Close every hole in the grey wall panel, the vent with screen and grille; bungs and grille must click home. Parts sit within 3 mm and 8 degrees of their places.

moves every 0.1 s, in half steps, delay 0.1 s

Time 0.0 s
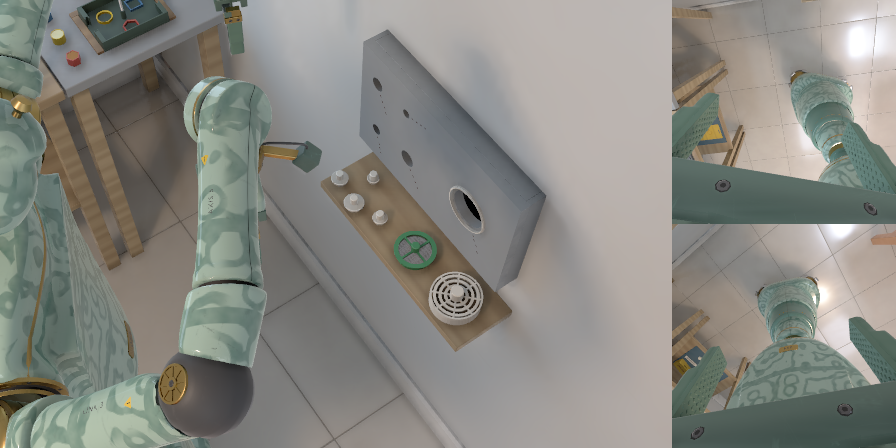C559 R473754401500600500524500403110e471716331 L463770501501600500523500403110e397740522

hold
R500504500 L500504500
R500516500e500514500 L500516500e500512500
R500532500e501528498 L500532500e500526500
R501546498e504540498 L500546500e501540503
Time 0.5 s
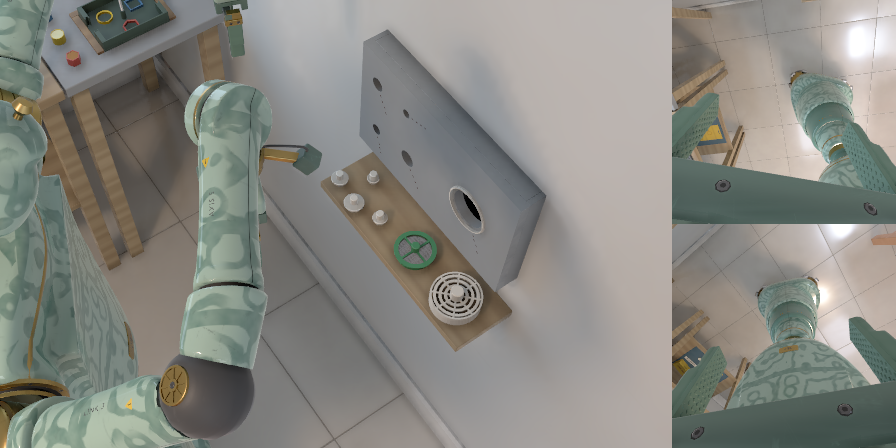C559 R473756401500600500524500403110e471717331 L463773501501600500523500403110e397740522

R503554499e509546497 L503554499e499544504
R500550500e510544500 L500550500e501542503
R500542500e507540500 L498542499e499536502
R498538499e507540500 L498538499e500534500
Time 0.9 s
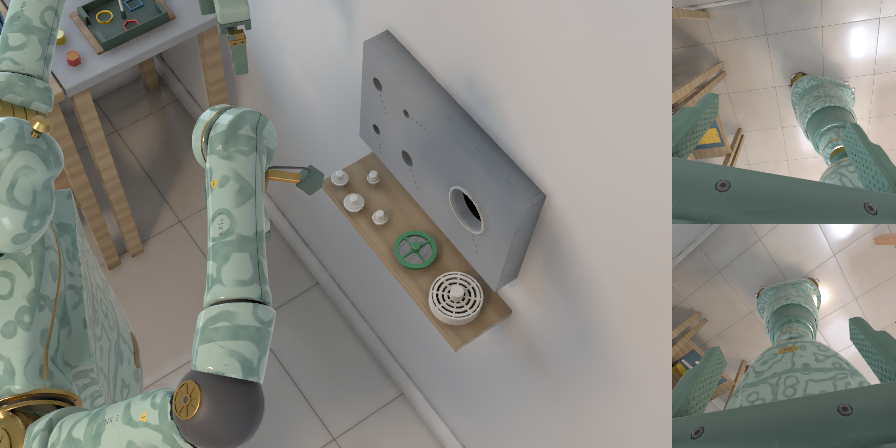C559 R474767401500600500524500403110e473726330 L463783501501600500523500403110e397749523

R498540499e507542500 L498540499e500534500
R498540499e507542500 L501540498e500536500
R498542499e509544501 L500542500e500536500
R497542501e509544501 L498540499e498534499
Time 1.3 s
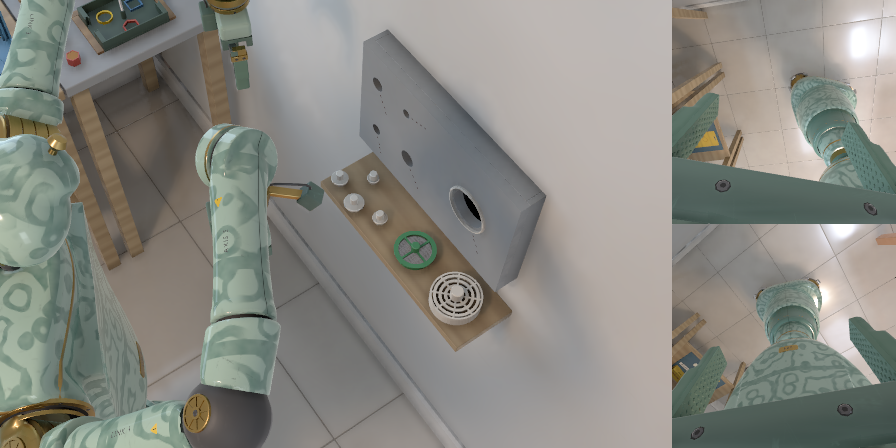C559 R474776401500600500524500403110e474735330 L463792501501600500523500403110e397757523

R497534501e506540502 L497532498e498532499
R496518499e502524501 L497518498e498520499
R497504498 Le498506499
hold
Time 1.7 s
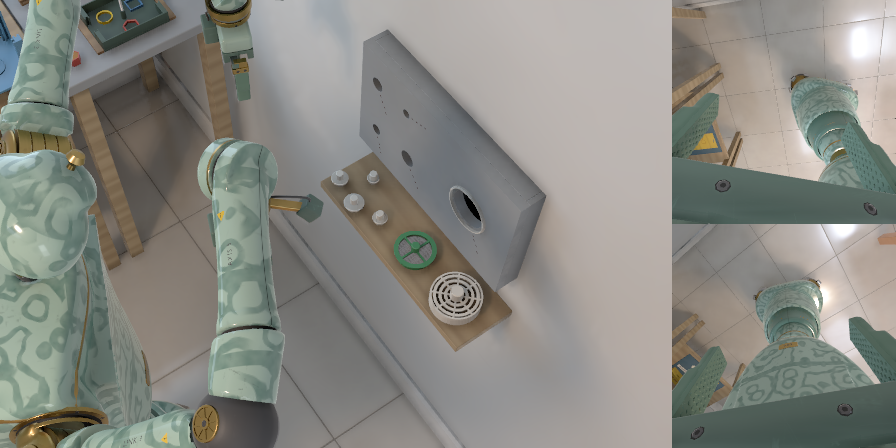C559 R473782401500600500524500403110e475743330 L463798501501600500523500403110e396763523

R498500499
L498500499
L500500500
L500500500
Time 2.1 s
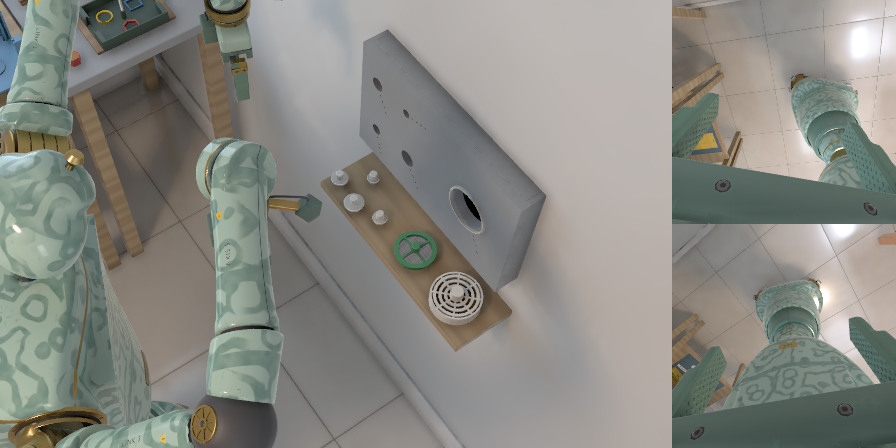C559 R473781401500600500524500403110e475742330 L463798501501600500523500403110e396763523

L503506499
L510514500501500498500
L518526498504500498500
L525538495505498496500e520522506
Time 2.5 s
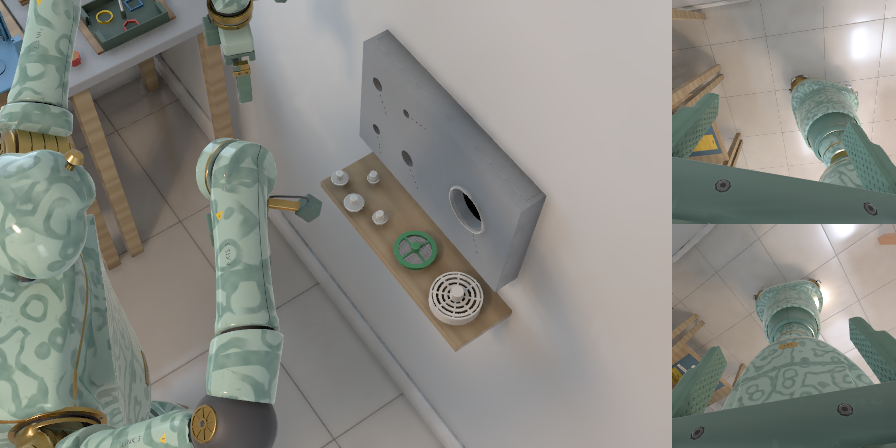C559 R473781401500600500524500403110e475743330 L464800501501600501523501403110e397763523

L531548494506498492500e523532509
L536556493505498489500e522538510
L539562493505500489500e525542510
L543568490505500486500e525548510
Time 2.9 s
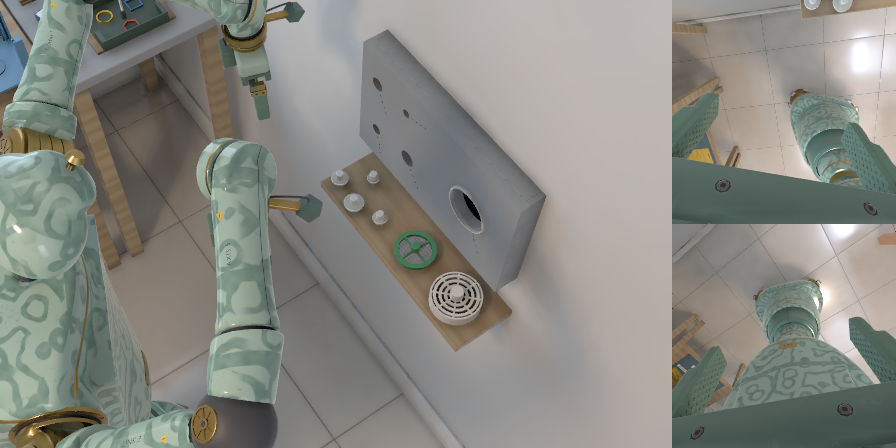C559 R473781401500600500524500403110e475743330 L471810500506600505524503403110e401769524

L544572489504500483500e519554511
L543570486503500481500e515554510
L541568486503500478500e510556510
Re500500500 L537566484501502477500e504558508
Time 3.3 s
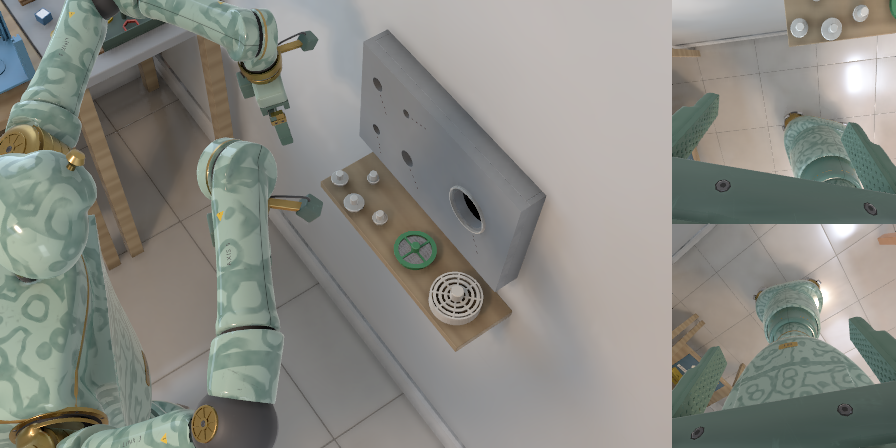C559 R473781401500600500524500403110e475743330 L481825497518598508524503403110e406779526

L535560485500502476500e501558506
L532552485500502476500e497552505
R498500499 L526546486500502476500e492552504
L522538489499502477500e492544502
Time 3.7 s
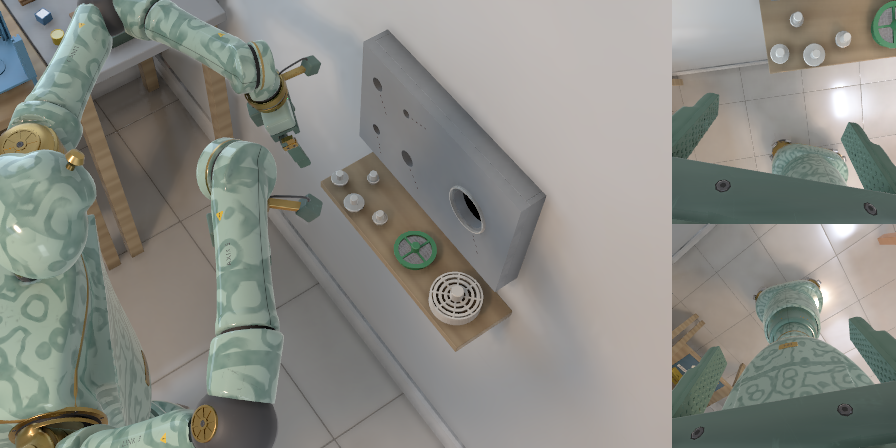C559 R473781401500600500524500403110e475743330 L488837494533594508523500403110e407790527

L518530491499502480500e489536502
L513522492500502483500e490528500
L509516494499502487500e490524500
L506510495498500492500
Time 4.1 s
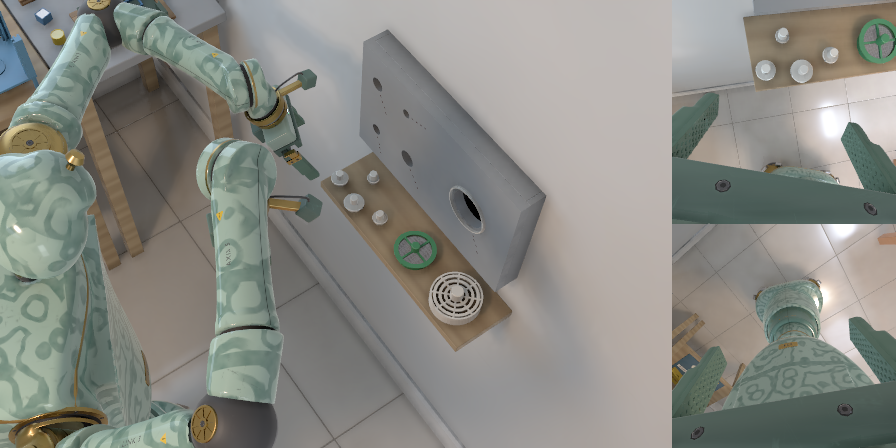C559 R473781401500600500524500403110e475743330 L492843492546589507522496402110e405798528

L502506497501500496500
hold
hold
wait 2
L504508498499500497460
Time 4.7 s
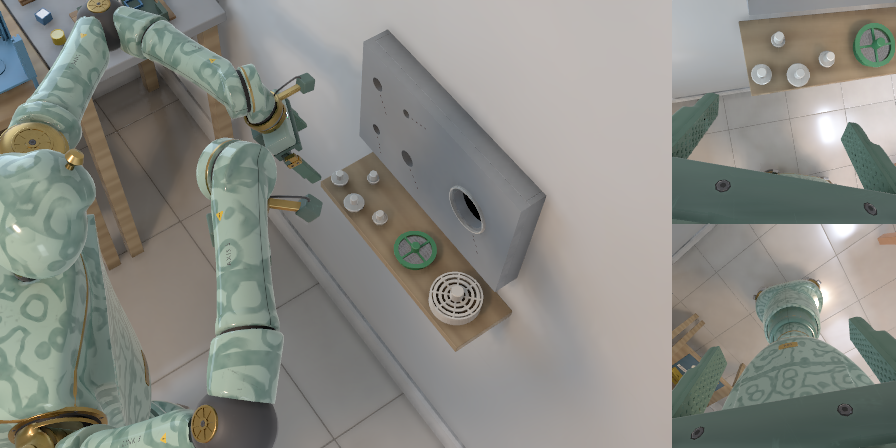C559 R473781401500600500524500403110e475742330 L492844492548587506522495402110e405800528

L509520494501500496460
L521540487503498492460
L532556485505498489460
L542574480507498486464
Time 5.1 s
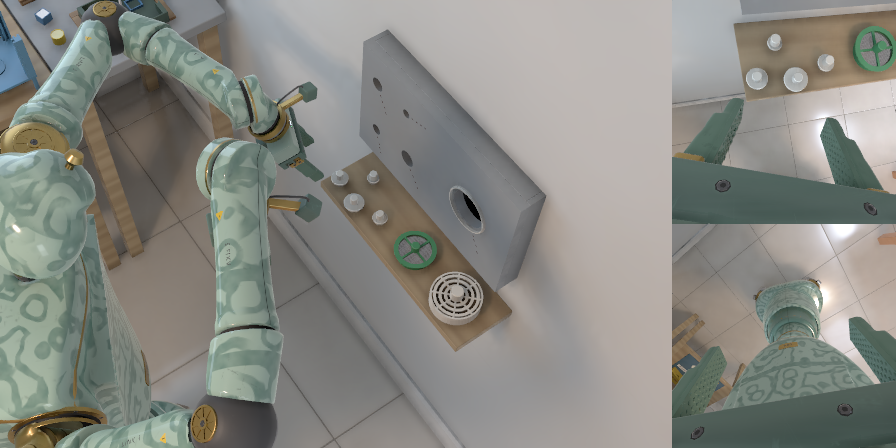C559 R473781401500600500524500403110e475742330 L496850490552585508522496403055e406802527

L547580481508498484500
L546578485508498484500
L542564492507498486500
L529546496505500489500
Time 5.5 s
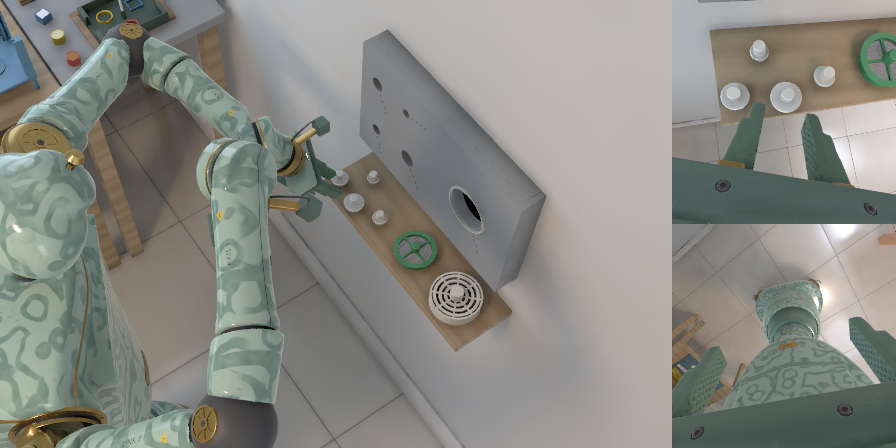C559 R473781401500600500524500403110e475742330 L505866487560579513524499403034e413812523

L518528498503500492500
L509512501
hold
hold
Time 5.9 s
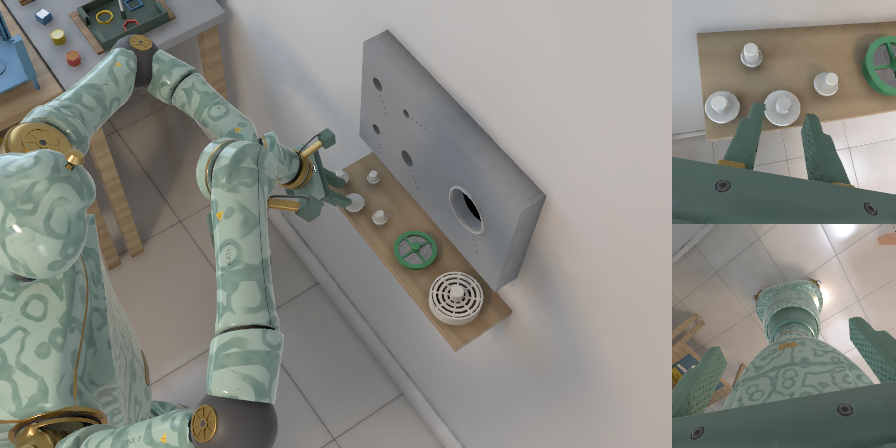C559 R473781401500600500524500403110e475742330 L509871487563576515524500403034e416816521

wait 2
L504504501
L511512502
L519522503
L524526504
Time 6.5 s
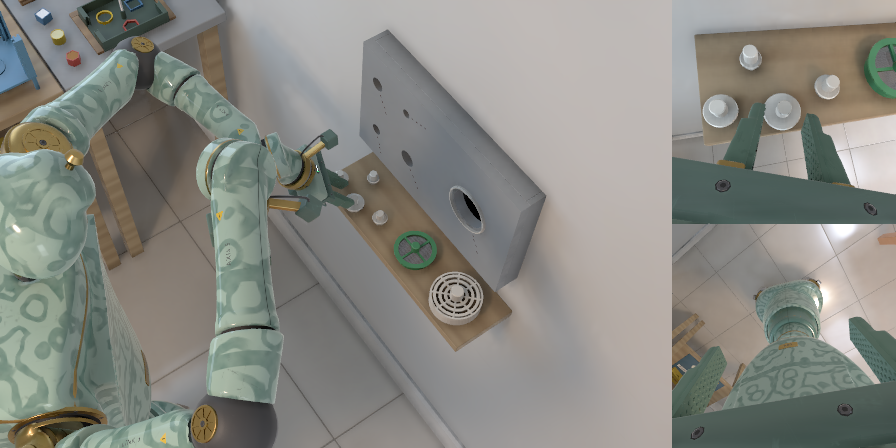C559 R473781401500600500524500403110e475742330 L510873488563576515524499403034e417817521

L521524505
L514516505
L507510500
L503504499
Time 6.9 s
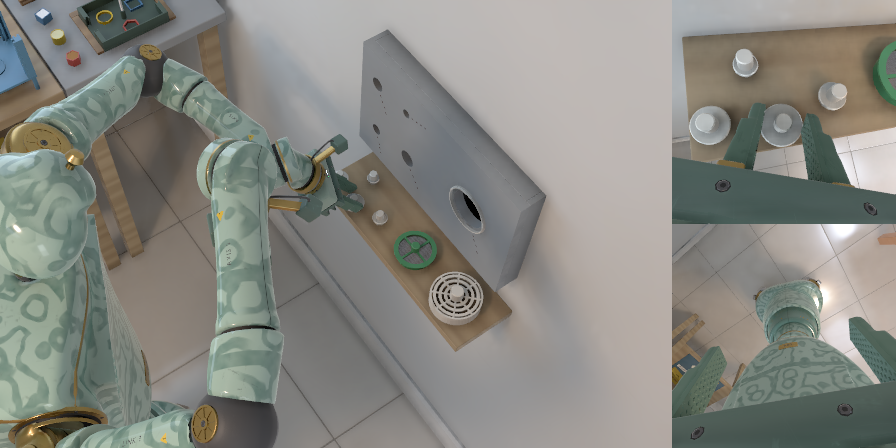C559 R473781401500600500524500403110e475742330 L514878489563576515524499403034e419820519

hold
L500498500
L500498500500500500466
hold
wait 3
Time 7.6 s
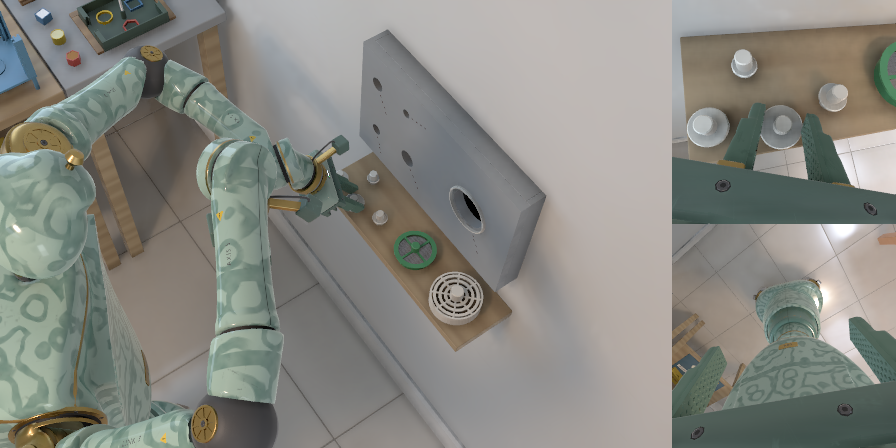C559 R473781401500600500524500403110e475742330 L515878489563576515524500403034e420820518

hold
hold
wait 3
L498496499505502496500
L498490499510504492500
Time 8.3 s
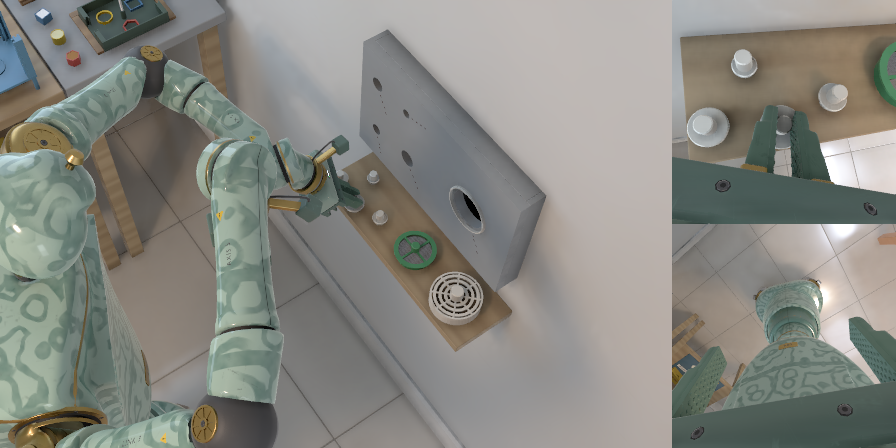C559 R473781401500600500524500403110e475742330 L515878489563576515524500403014e420820518

L498482496519508486500
L499474494525510481500
L498468492529512479500
L501460488532514478500e496502502
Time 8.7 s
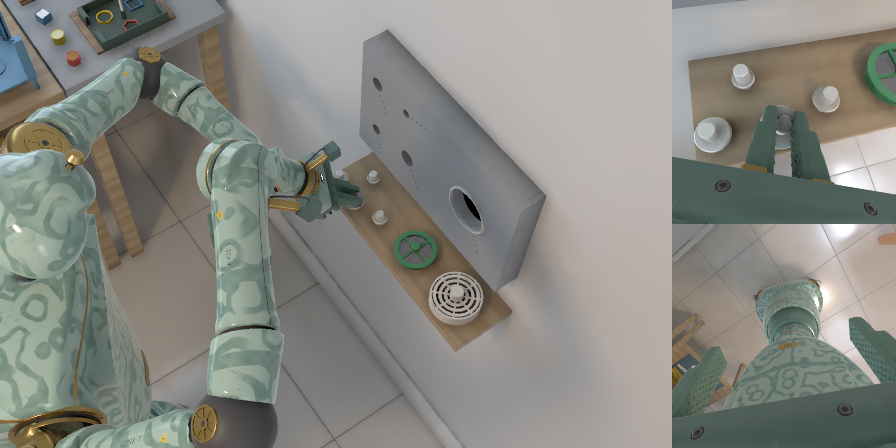C559 R473781401500600500524500403110e475742330 L515874488572566522519512402014e418821518

L503456485532514478500e499500502
L504456483532514478500e500504500
L504456483530514477500e499506497
L504458483530514477500
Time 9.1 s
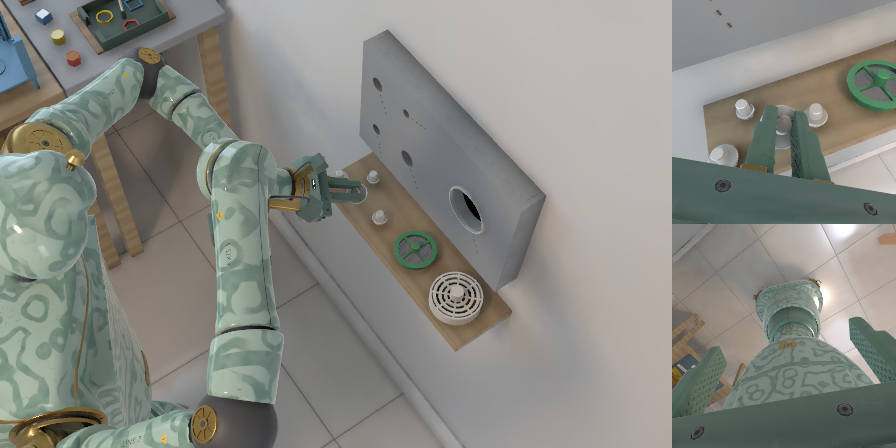C559 R473781401500600500524500403110e475743330 L515865485583549527512532406014e418822519

L507456483532512478500
L507458483532514478500
L508458484532514478500
L508460484530514477500
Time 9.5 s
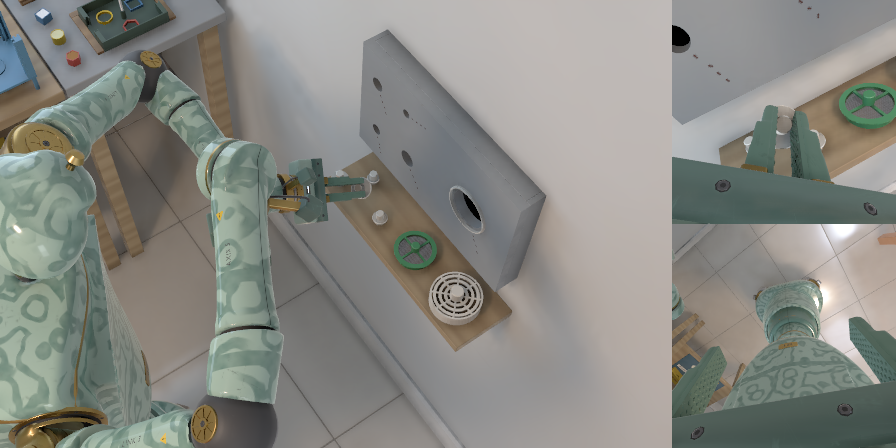C559 R473781401500600500524500403110e475743330 L517857482592529528510550414014e418823518

L510458482530514477500
L510460482532514478500e507494500
L511460483531514480500e510490500
L513458485529514479500e507490500
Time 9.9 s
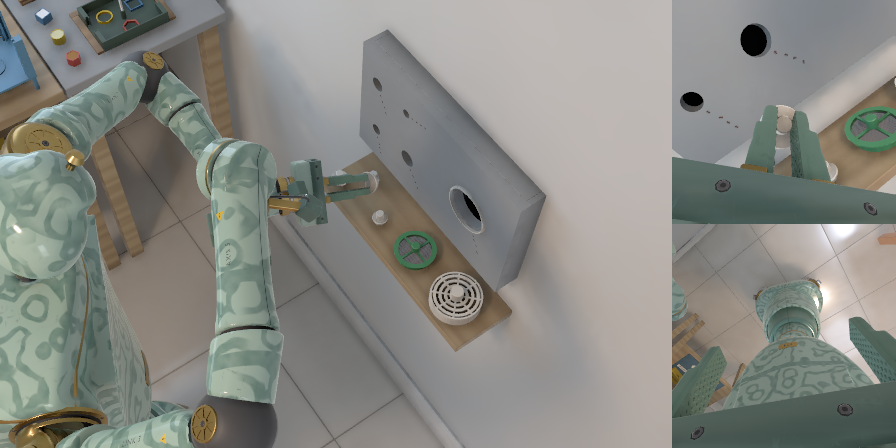C559 R473781401500600500524500403110e475743330 L519848478597508522511567427014e419823518

L515460486530514477500e507492500
L516460487532514478500
L518462488532514478500
L520464492530514477500
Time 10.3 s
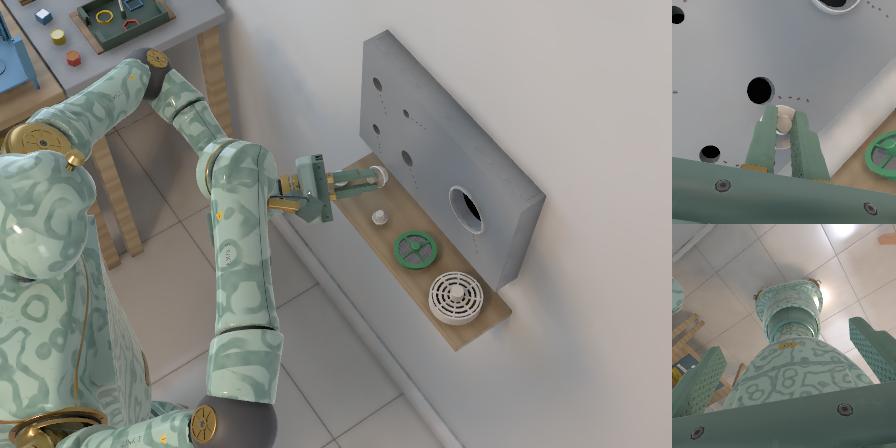C559 R473781401500600500524500403110e475743330 L522840475599489512516580442014e420821518

L519474496529514479500
L519482501528512480500
L513490502523510484500
L508496503514508490500
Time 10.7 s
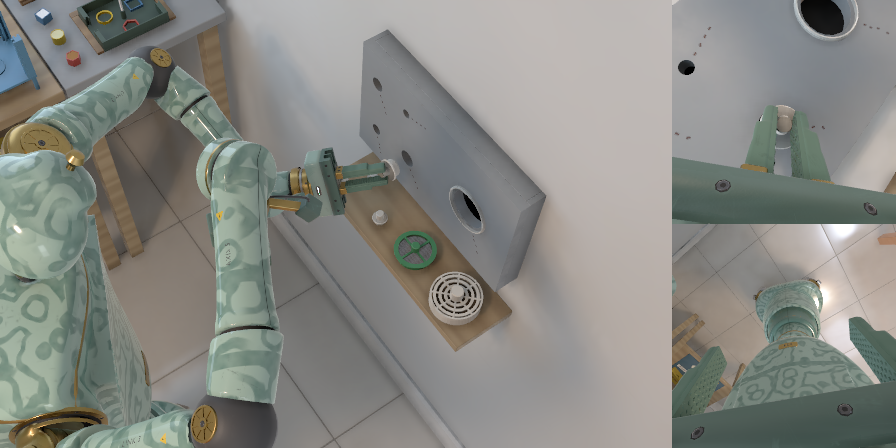C559 R473781401500600500524500403110e475743330 L526835475596473500525587458014e422819517

L502500504508504496500
hold
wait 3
L498498499
L498496499
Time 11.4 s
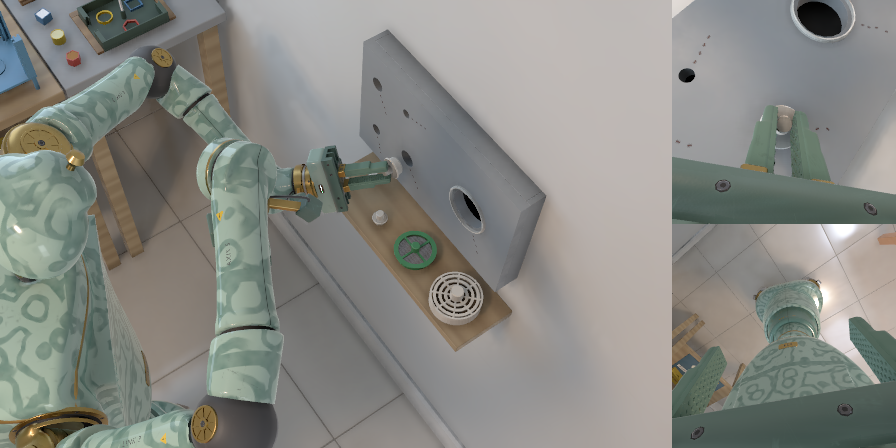C559 R473781401500600500524500403110e475743330 L527835475595470496526588461014e423819517

hold
hold
hold
L507498504
L513496509499500497500
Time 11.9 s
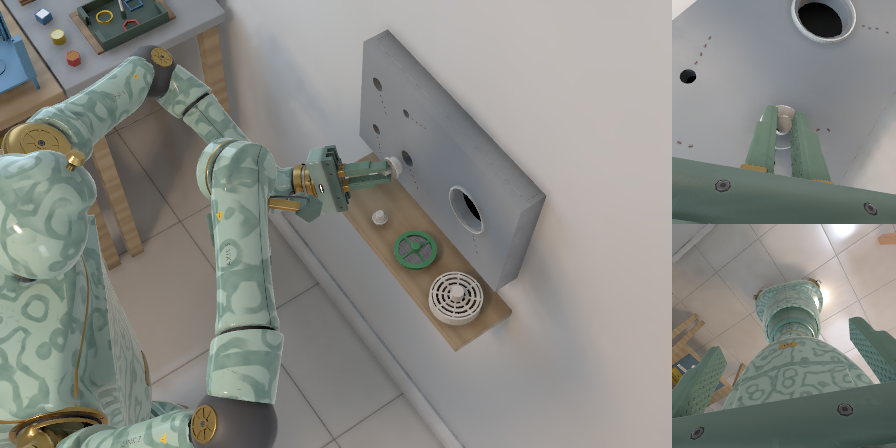C559 R473781401500600500524500403110e475743330 L527835475595470496526588461014e423819518

L519496511
L519498511e513494495
L518498512
L520498513499498502500
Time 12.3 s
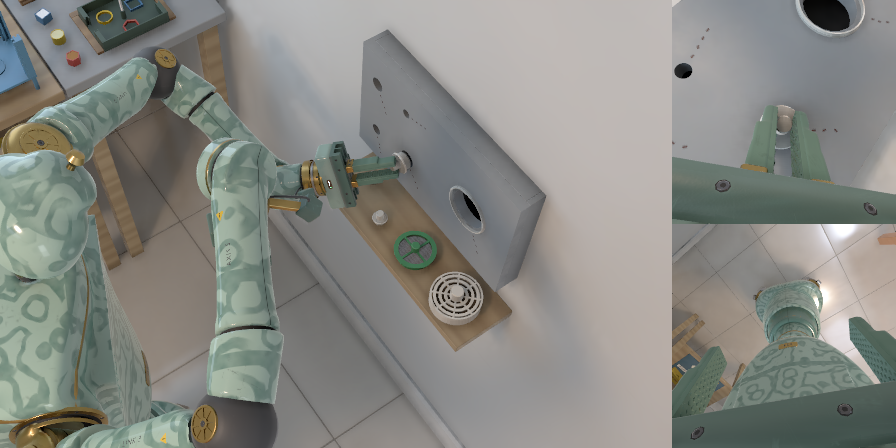C559 R473781401500600500524500403110e475743330 L531834478595469496527588461014e424819517

L523500516
L525498517
L524498519
L529498522500498500500
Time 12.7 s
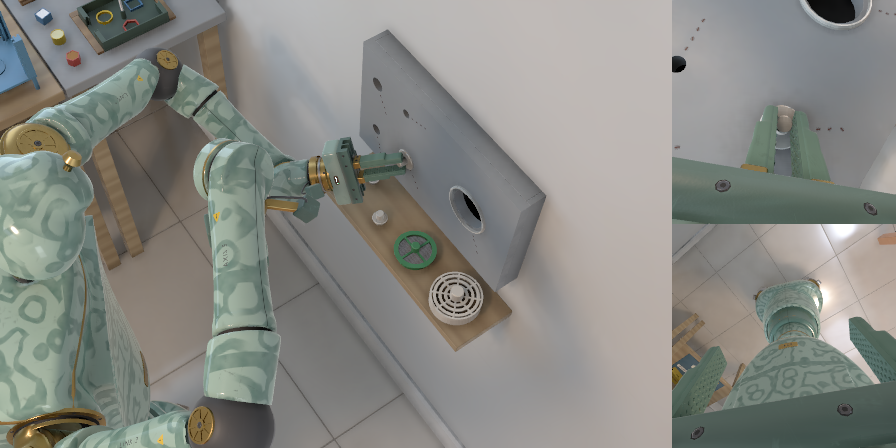C559 R472781400500600500524500403110e475743330 L533834479595469495527588461013e426818516

L530498523
L529498522
L524498519
L520498513
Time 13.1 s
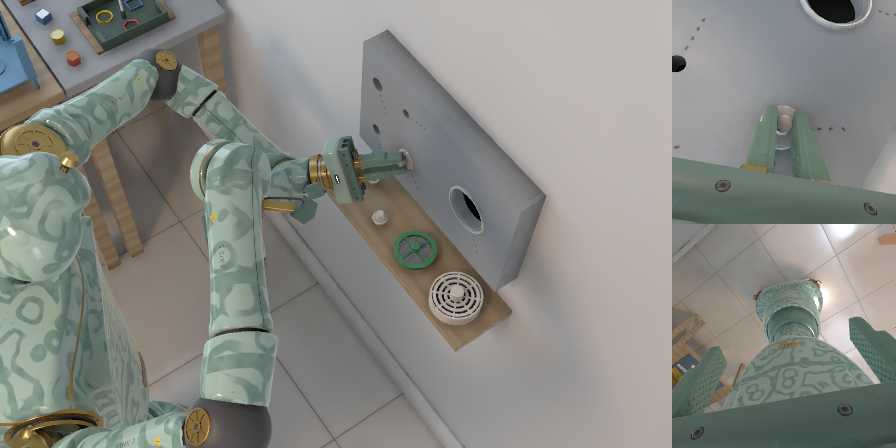C559 R472781400500600500524500403110e475743330 L534834480595469494527588461013e426818515

L512498508
L503498502
L498498499
L495498497
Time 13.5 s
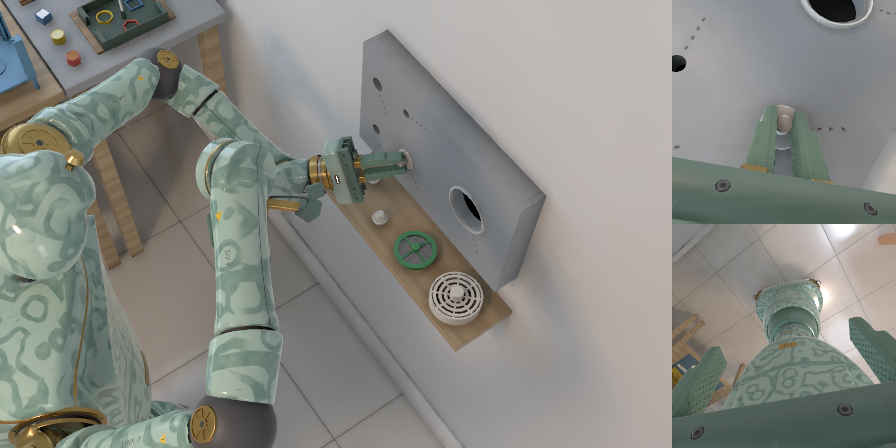C559 R473781401500600500524500403110e475743330 L534834480595469495527588461013e426818516

L493498496
hold
hold
L493498496500500500521
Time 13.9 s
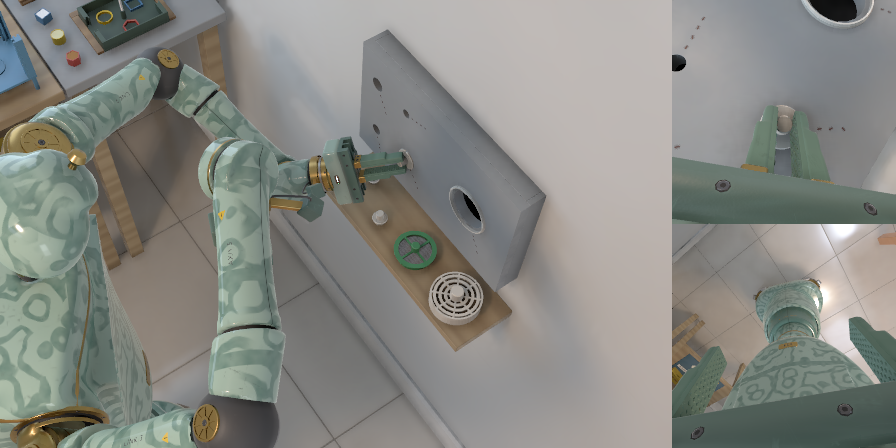C559 R474782401499600500524500403110e475743330 L534834480595469496527588461013e426818516

hold
hold
hold
hold
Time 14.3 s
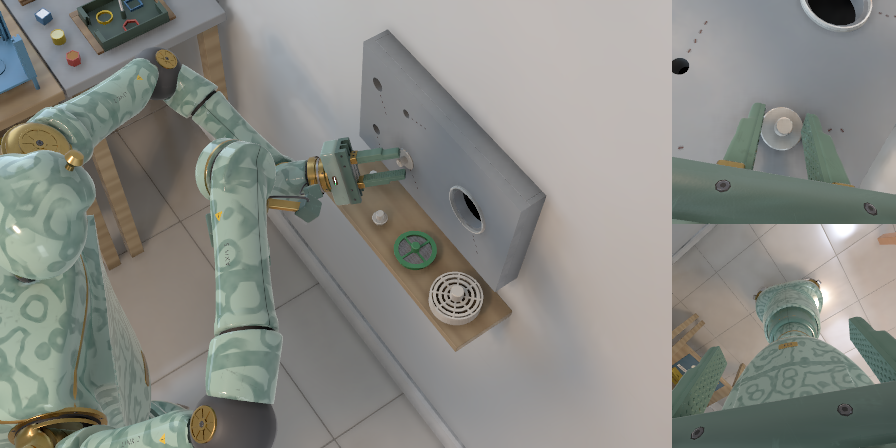C559 R473781401500600500524500403110e475743330 L533834479595469496527588461034e425819516

L497500498496498502500
L491500496490494508500e499496502
L482502495481490514500e492496504
L475506495474488516500e486502507
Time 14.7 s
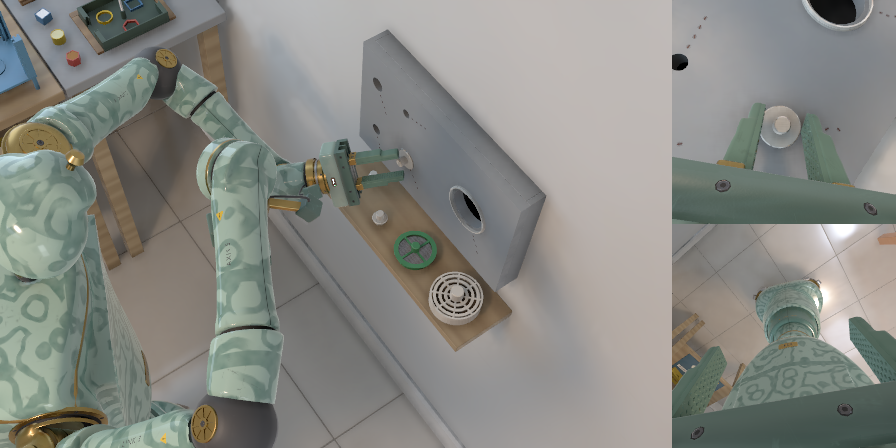C559 R473781401500600500524500403110e475743330 L532834479596472500525587457034e425818516

L466514496471488521500e482504509
L462518503471488521500e478504511
L459522511469486520500e475502512
L461528515468486522500
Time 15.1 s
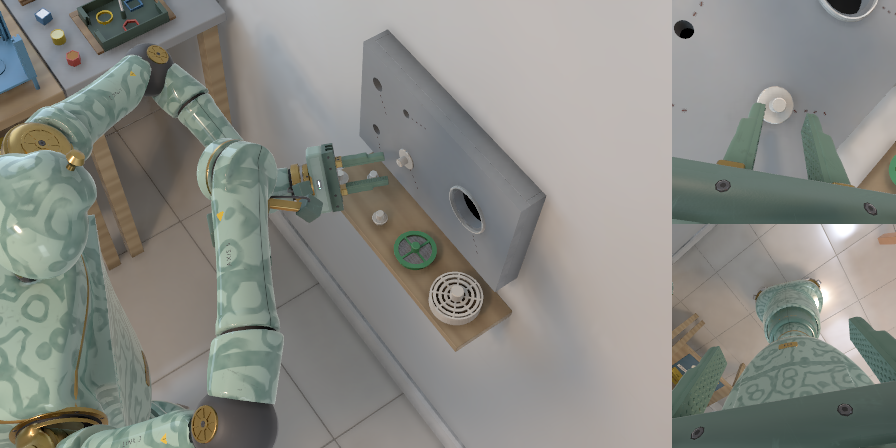C559 R473781401500600500524500403110e475743330 L525838479598488513517579441034e421819518

L463528519468486522500
L465532520468486522500
L467532524468486522500
L467532524470488523500
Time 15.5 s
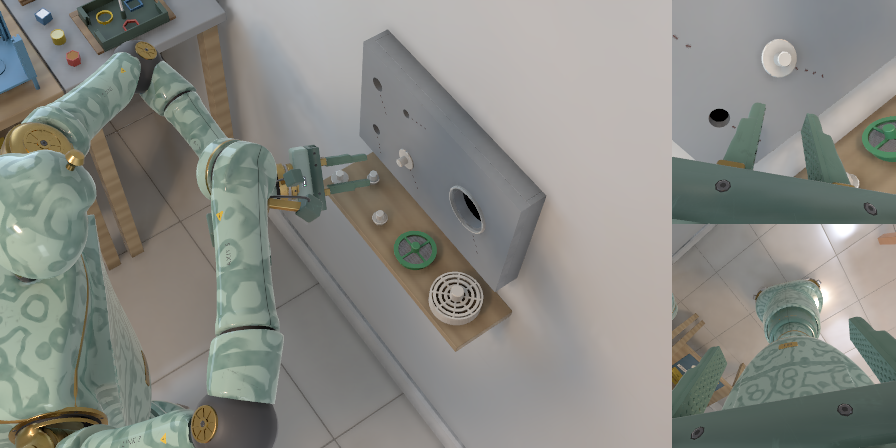C559 R473781401500600500524500403110e475743330 L517844483597508523512566426034e416819520

L469532525471486521500
L470534526469486520500
L472536527468486522500
L474534528468486522500
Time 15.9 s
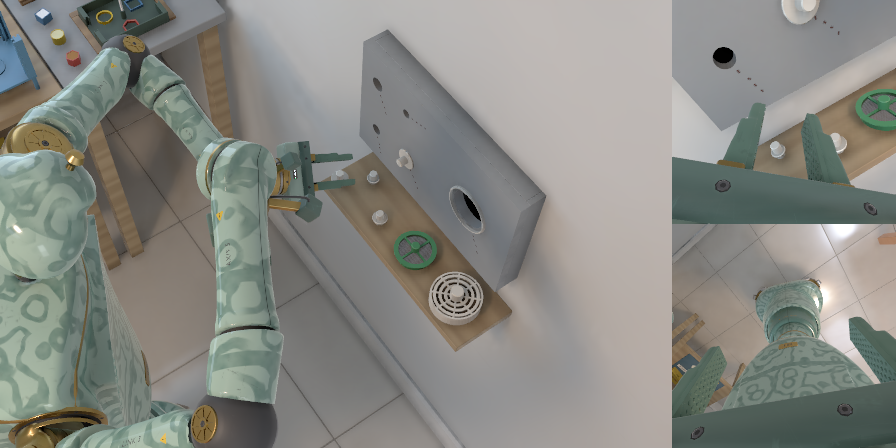C559 R473781401500600500524500403110e475743330 L511851488592528527511550414034e411818522

L475534526470486523500
L474536528470486523500e483478510
L476536528468488522500
L478538529468488522500
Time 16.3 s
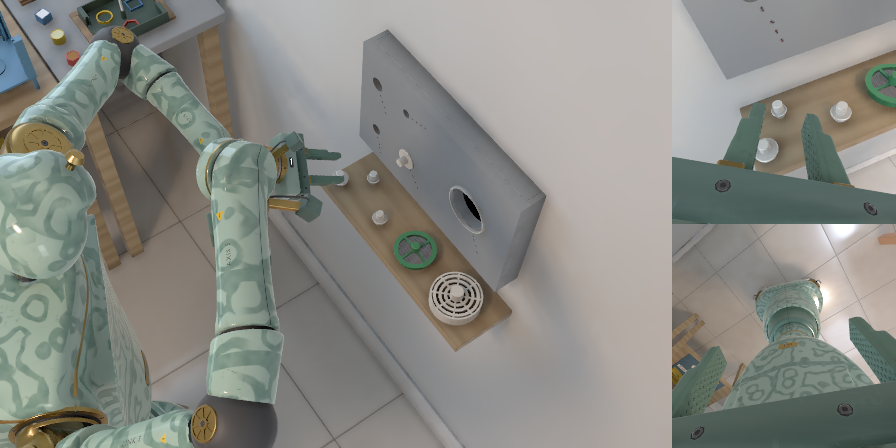C559 R473781401500600500524500403110e475743330 L506859494583549527513531406034e407815525

L481538528470486523500
L484536528470486523500
L490534522471488521500
L495530518472488520500
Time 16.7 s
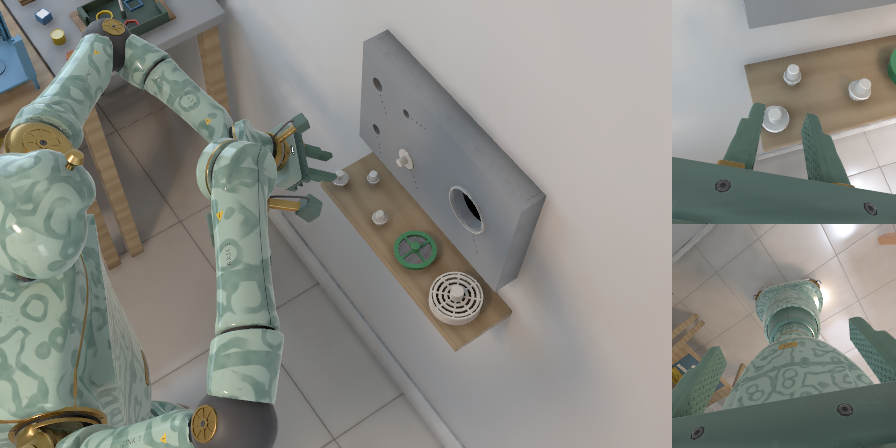C559 R473781401500600500524500403110e475742330 L502867499572567521518512402034e404811526

L500520510477490516500
L502510504485494512500
L500504500
hold
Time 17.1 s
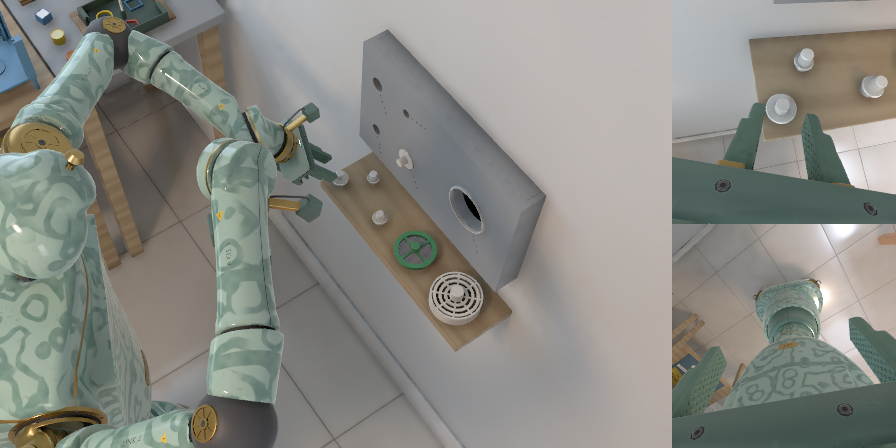C559 R473781401500600500524500403110e475742330 L502871501563576515524500403034e405810526

L498500499500500500500
hold
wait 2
L504504501
L511512502
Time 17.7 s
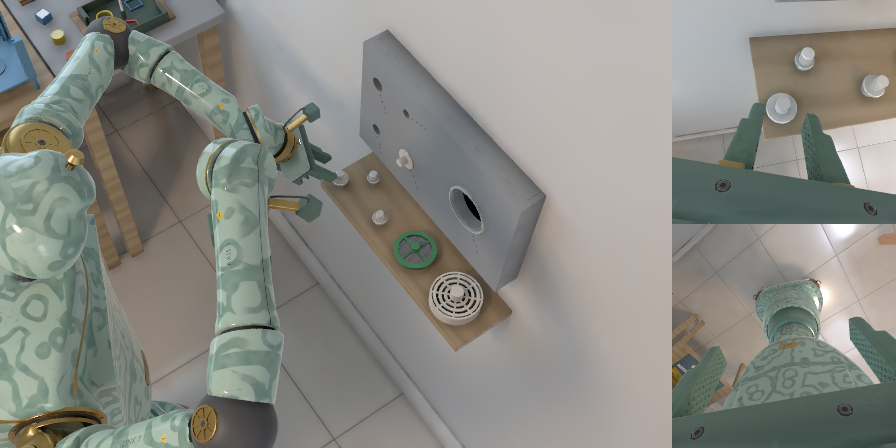C559 R473781401500600500524500403110e475742330 L502871501563576515524499403034e405810526

L519522503
L524528507500498500500
L522526507
L514518505
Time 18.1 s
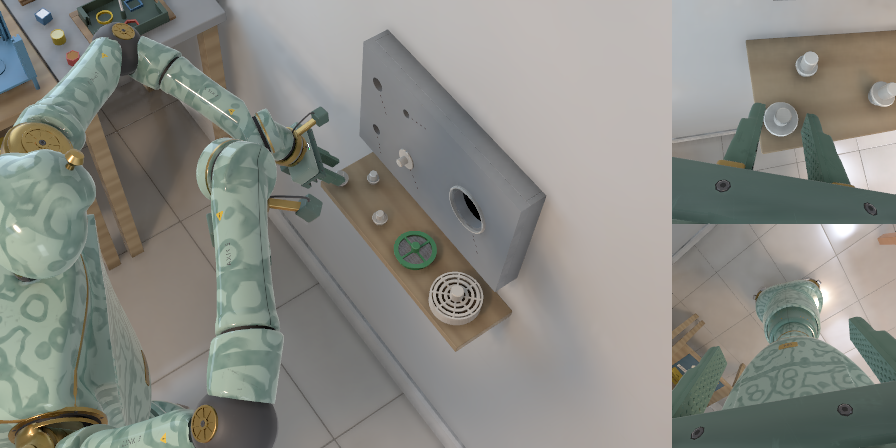C559 R473781401500600500524500403110e475742330 L507876502563576515524499403034e408813525

L507508500
L503504499
hold
hold
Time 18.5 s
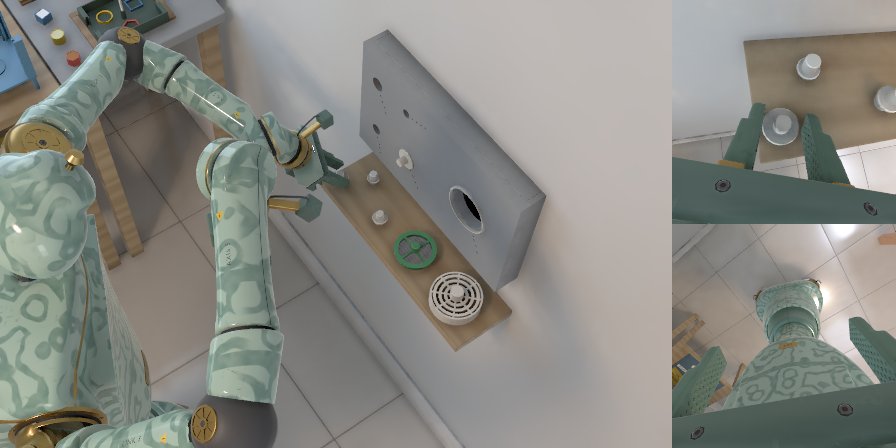C559 R473781401500600500524500403110e475742330 L508878503563576515524499403034e410814524

L500498500500500500466
hold
hold
hold
hold
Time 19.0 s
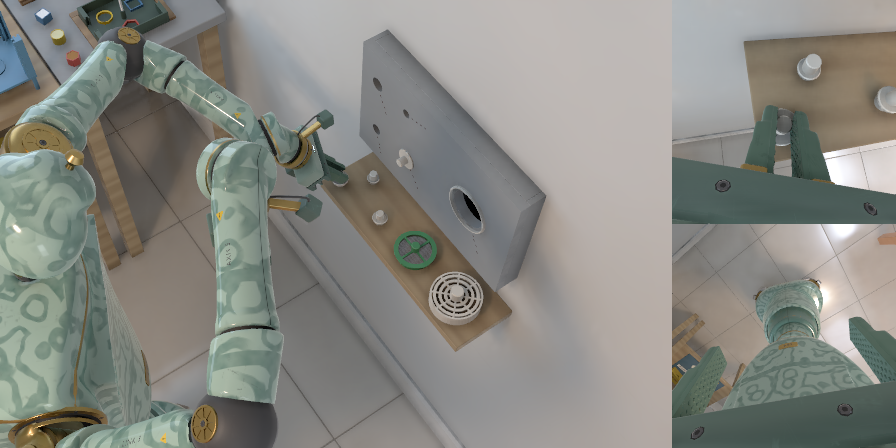C559 R473781401500600500524500403110e475742330 L508878503563576515524500403014e410814524

hold
L498494499505502496500
L498486499510506492500
L497474498519508486500
L496462495527512482500
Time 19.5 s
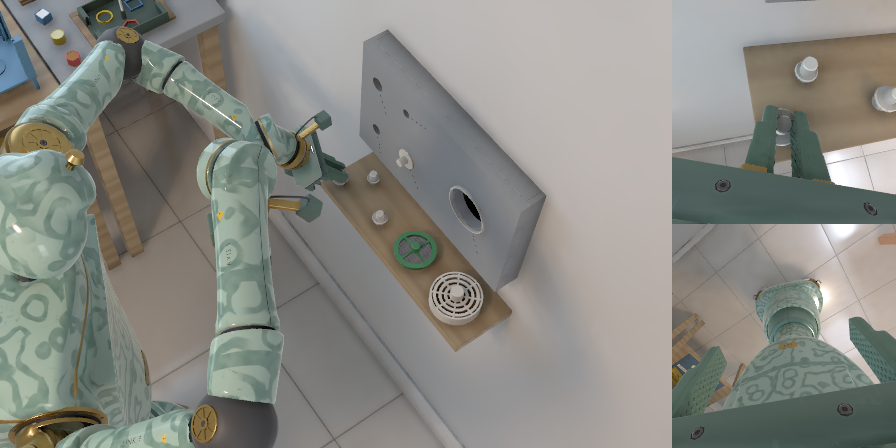C559 R473781401500600500524500403110e475742330 L508876503566573517522503403014e410814524

L497450491529512479500
L498440489530514477500e486490507
L498436489530514477500
L501434488530514477500
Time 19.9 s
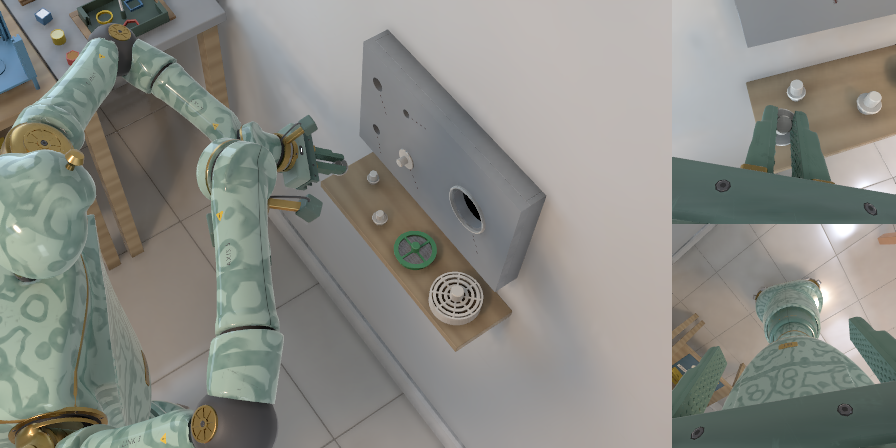C559 R473781401500600500524500403110e475743330 L507866501578558525515521403014e406814525

L500432490532512478500
L500434490532512478500
L501434488532514478500
L501434488530514477500
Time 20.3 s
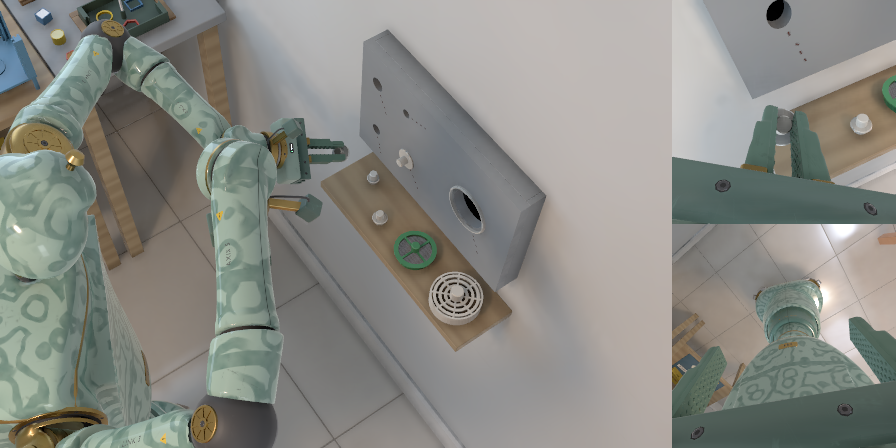C559 R473781401500600500524500403110e475743330 L507852499588539528511541409014e403812526

L501434488530514477500
L502434489532514478500
L502432489532514478500
L504434491530514477500e492484504
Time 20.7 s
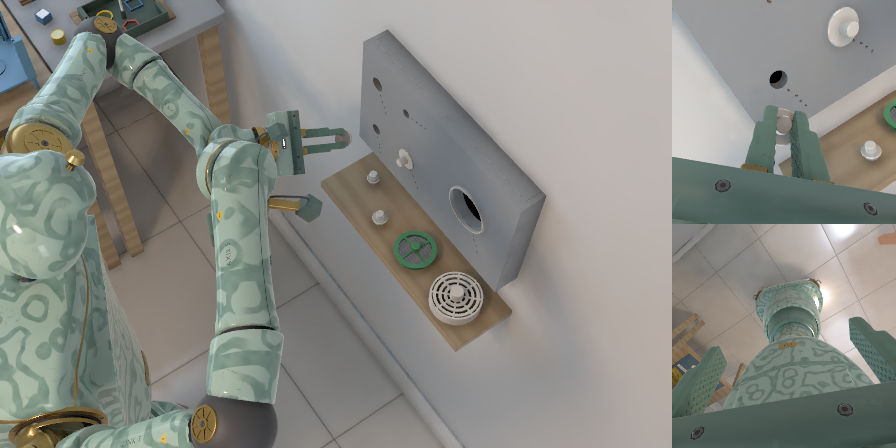C559 R473781401500600500524500403110e475743330 L508838497595518526510559420014e401811527

L505434489530514477500
L506434492530514477500
L506434492532514478500
L507436493532514478500
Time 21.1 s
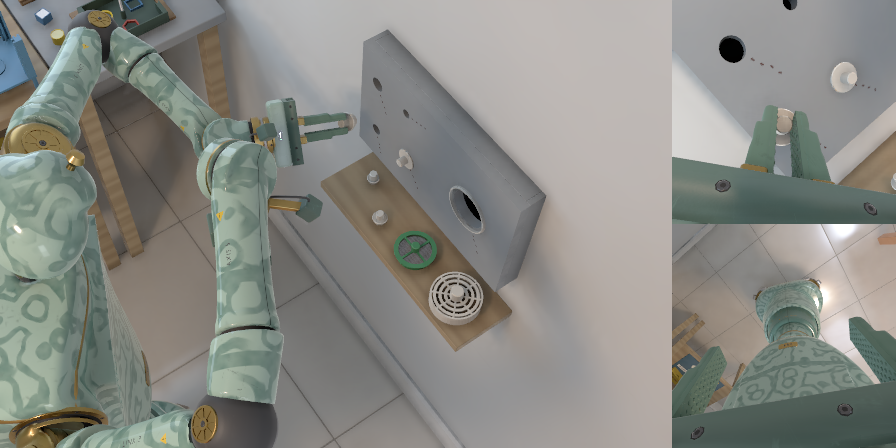C559 R473781401500600500524500403110e475743330 L509825495598498518514573433014e399808528

L509436494532514478500
L512440496529514479500
L514450500529514479500
L515462503529512479500
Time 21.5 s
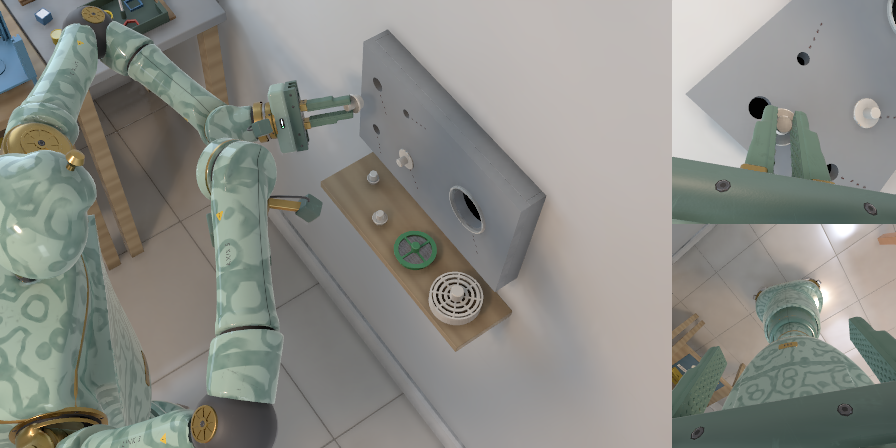C559 R473781401500600500524500403110e475743330 L511812494598480506520584449014e397806528

L514476505523510484500
L509490504515508488500
L503496502
hold
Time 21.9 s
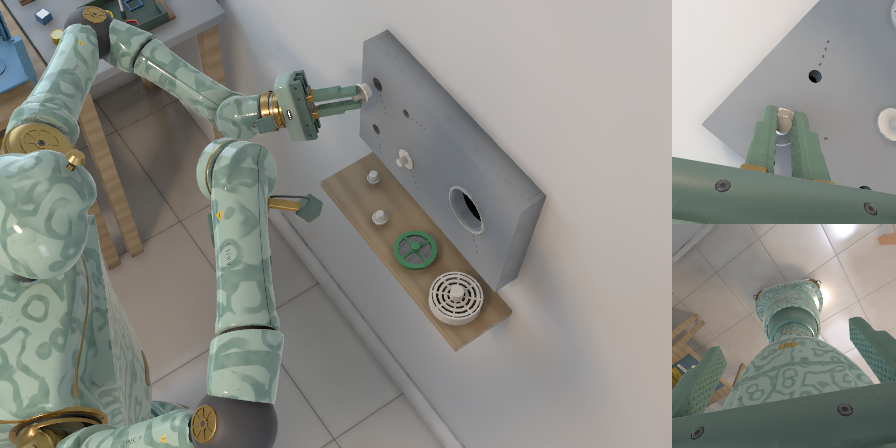C559 R473781401500600500524500403110e475743330 L514808495595470496526588461014e398806528

hold
hold
L507500504
L513500509
L518500510
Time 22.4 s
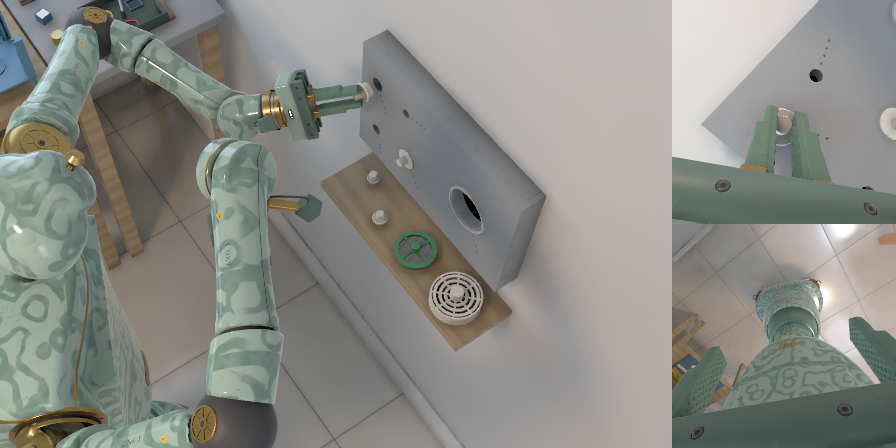C559 R473781401500600500524500403110e475743330 L514808496595469496527588461014e398807528

L519498511
L518498512
L518498512e513492499
L522500515e516494498
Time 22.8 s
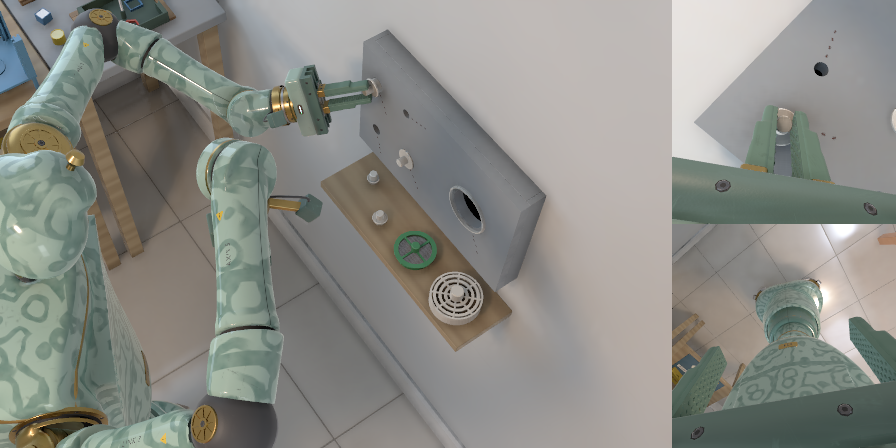C559 R473781401500600500524500403110e475743330 L518808498595469496527588461014e400807528

L525500517502498501500
L523500516
L528500519
hold
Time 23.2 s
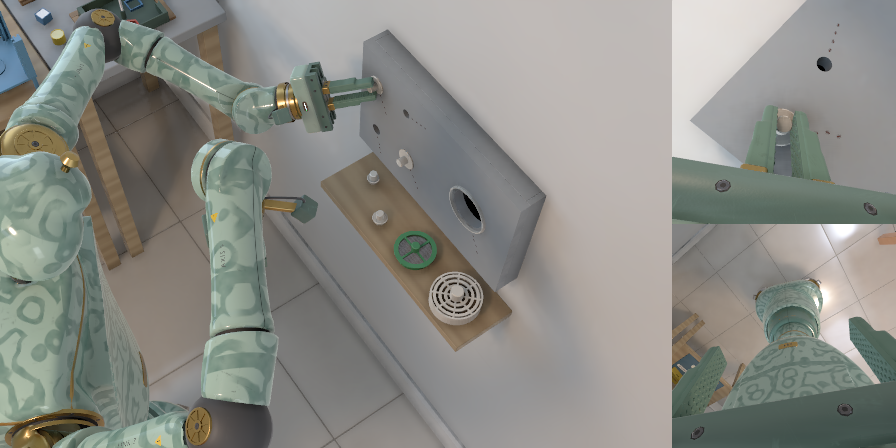C559 R472781400500600500524500403110e475743330 L520808499595470495526588461014e403807527

hold
L524500519
L520500513
L512500508
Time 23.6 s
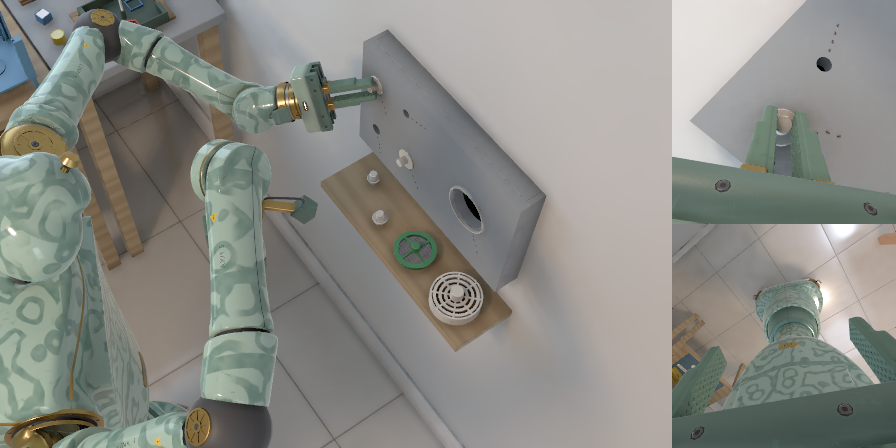C559 R472781400500600500524500403110e475743330 L520808499595469495526588461014e403807527

L503500502
L498500499
L495500497
L493500496
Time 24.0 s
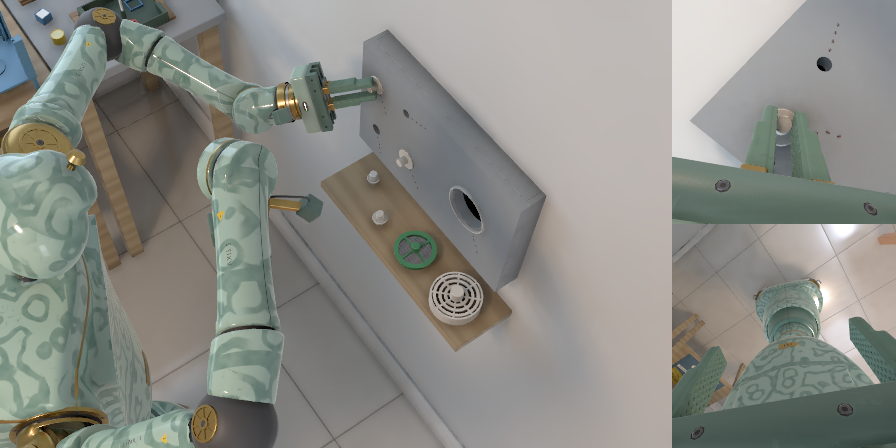C559 R473781401500600500524500403110e475743330 L520808499595470495526588461014e402807528

hold
hold
L493500496498500499521
hold
hold
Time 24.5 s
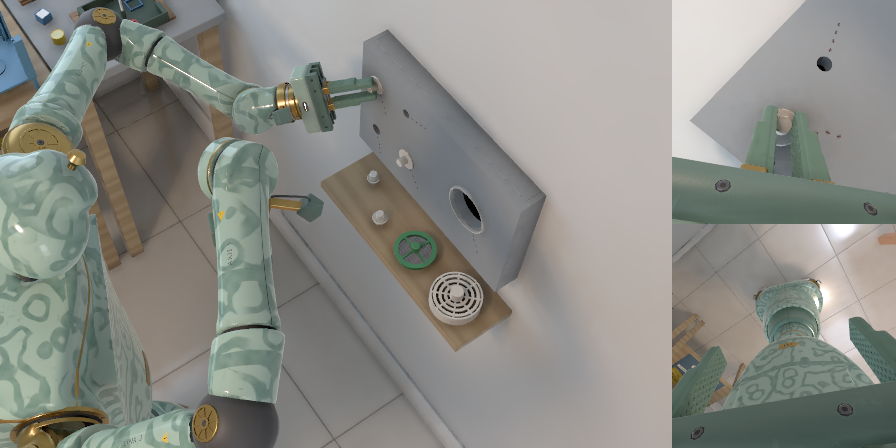C559 R473782401499600500524500403110e475743330 L520808499595469496527588461019e402807528

L498498499
L500498500499498502500
L497498498495498504500
L488498492490496508500
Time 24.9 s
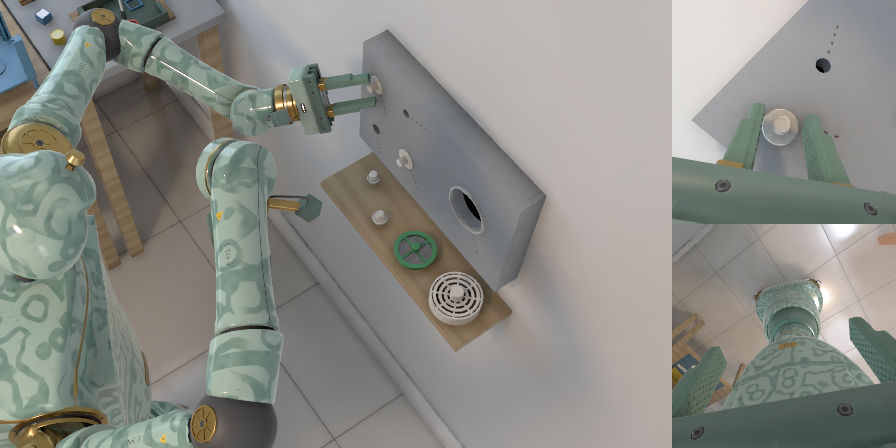C559 R473781401500600500524500403110e475743330 L519808499595470496527588461035e401807527

L478500485482492512500
L470504480476488518500
L463514470471486521500
L460524463468486522500
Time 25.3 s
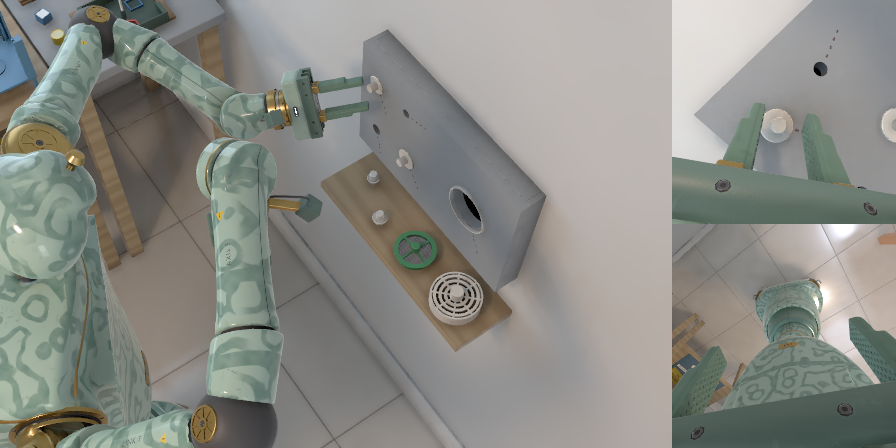C559 R473781401500600500524500403110e475743330 L515808496597478505522585451035e399806528

L463538463468486522500
L471546464470488523500
L479556467470488523500
L489562471468486522500e537520489
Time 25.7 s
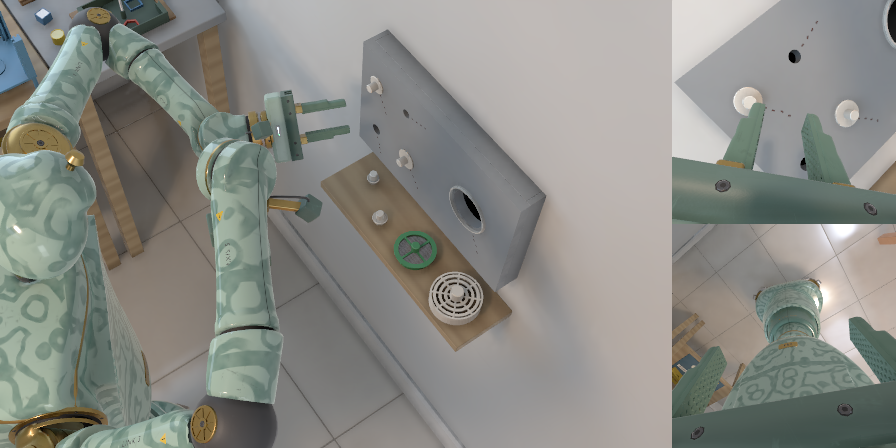C559 R473781401500600500524500403110e475743330 L508816489599496517514575435035e400807528

L496566473468486522500
L501566477469486520500
L507568483471486521500
L511568483470486523500
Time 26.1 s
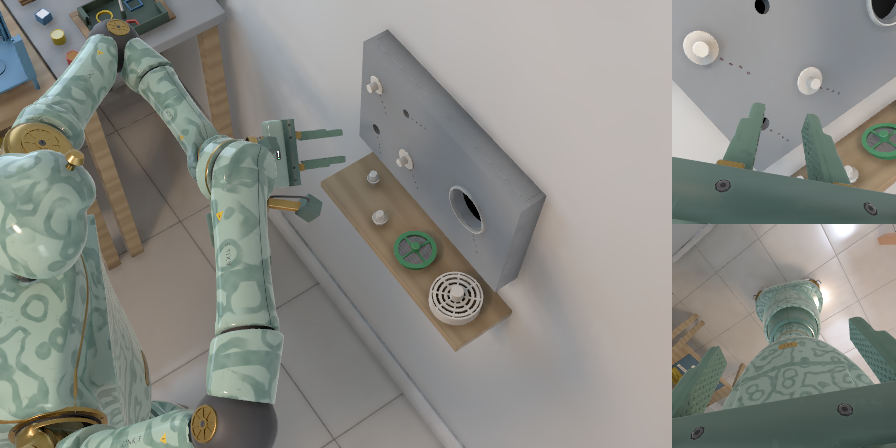C559 R473781401500600500524500403110e475743330 L507829483596515525511560421035e408812525

L515568486468486522500
L516568487468486522500e534518482
L517566490470488523500e531514483
L518566491470488523500e532512481
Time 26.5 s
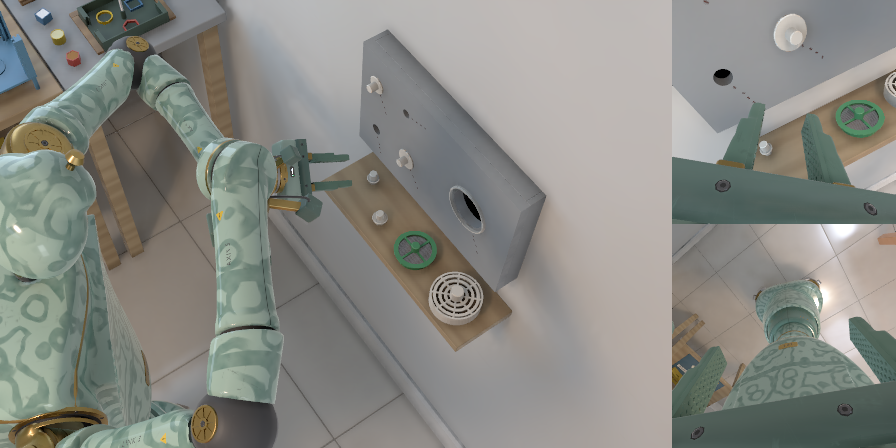C559 R473781401500600500524500403110e475742330 L510844480589536528511543410035e415818521

L522568493468486522500
L523566494468486522500
L525564495468486522500
L524560497471488521500
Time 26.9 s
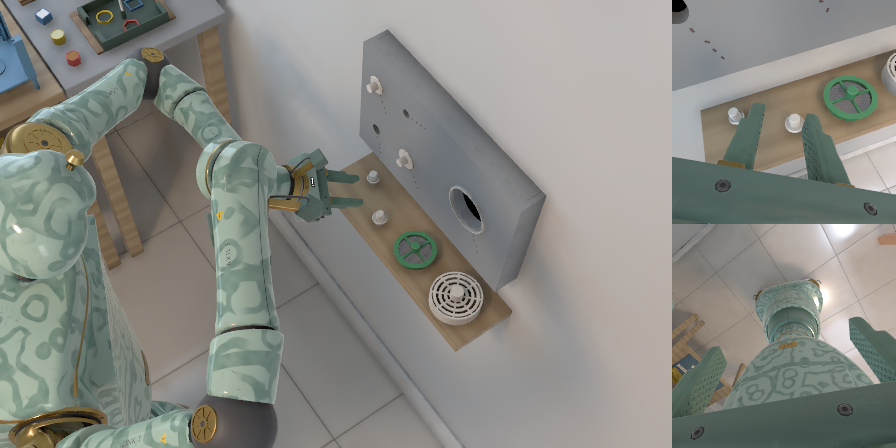C559 R473781401500600500524500403110e475743330 L515858479579556526514524404035e421821517

L523552499471488521500
L519542501472488520500
L514526500477490516500
L507514500485494512500
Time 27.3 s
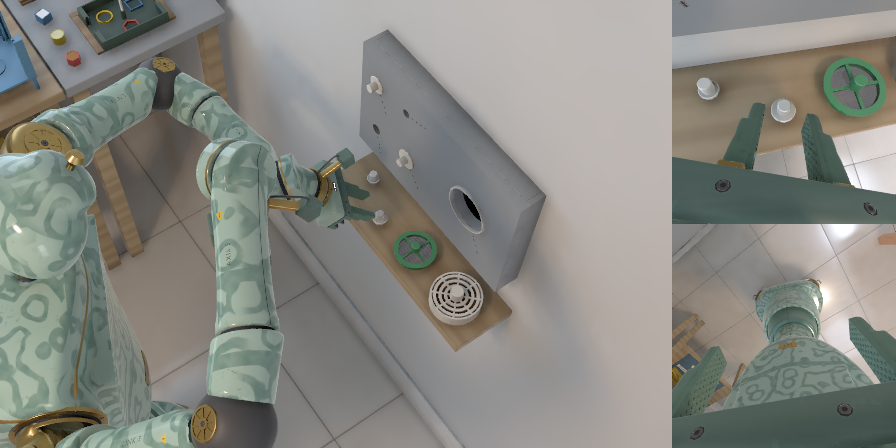C559 R473781401500600500524500403110e475743330 L520869478567572519521505402035e426823514

hold
L500500500497500501500
L500498500
hold
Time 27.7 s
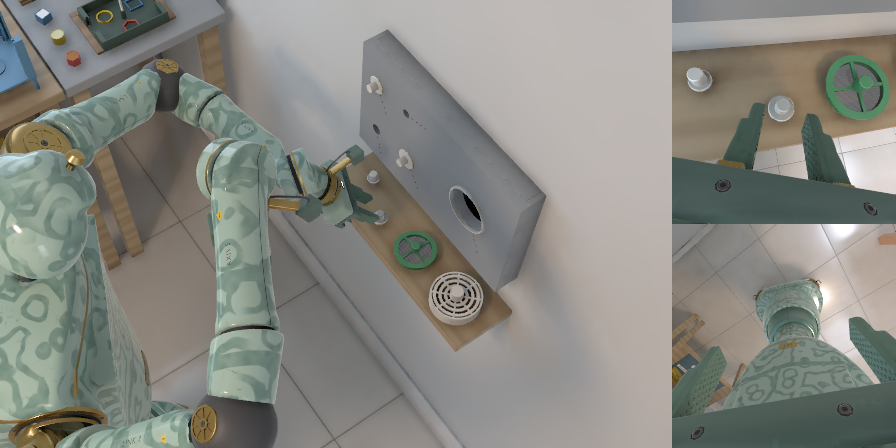C559 R473781401500600500524500403110e475743330 L521871478563576515524500403035e427823513

L500500500
L503504502
L509512504
L518522505500498500500e514502490
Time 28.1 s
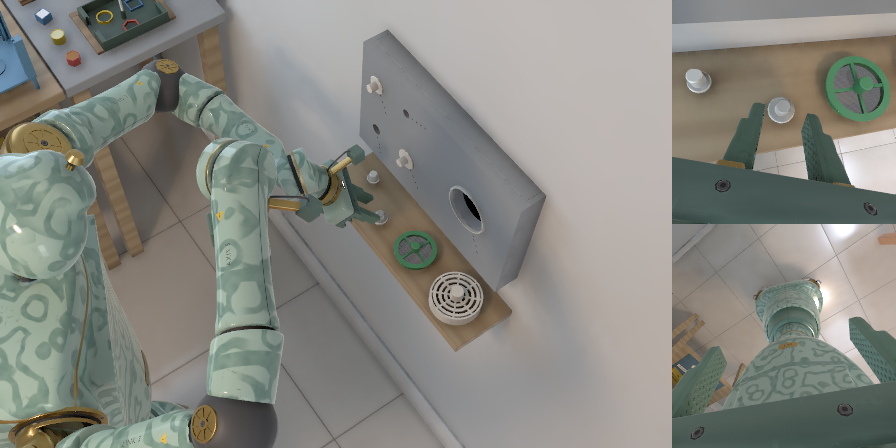C559 R473781401500600500524500403110e475743330 L522872479563576515524499403035e427823513

L523528506
L521524505
L512518503
L506508502
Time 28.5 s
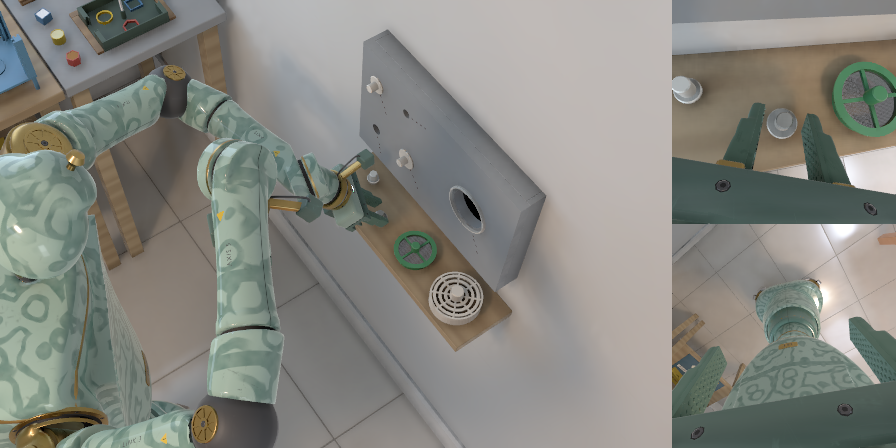C559 R473781401500600500524500403110e475743330 L526877480563576515524499403035e430824510

L503504502
hold
hold
hold
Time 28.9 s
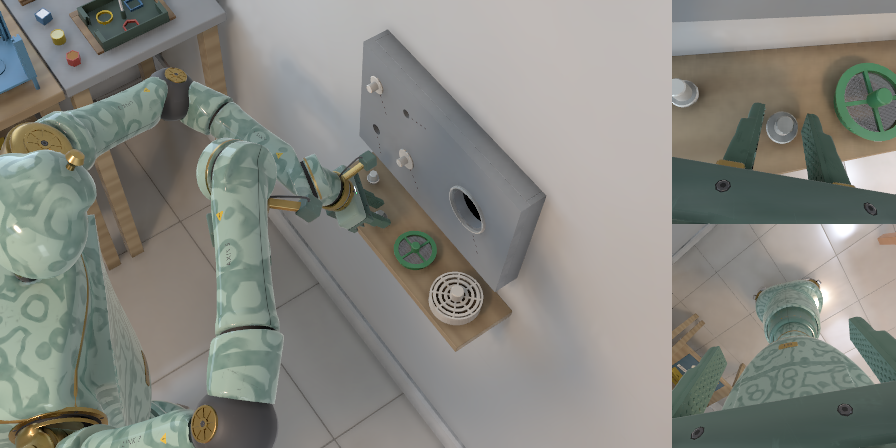C559 R473781401500600500524500403110e475743330 L527878480563576515524499403035e431825510

L498498499500500500466
hold
hold
hold
hold
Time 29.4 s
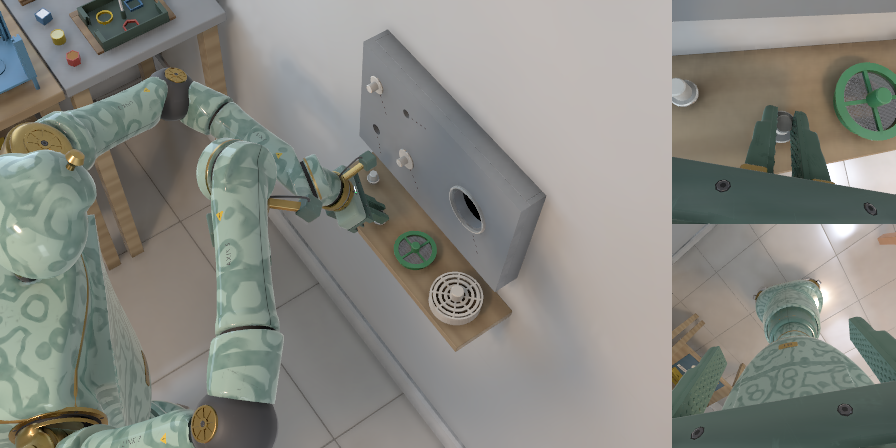C559 R473781401500600500524500403110e475743330 L527878480563576515524499403014e431825510

hold
L500494500505502496500
L498490499510504492500
L496484499519508486500
L493478500527512482500
L490468500531514480500
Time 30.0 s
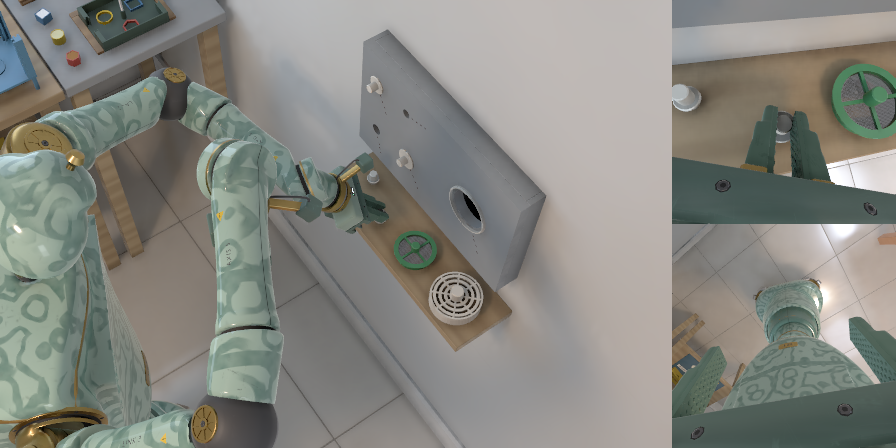C559 R473781401500600500524500403110e475743330 L527876480567572519522505402014e430825510

L487462501532514478500
L485458504530514477500
L484460506530514477500
L484460509532512478500
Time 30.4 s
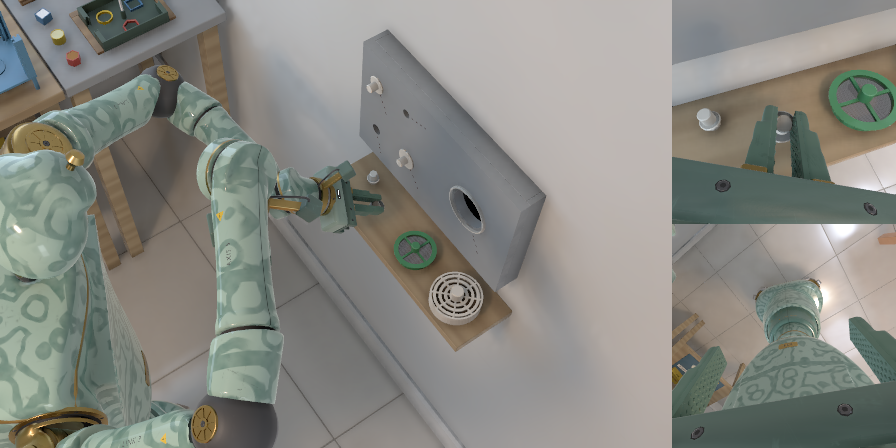C559 R473781401500600500524500403110e475743330 L524869481579555526514524404014e425826513

L484460509532512478500
L483460510530514477500
L482462509530514477500e473488518
L483462510530514477500
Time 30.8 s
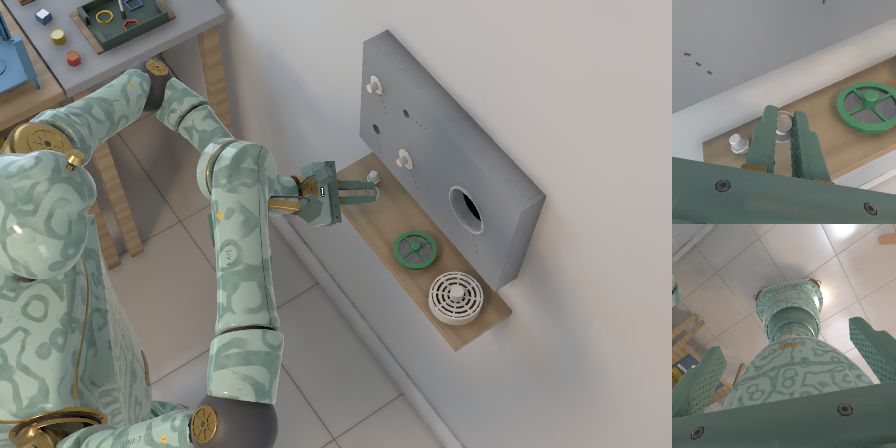C559 R473781401500600500524500403110e475743330 L521861483589536528511543411014e420826516

L483460510532514478500
L482462512532514478500
L484462513530514477500
L485464514530514477500
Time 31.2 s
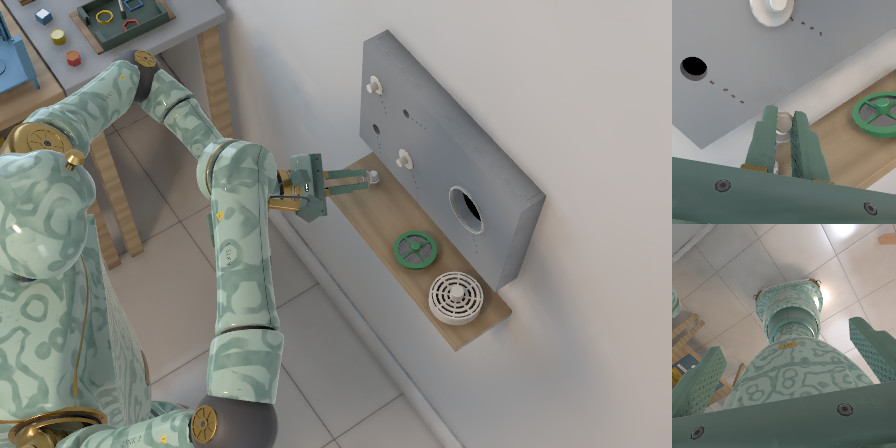C559 R473781401500600500524500403110e475742330 L517853485596515525511561421014e414823519

L484462516532514478500
L484462516532512478500
L486464517530514477500
L492466519530514477500
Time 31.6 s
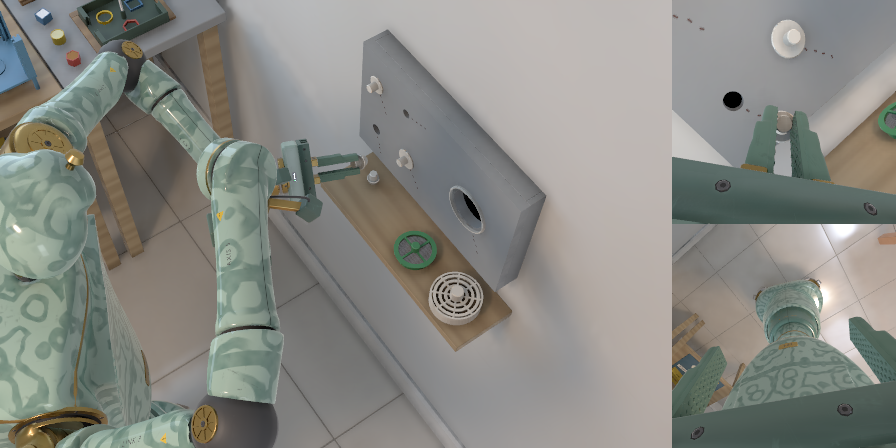C559 R473781401500600500524500403110e475742330 L514845488598495517514575436014e408820522

L495468521532514478500
L501474520532514478500e496484507
L506480516528514480500
L508488510521510483500
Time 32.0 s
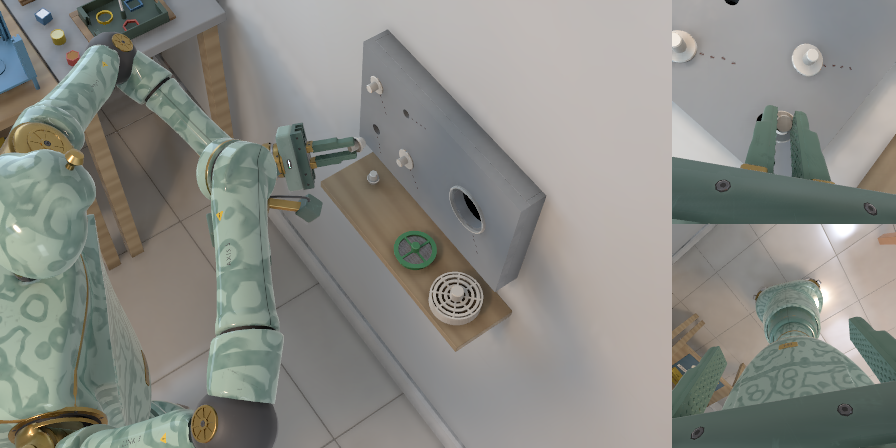C559 R473781401500600500524500403110e475743330 L513839492597477504522585452014e405817524

L505496506515506488500
hold
hold
hold
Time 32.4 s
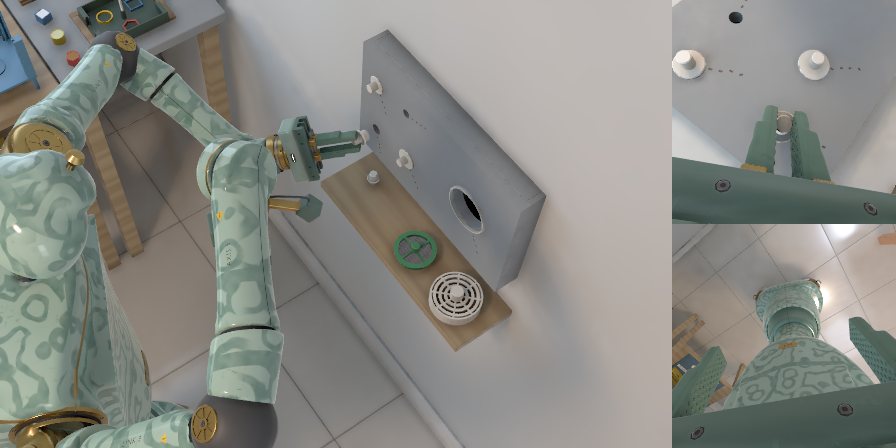C559 R473781401500600500524500403110e475743330 L514838494595469496527588461014e406817524

L507498504
L513498509
L518500510
L519500511
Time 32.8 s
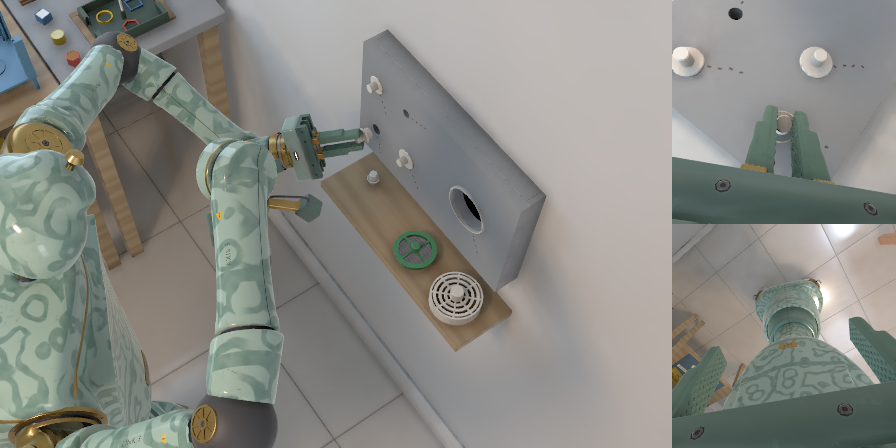C559 R473781401500600500524500403110e475743330 L516838495595469496527588461014e407817524

L520498513
L520498513
L522500515
L526498518
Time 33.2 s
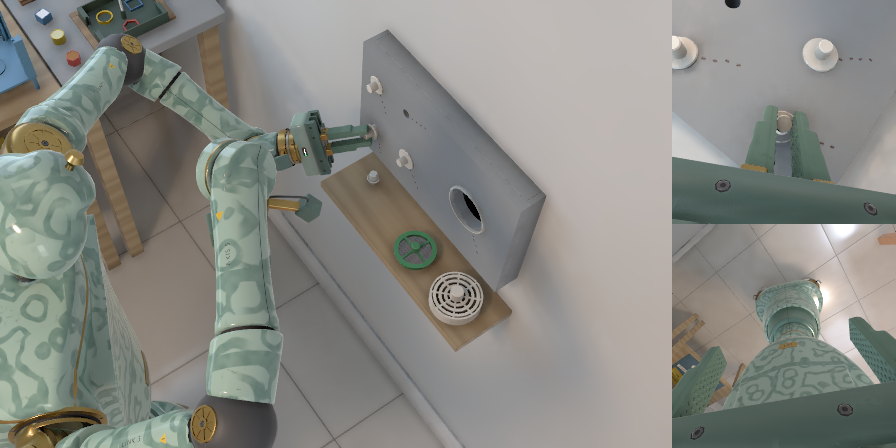C559 R473781401500600500524500403110e475743330 L520838497595469495527588461014e409818523

L530498520
L533498522
L531498521
hold
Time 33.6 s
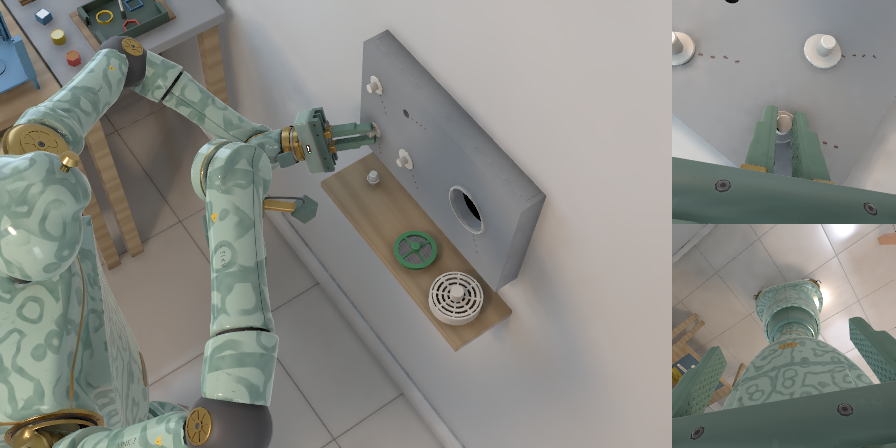C559 R472781400500600500524500403110e475743330 L521838498595469494527588461014e410818522

L523498516
L518498512
L510498507
L502498501
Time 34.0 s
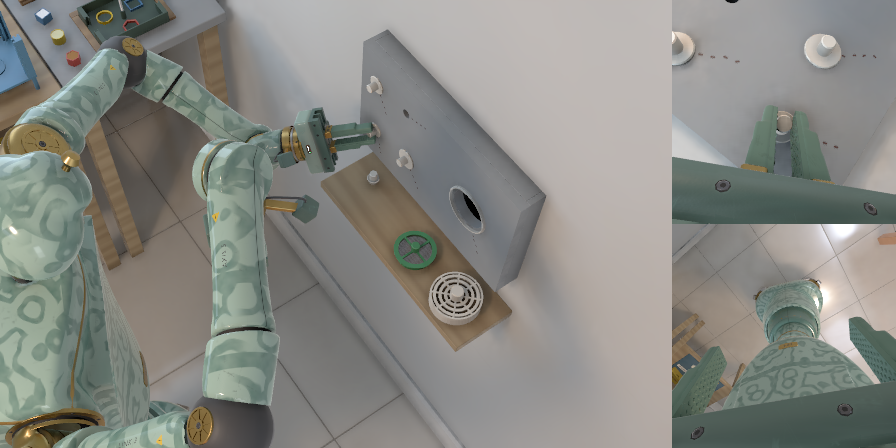C559 R472781400500600500524500403110e475743330 L521838498595469494527588461014e410818522

L497498498
L493498496
hold
hold
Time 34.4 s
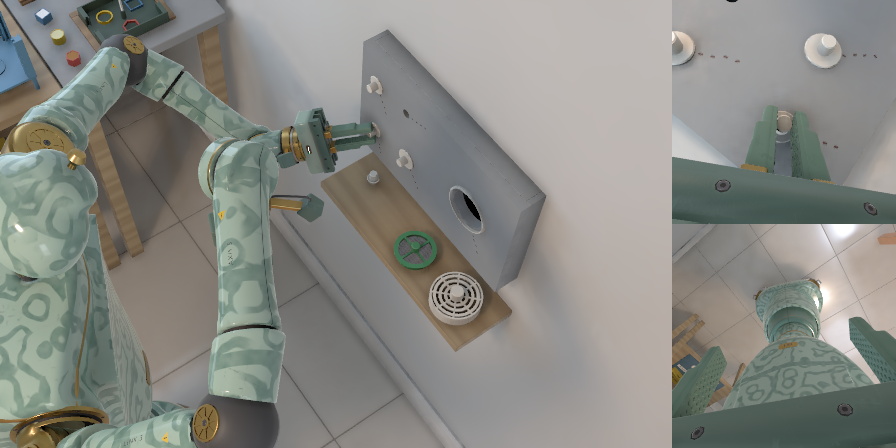C559 R474782401499600500524500403110e475743330 L521838498595469495527588461014e410818523

L493498496500498500521
hold
hold
L498500499500500500500
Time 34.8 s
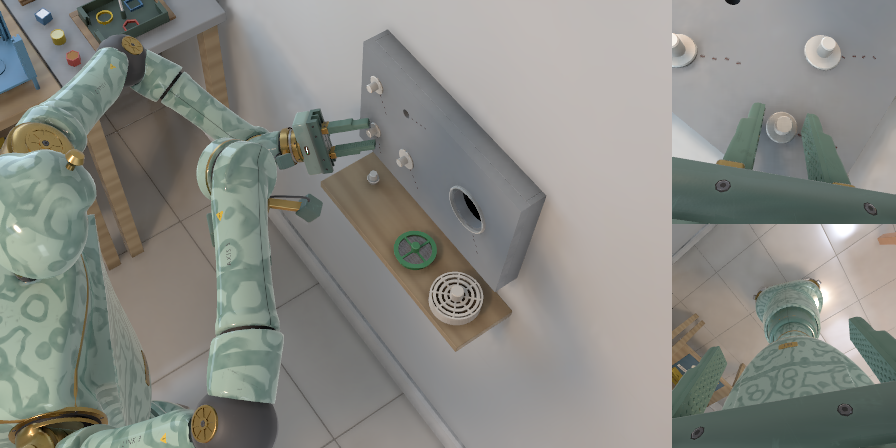C559 R473781401500600500524500403110e475743330 L520838498595469496527588461035e409818523

hold
L497500498495498504500
L493498496488494507500
L488498492478490511500e492494504
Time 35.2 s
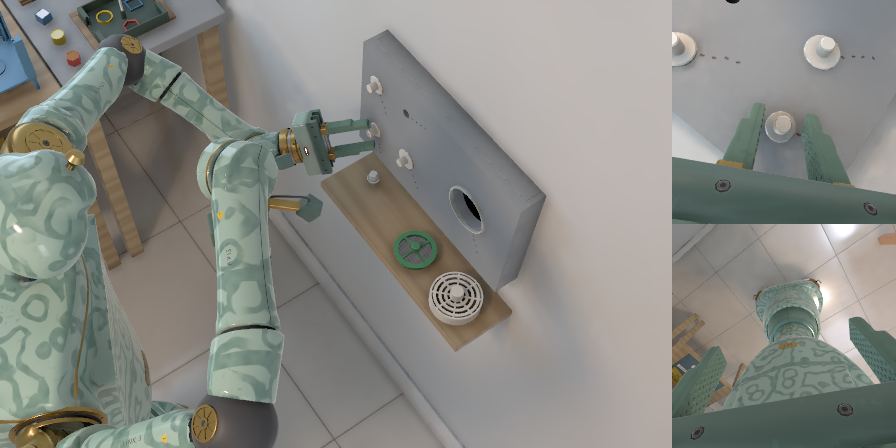C559 R473781401500600500524500403110e475743330 L520838498596471498526588459035e409818523

L483502489471486514500e492494504
L476504486469484517500
L472508484468484519500
L470514484468484519500
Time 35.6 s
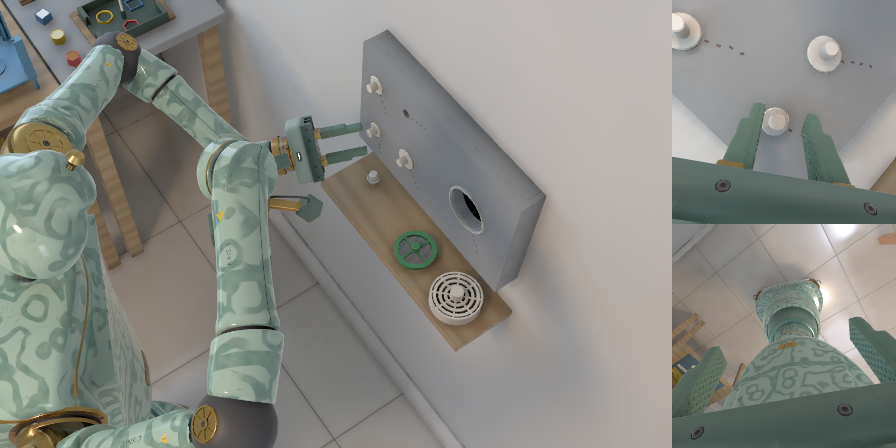C559 R473781401500600500524500403110e475743330 L516839495598482512522580445035e407817524

L473520486467484516500
L477526491467484516500
L482532495469484517500
L488536499468484519500
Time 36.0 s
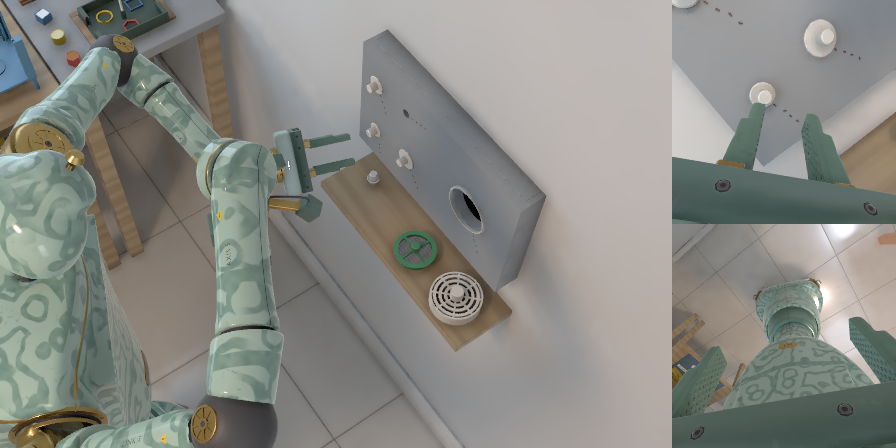C559 R473781401500600500524500403110e475743330 L511844493597499525519568429035e405819524

L494536501469484517500
L499538504466484518500
L503538509466484518500e516504494
L505538511469484517500e518500495
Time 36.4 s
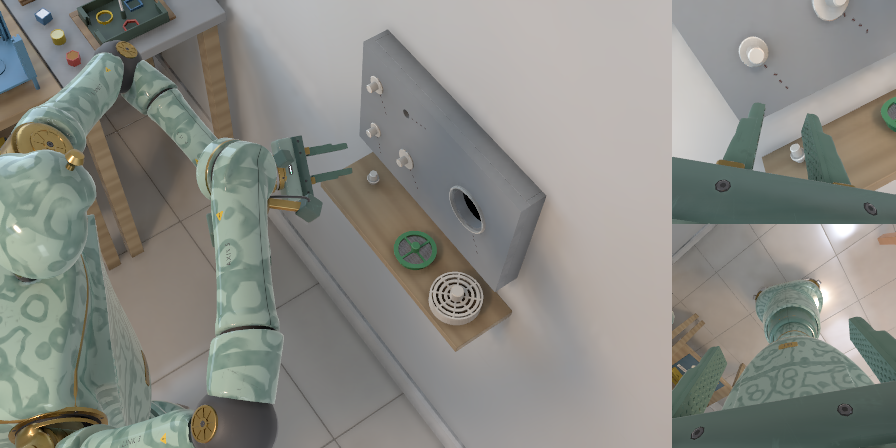C559 R473781401500600500524500403110e475743330 L510852494592518534520552417035e407822522

L508538510469484517500
L511536512468484519500
L512536511468484519500
L514534512468484519500
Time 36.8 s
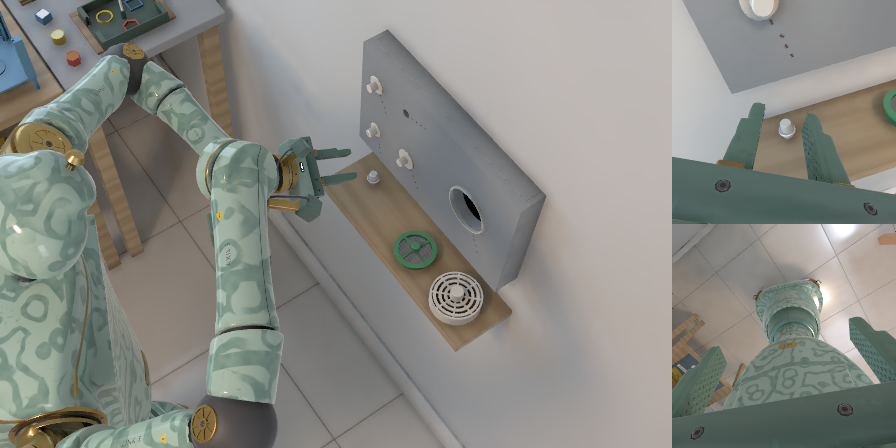C559 R473781401500600500524500403110e475743330 L512860496585538537524534409035e410822521

L515534513469486517500
L517532514469486517500
L517530511468484519500
L516524508466484518500
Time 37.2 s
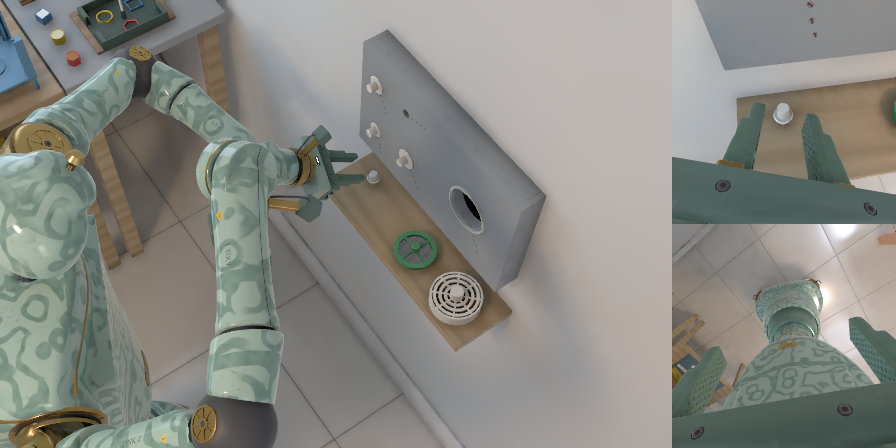C559 R473781401500600500524500403110e475743330 L515867499575557535531516406035e414822520

L513520506469486517500
L508514506475488515500
L505508503483492510500
hold
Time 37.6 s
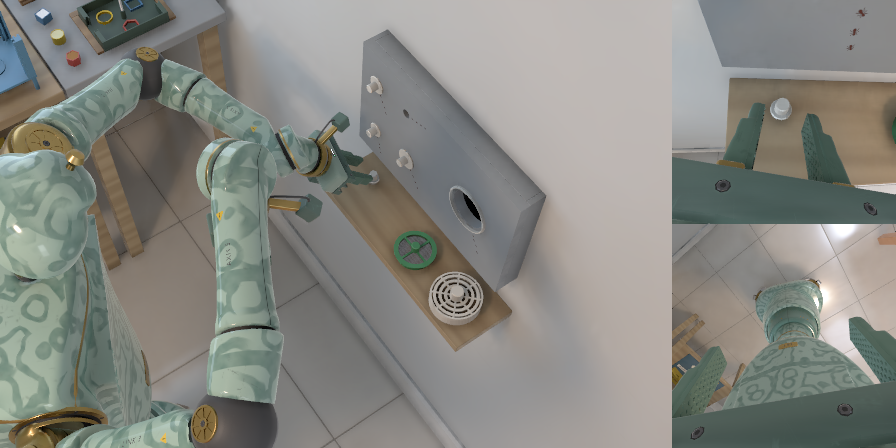C559 R473781401500600500524500403110e475743330 L518871500564571528539501408035e419821518

L500500500497498501500
hold
hold
L503504502
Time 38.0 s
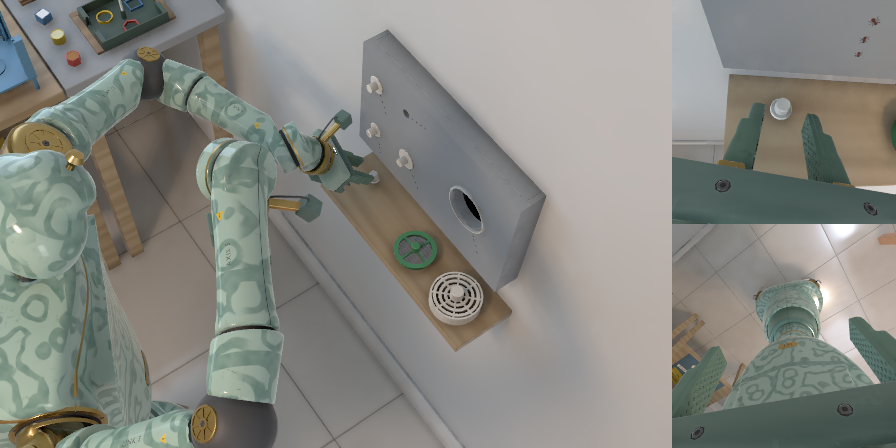C559 R473781401500600500524500403110e475743330 L518871500563573527540499409035e419821518

L508512506
L518522510e514502493
L522526510
L520522509
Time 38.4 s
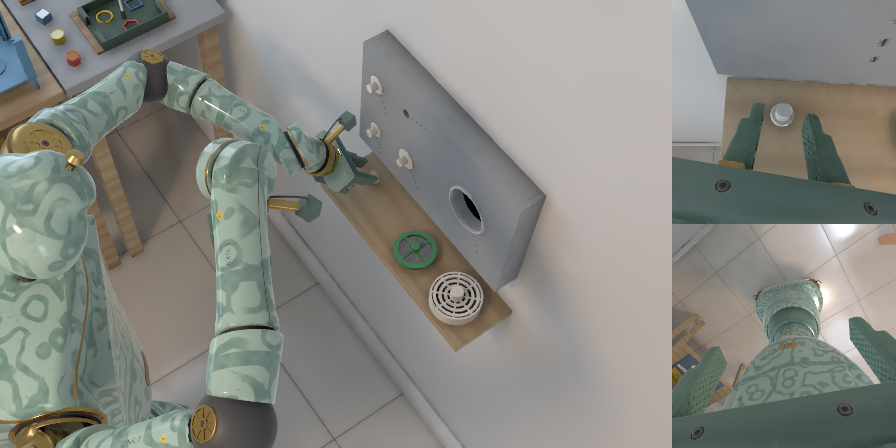C559 R473781401500600500524500403110e475743330 L521875502563573527540499409035e421822517

L513516506
L508510503
L503504502
hold
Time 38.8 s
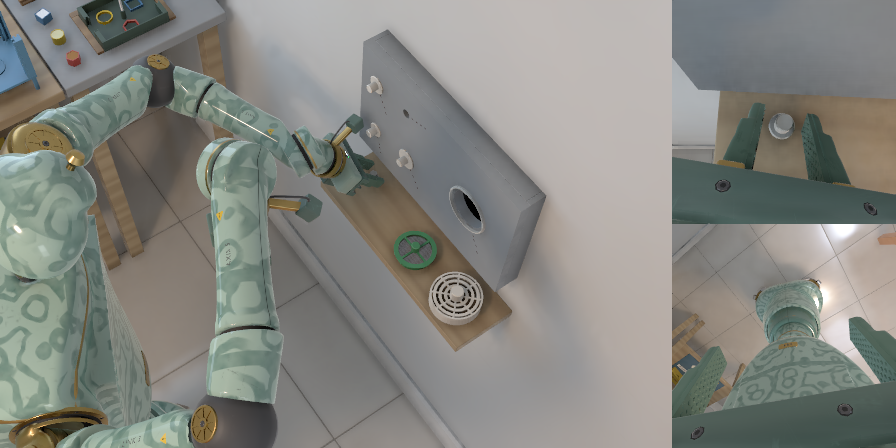C559 R473781401500600500524500403110e475743330 L524878503563573527540499409035e423823515

L500500500
L500500500500500500466
hold
hold
hold
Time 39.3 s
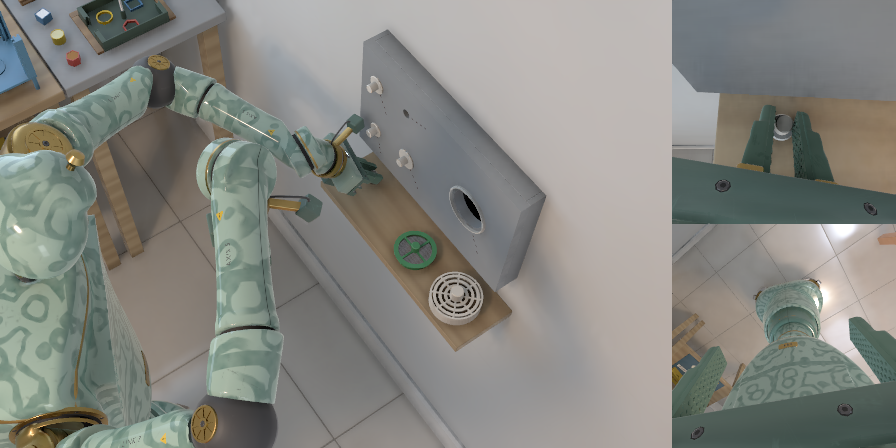C559 R473781401500600500524500403110e475743330 L524878503563573527540499409014e423823515

hold
L498498499
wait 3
L495496497504502498500
L493490493512504493500
L489478488519508486500
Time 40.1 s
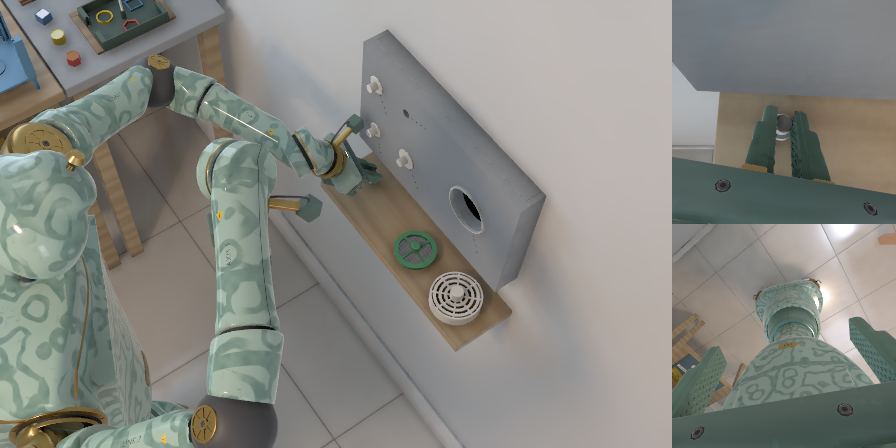C559 R473781401500600500524500403110e475743330 L524878503564572527540500408014e423823515

L485466483527512482500
L484454477529514479500
L486444474530512477500
L490436472530512477500
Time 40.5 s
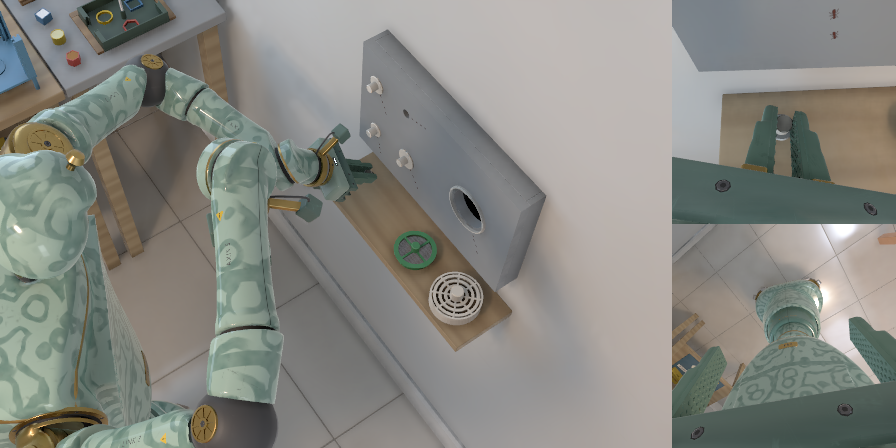C559 R473781401500600500524500403110e475743330 L521871499574559534534511406014e419824517

L491432470532514478500
L493432471532514478500e494494505
L495432475532514478500e495492504
L498432474530514477500e498494503
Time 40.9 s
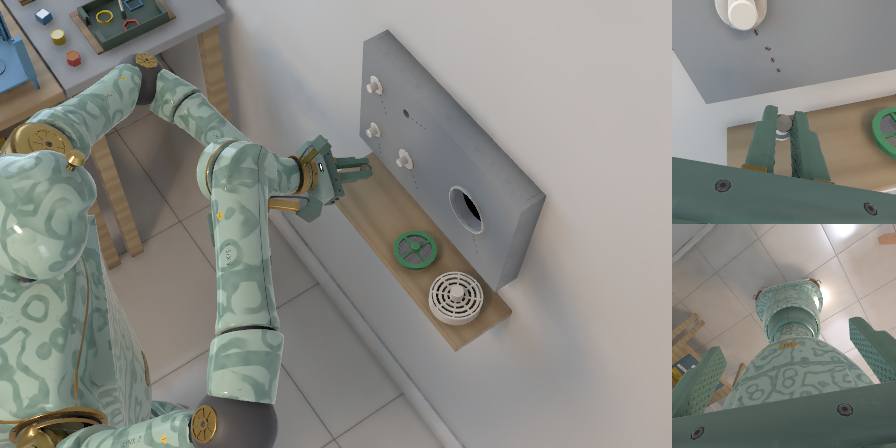C559 R473781401500600500524500403110e475743330 L519858493585538537528528408014e417824518

L498432474530514477500e498494503
L500432476530514477500e498494503
L501430477533514476500e499490504
L500432476533514476500e501490503
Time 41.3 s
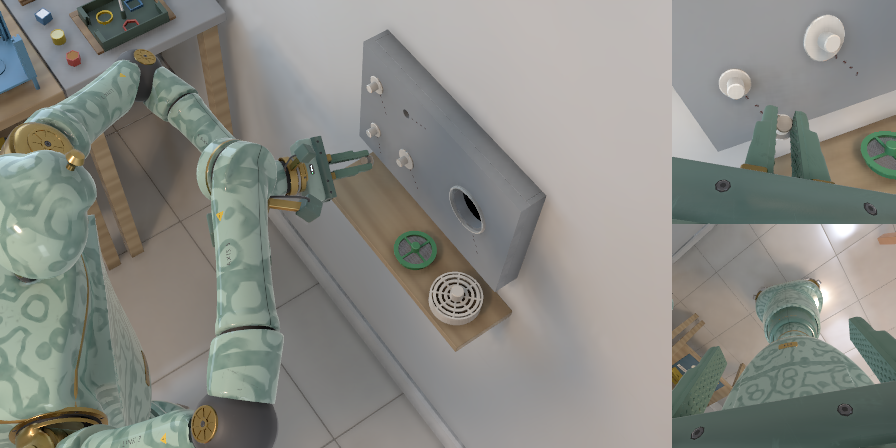C559 R473781401500600500524500403110e475743330 L519844488592516535525543413014e416823519

L501432477530512477500e499488504
L503432478530514477500e501484506
L504432476532514478500
L506432477532514478500
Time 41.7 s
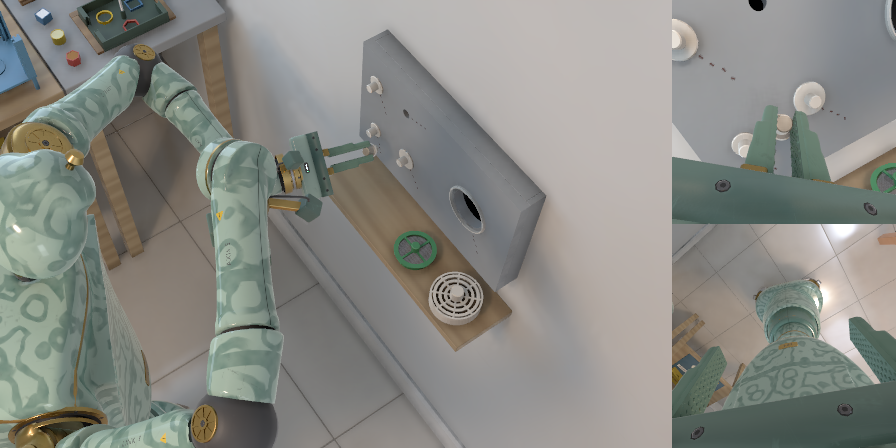C559 R473781401500600500524500403110e475743330 L519830484596494527526558423014e416820520

L509430480530514477500
L510432482530514477500
L510436485532514478500
L514448490531514480500e504474505
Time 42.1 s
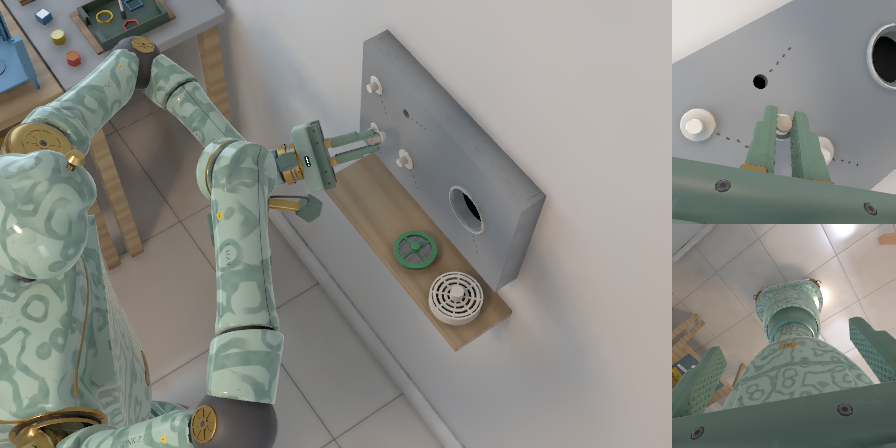C559 R473781401500600500524500403110e475743330 L521816479595474514529570435014e416817521

L515458496528512480500e505478503
L514474500521510483500e506486502
L511488502515508488500
hold
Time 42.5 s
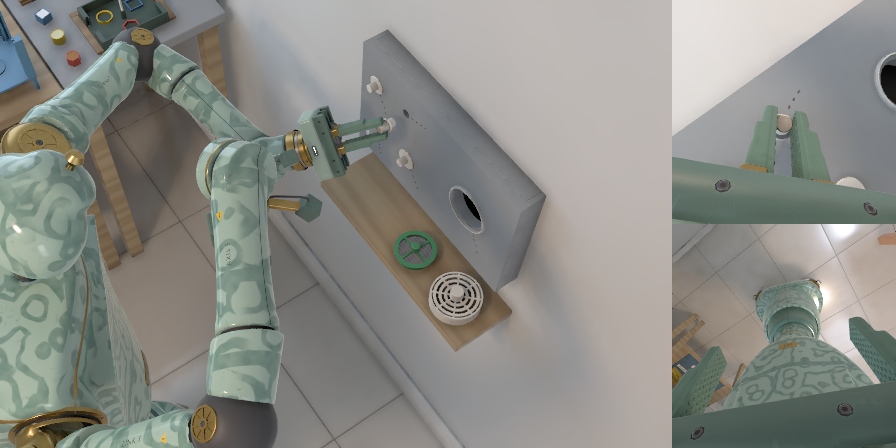C559 R473782401500600500524500403110e475743330 L524807478591459499534578447014e417812522

hold
hold
hold
L500500500
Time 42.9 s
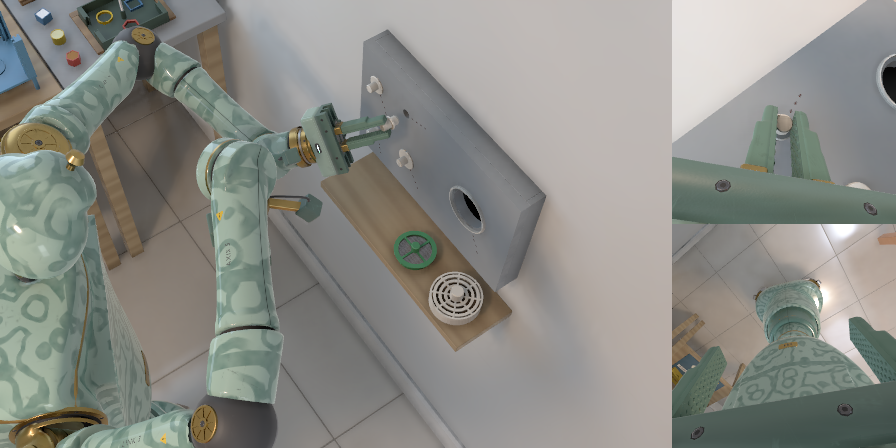C559 R473781401500600500524500403110e475743330 L525806478590457496535578449014e417812522

L503500502
L510500507
L515498510
L517498511501498498500
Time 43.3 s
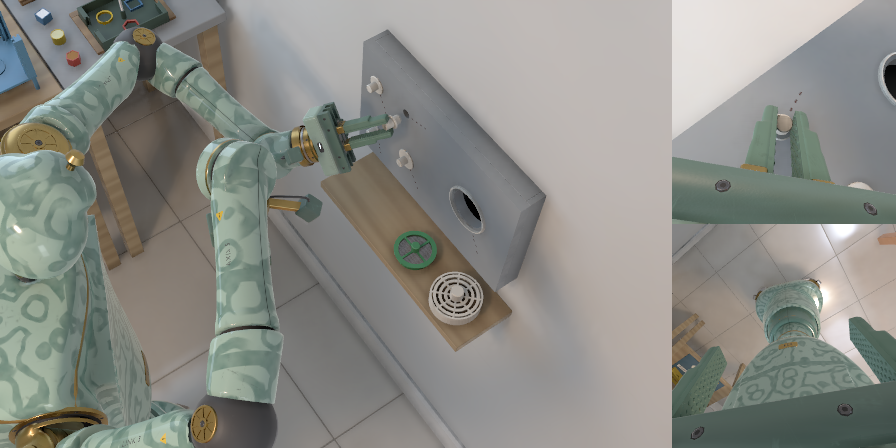C559 R473781401500600500524500403110e475743330 L526807479590457496535578449014e418812522

L518500512
L517500514
L520498513
L525500517
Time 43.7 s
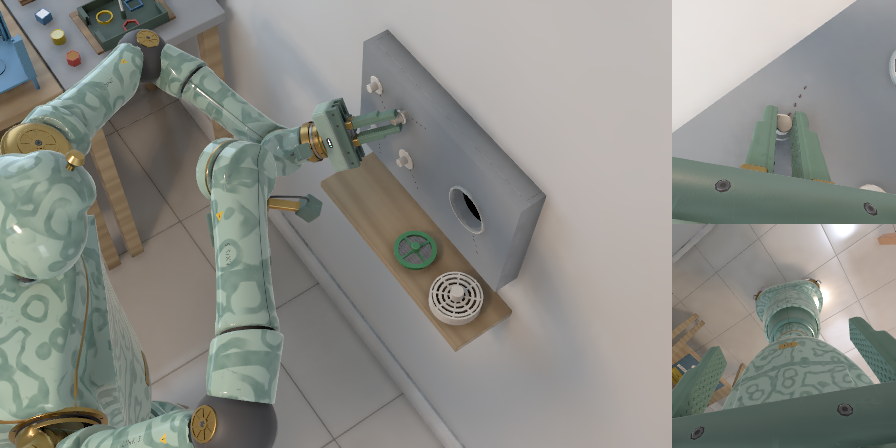C559 R473781401500600500524500403110e475743330 L529807482590456496536578449014e420813521

L531500521
L533500522
L535500524
hold
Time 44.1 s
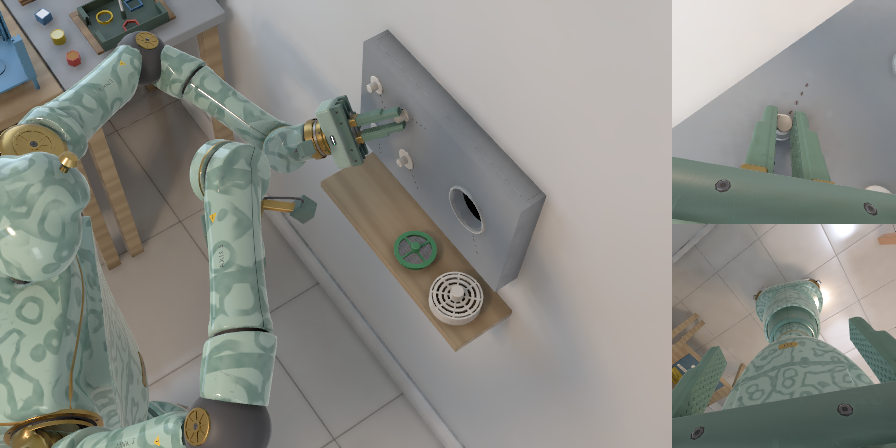C559 R472781400500600500524500403110e475743330 L531807483590456495536578449014e421813520

L526500518498496503500
L523500516
L515500510
L507500504
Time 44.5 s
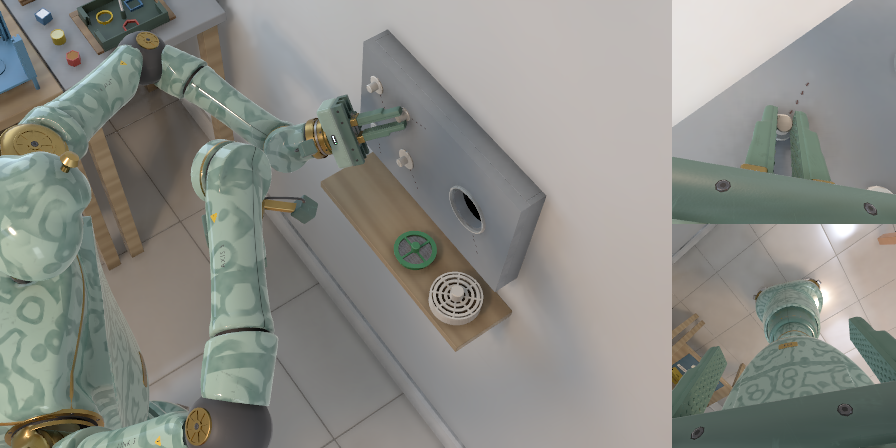C559 R472781400500600500524500403110e475743330 L531807483590456496536578449014e421813520

L500500500
L495500497
L493500496
hold
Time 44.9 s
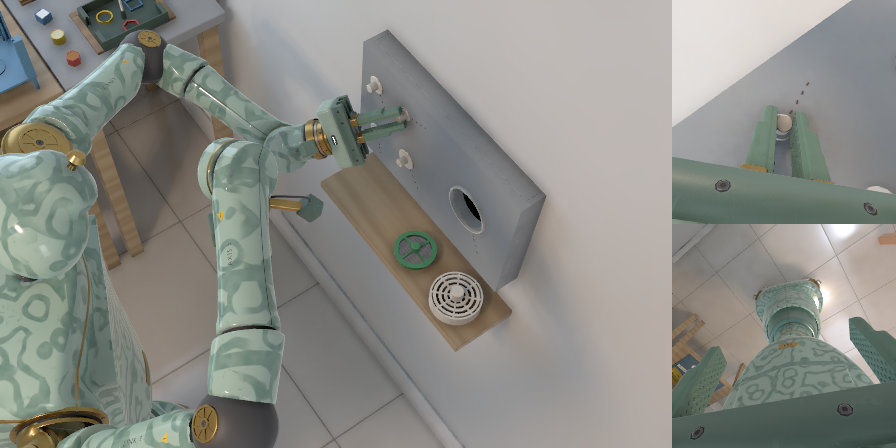C559 R474782401499600500524500403110e475743330 L531807483590457497536578449014e420813521

hold
L493500496500500500522
hold
hold
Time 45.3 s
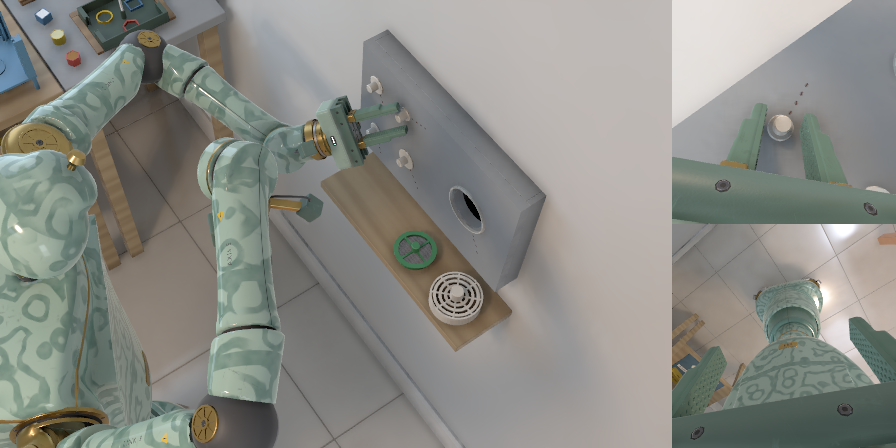C559 R473781401500600500524500403110e475743330 L531807482590457496536578449036e420813521

hold
hold
L495500497495498504500
L488498492490496508500e498492503
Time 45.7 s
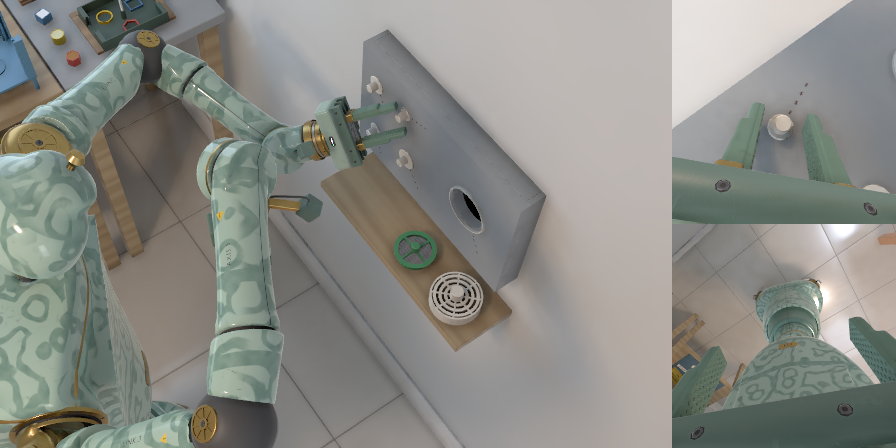C559 R473781401500600500524500403110e475743330 L530807482590457497535578449036e420813521

L478500485483494515500
L471504478477492520500
L464514468473490525500
L460524463473488525500
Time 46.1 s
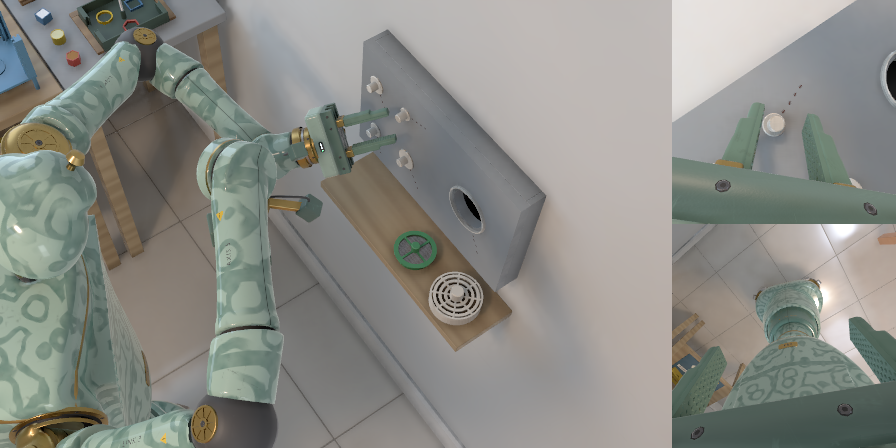C559 R473781401500600500524500403110e475743330 L526808479595468506529574440036e419812521

L465540459472488527500
L475550462470488526500
L486558464470490526500e527532475
L494562469472490524500e529532471
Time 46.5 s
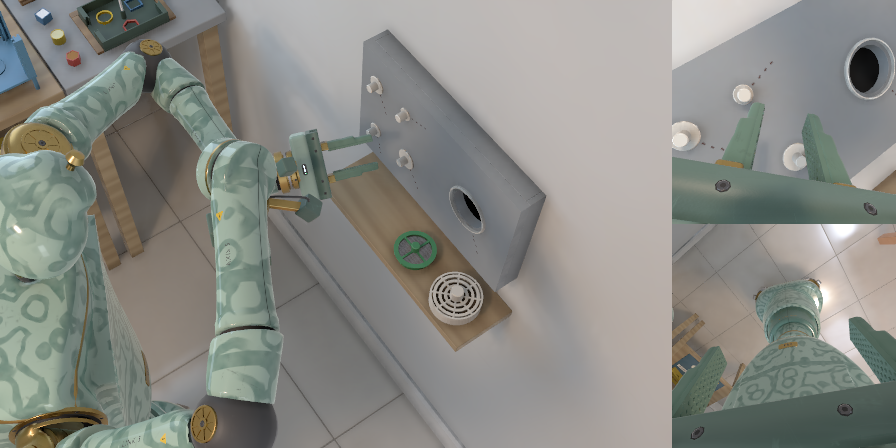C559 R473781401500600500524500403110e475743330 L519816471598490519521565427036e421817519

L501566474472488524500e530534470
L509568477470488526500e530536467
L513566480470490526500e525532466
L515568481470490526500e524528468
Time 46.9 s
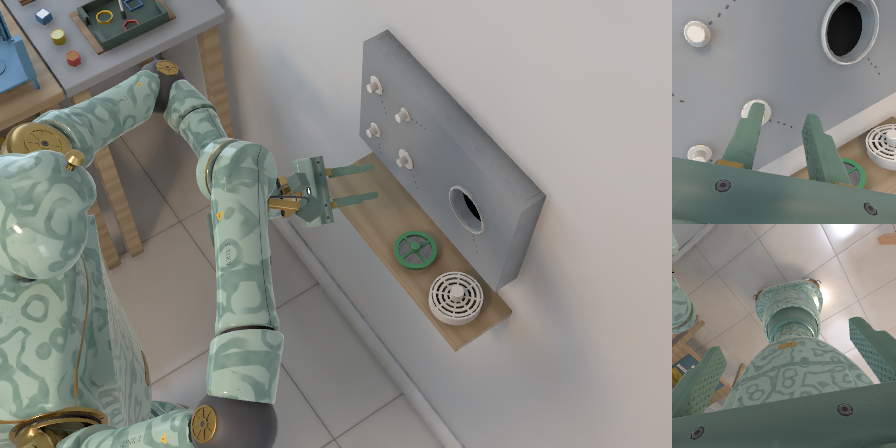C559 R473781401500600500524500403110e475743330 L520830466596512526516552416036e427824513

L517568485470490526500e524524468
L522568486470488526500e523522470
L523566487470488526500e523518470
L524564490472490527500e522514471
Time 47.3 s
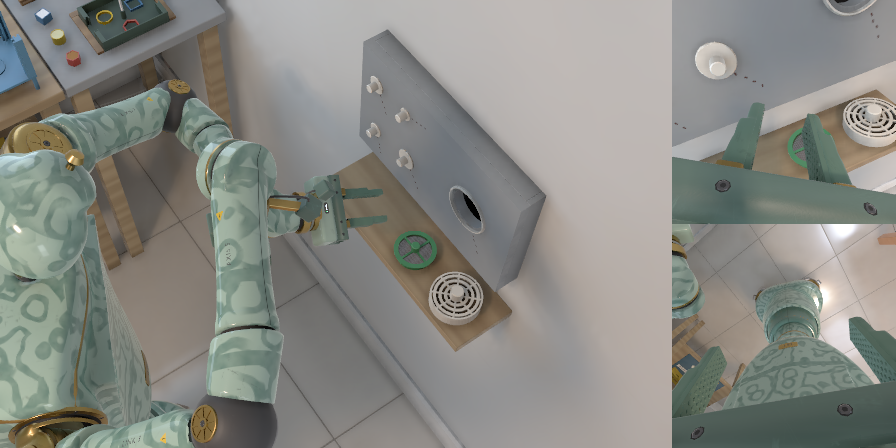C559 R473781401500600500524500403110e475742330 L525844463589535528515536408036e432829506

L526566491470490526500e521512473
L527566492470490526500e522508474
L528564495470490526500e522506474
L528560497473490525500e522502474
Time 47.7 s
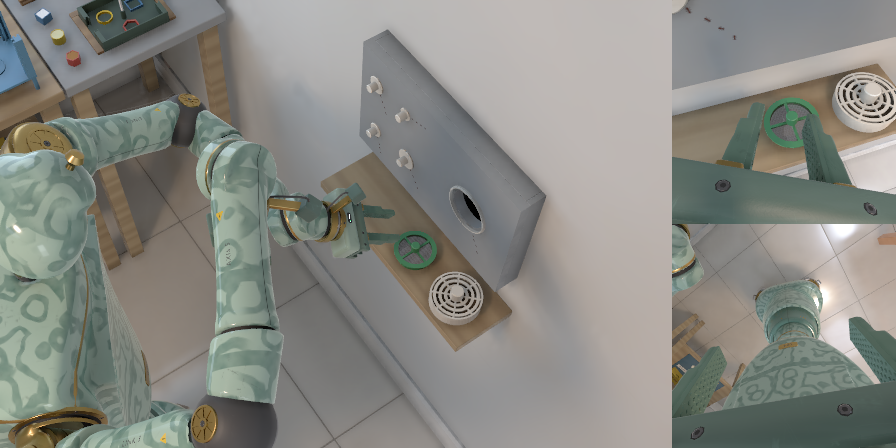C559 R473781401500600500524500403110e475743330 L531859461579556525517518403036e436832501

L526552498473490525500
L520538499473490523500
L514524500479492517500
L510514500485496512500
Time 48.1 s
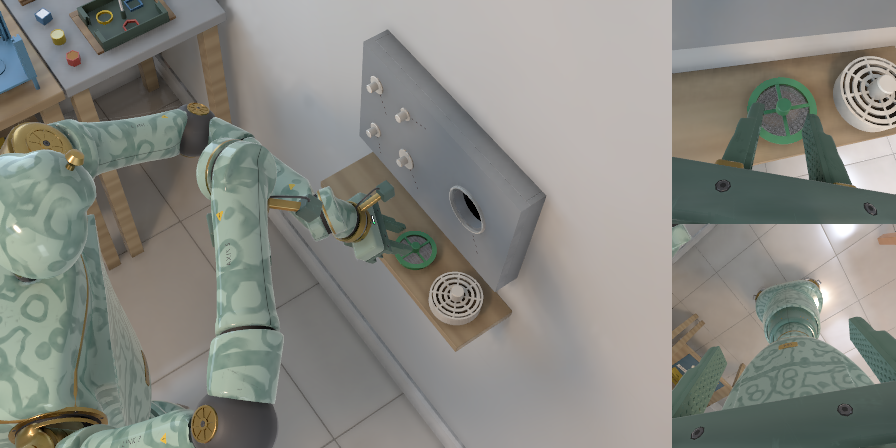C559 R473781401500600500524500403110e475742330 L536869460566573517522503403036e441832496

L503506499494498505500
hold
hold
L500500500500500500500
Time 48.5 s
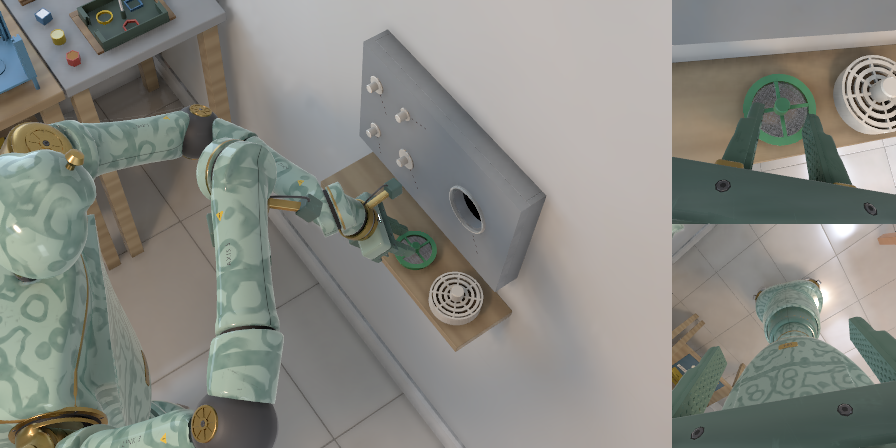C559 R473781401500600500524500403110e475742330 L537870460563576515524499403036e442832494

hold
hold
L503504502
L509510504
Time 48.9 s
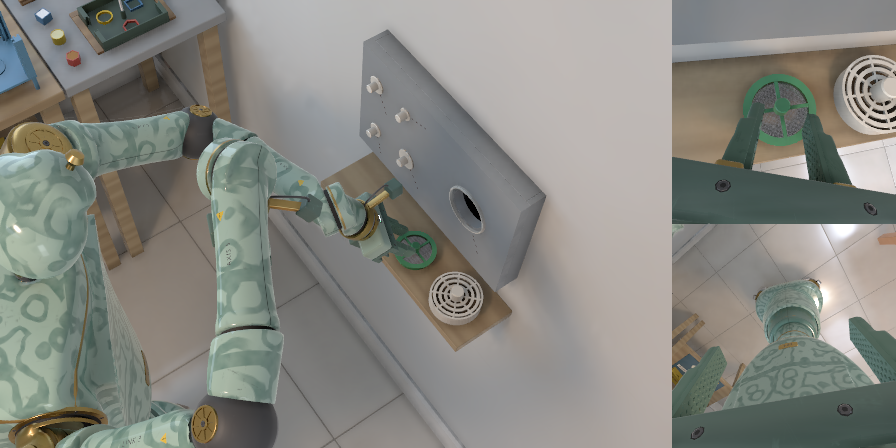C559 R473781401500600500524500403110e475742330 L537870460563576515524499403036e442832494

L517520507
L522526507
L520524506
L515516503500500500500
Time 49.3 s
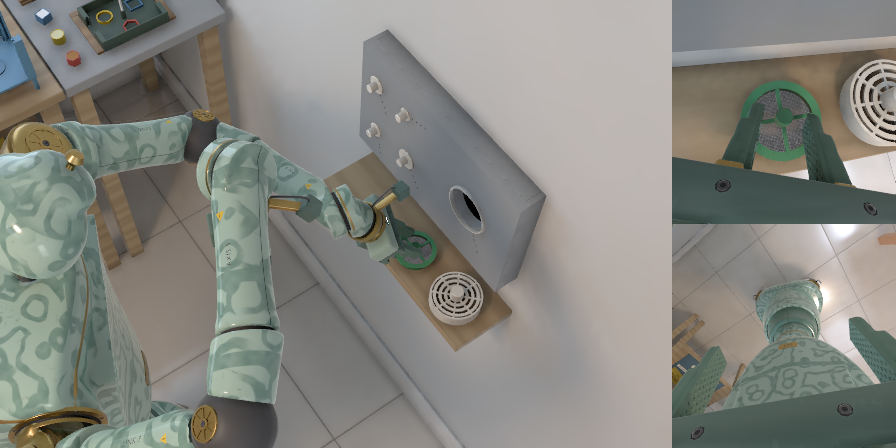C559 R473781401500600500524500403110e475742330 L541875462563576515524499403036e443832492

L506508502
L503504499
hold
L500500500
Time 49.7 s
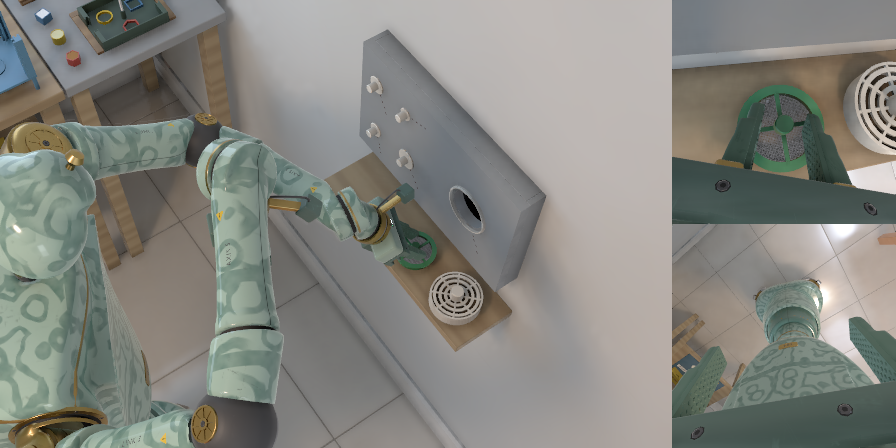C559 R473781401500600500524500403110e475742330 L542877462563576515524499403036e444833490

hold
L500498500500500500465
hold
hold
hold
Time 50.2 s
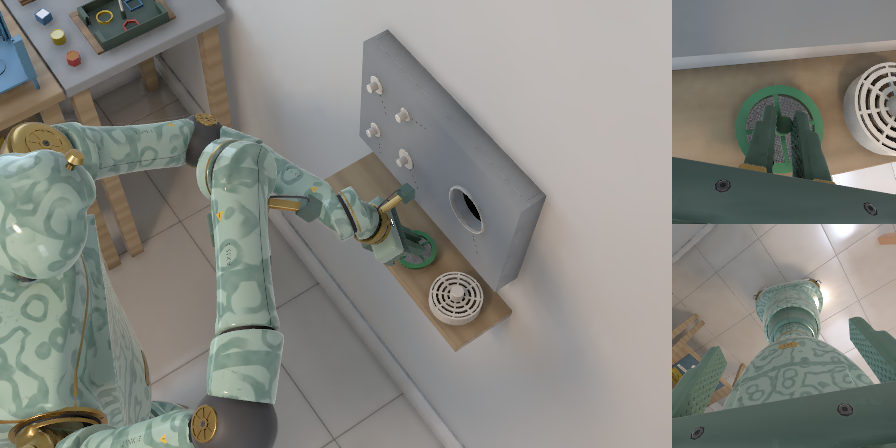C559 R473781401500600500524500403110e475742330 L543877462563576515524499403014e445833490

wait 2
L495496497505502496500
L492492494510504492500
L488486489519508486500
L488476485526512484500
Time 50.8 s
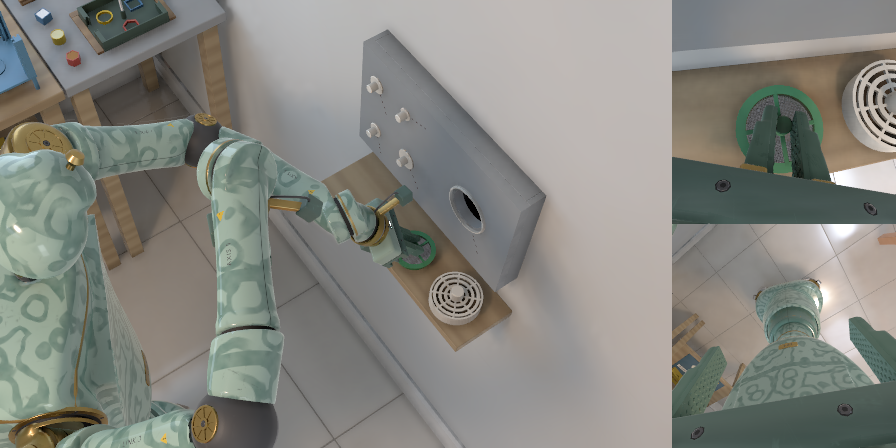C559 R473781401500600500524500403110e475742330 L542876462565574517523502403014e444833491

L487464479531514480500
L490456476530512477500e496500507
L491452474530512477500
L495448475532514478500
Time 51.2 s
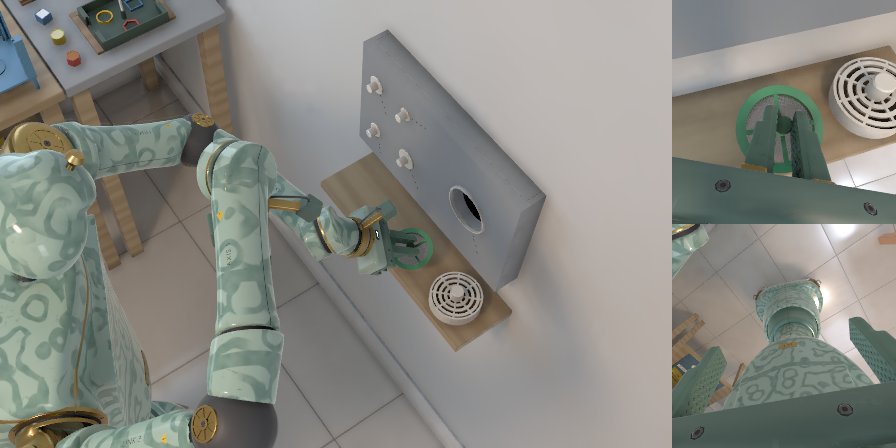C559 R473781401500600500524500403110e475743330 L539870458576560524516519403014e442834492

L497446476532514478500
L498446474530514477500
L500448476530514477500
L503448478532514478500e509488501
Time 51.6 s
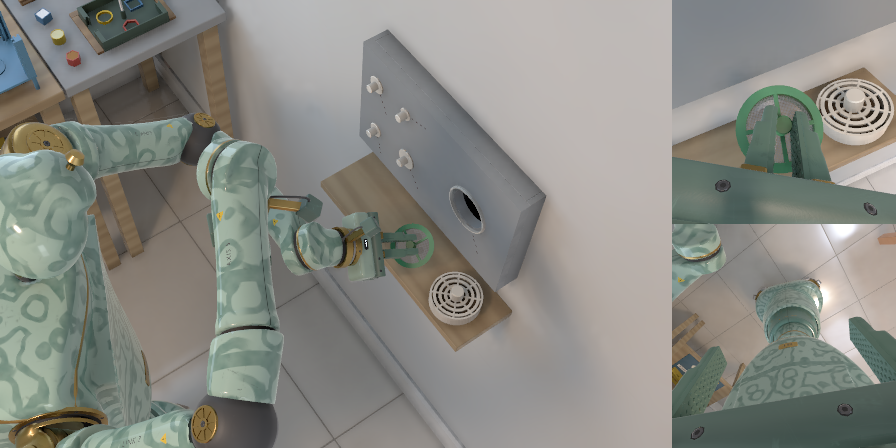C559 R473781401500600500524500403110e475743330 L539859453587541528511538408014e442834492

L503446478532514478500e512482501
L504446476529514479500e511482502
L506448477530514477500e511482502
L506448480530514477500
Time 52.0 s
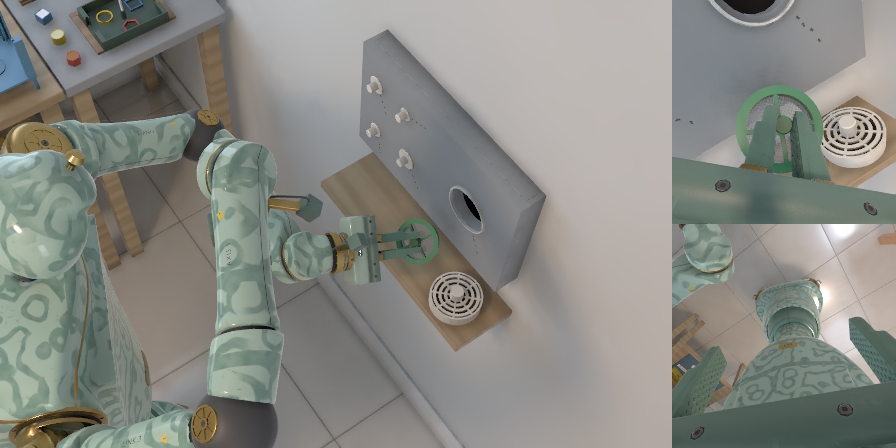C559 R473781401500600500524500403110e475742330 L539848448594521526510557418014e444831492

L508448481530512477500
L510448482532512478500
L511448481532514478500
L512448482529514479500e513464506
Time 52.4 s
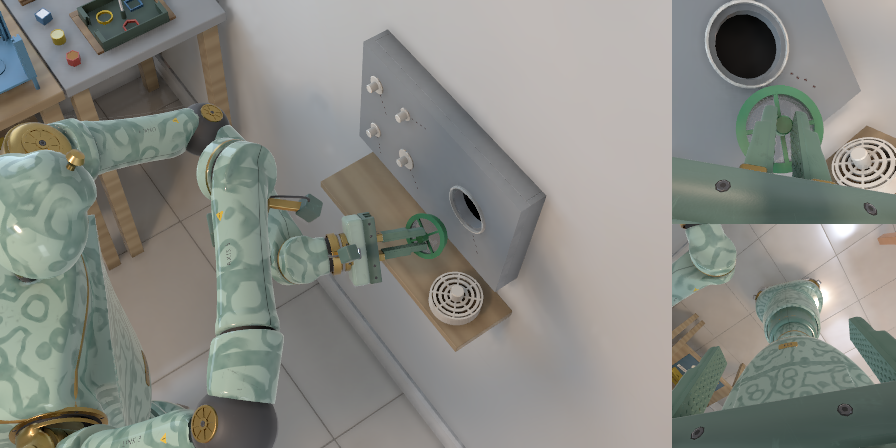C559 R473781401500600500524500403110e475743330 L541837444598500519514572432014e446827493

L515450486529514479500
L518452488532514478500
L519462494531514480500
L518470498529514479500
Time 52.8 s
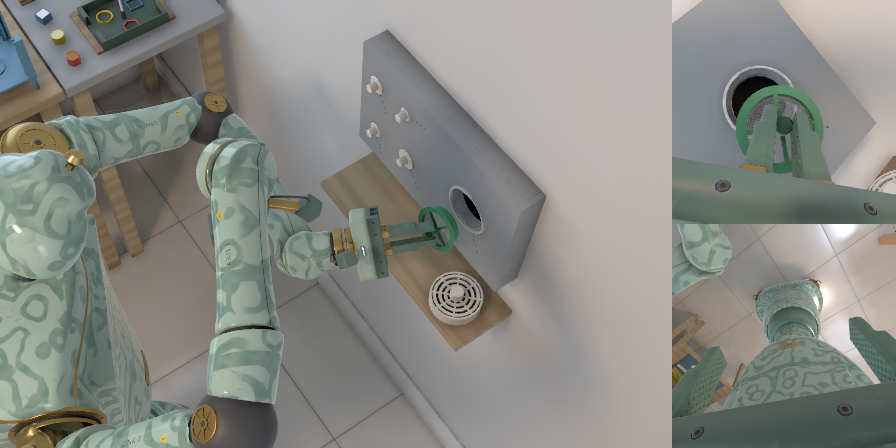C559 R473781401500600500524500403110e475742330 L544827441598482508519583447014e449820494

L515482503523510484500
L509492504515506488500
hold
L500500500503502499500
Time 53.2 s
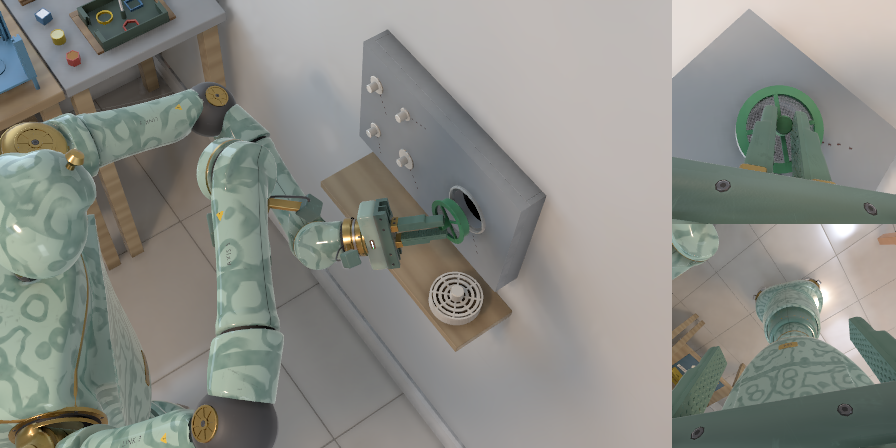C559 R473781401500600500524500403110e475742330 L548823441595470497526588460014e450816495

hold
hold
L505496506
L514496512498498499500
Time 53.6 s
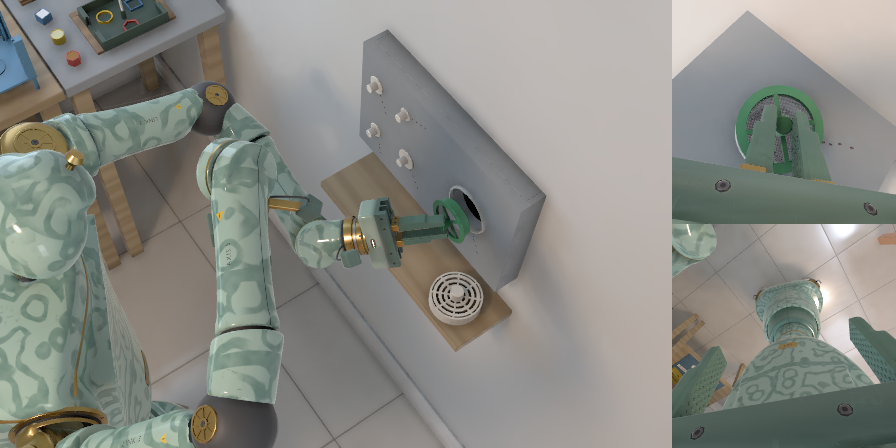C559 R473781401500600500524500403110e475742330 L548823441595470495526588461014e450816495

L519496515
L520498513e509492494
L522498515e509488494
L522498515
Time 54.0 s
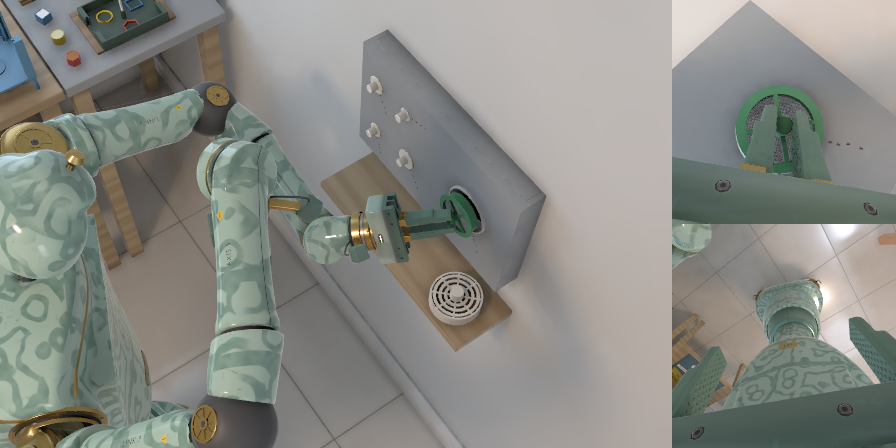C559 R473781401500600500524500403110e475743330 L551823444595469496527588461014e451815494

L520498513
L515498513
L507498507
hold
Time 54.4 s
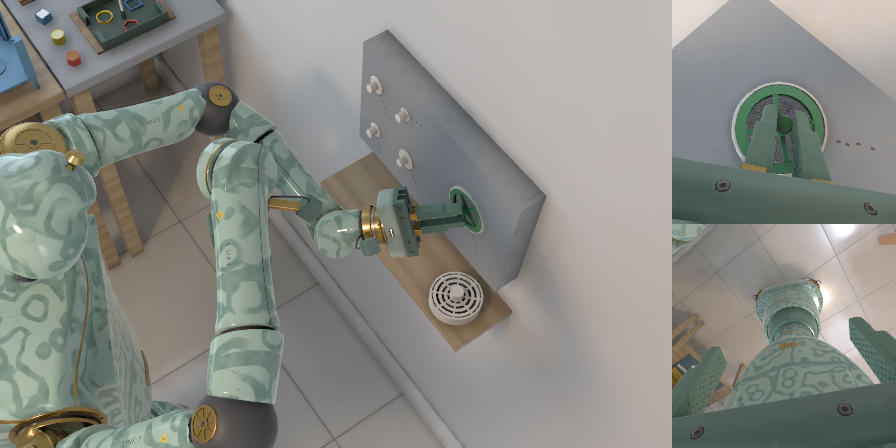C559 R473781401500600500524500403110e475743330 L556823446595470496527588461014e452814493

hold
hold
L501498503500500500529
hold
hold
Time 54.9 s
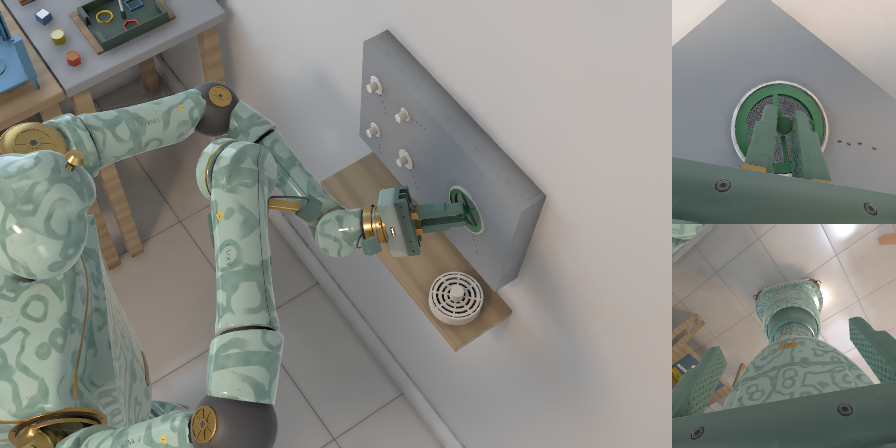C559 R473781401500600500524500403110e475743330 L556823447595469496527588461029e452814493

hold
L495498497497498501500
L492500494492496504500
L487500491486494510500
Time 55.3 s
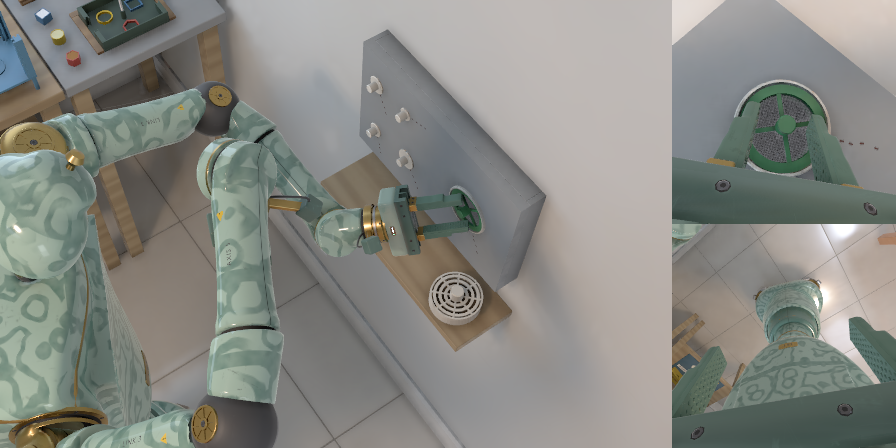C559 R473781401500600500524500403110e475743330 L556823447595470497527588460043e452814493

L480500487477490516500
L470502480472488520500
L461506471469488520500e498518492
L456510468469486520500
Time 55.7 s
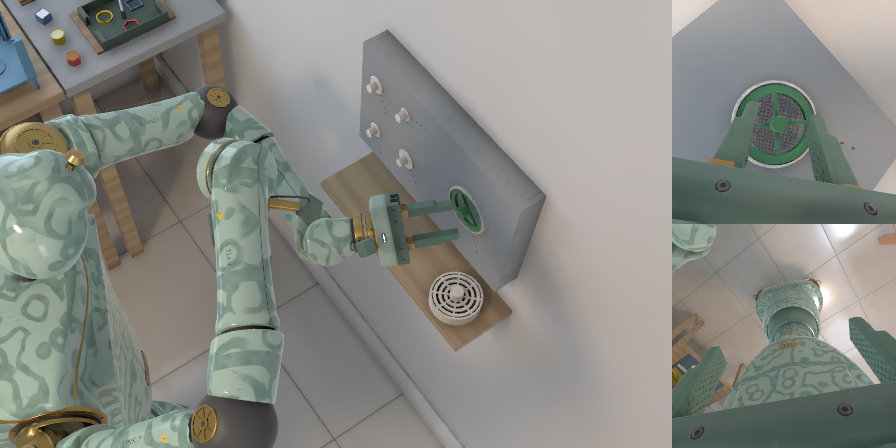C559 R473781401500600500524500403110e475743330 L551823443598482508520582447043e451817493

L456516468470486523500
L460526470470486523500
L464534471469486520500
L472542476469486520500e499540466
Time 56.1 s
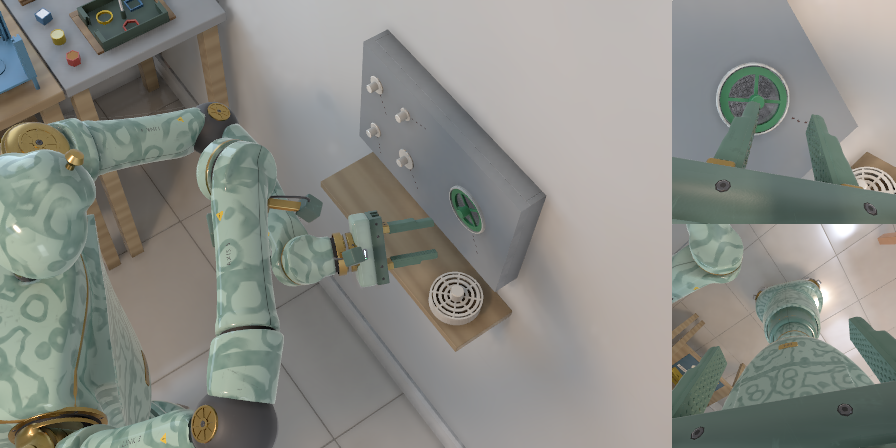C559 R473781401500600500524500403110e475742330 L542828437598501520513571431043e451823489

L482548480469486520500e501536467
L493554486468486522500e499534466
L501558491470486523500e498530467
L508556496471488521500
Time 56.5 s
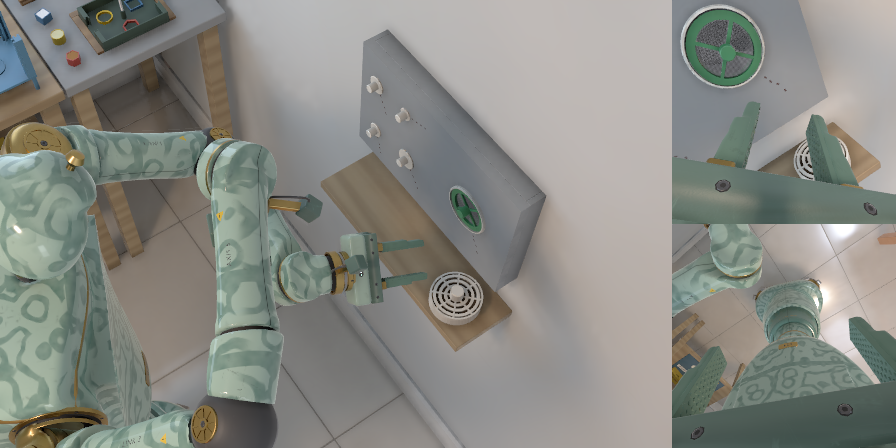C559 R473781401500600500524500403110e475743330 L540838433594521526511556418043e450831482

L513556499469488520500
L516556501468486522500
L521554505468486522500
L524554504470488523500
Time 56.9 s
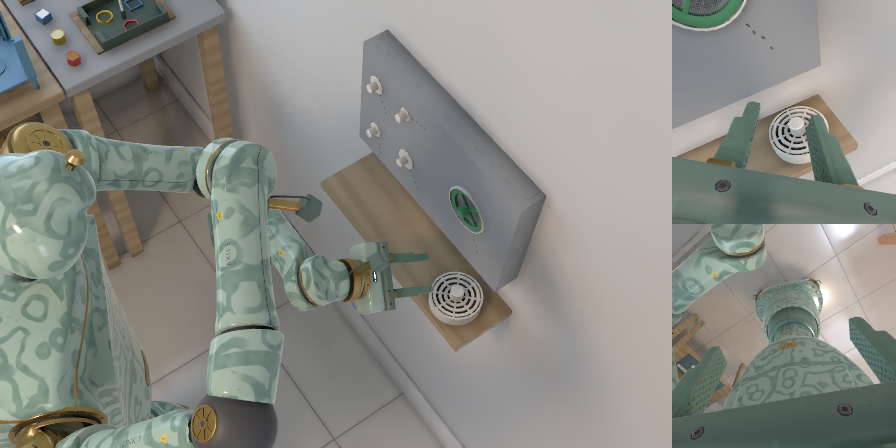C559 R473781401500600500524500403110e475743330 L543850433587542528512538408043e450836476

L524550507470488523500e512492479
L527550506468486522500e515488478
L529546507469486520500
L526542508471488521500
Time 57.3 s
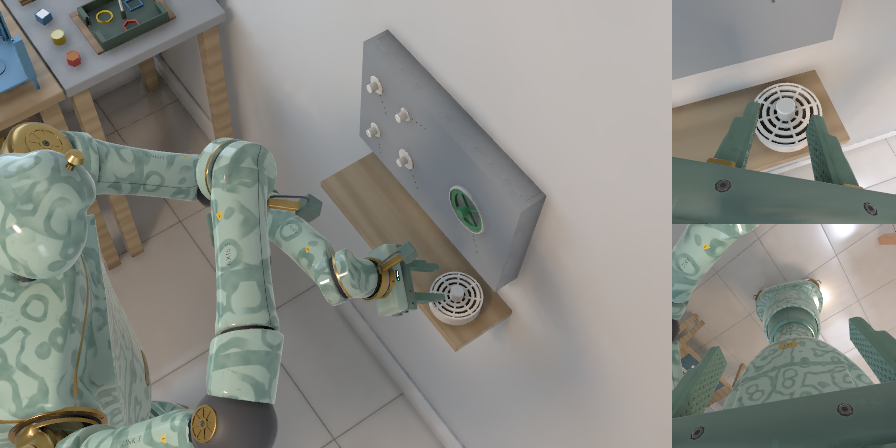C559 R473781401500600500524500403110e475742330 L549861434576560524516518403043e453835471

L524534507471488521500
L517524507473490518500
L511516502479492513500
L504508501490496508500
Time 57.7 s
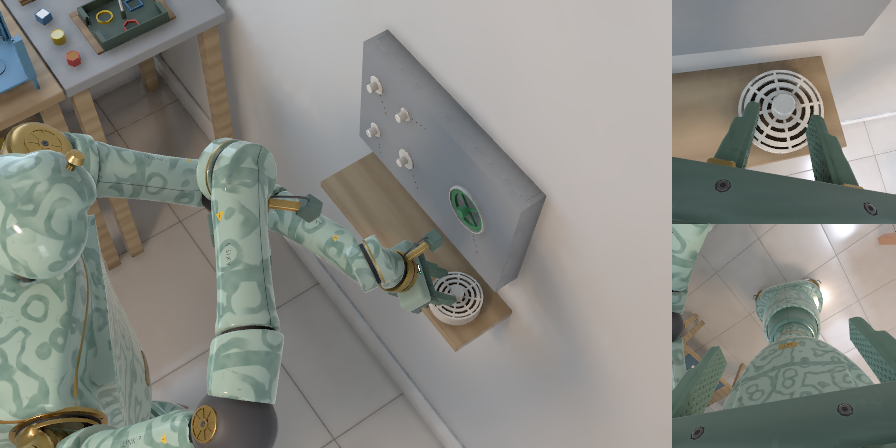C559 R473781401500600500524500403110e475743330 L553868436565574516523502403043e456832466

hold
hold
L499498502500500500500
hold
L502502501
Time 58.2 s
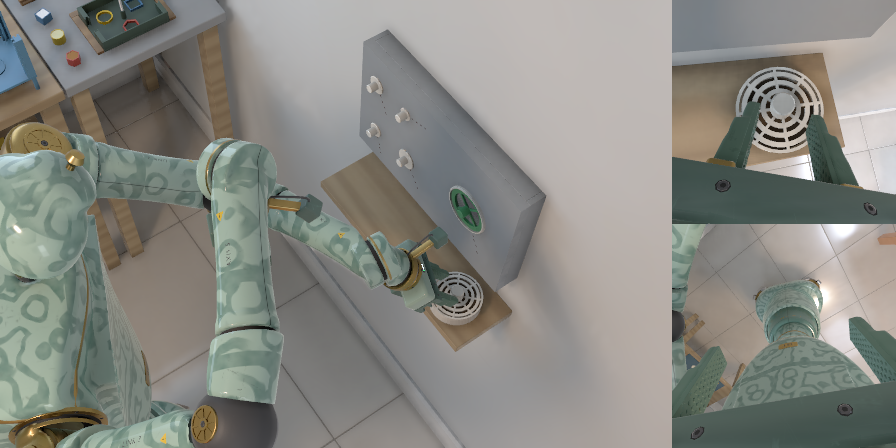C559 R473781401500600500524500403110e475743330 L554869436563576515524500403043e456831465

L506506502
L514516505
L522524507498500499500
L523526506
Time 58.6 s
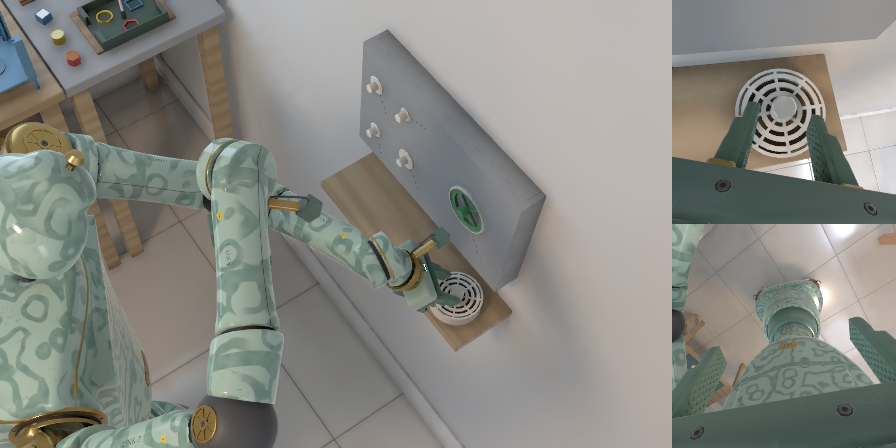C559 R473781401500600500524500403110e475743330 L555871437563576515524500403043e457831464

L518522505
L511514502
L504506501
L502502501
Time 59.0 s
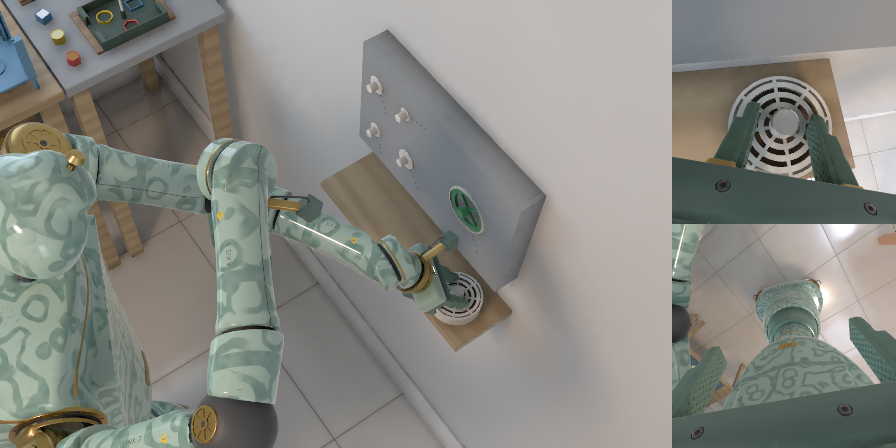C559 R473781401500600500524500403110e475743330 L559876438563576515524499403043e458829460

hold
hold
L498498499500500500460
L498498499500498500460
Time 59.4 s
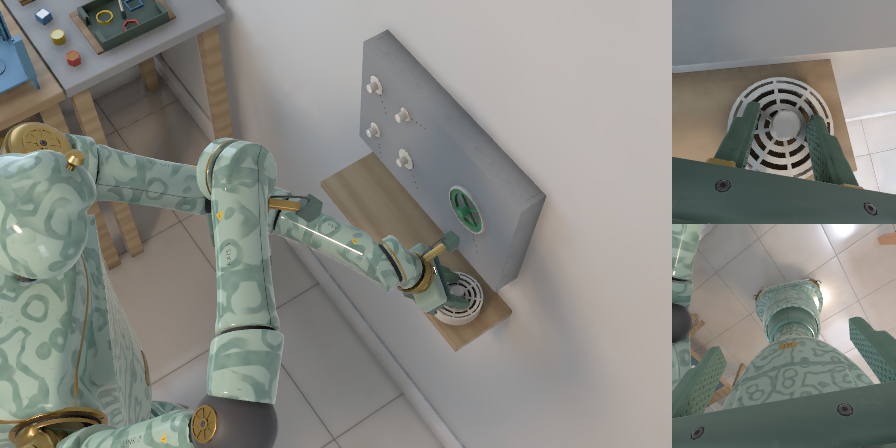C559 R473781401500600500524500403110e475743330 L560876438563576514524499403043e458829459

L500498500500498500460
L500498500500500500500
hold
hold
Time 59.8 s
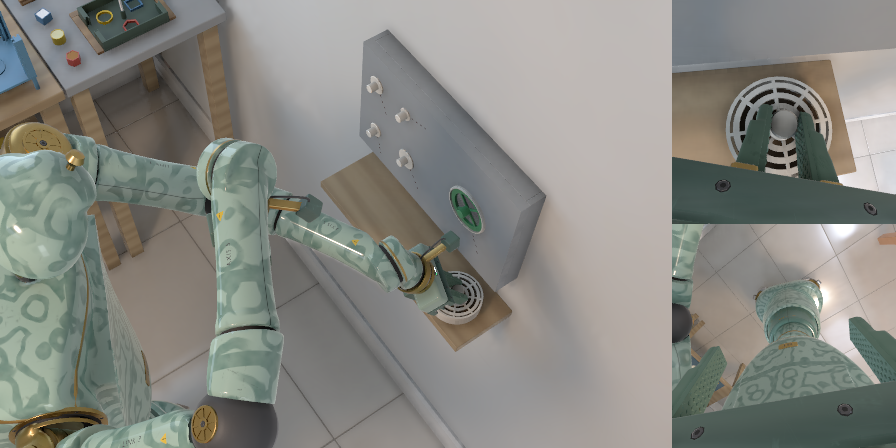C559 R473781401500600500524500403110e475743330 L560876438563576515524499403022e459829459

L495496497505502496500
L492492494510504492500
L484488492519508486500
L477482487527512482500
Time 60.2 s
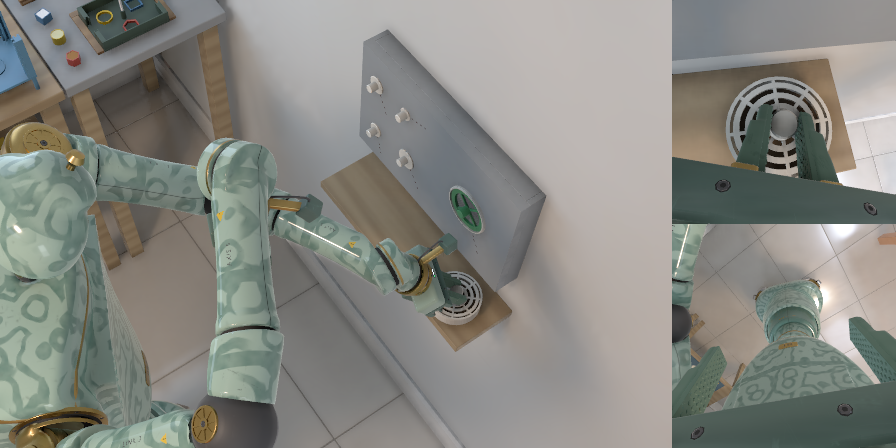C559 R473781401500600500524500403110e475743330 L559875437565574517523502403022e458830460

L469472481529514479500
L466464479532514478500e483520529
L465458481532512478500e485514526
L466456482532512478500
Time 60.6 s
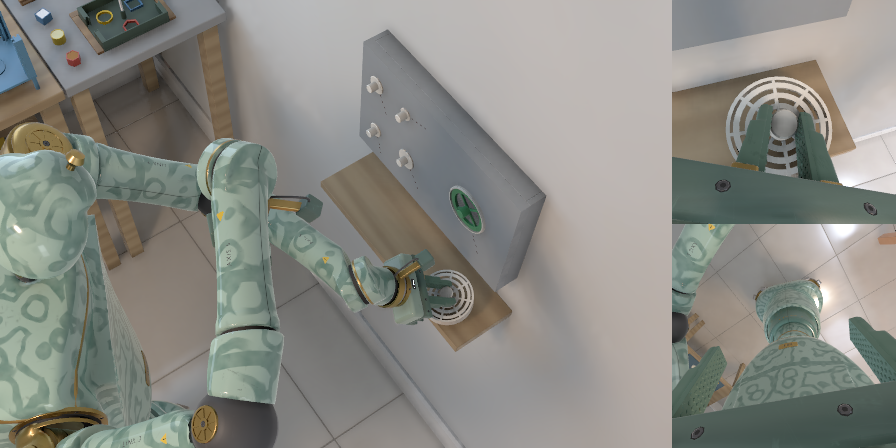C559 R473781401500600500524500403110e475743330 L553870434576560524516519403022e454835466

L470452487532514478500
L472448491530514477500
L477446494529514479500
L479444498532512478500
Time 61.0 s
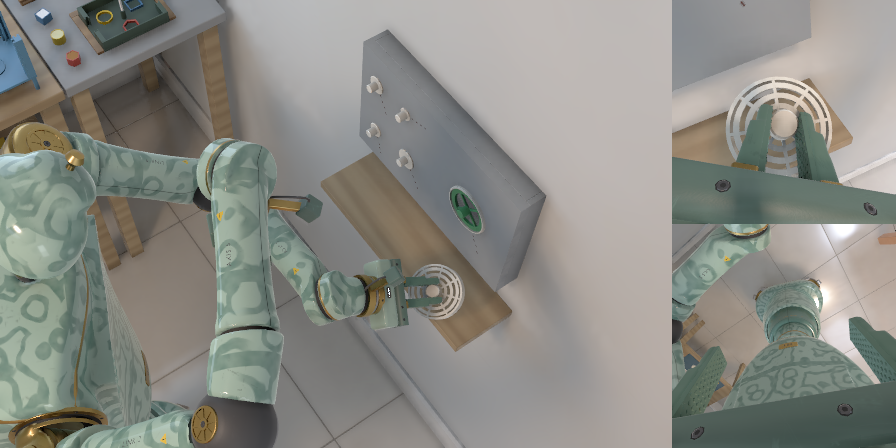C559 R473781401500600500524500403110e475743330 L547860431587541527511538408022e451837471

L484442502532512478500e500486529
L486442503530514477500e502480533
L491442506532514478500e500476536
L492444509532514478500e501474534
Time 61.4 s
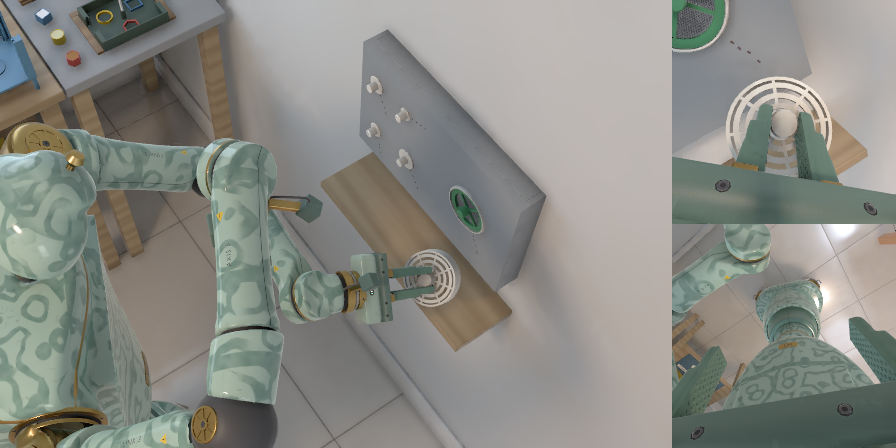C559 R473781401500600500524500403110e475743330 L543848431594521526510556418022e450835477

L495442511530514477500e501470537
L498444513530514477500e501466537
L503446517529512479500
L506446519531512480500
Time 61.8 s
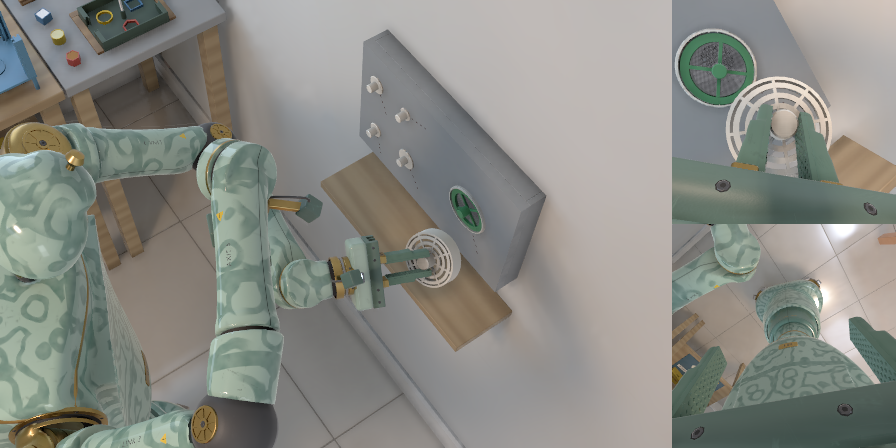C559 R473781401500600500524500403110e475743330 L542837433598500519513572431022e450829485

L508448520532514478500
L511452522532514478500
L516464523529514479500
L516474518528514480500e501464520
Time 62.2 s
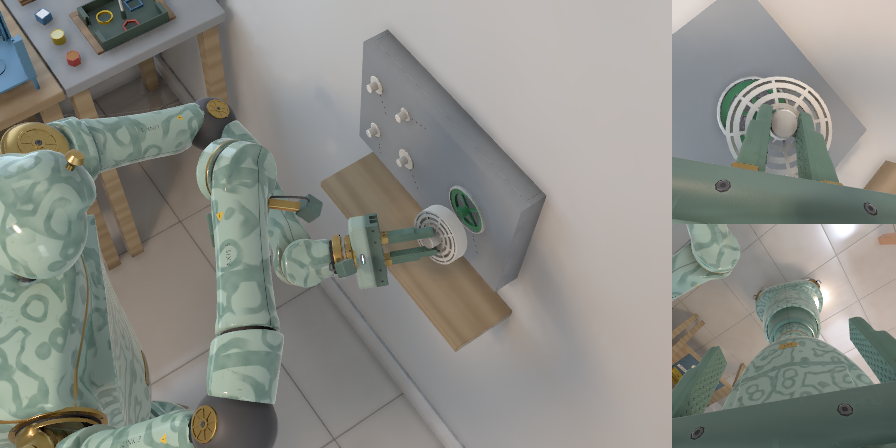C559 R473781401500600500524500403110e475743330 L544826437598482507519583447022e450821492

L514488512523510484500e502474511
L509494508515506488500
hold
L500498500503502499500
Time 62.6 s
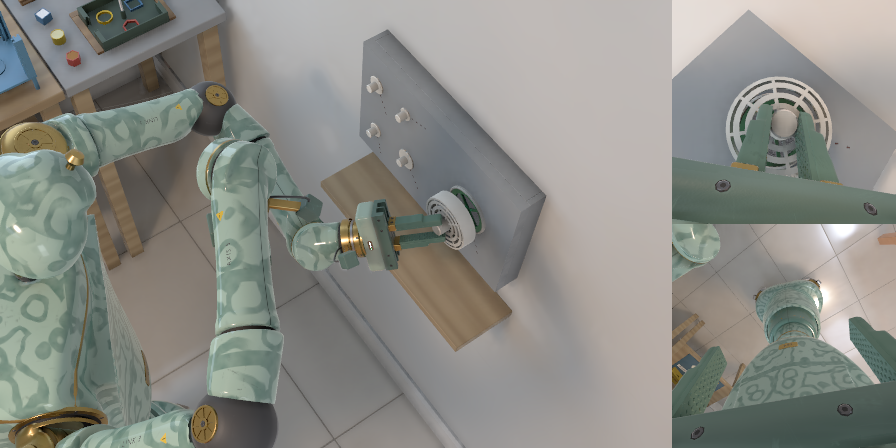C559 R473781401500600500524500403110e475743330 L547823440595470496526588460022e450816495

L500498500
L500498500500500500500
L500498500
L505498503
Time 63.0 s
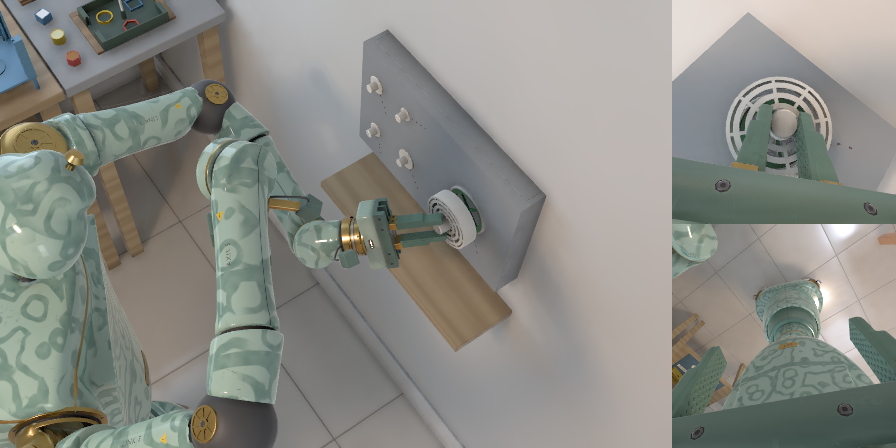C559 R473781401500600500524500403110e475743330 L547823440595470495526588461022e450816495

L513496509499498497500
L518496512
L519500515
L520498516
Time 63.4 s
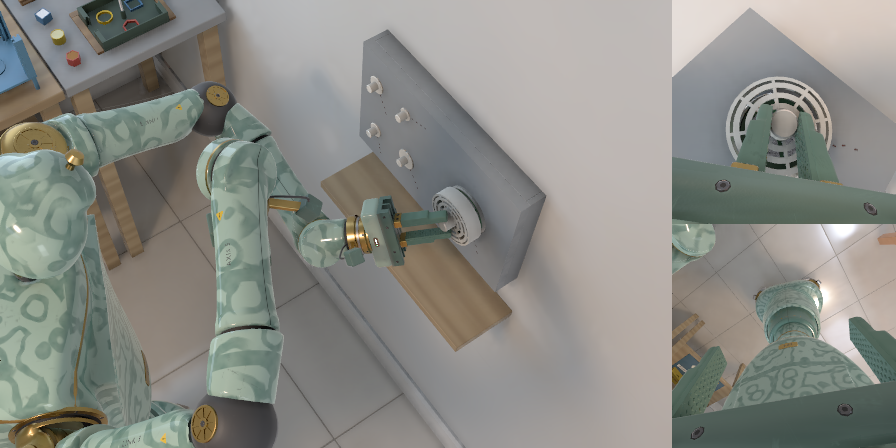C559 R473781401500600500524500403110e475743330 L550823442595469496527588461022e450816494

L522498515
L524498519
L529498522
L530498520
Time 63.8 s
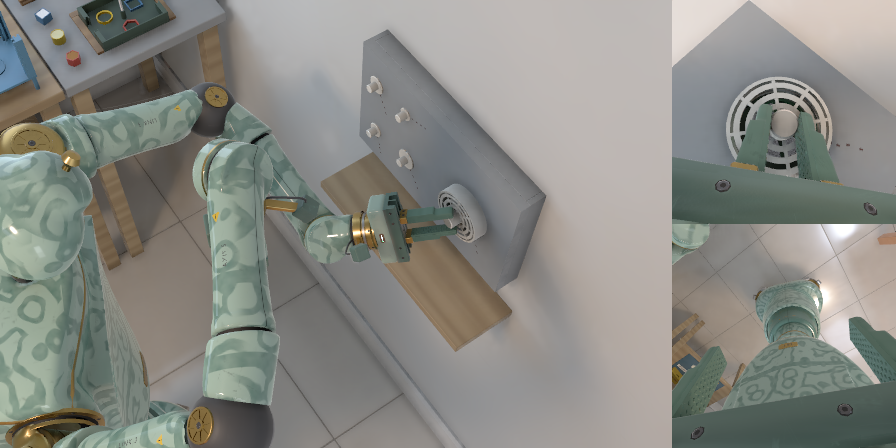C559 R472781400500600500524500403110e475742330 L552823443595469495527588461022e451816494

hold
L526498518
L520498513
L512498508e504490498
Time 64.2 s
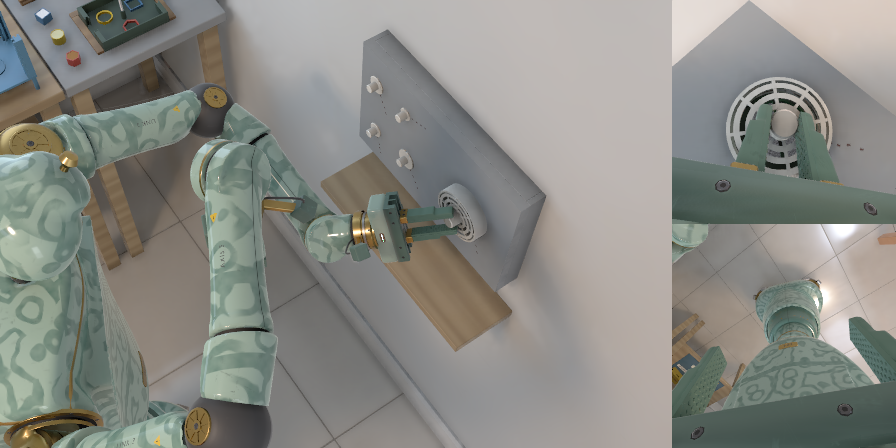C559 R472781400500600500524500403110e475743330 L552823443595469495527588461022e451816494

L502498504
L498498499
L495498497
hold
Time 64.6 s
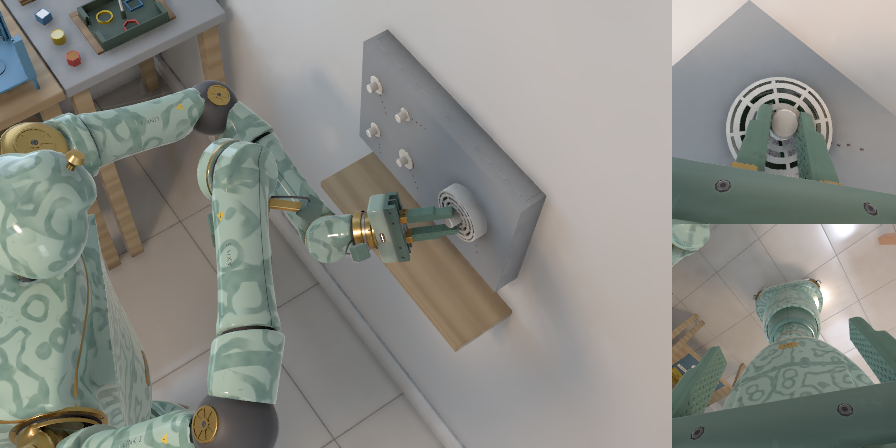C559 R473782401500600500524500403110e476742330 L552823443595469495527588460023e451815494

hold
hold
L494498498500498500521
hold
hold
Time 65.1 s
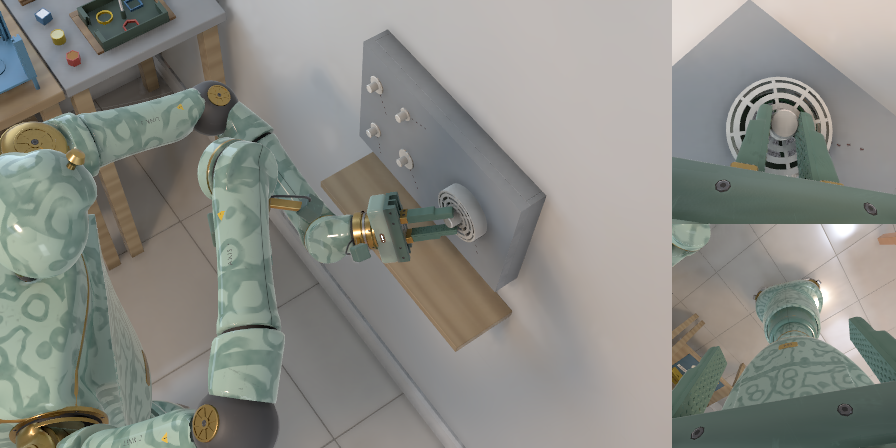C559 R473781401500600500524500403110e475742330 L551823443595469495527588461034e451815494

hold
L495500497
L487500494
L472502488
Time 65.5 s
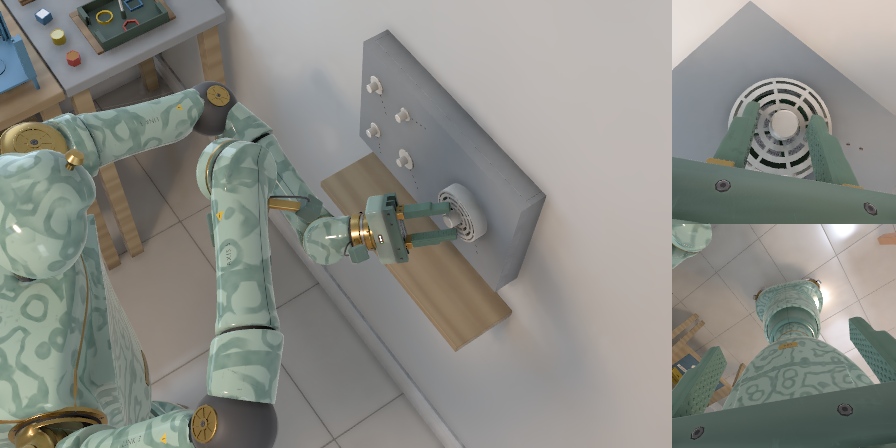C559 R473781401500600500524500403110e475742330 L551823443595469496527588461043e450815494

L455504484
L436510481500500500540e479518520
L417516480500500500540e474520524
L414518485500500500540e472522524
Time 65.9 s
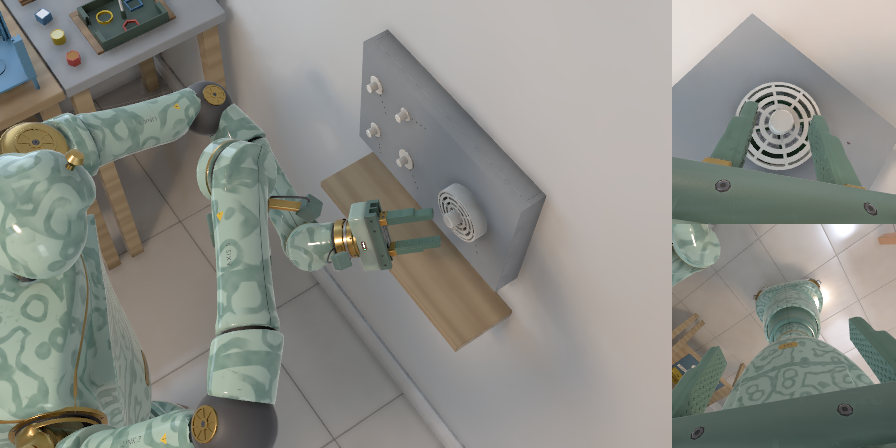C559 R473781401500600500524500403110e475743330 L542824440595469496527588461061e448818497

L423516489501500498527e472524520
L442510492e479520513
L461508493e487514508
L479504495
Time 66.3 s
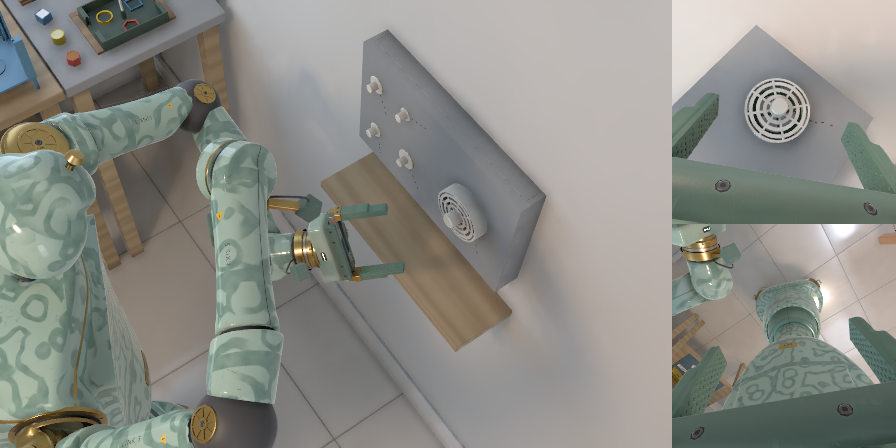C559 R473781401500600500524500403110e475743330 L527827437595469496527588461110e442822501

hold
L498498499
hold
hold
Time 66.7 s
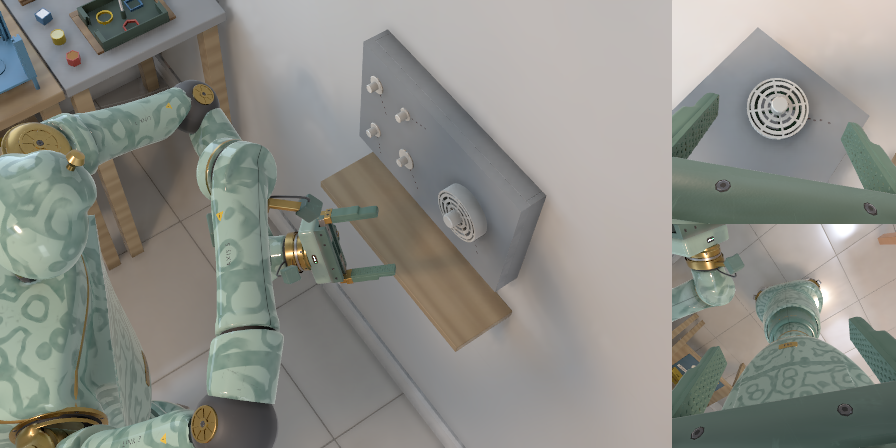C559 R473781401500600500524500403110e475743330 L524828437595469496527588461110e441823501

hold
hold
hold
hold
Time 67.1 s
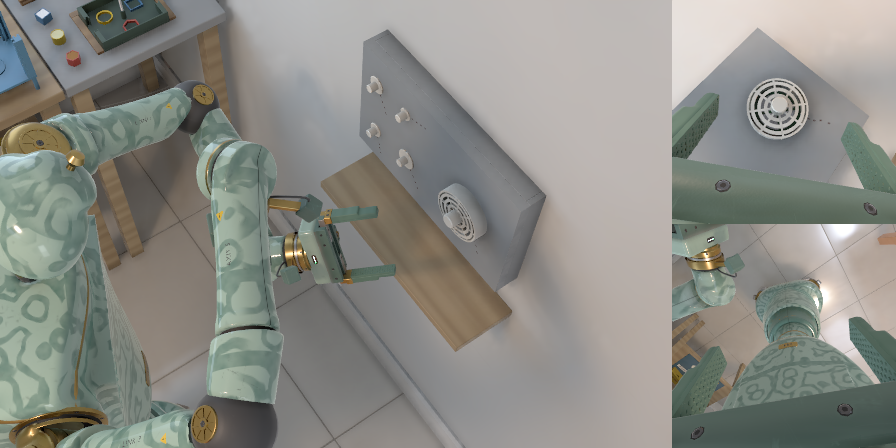C559 R473781401500600500524500403110e475743330 L524828437595469496527588461110e441823501

hold
hold
hold
hold
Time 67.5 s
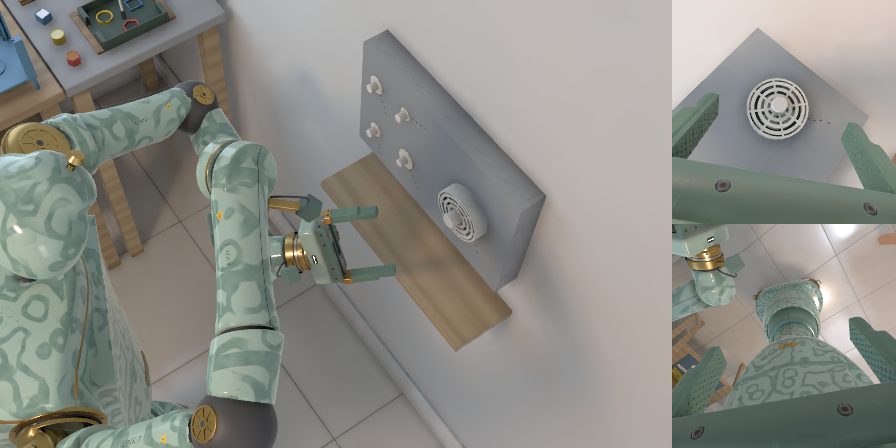C559 R473781401500600500524500403110e475743330 L524828437595469496527588461110e441823501

done
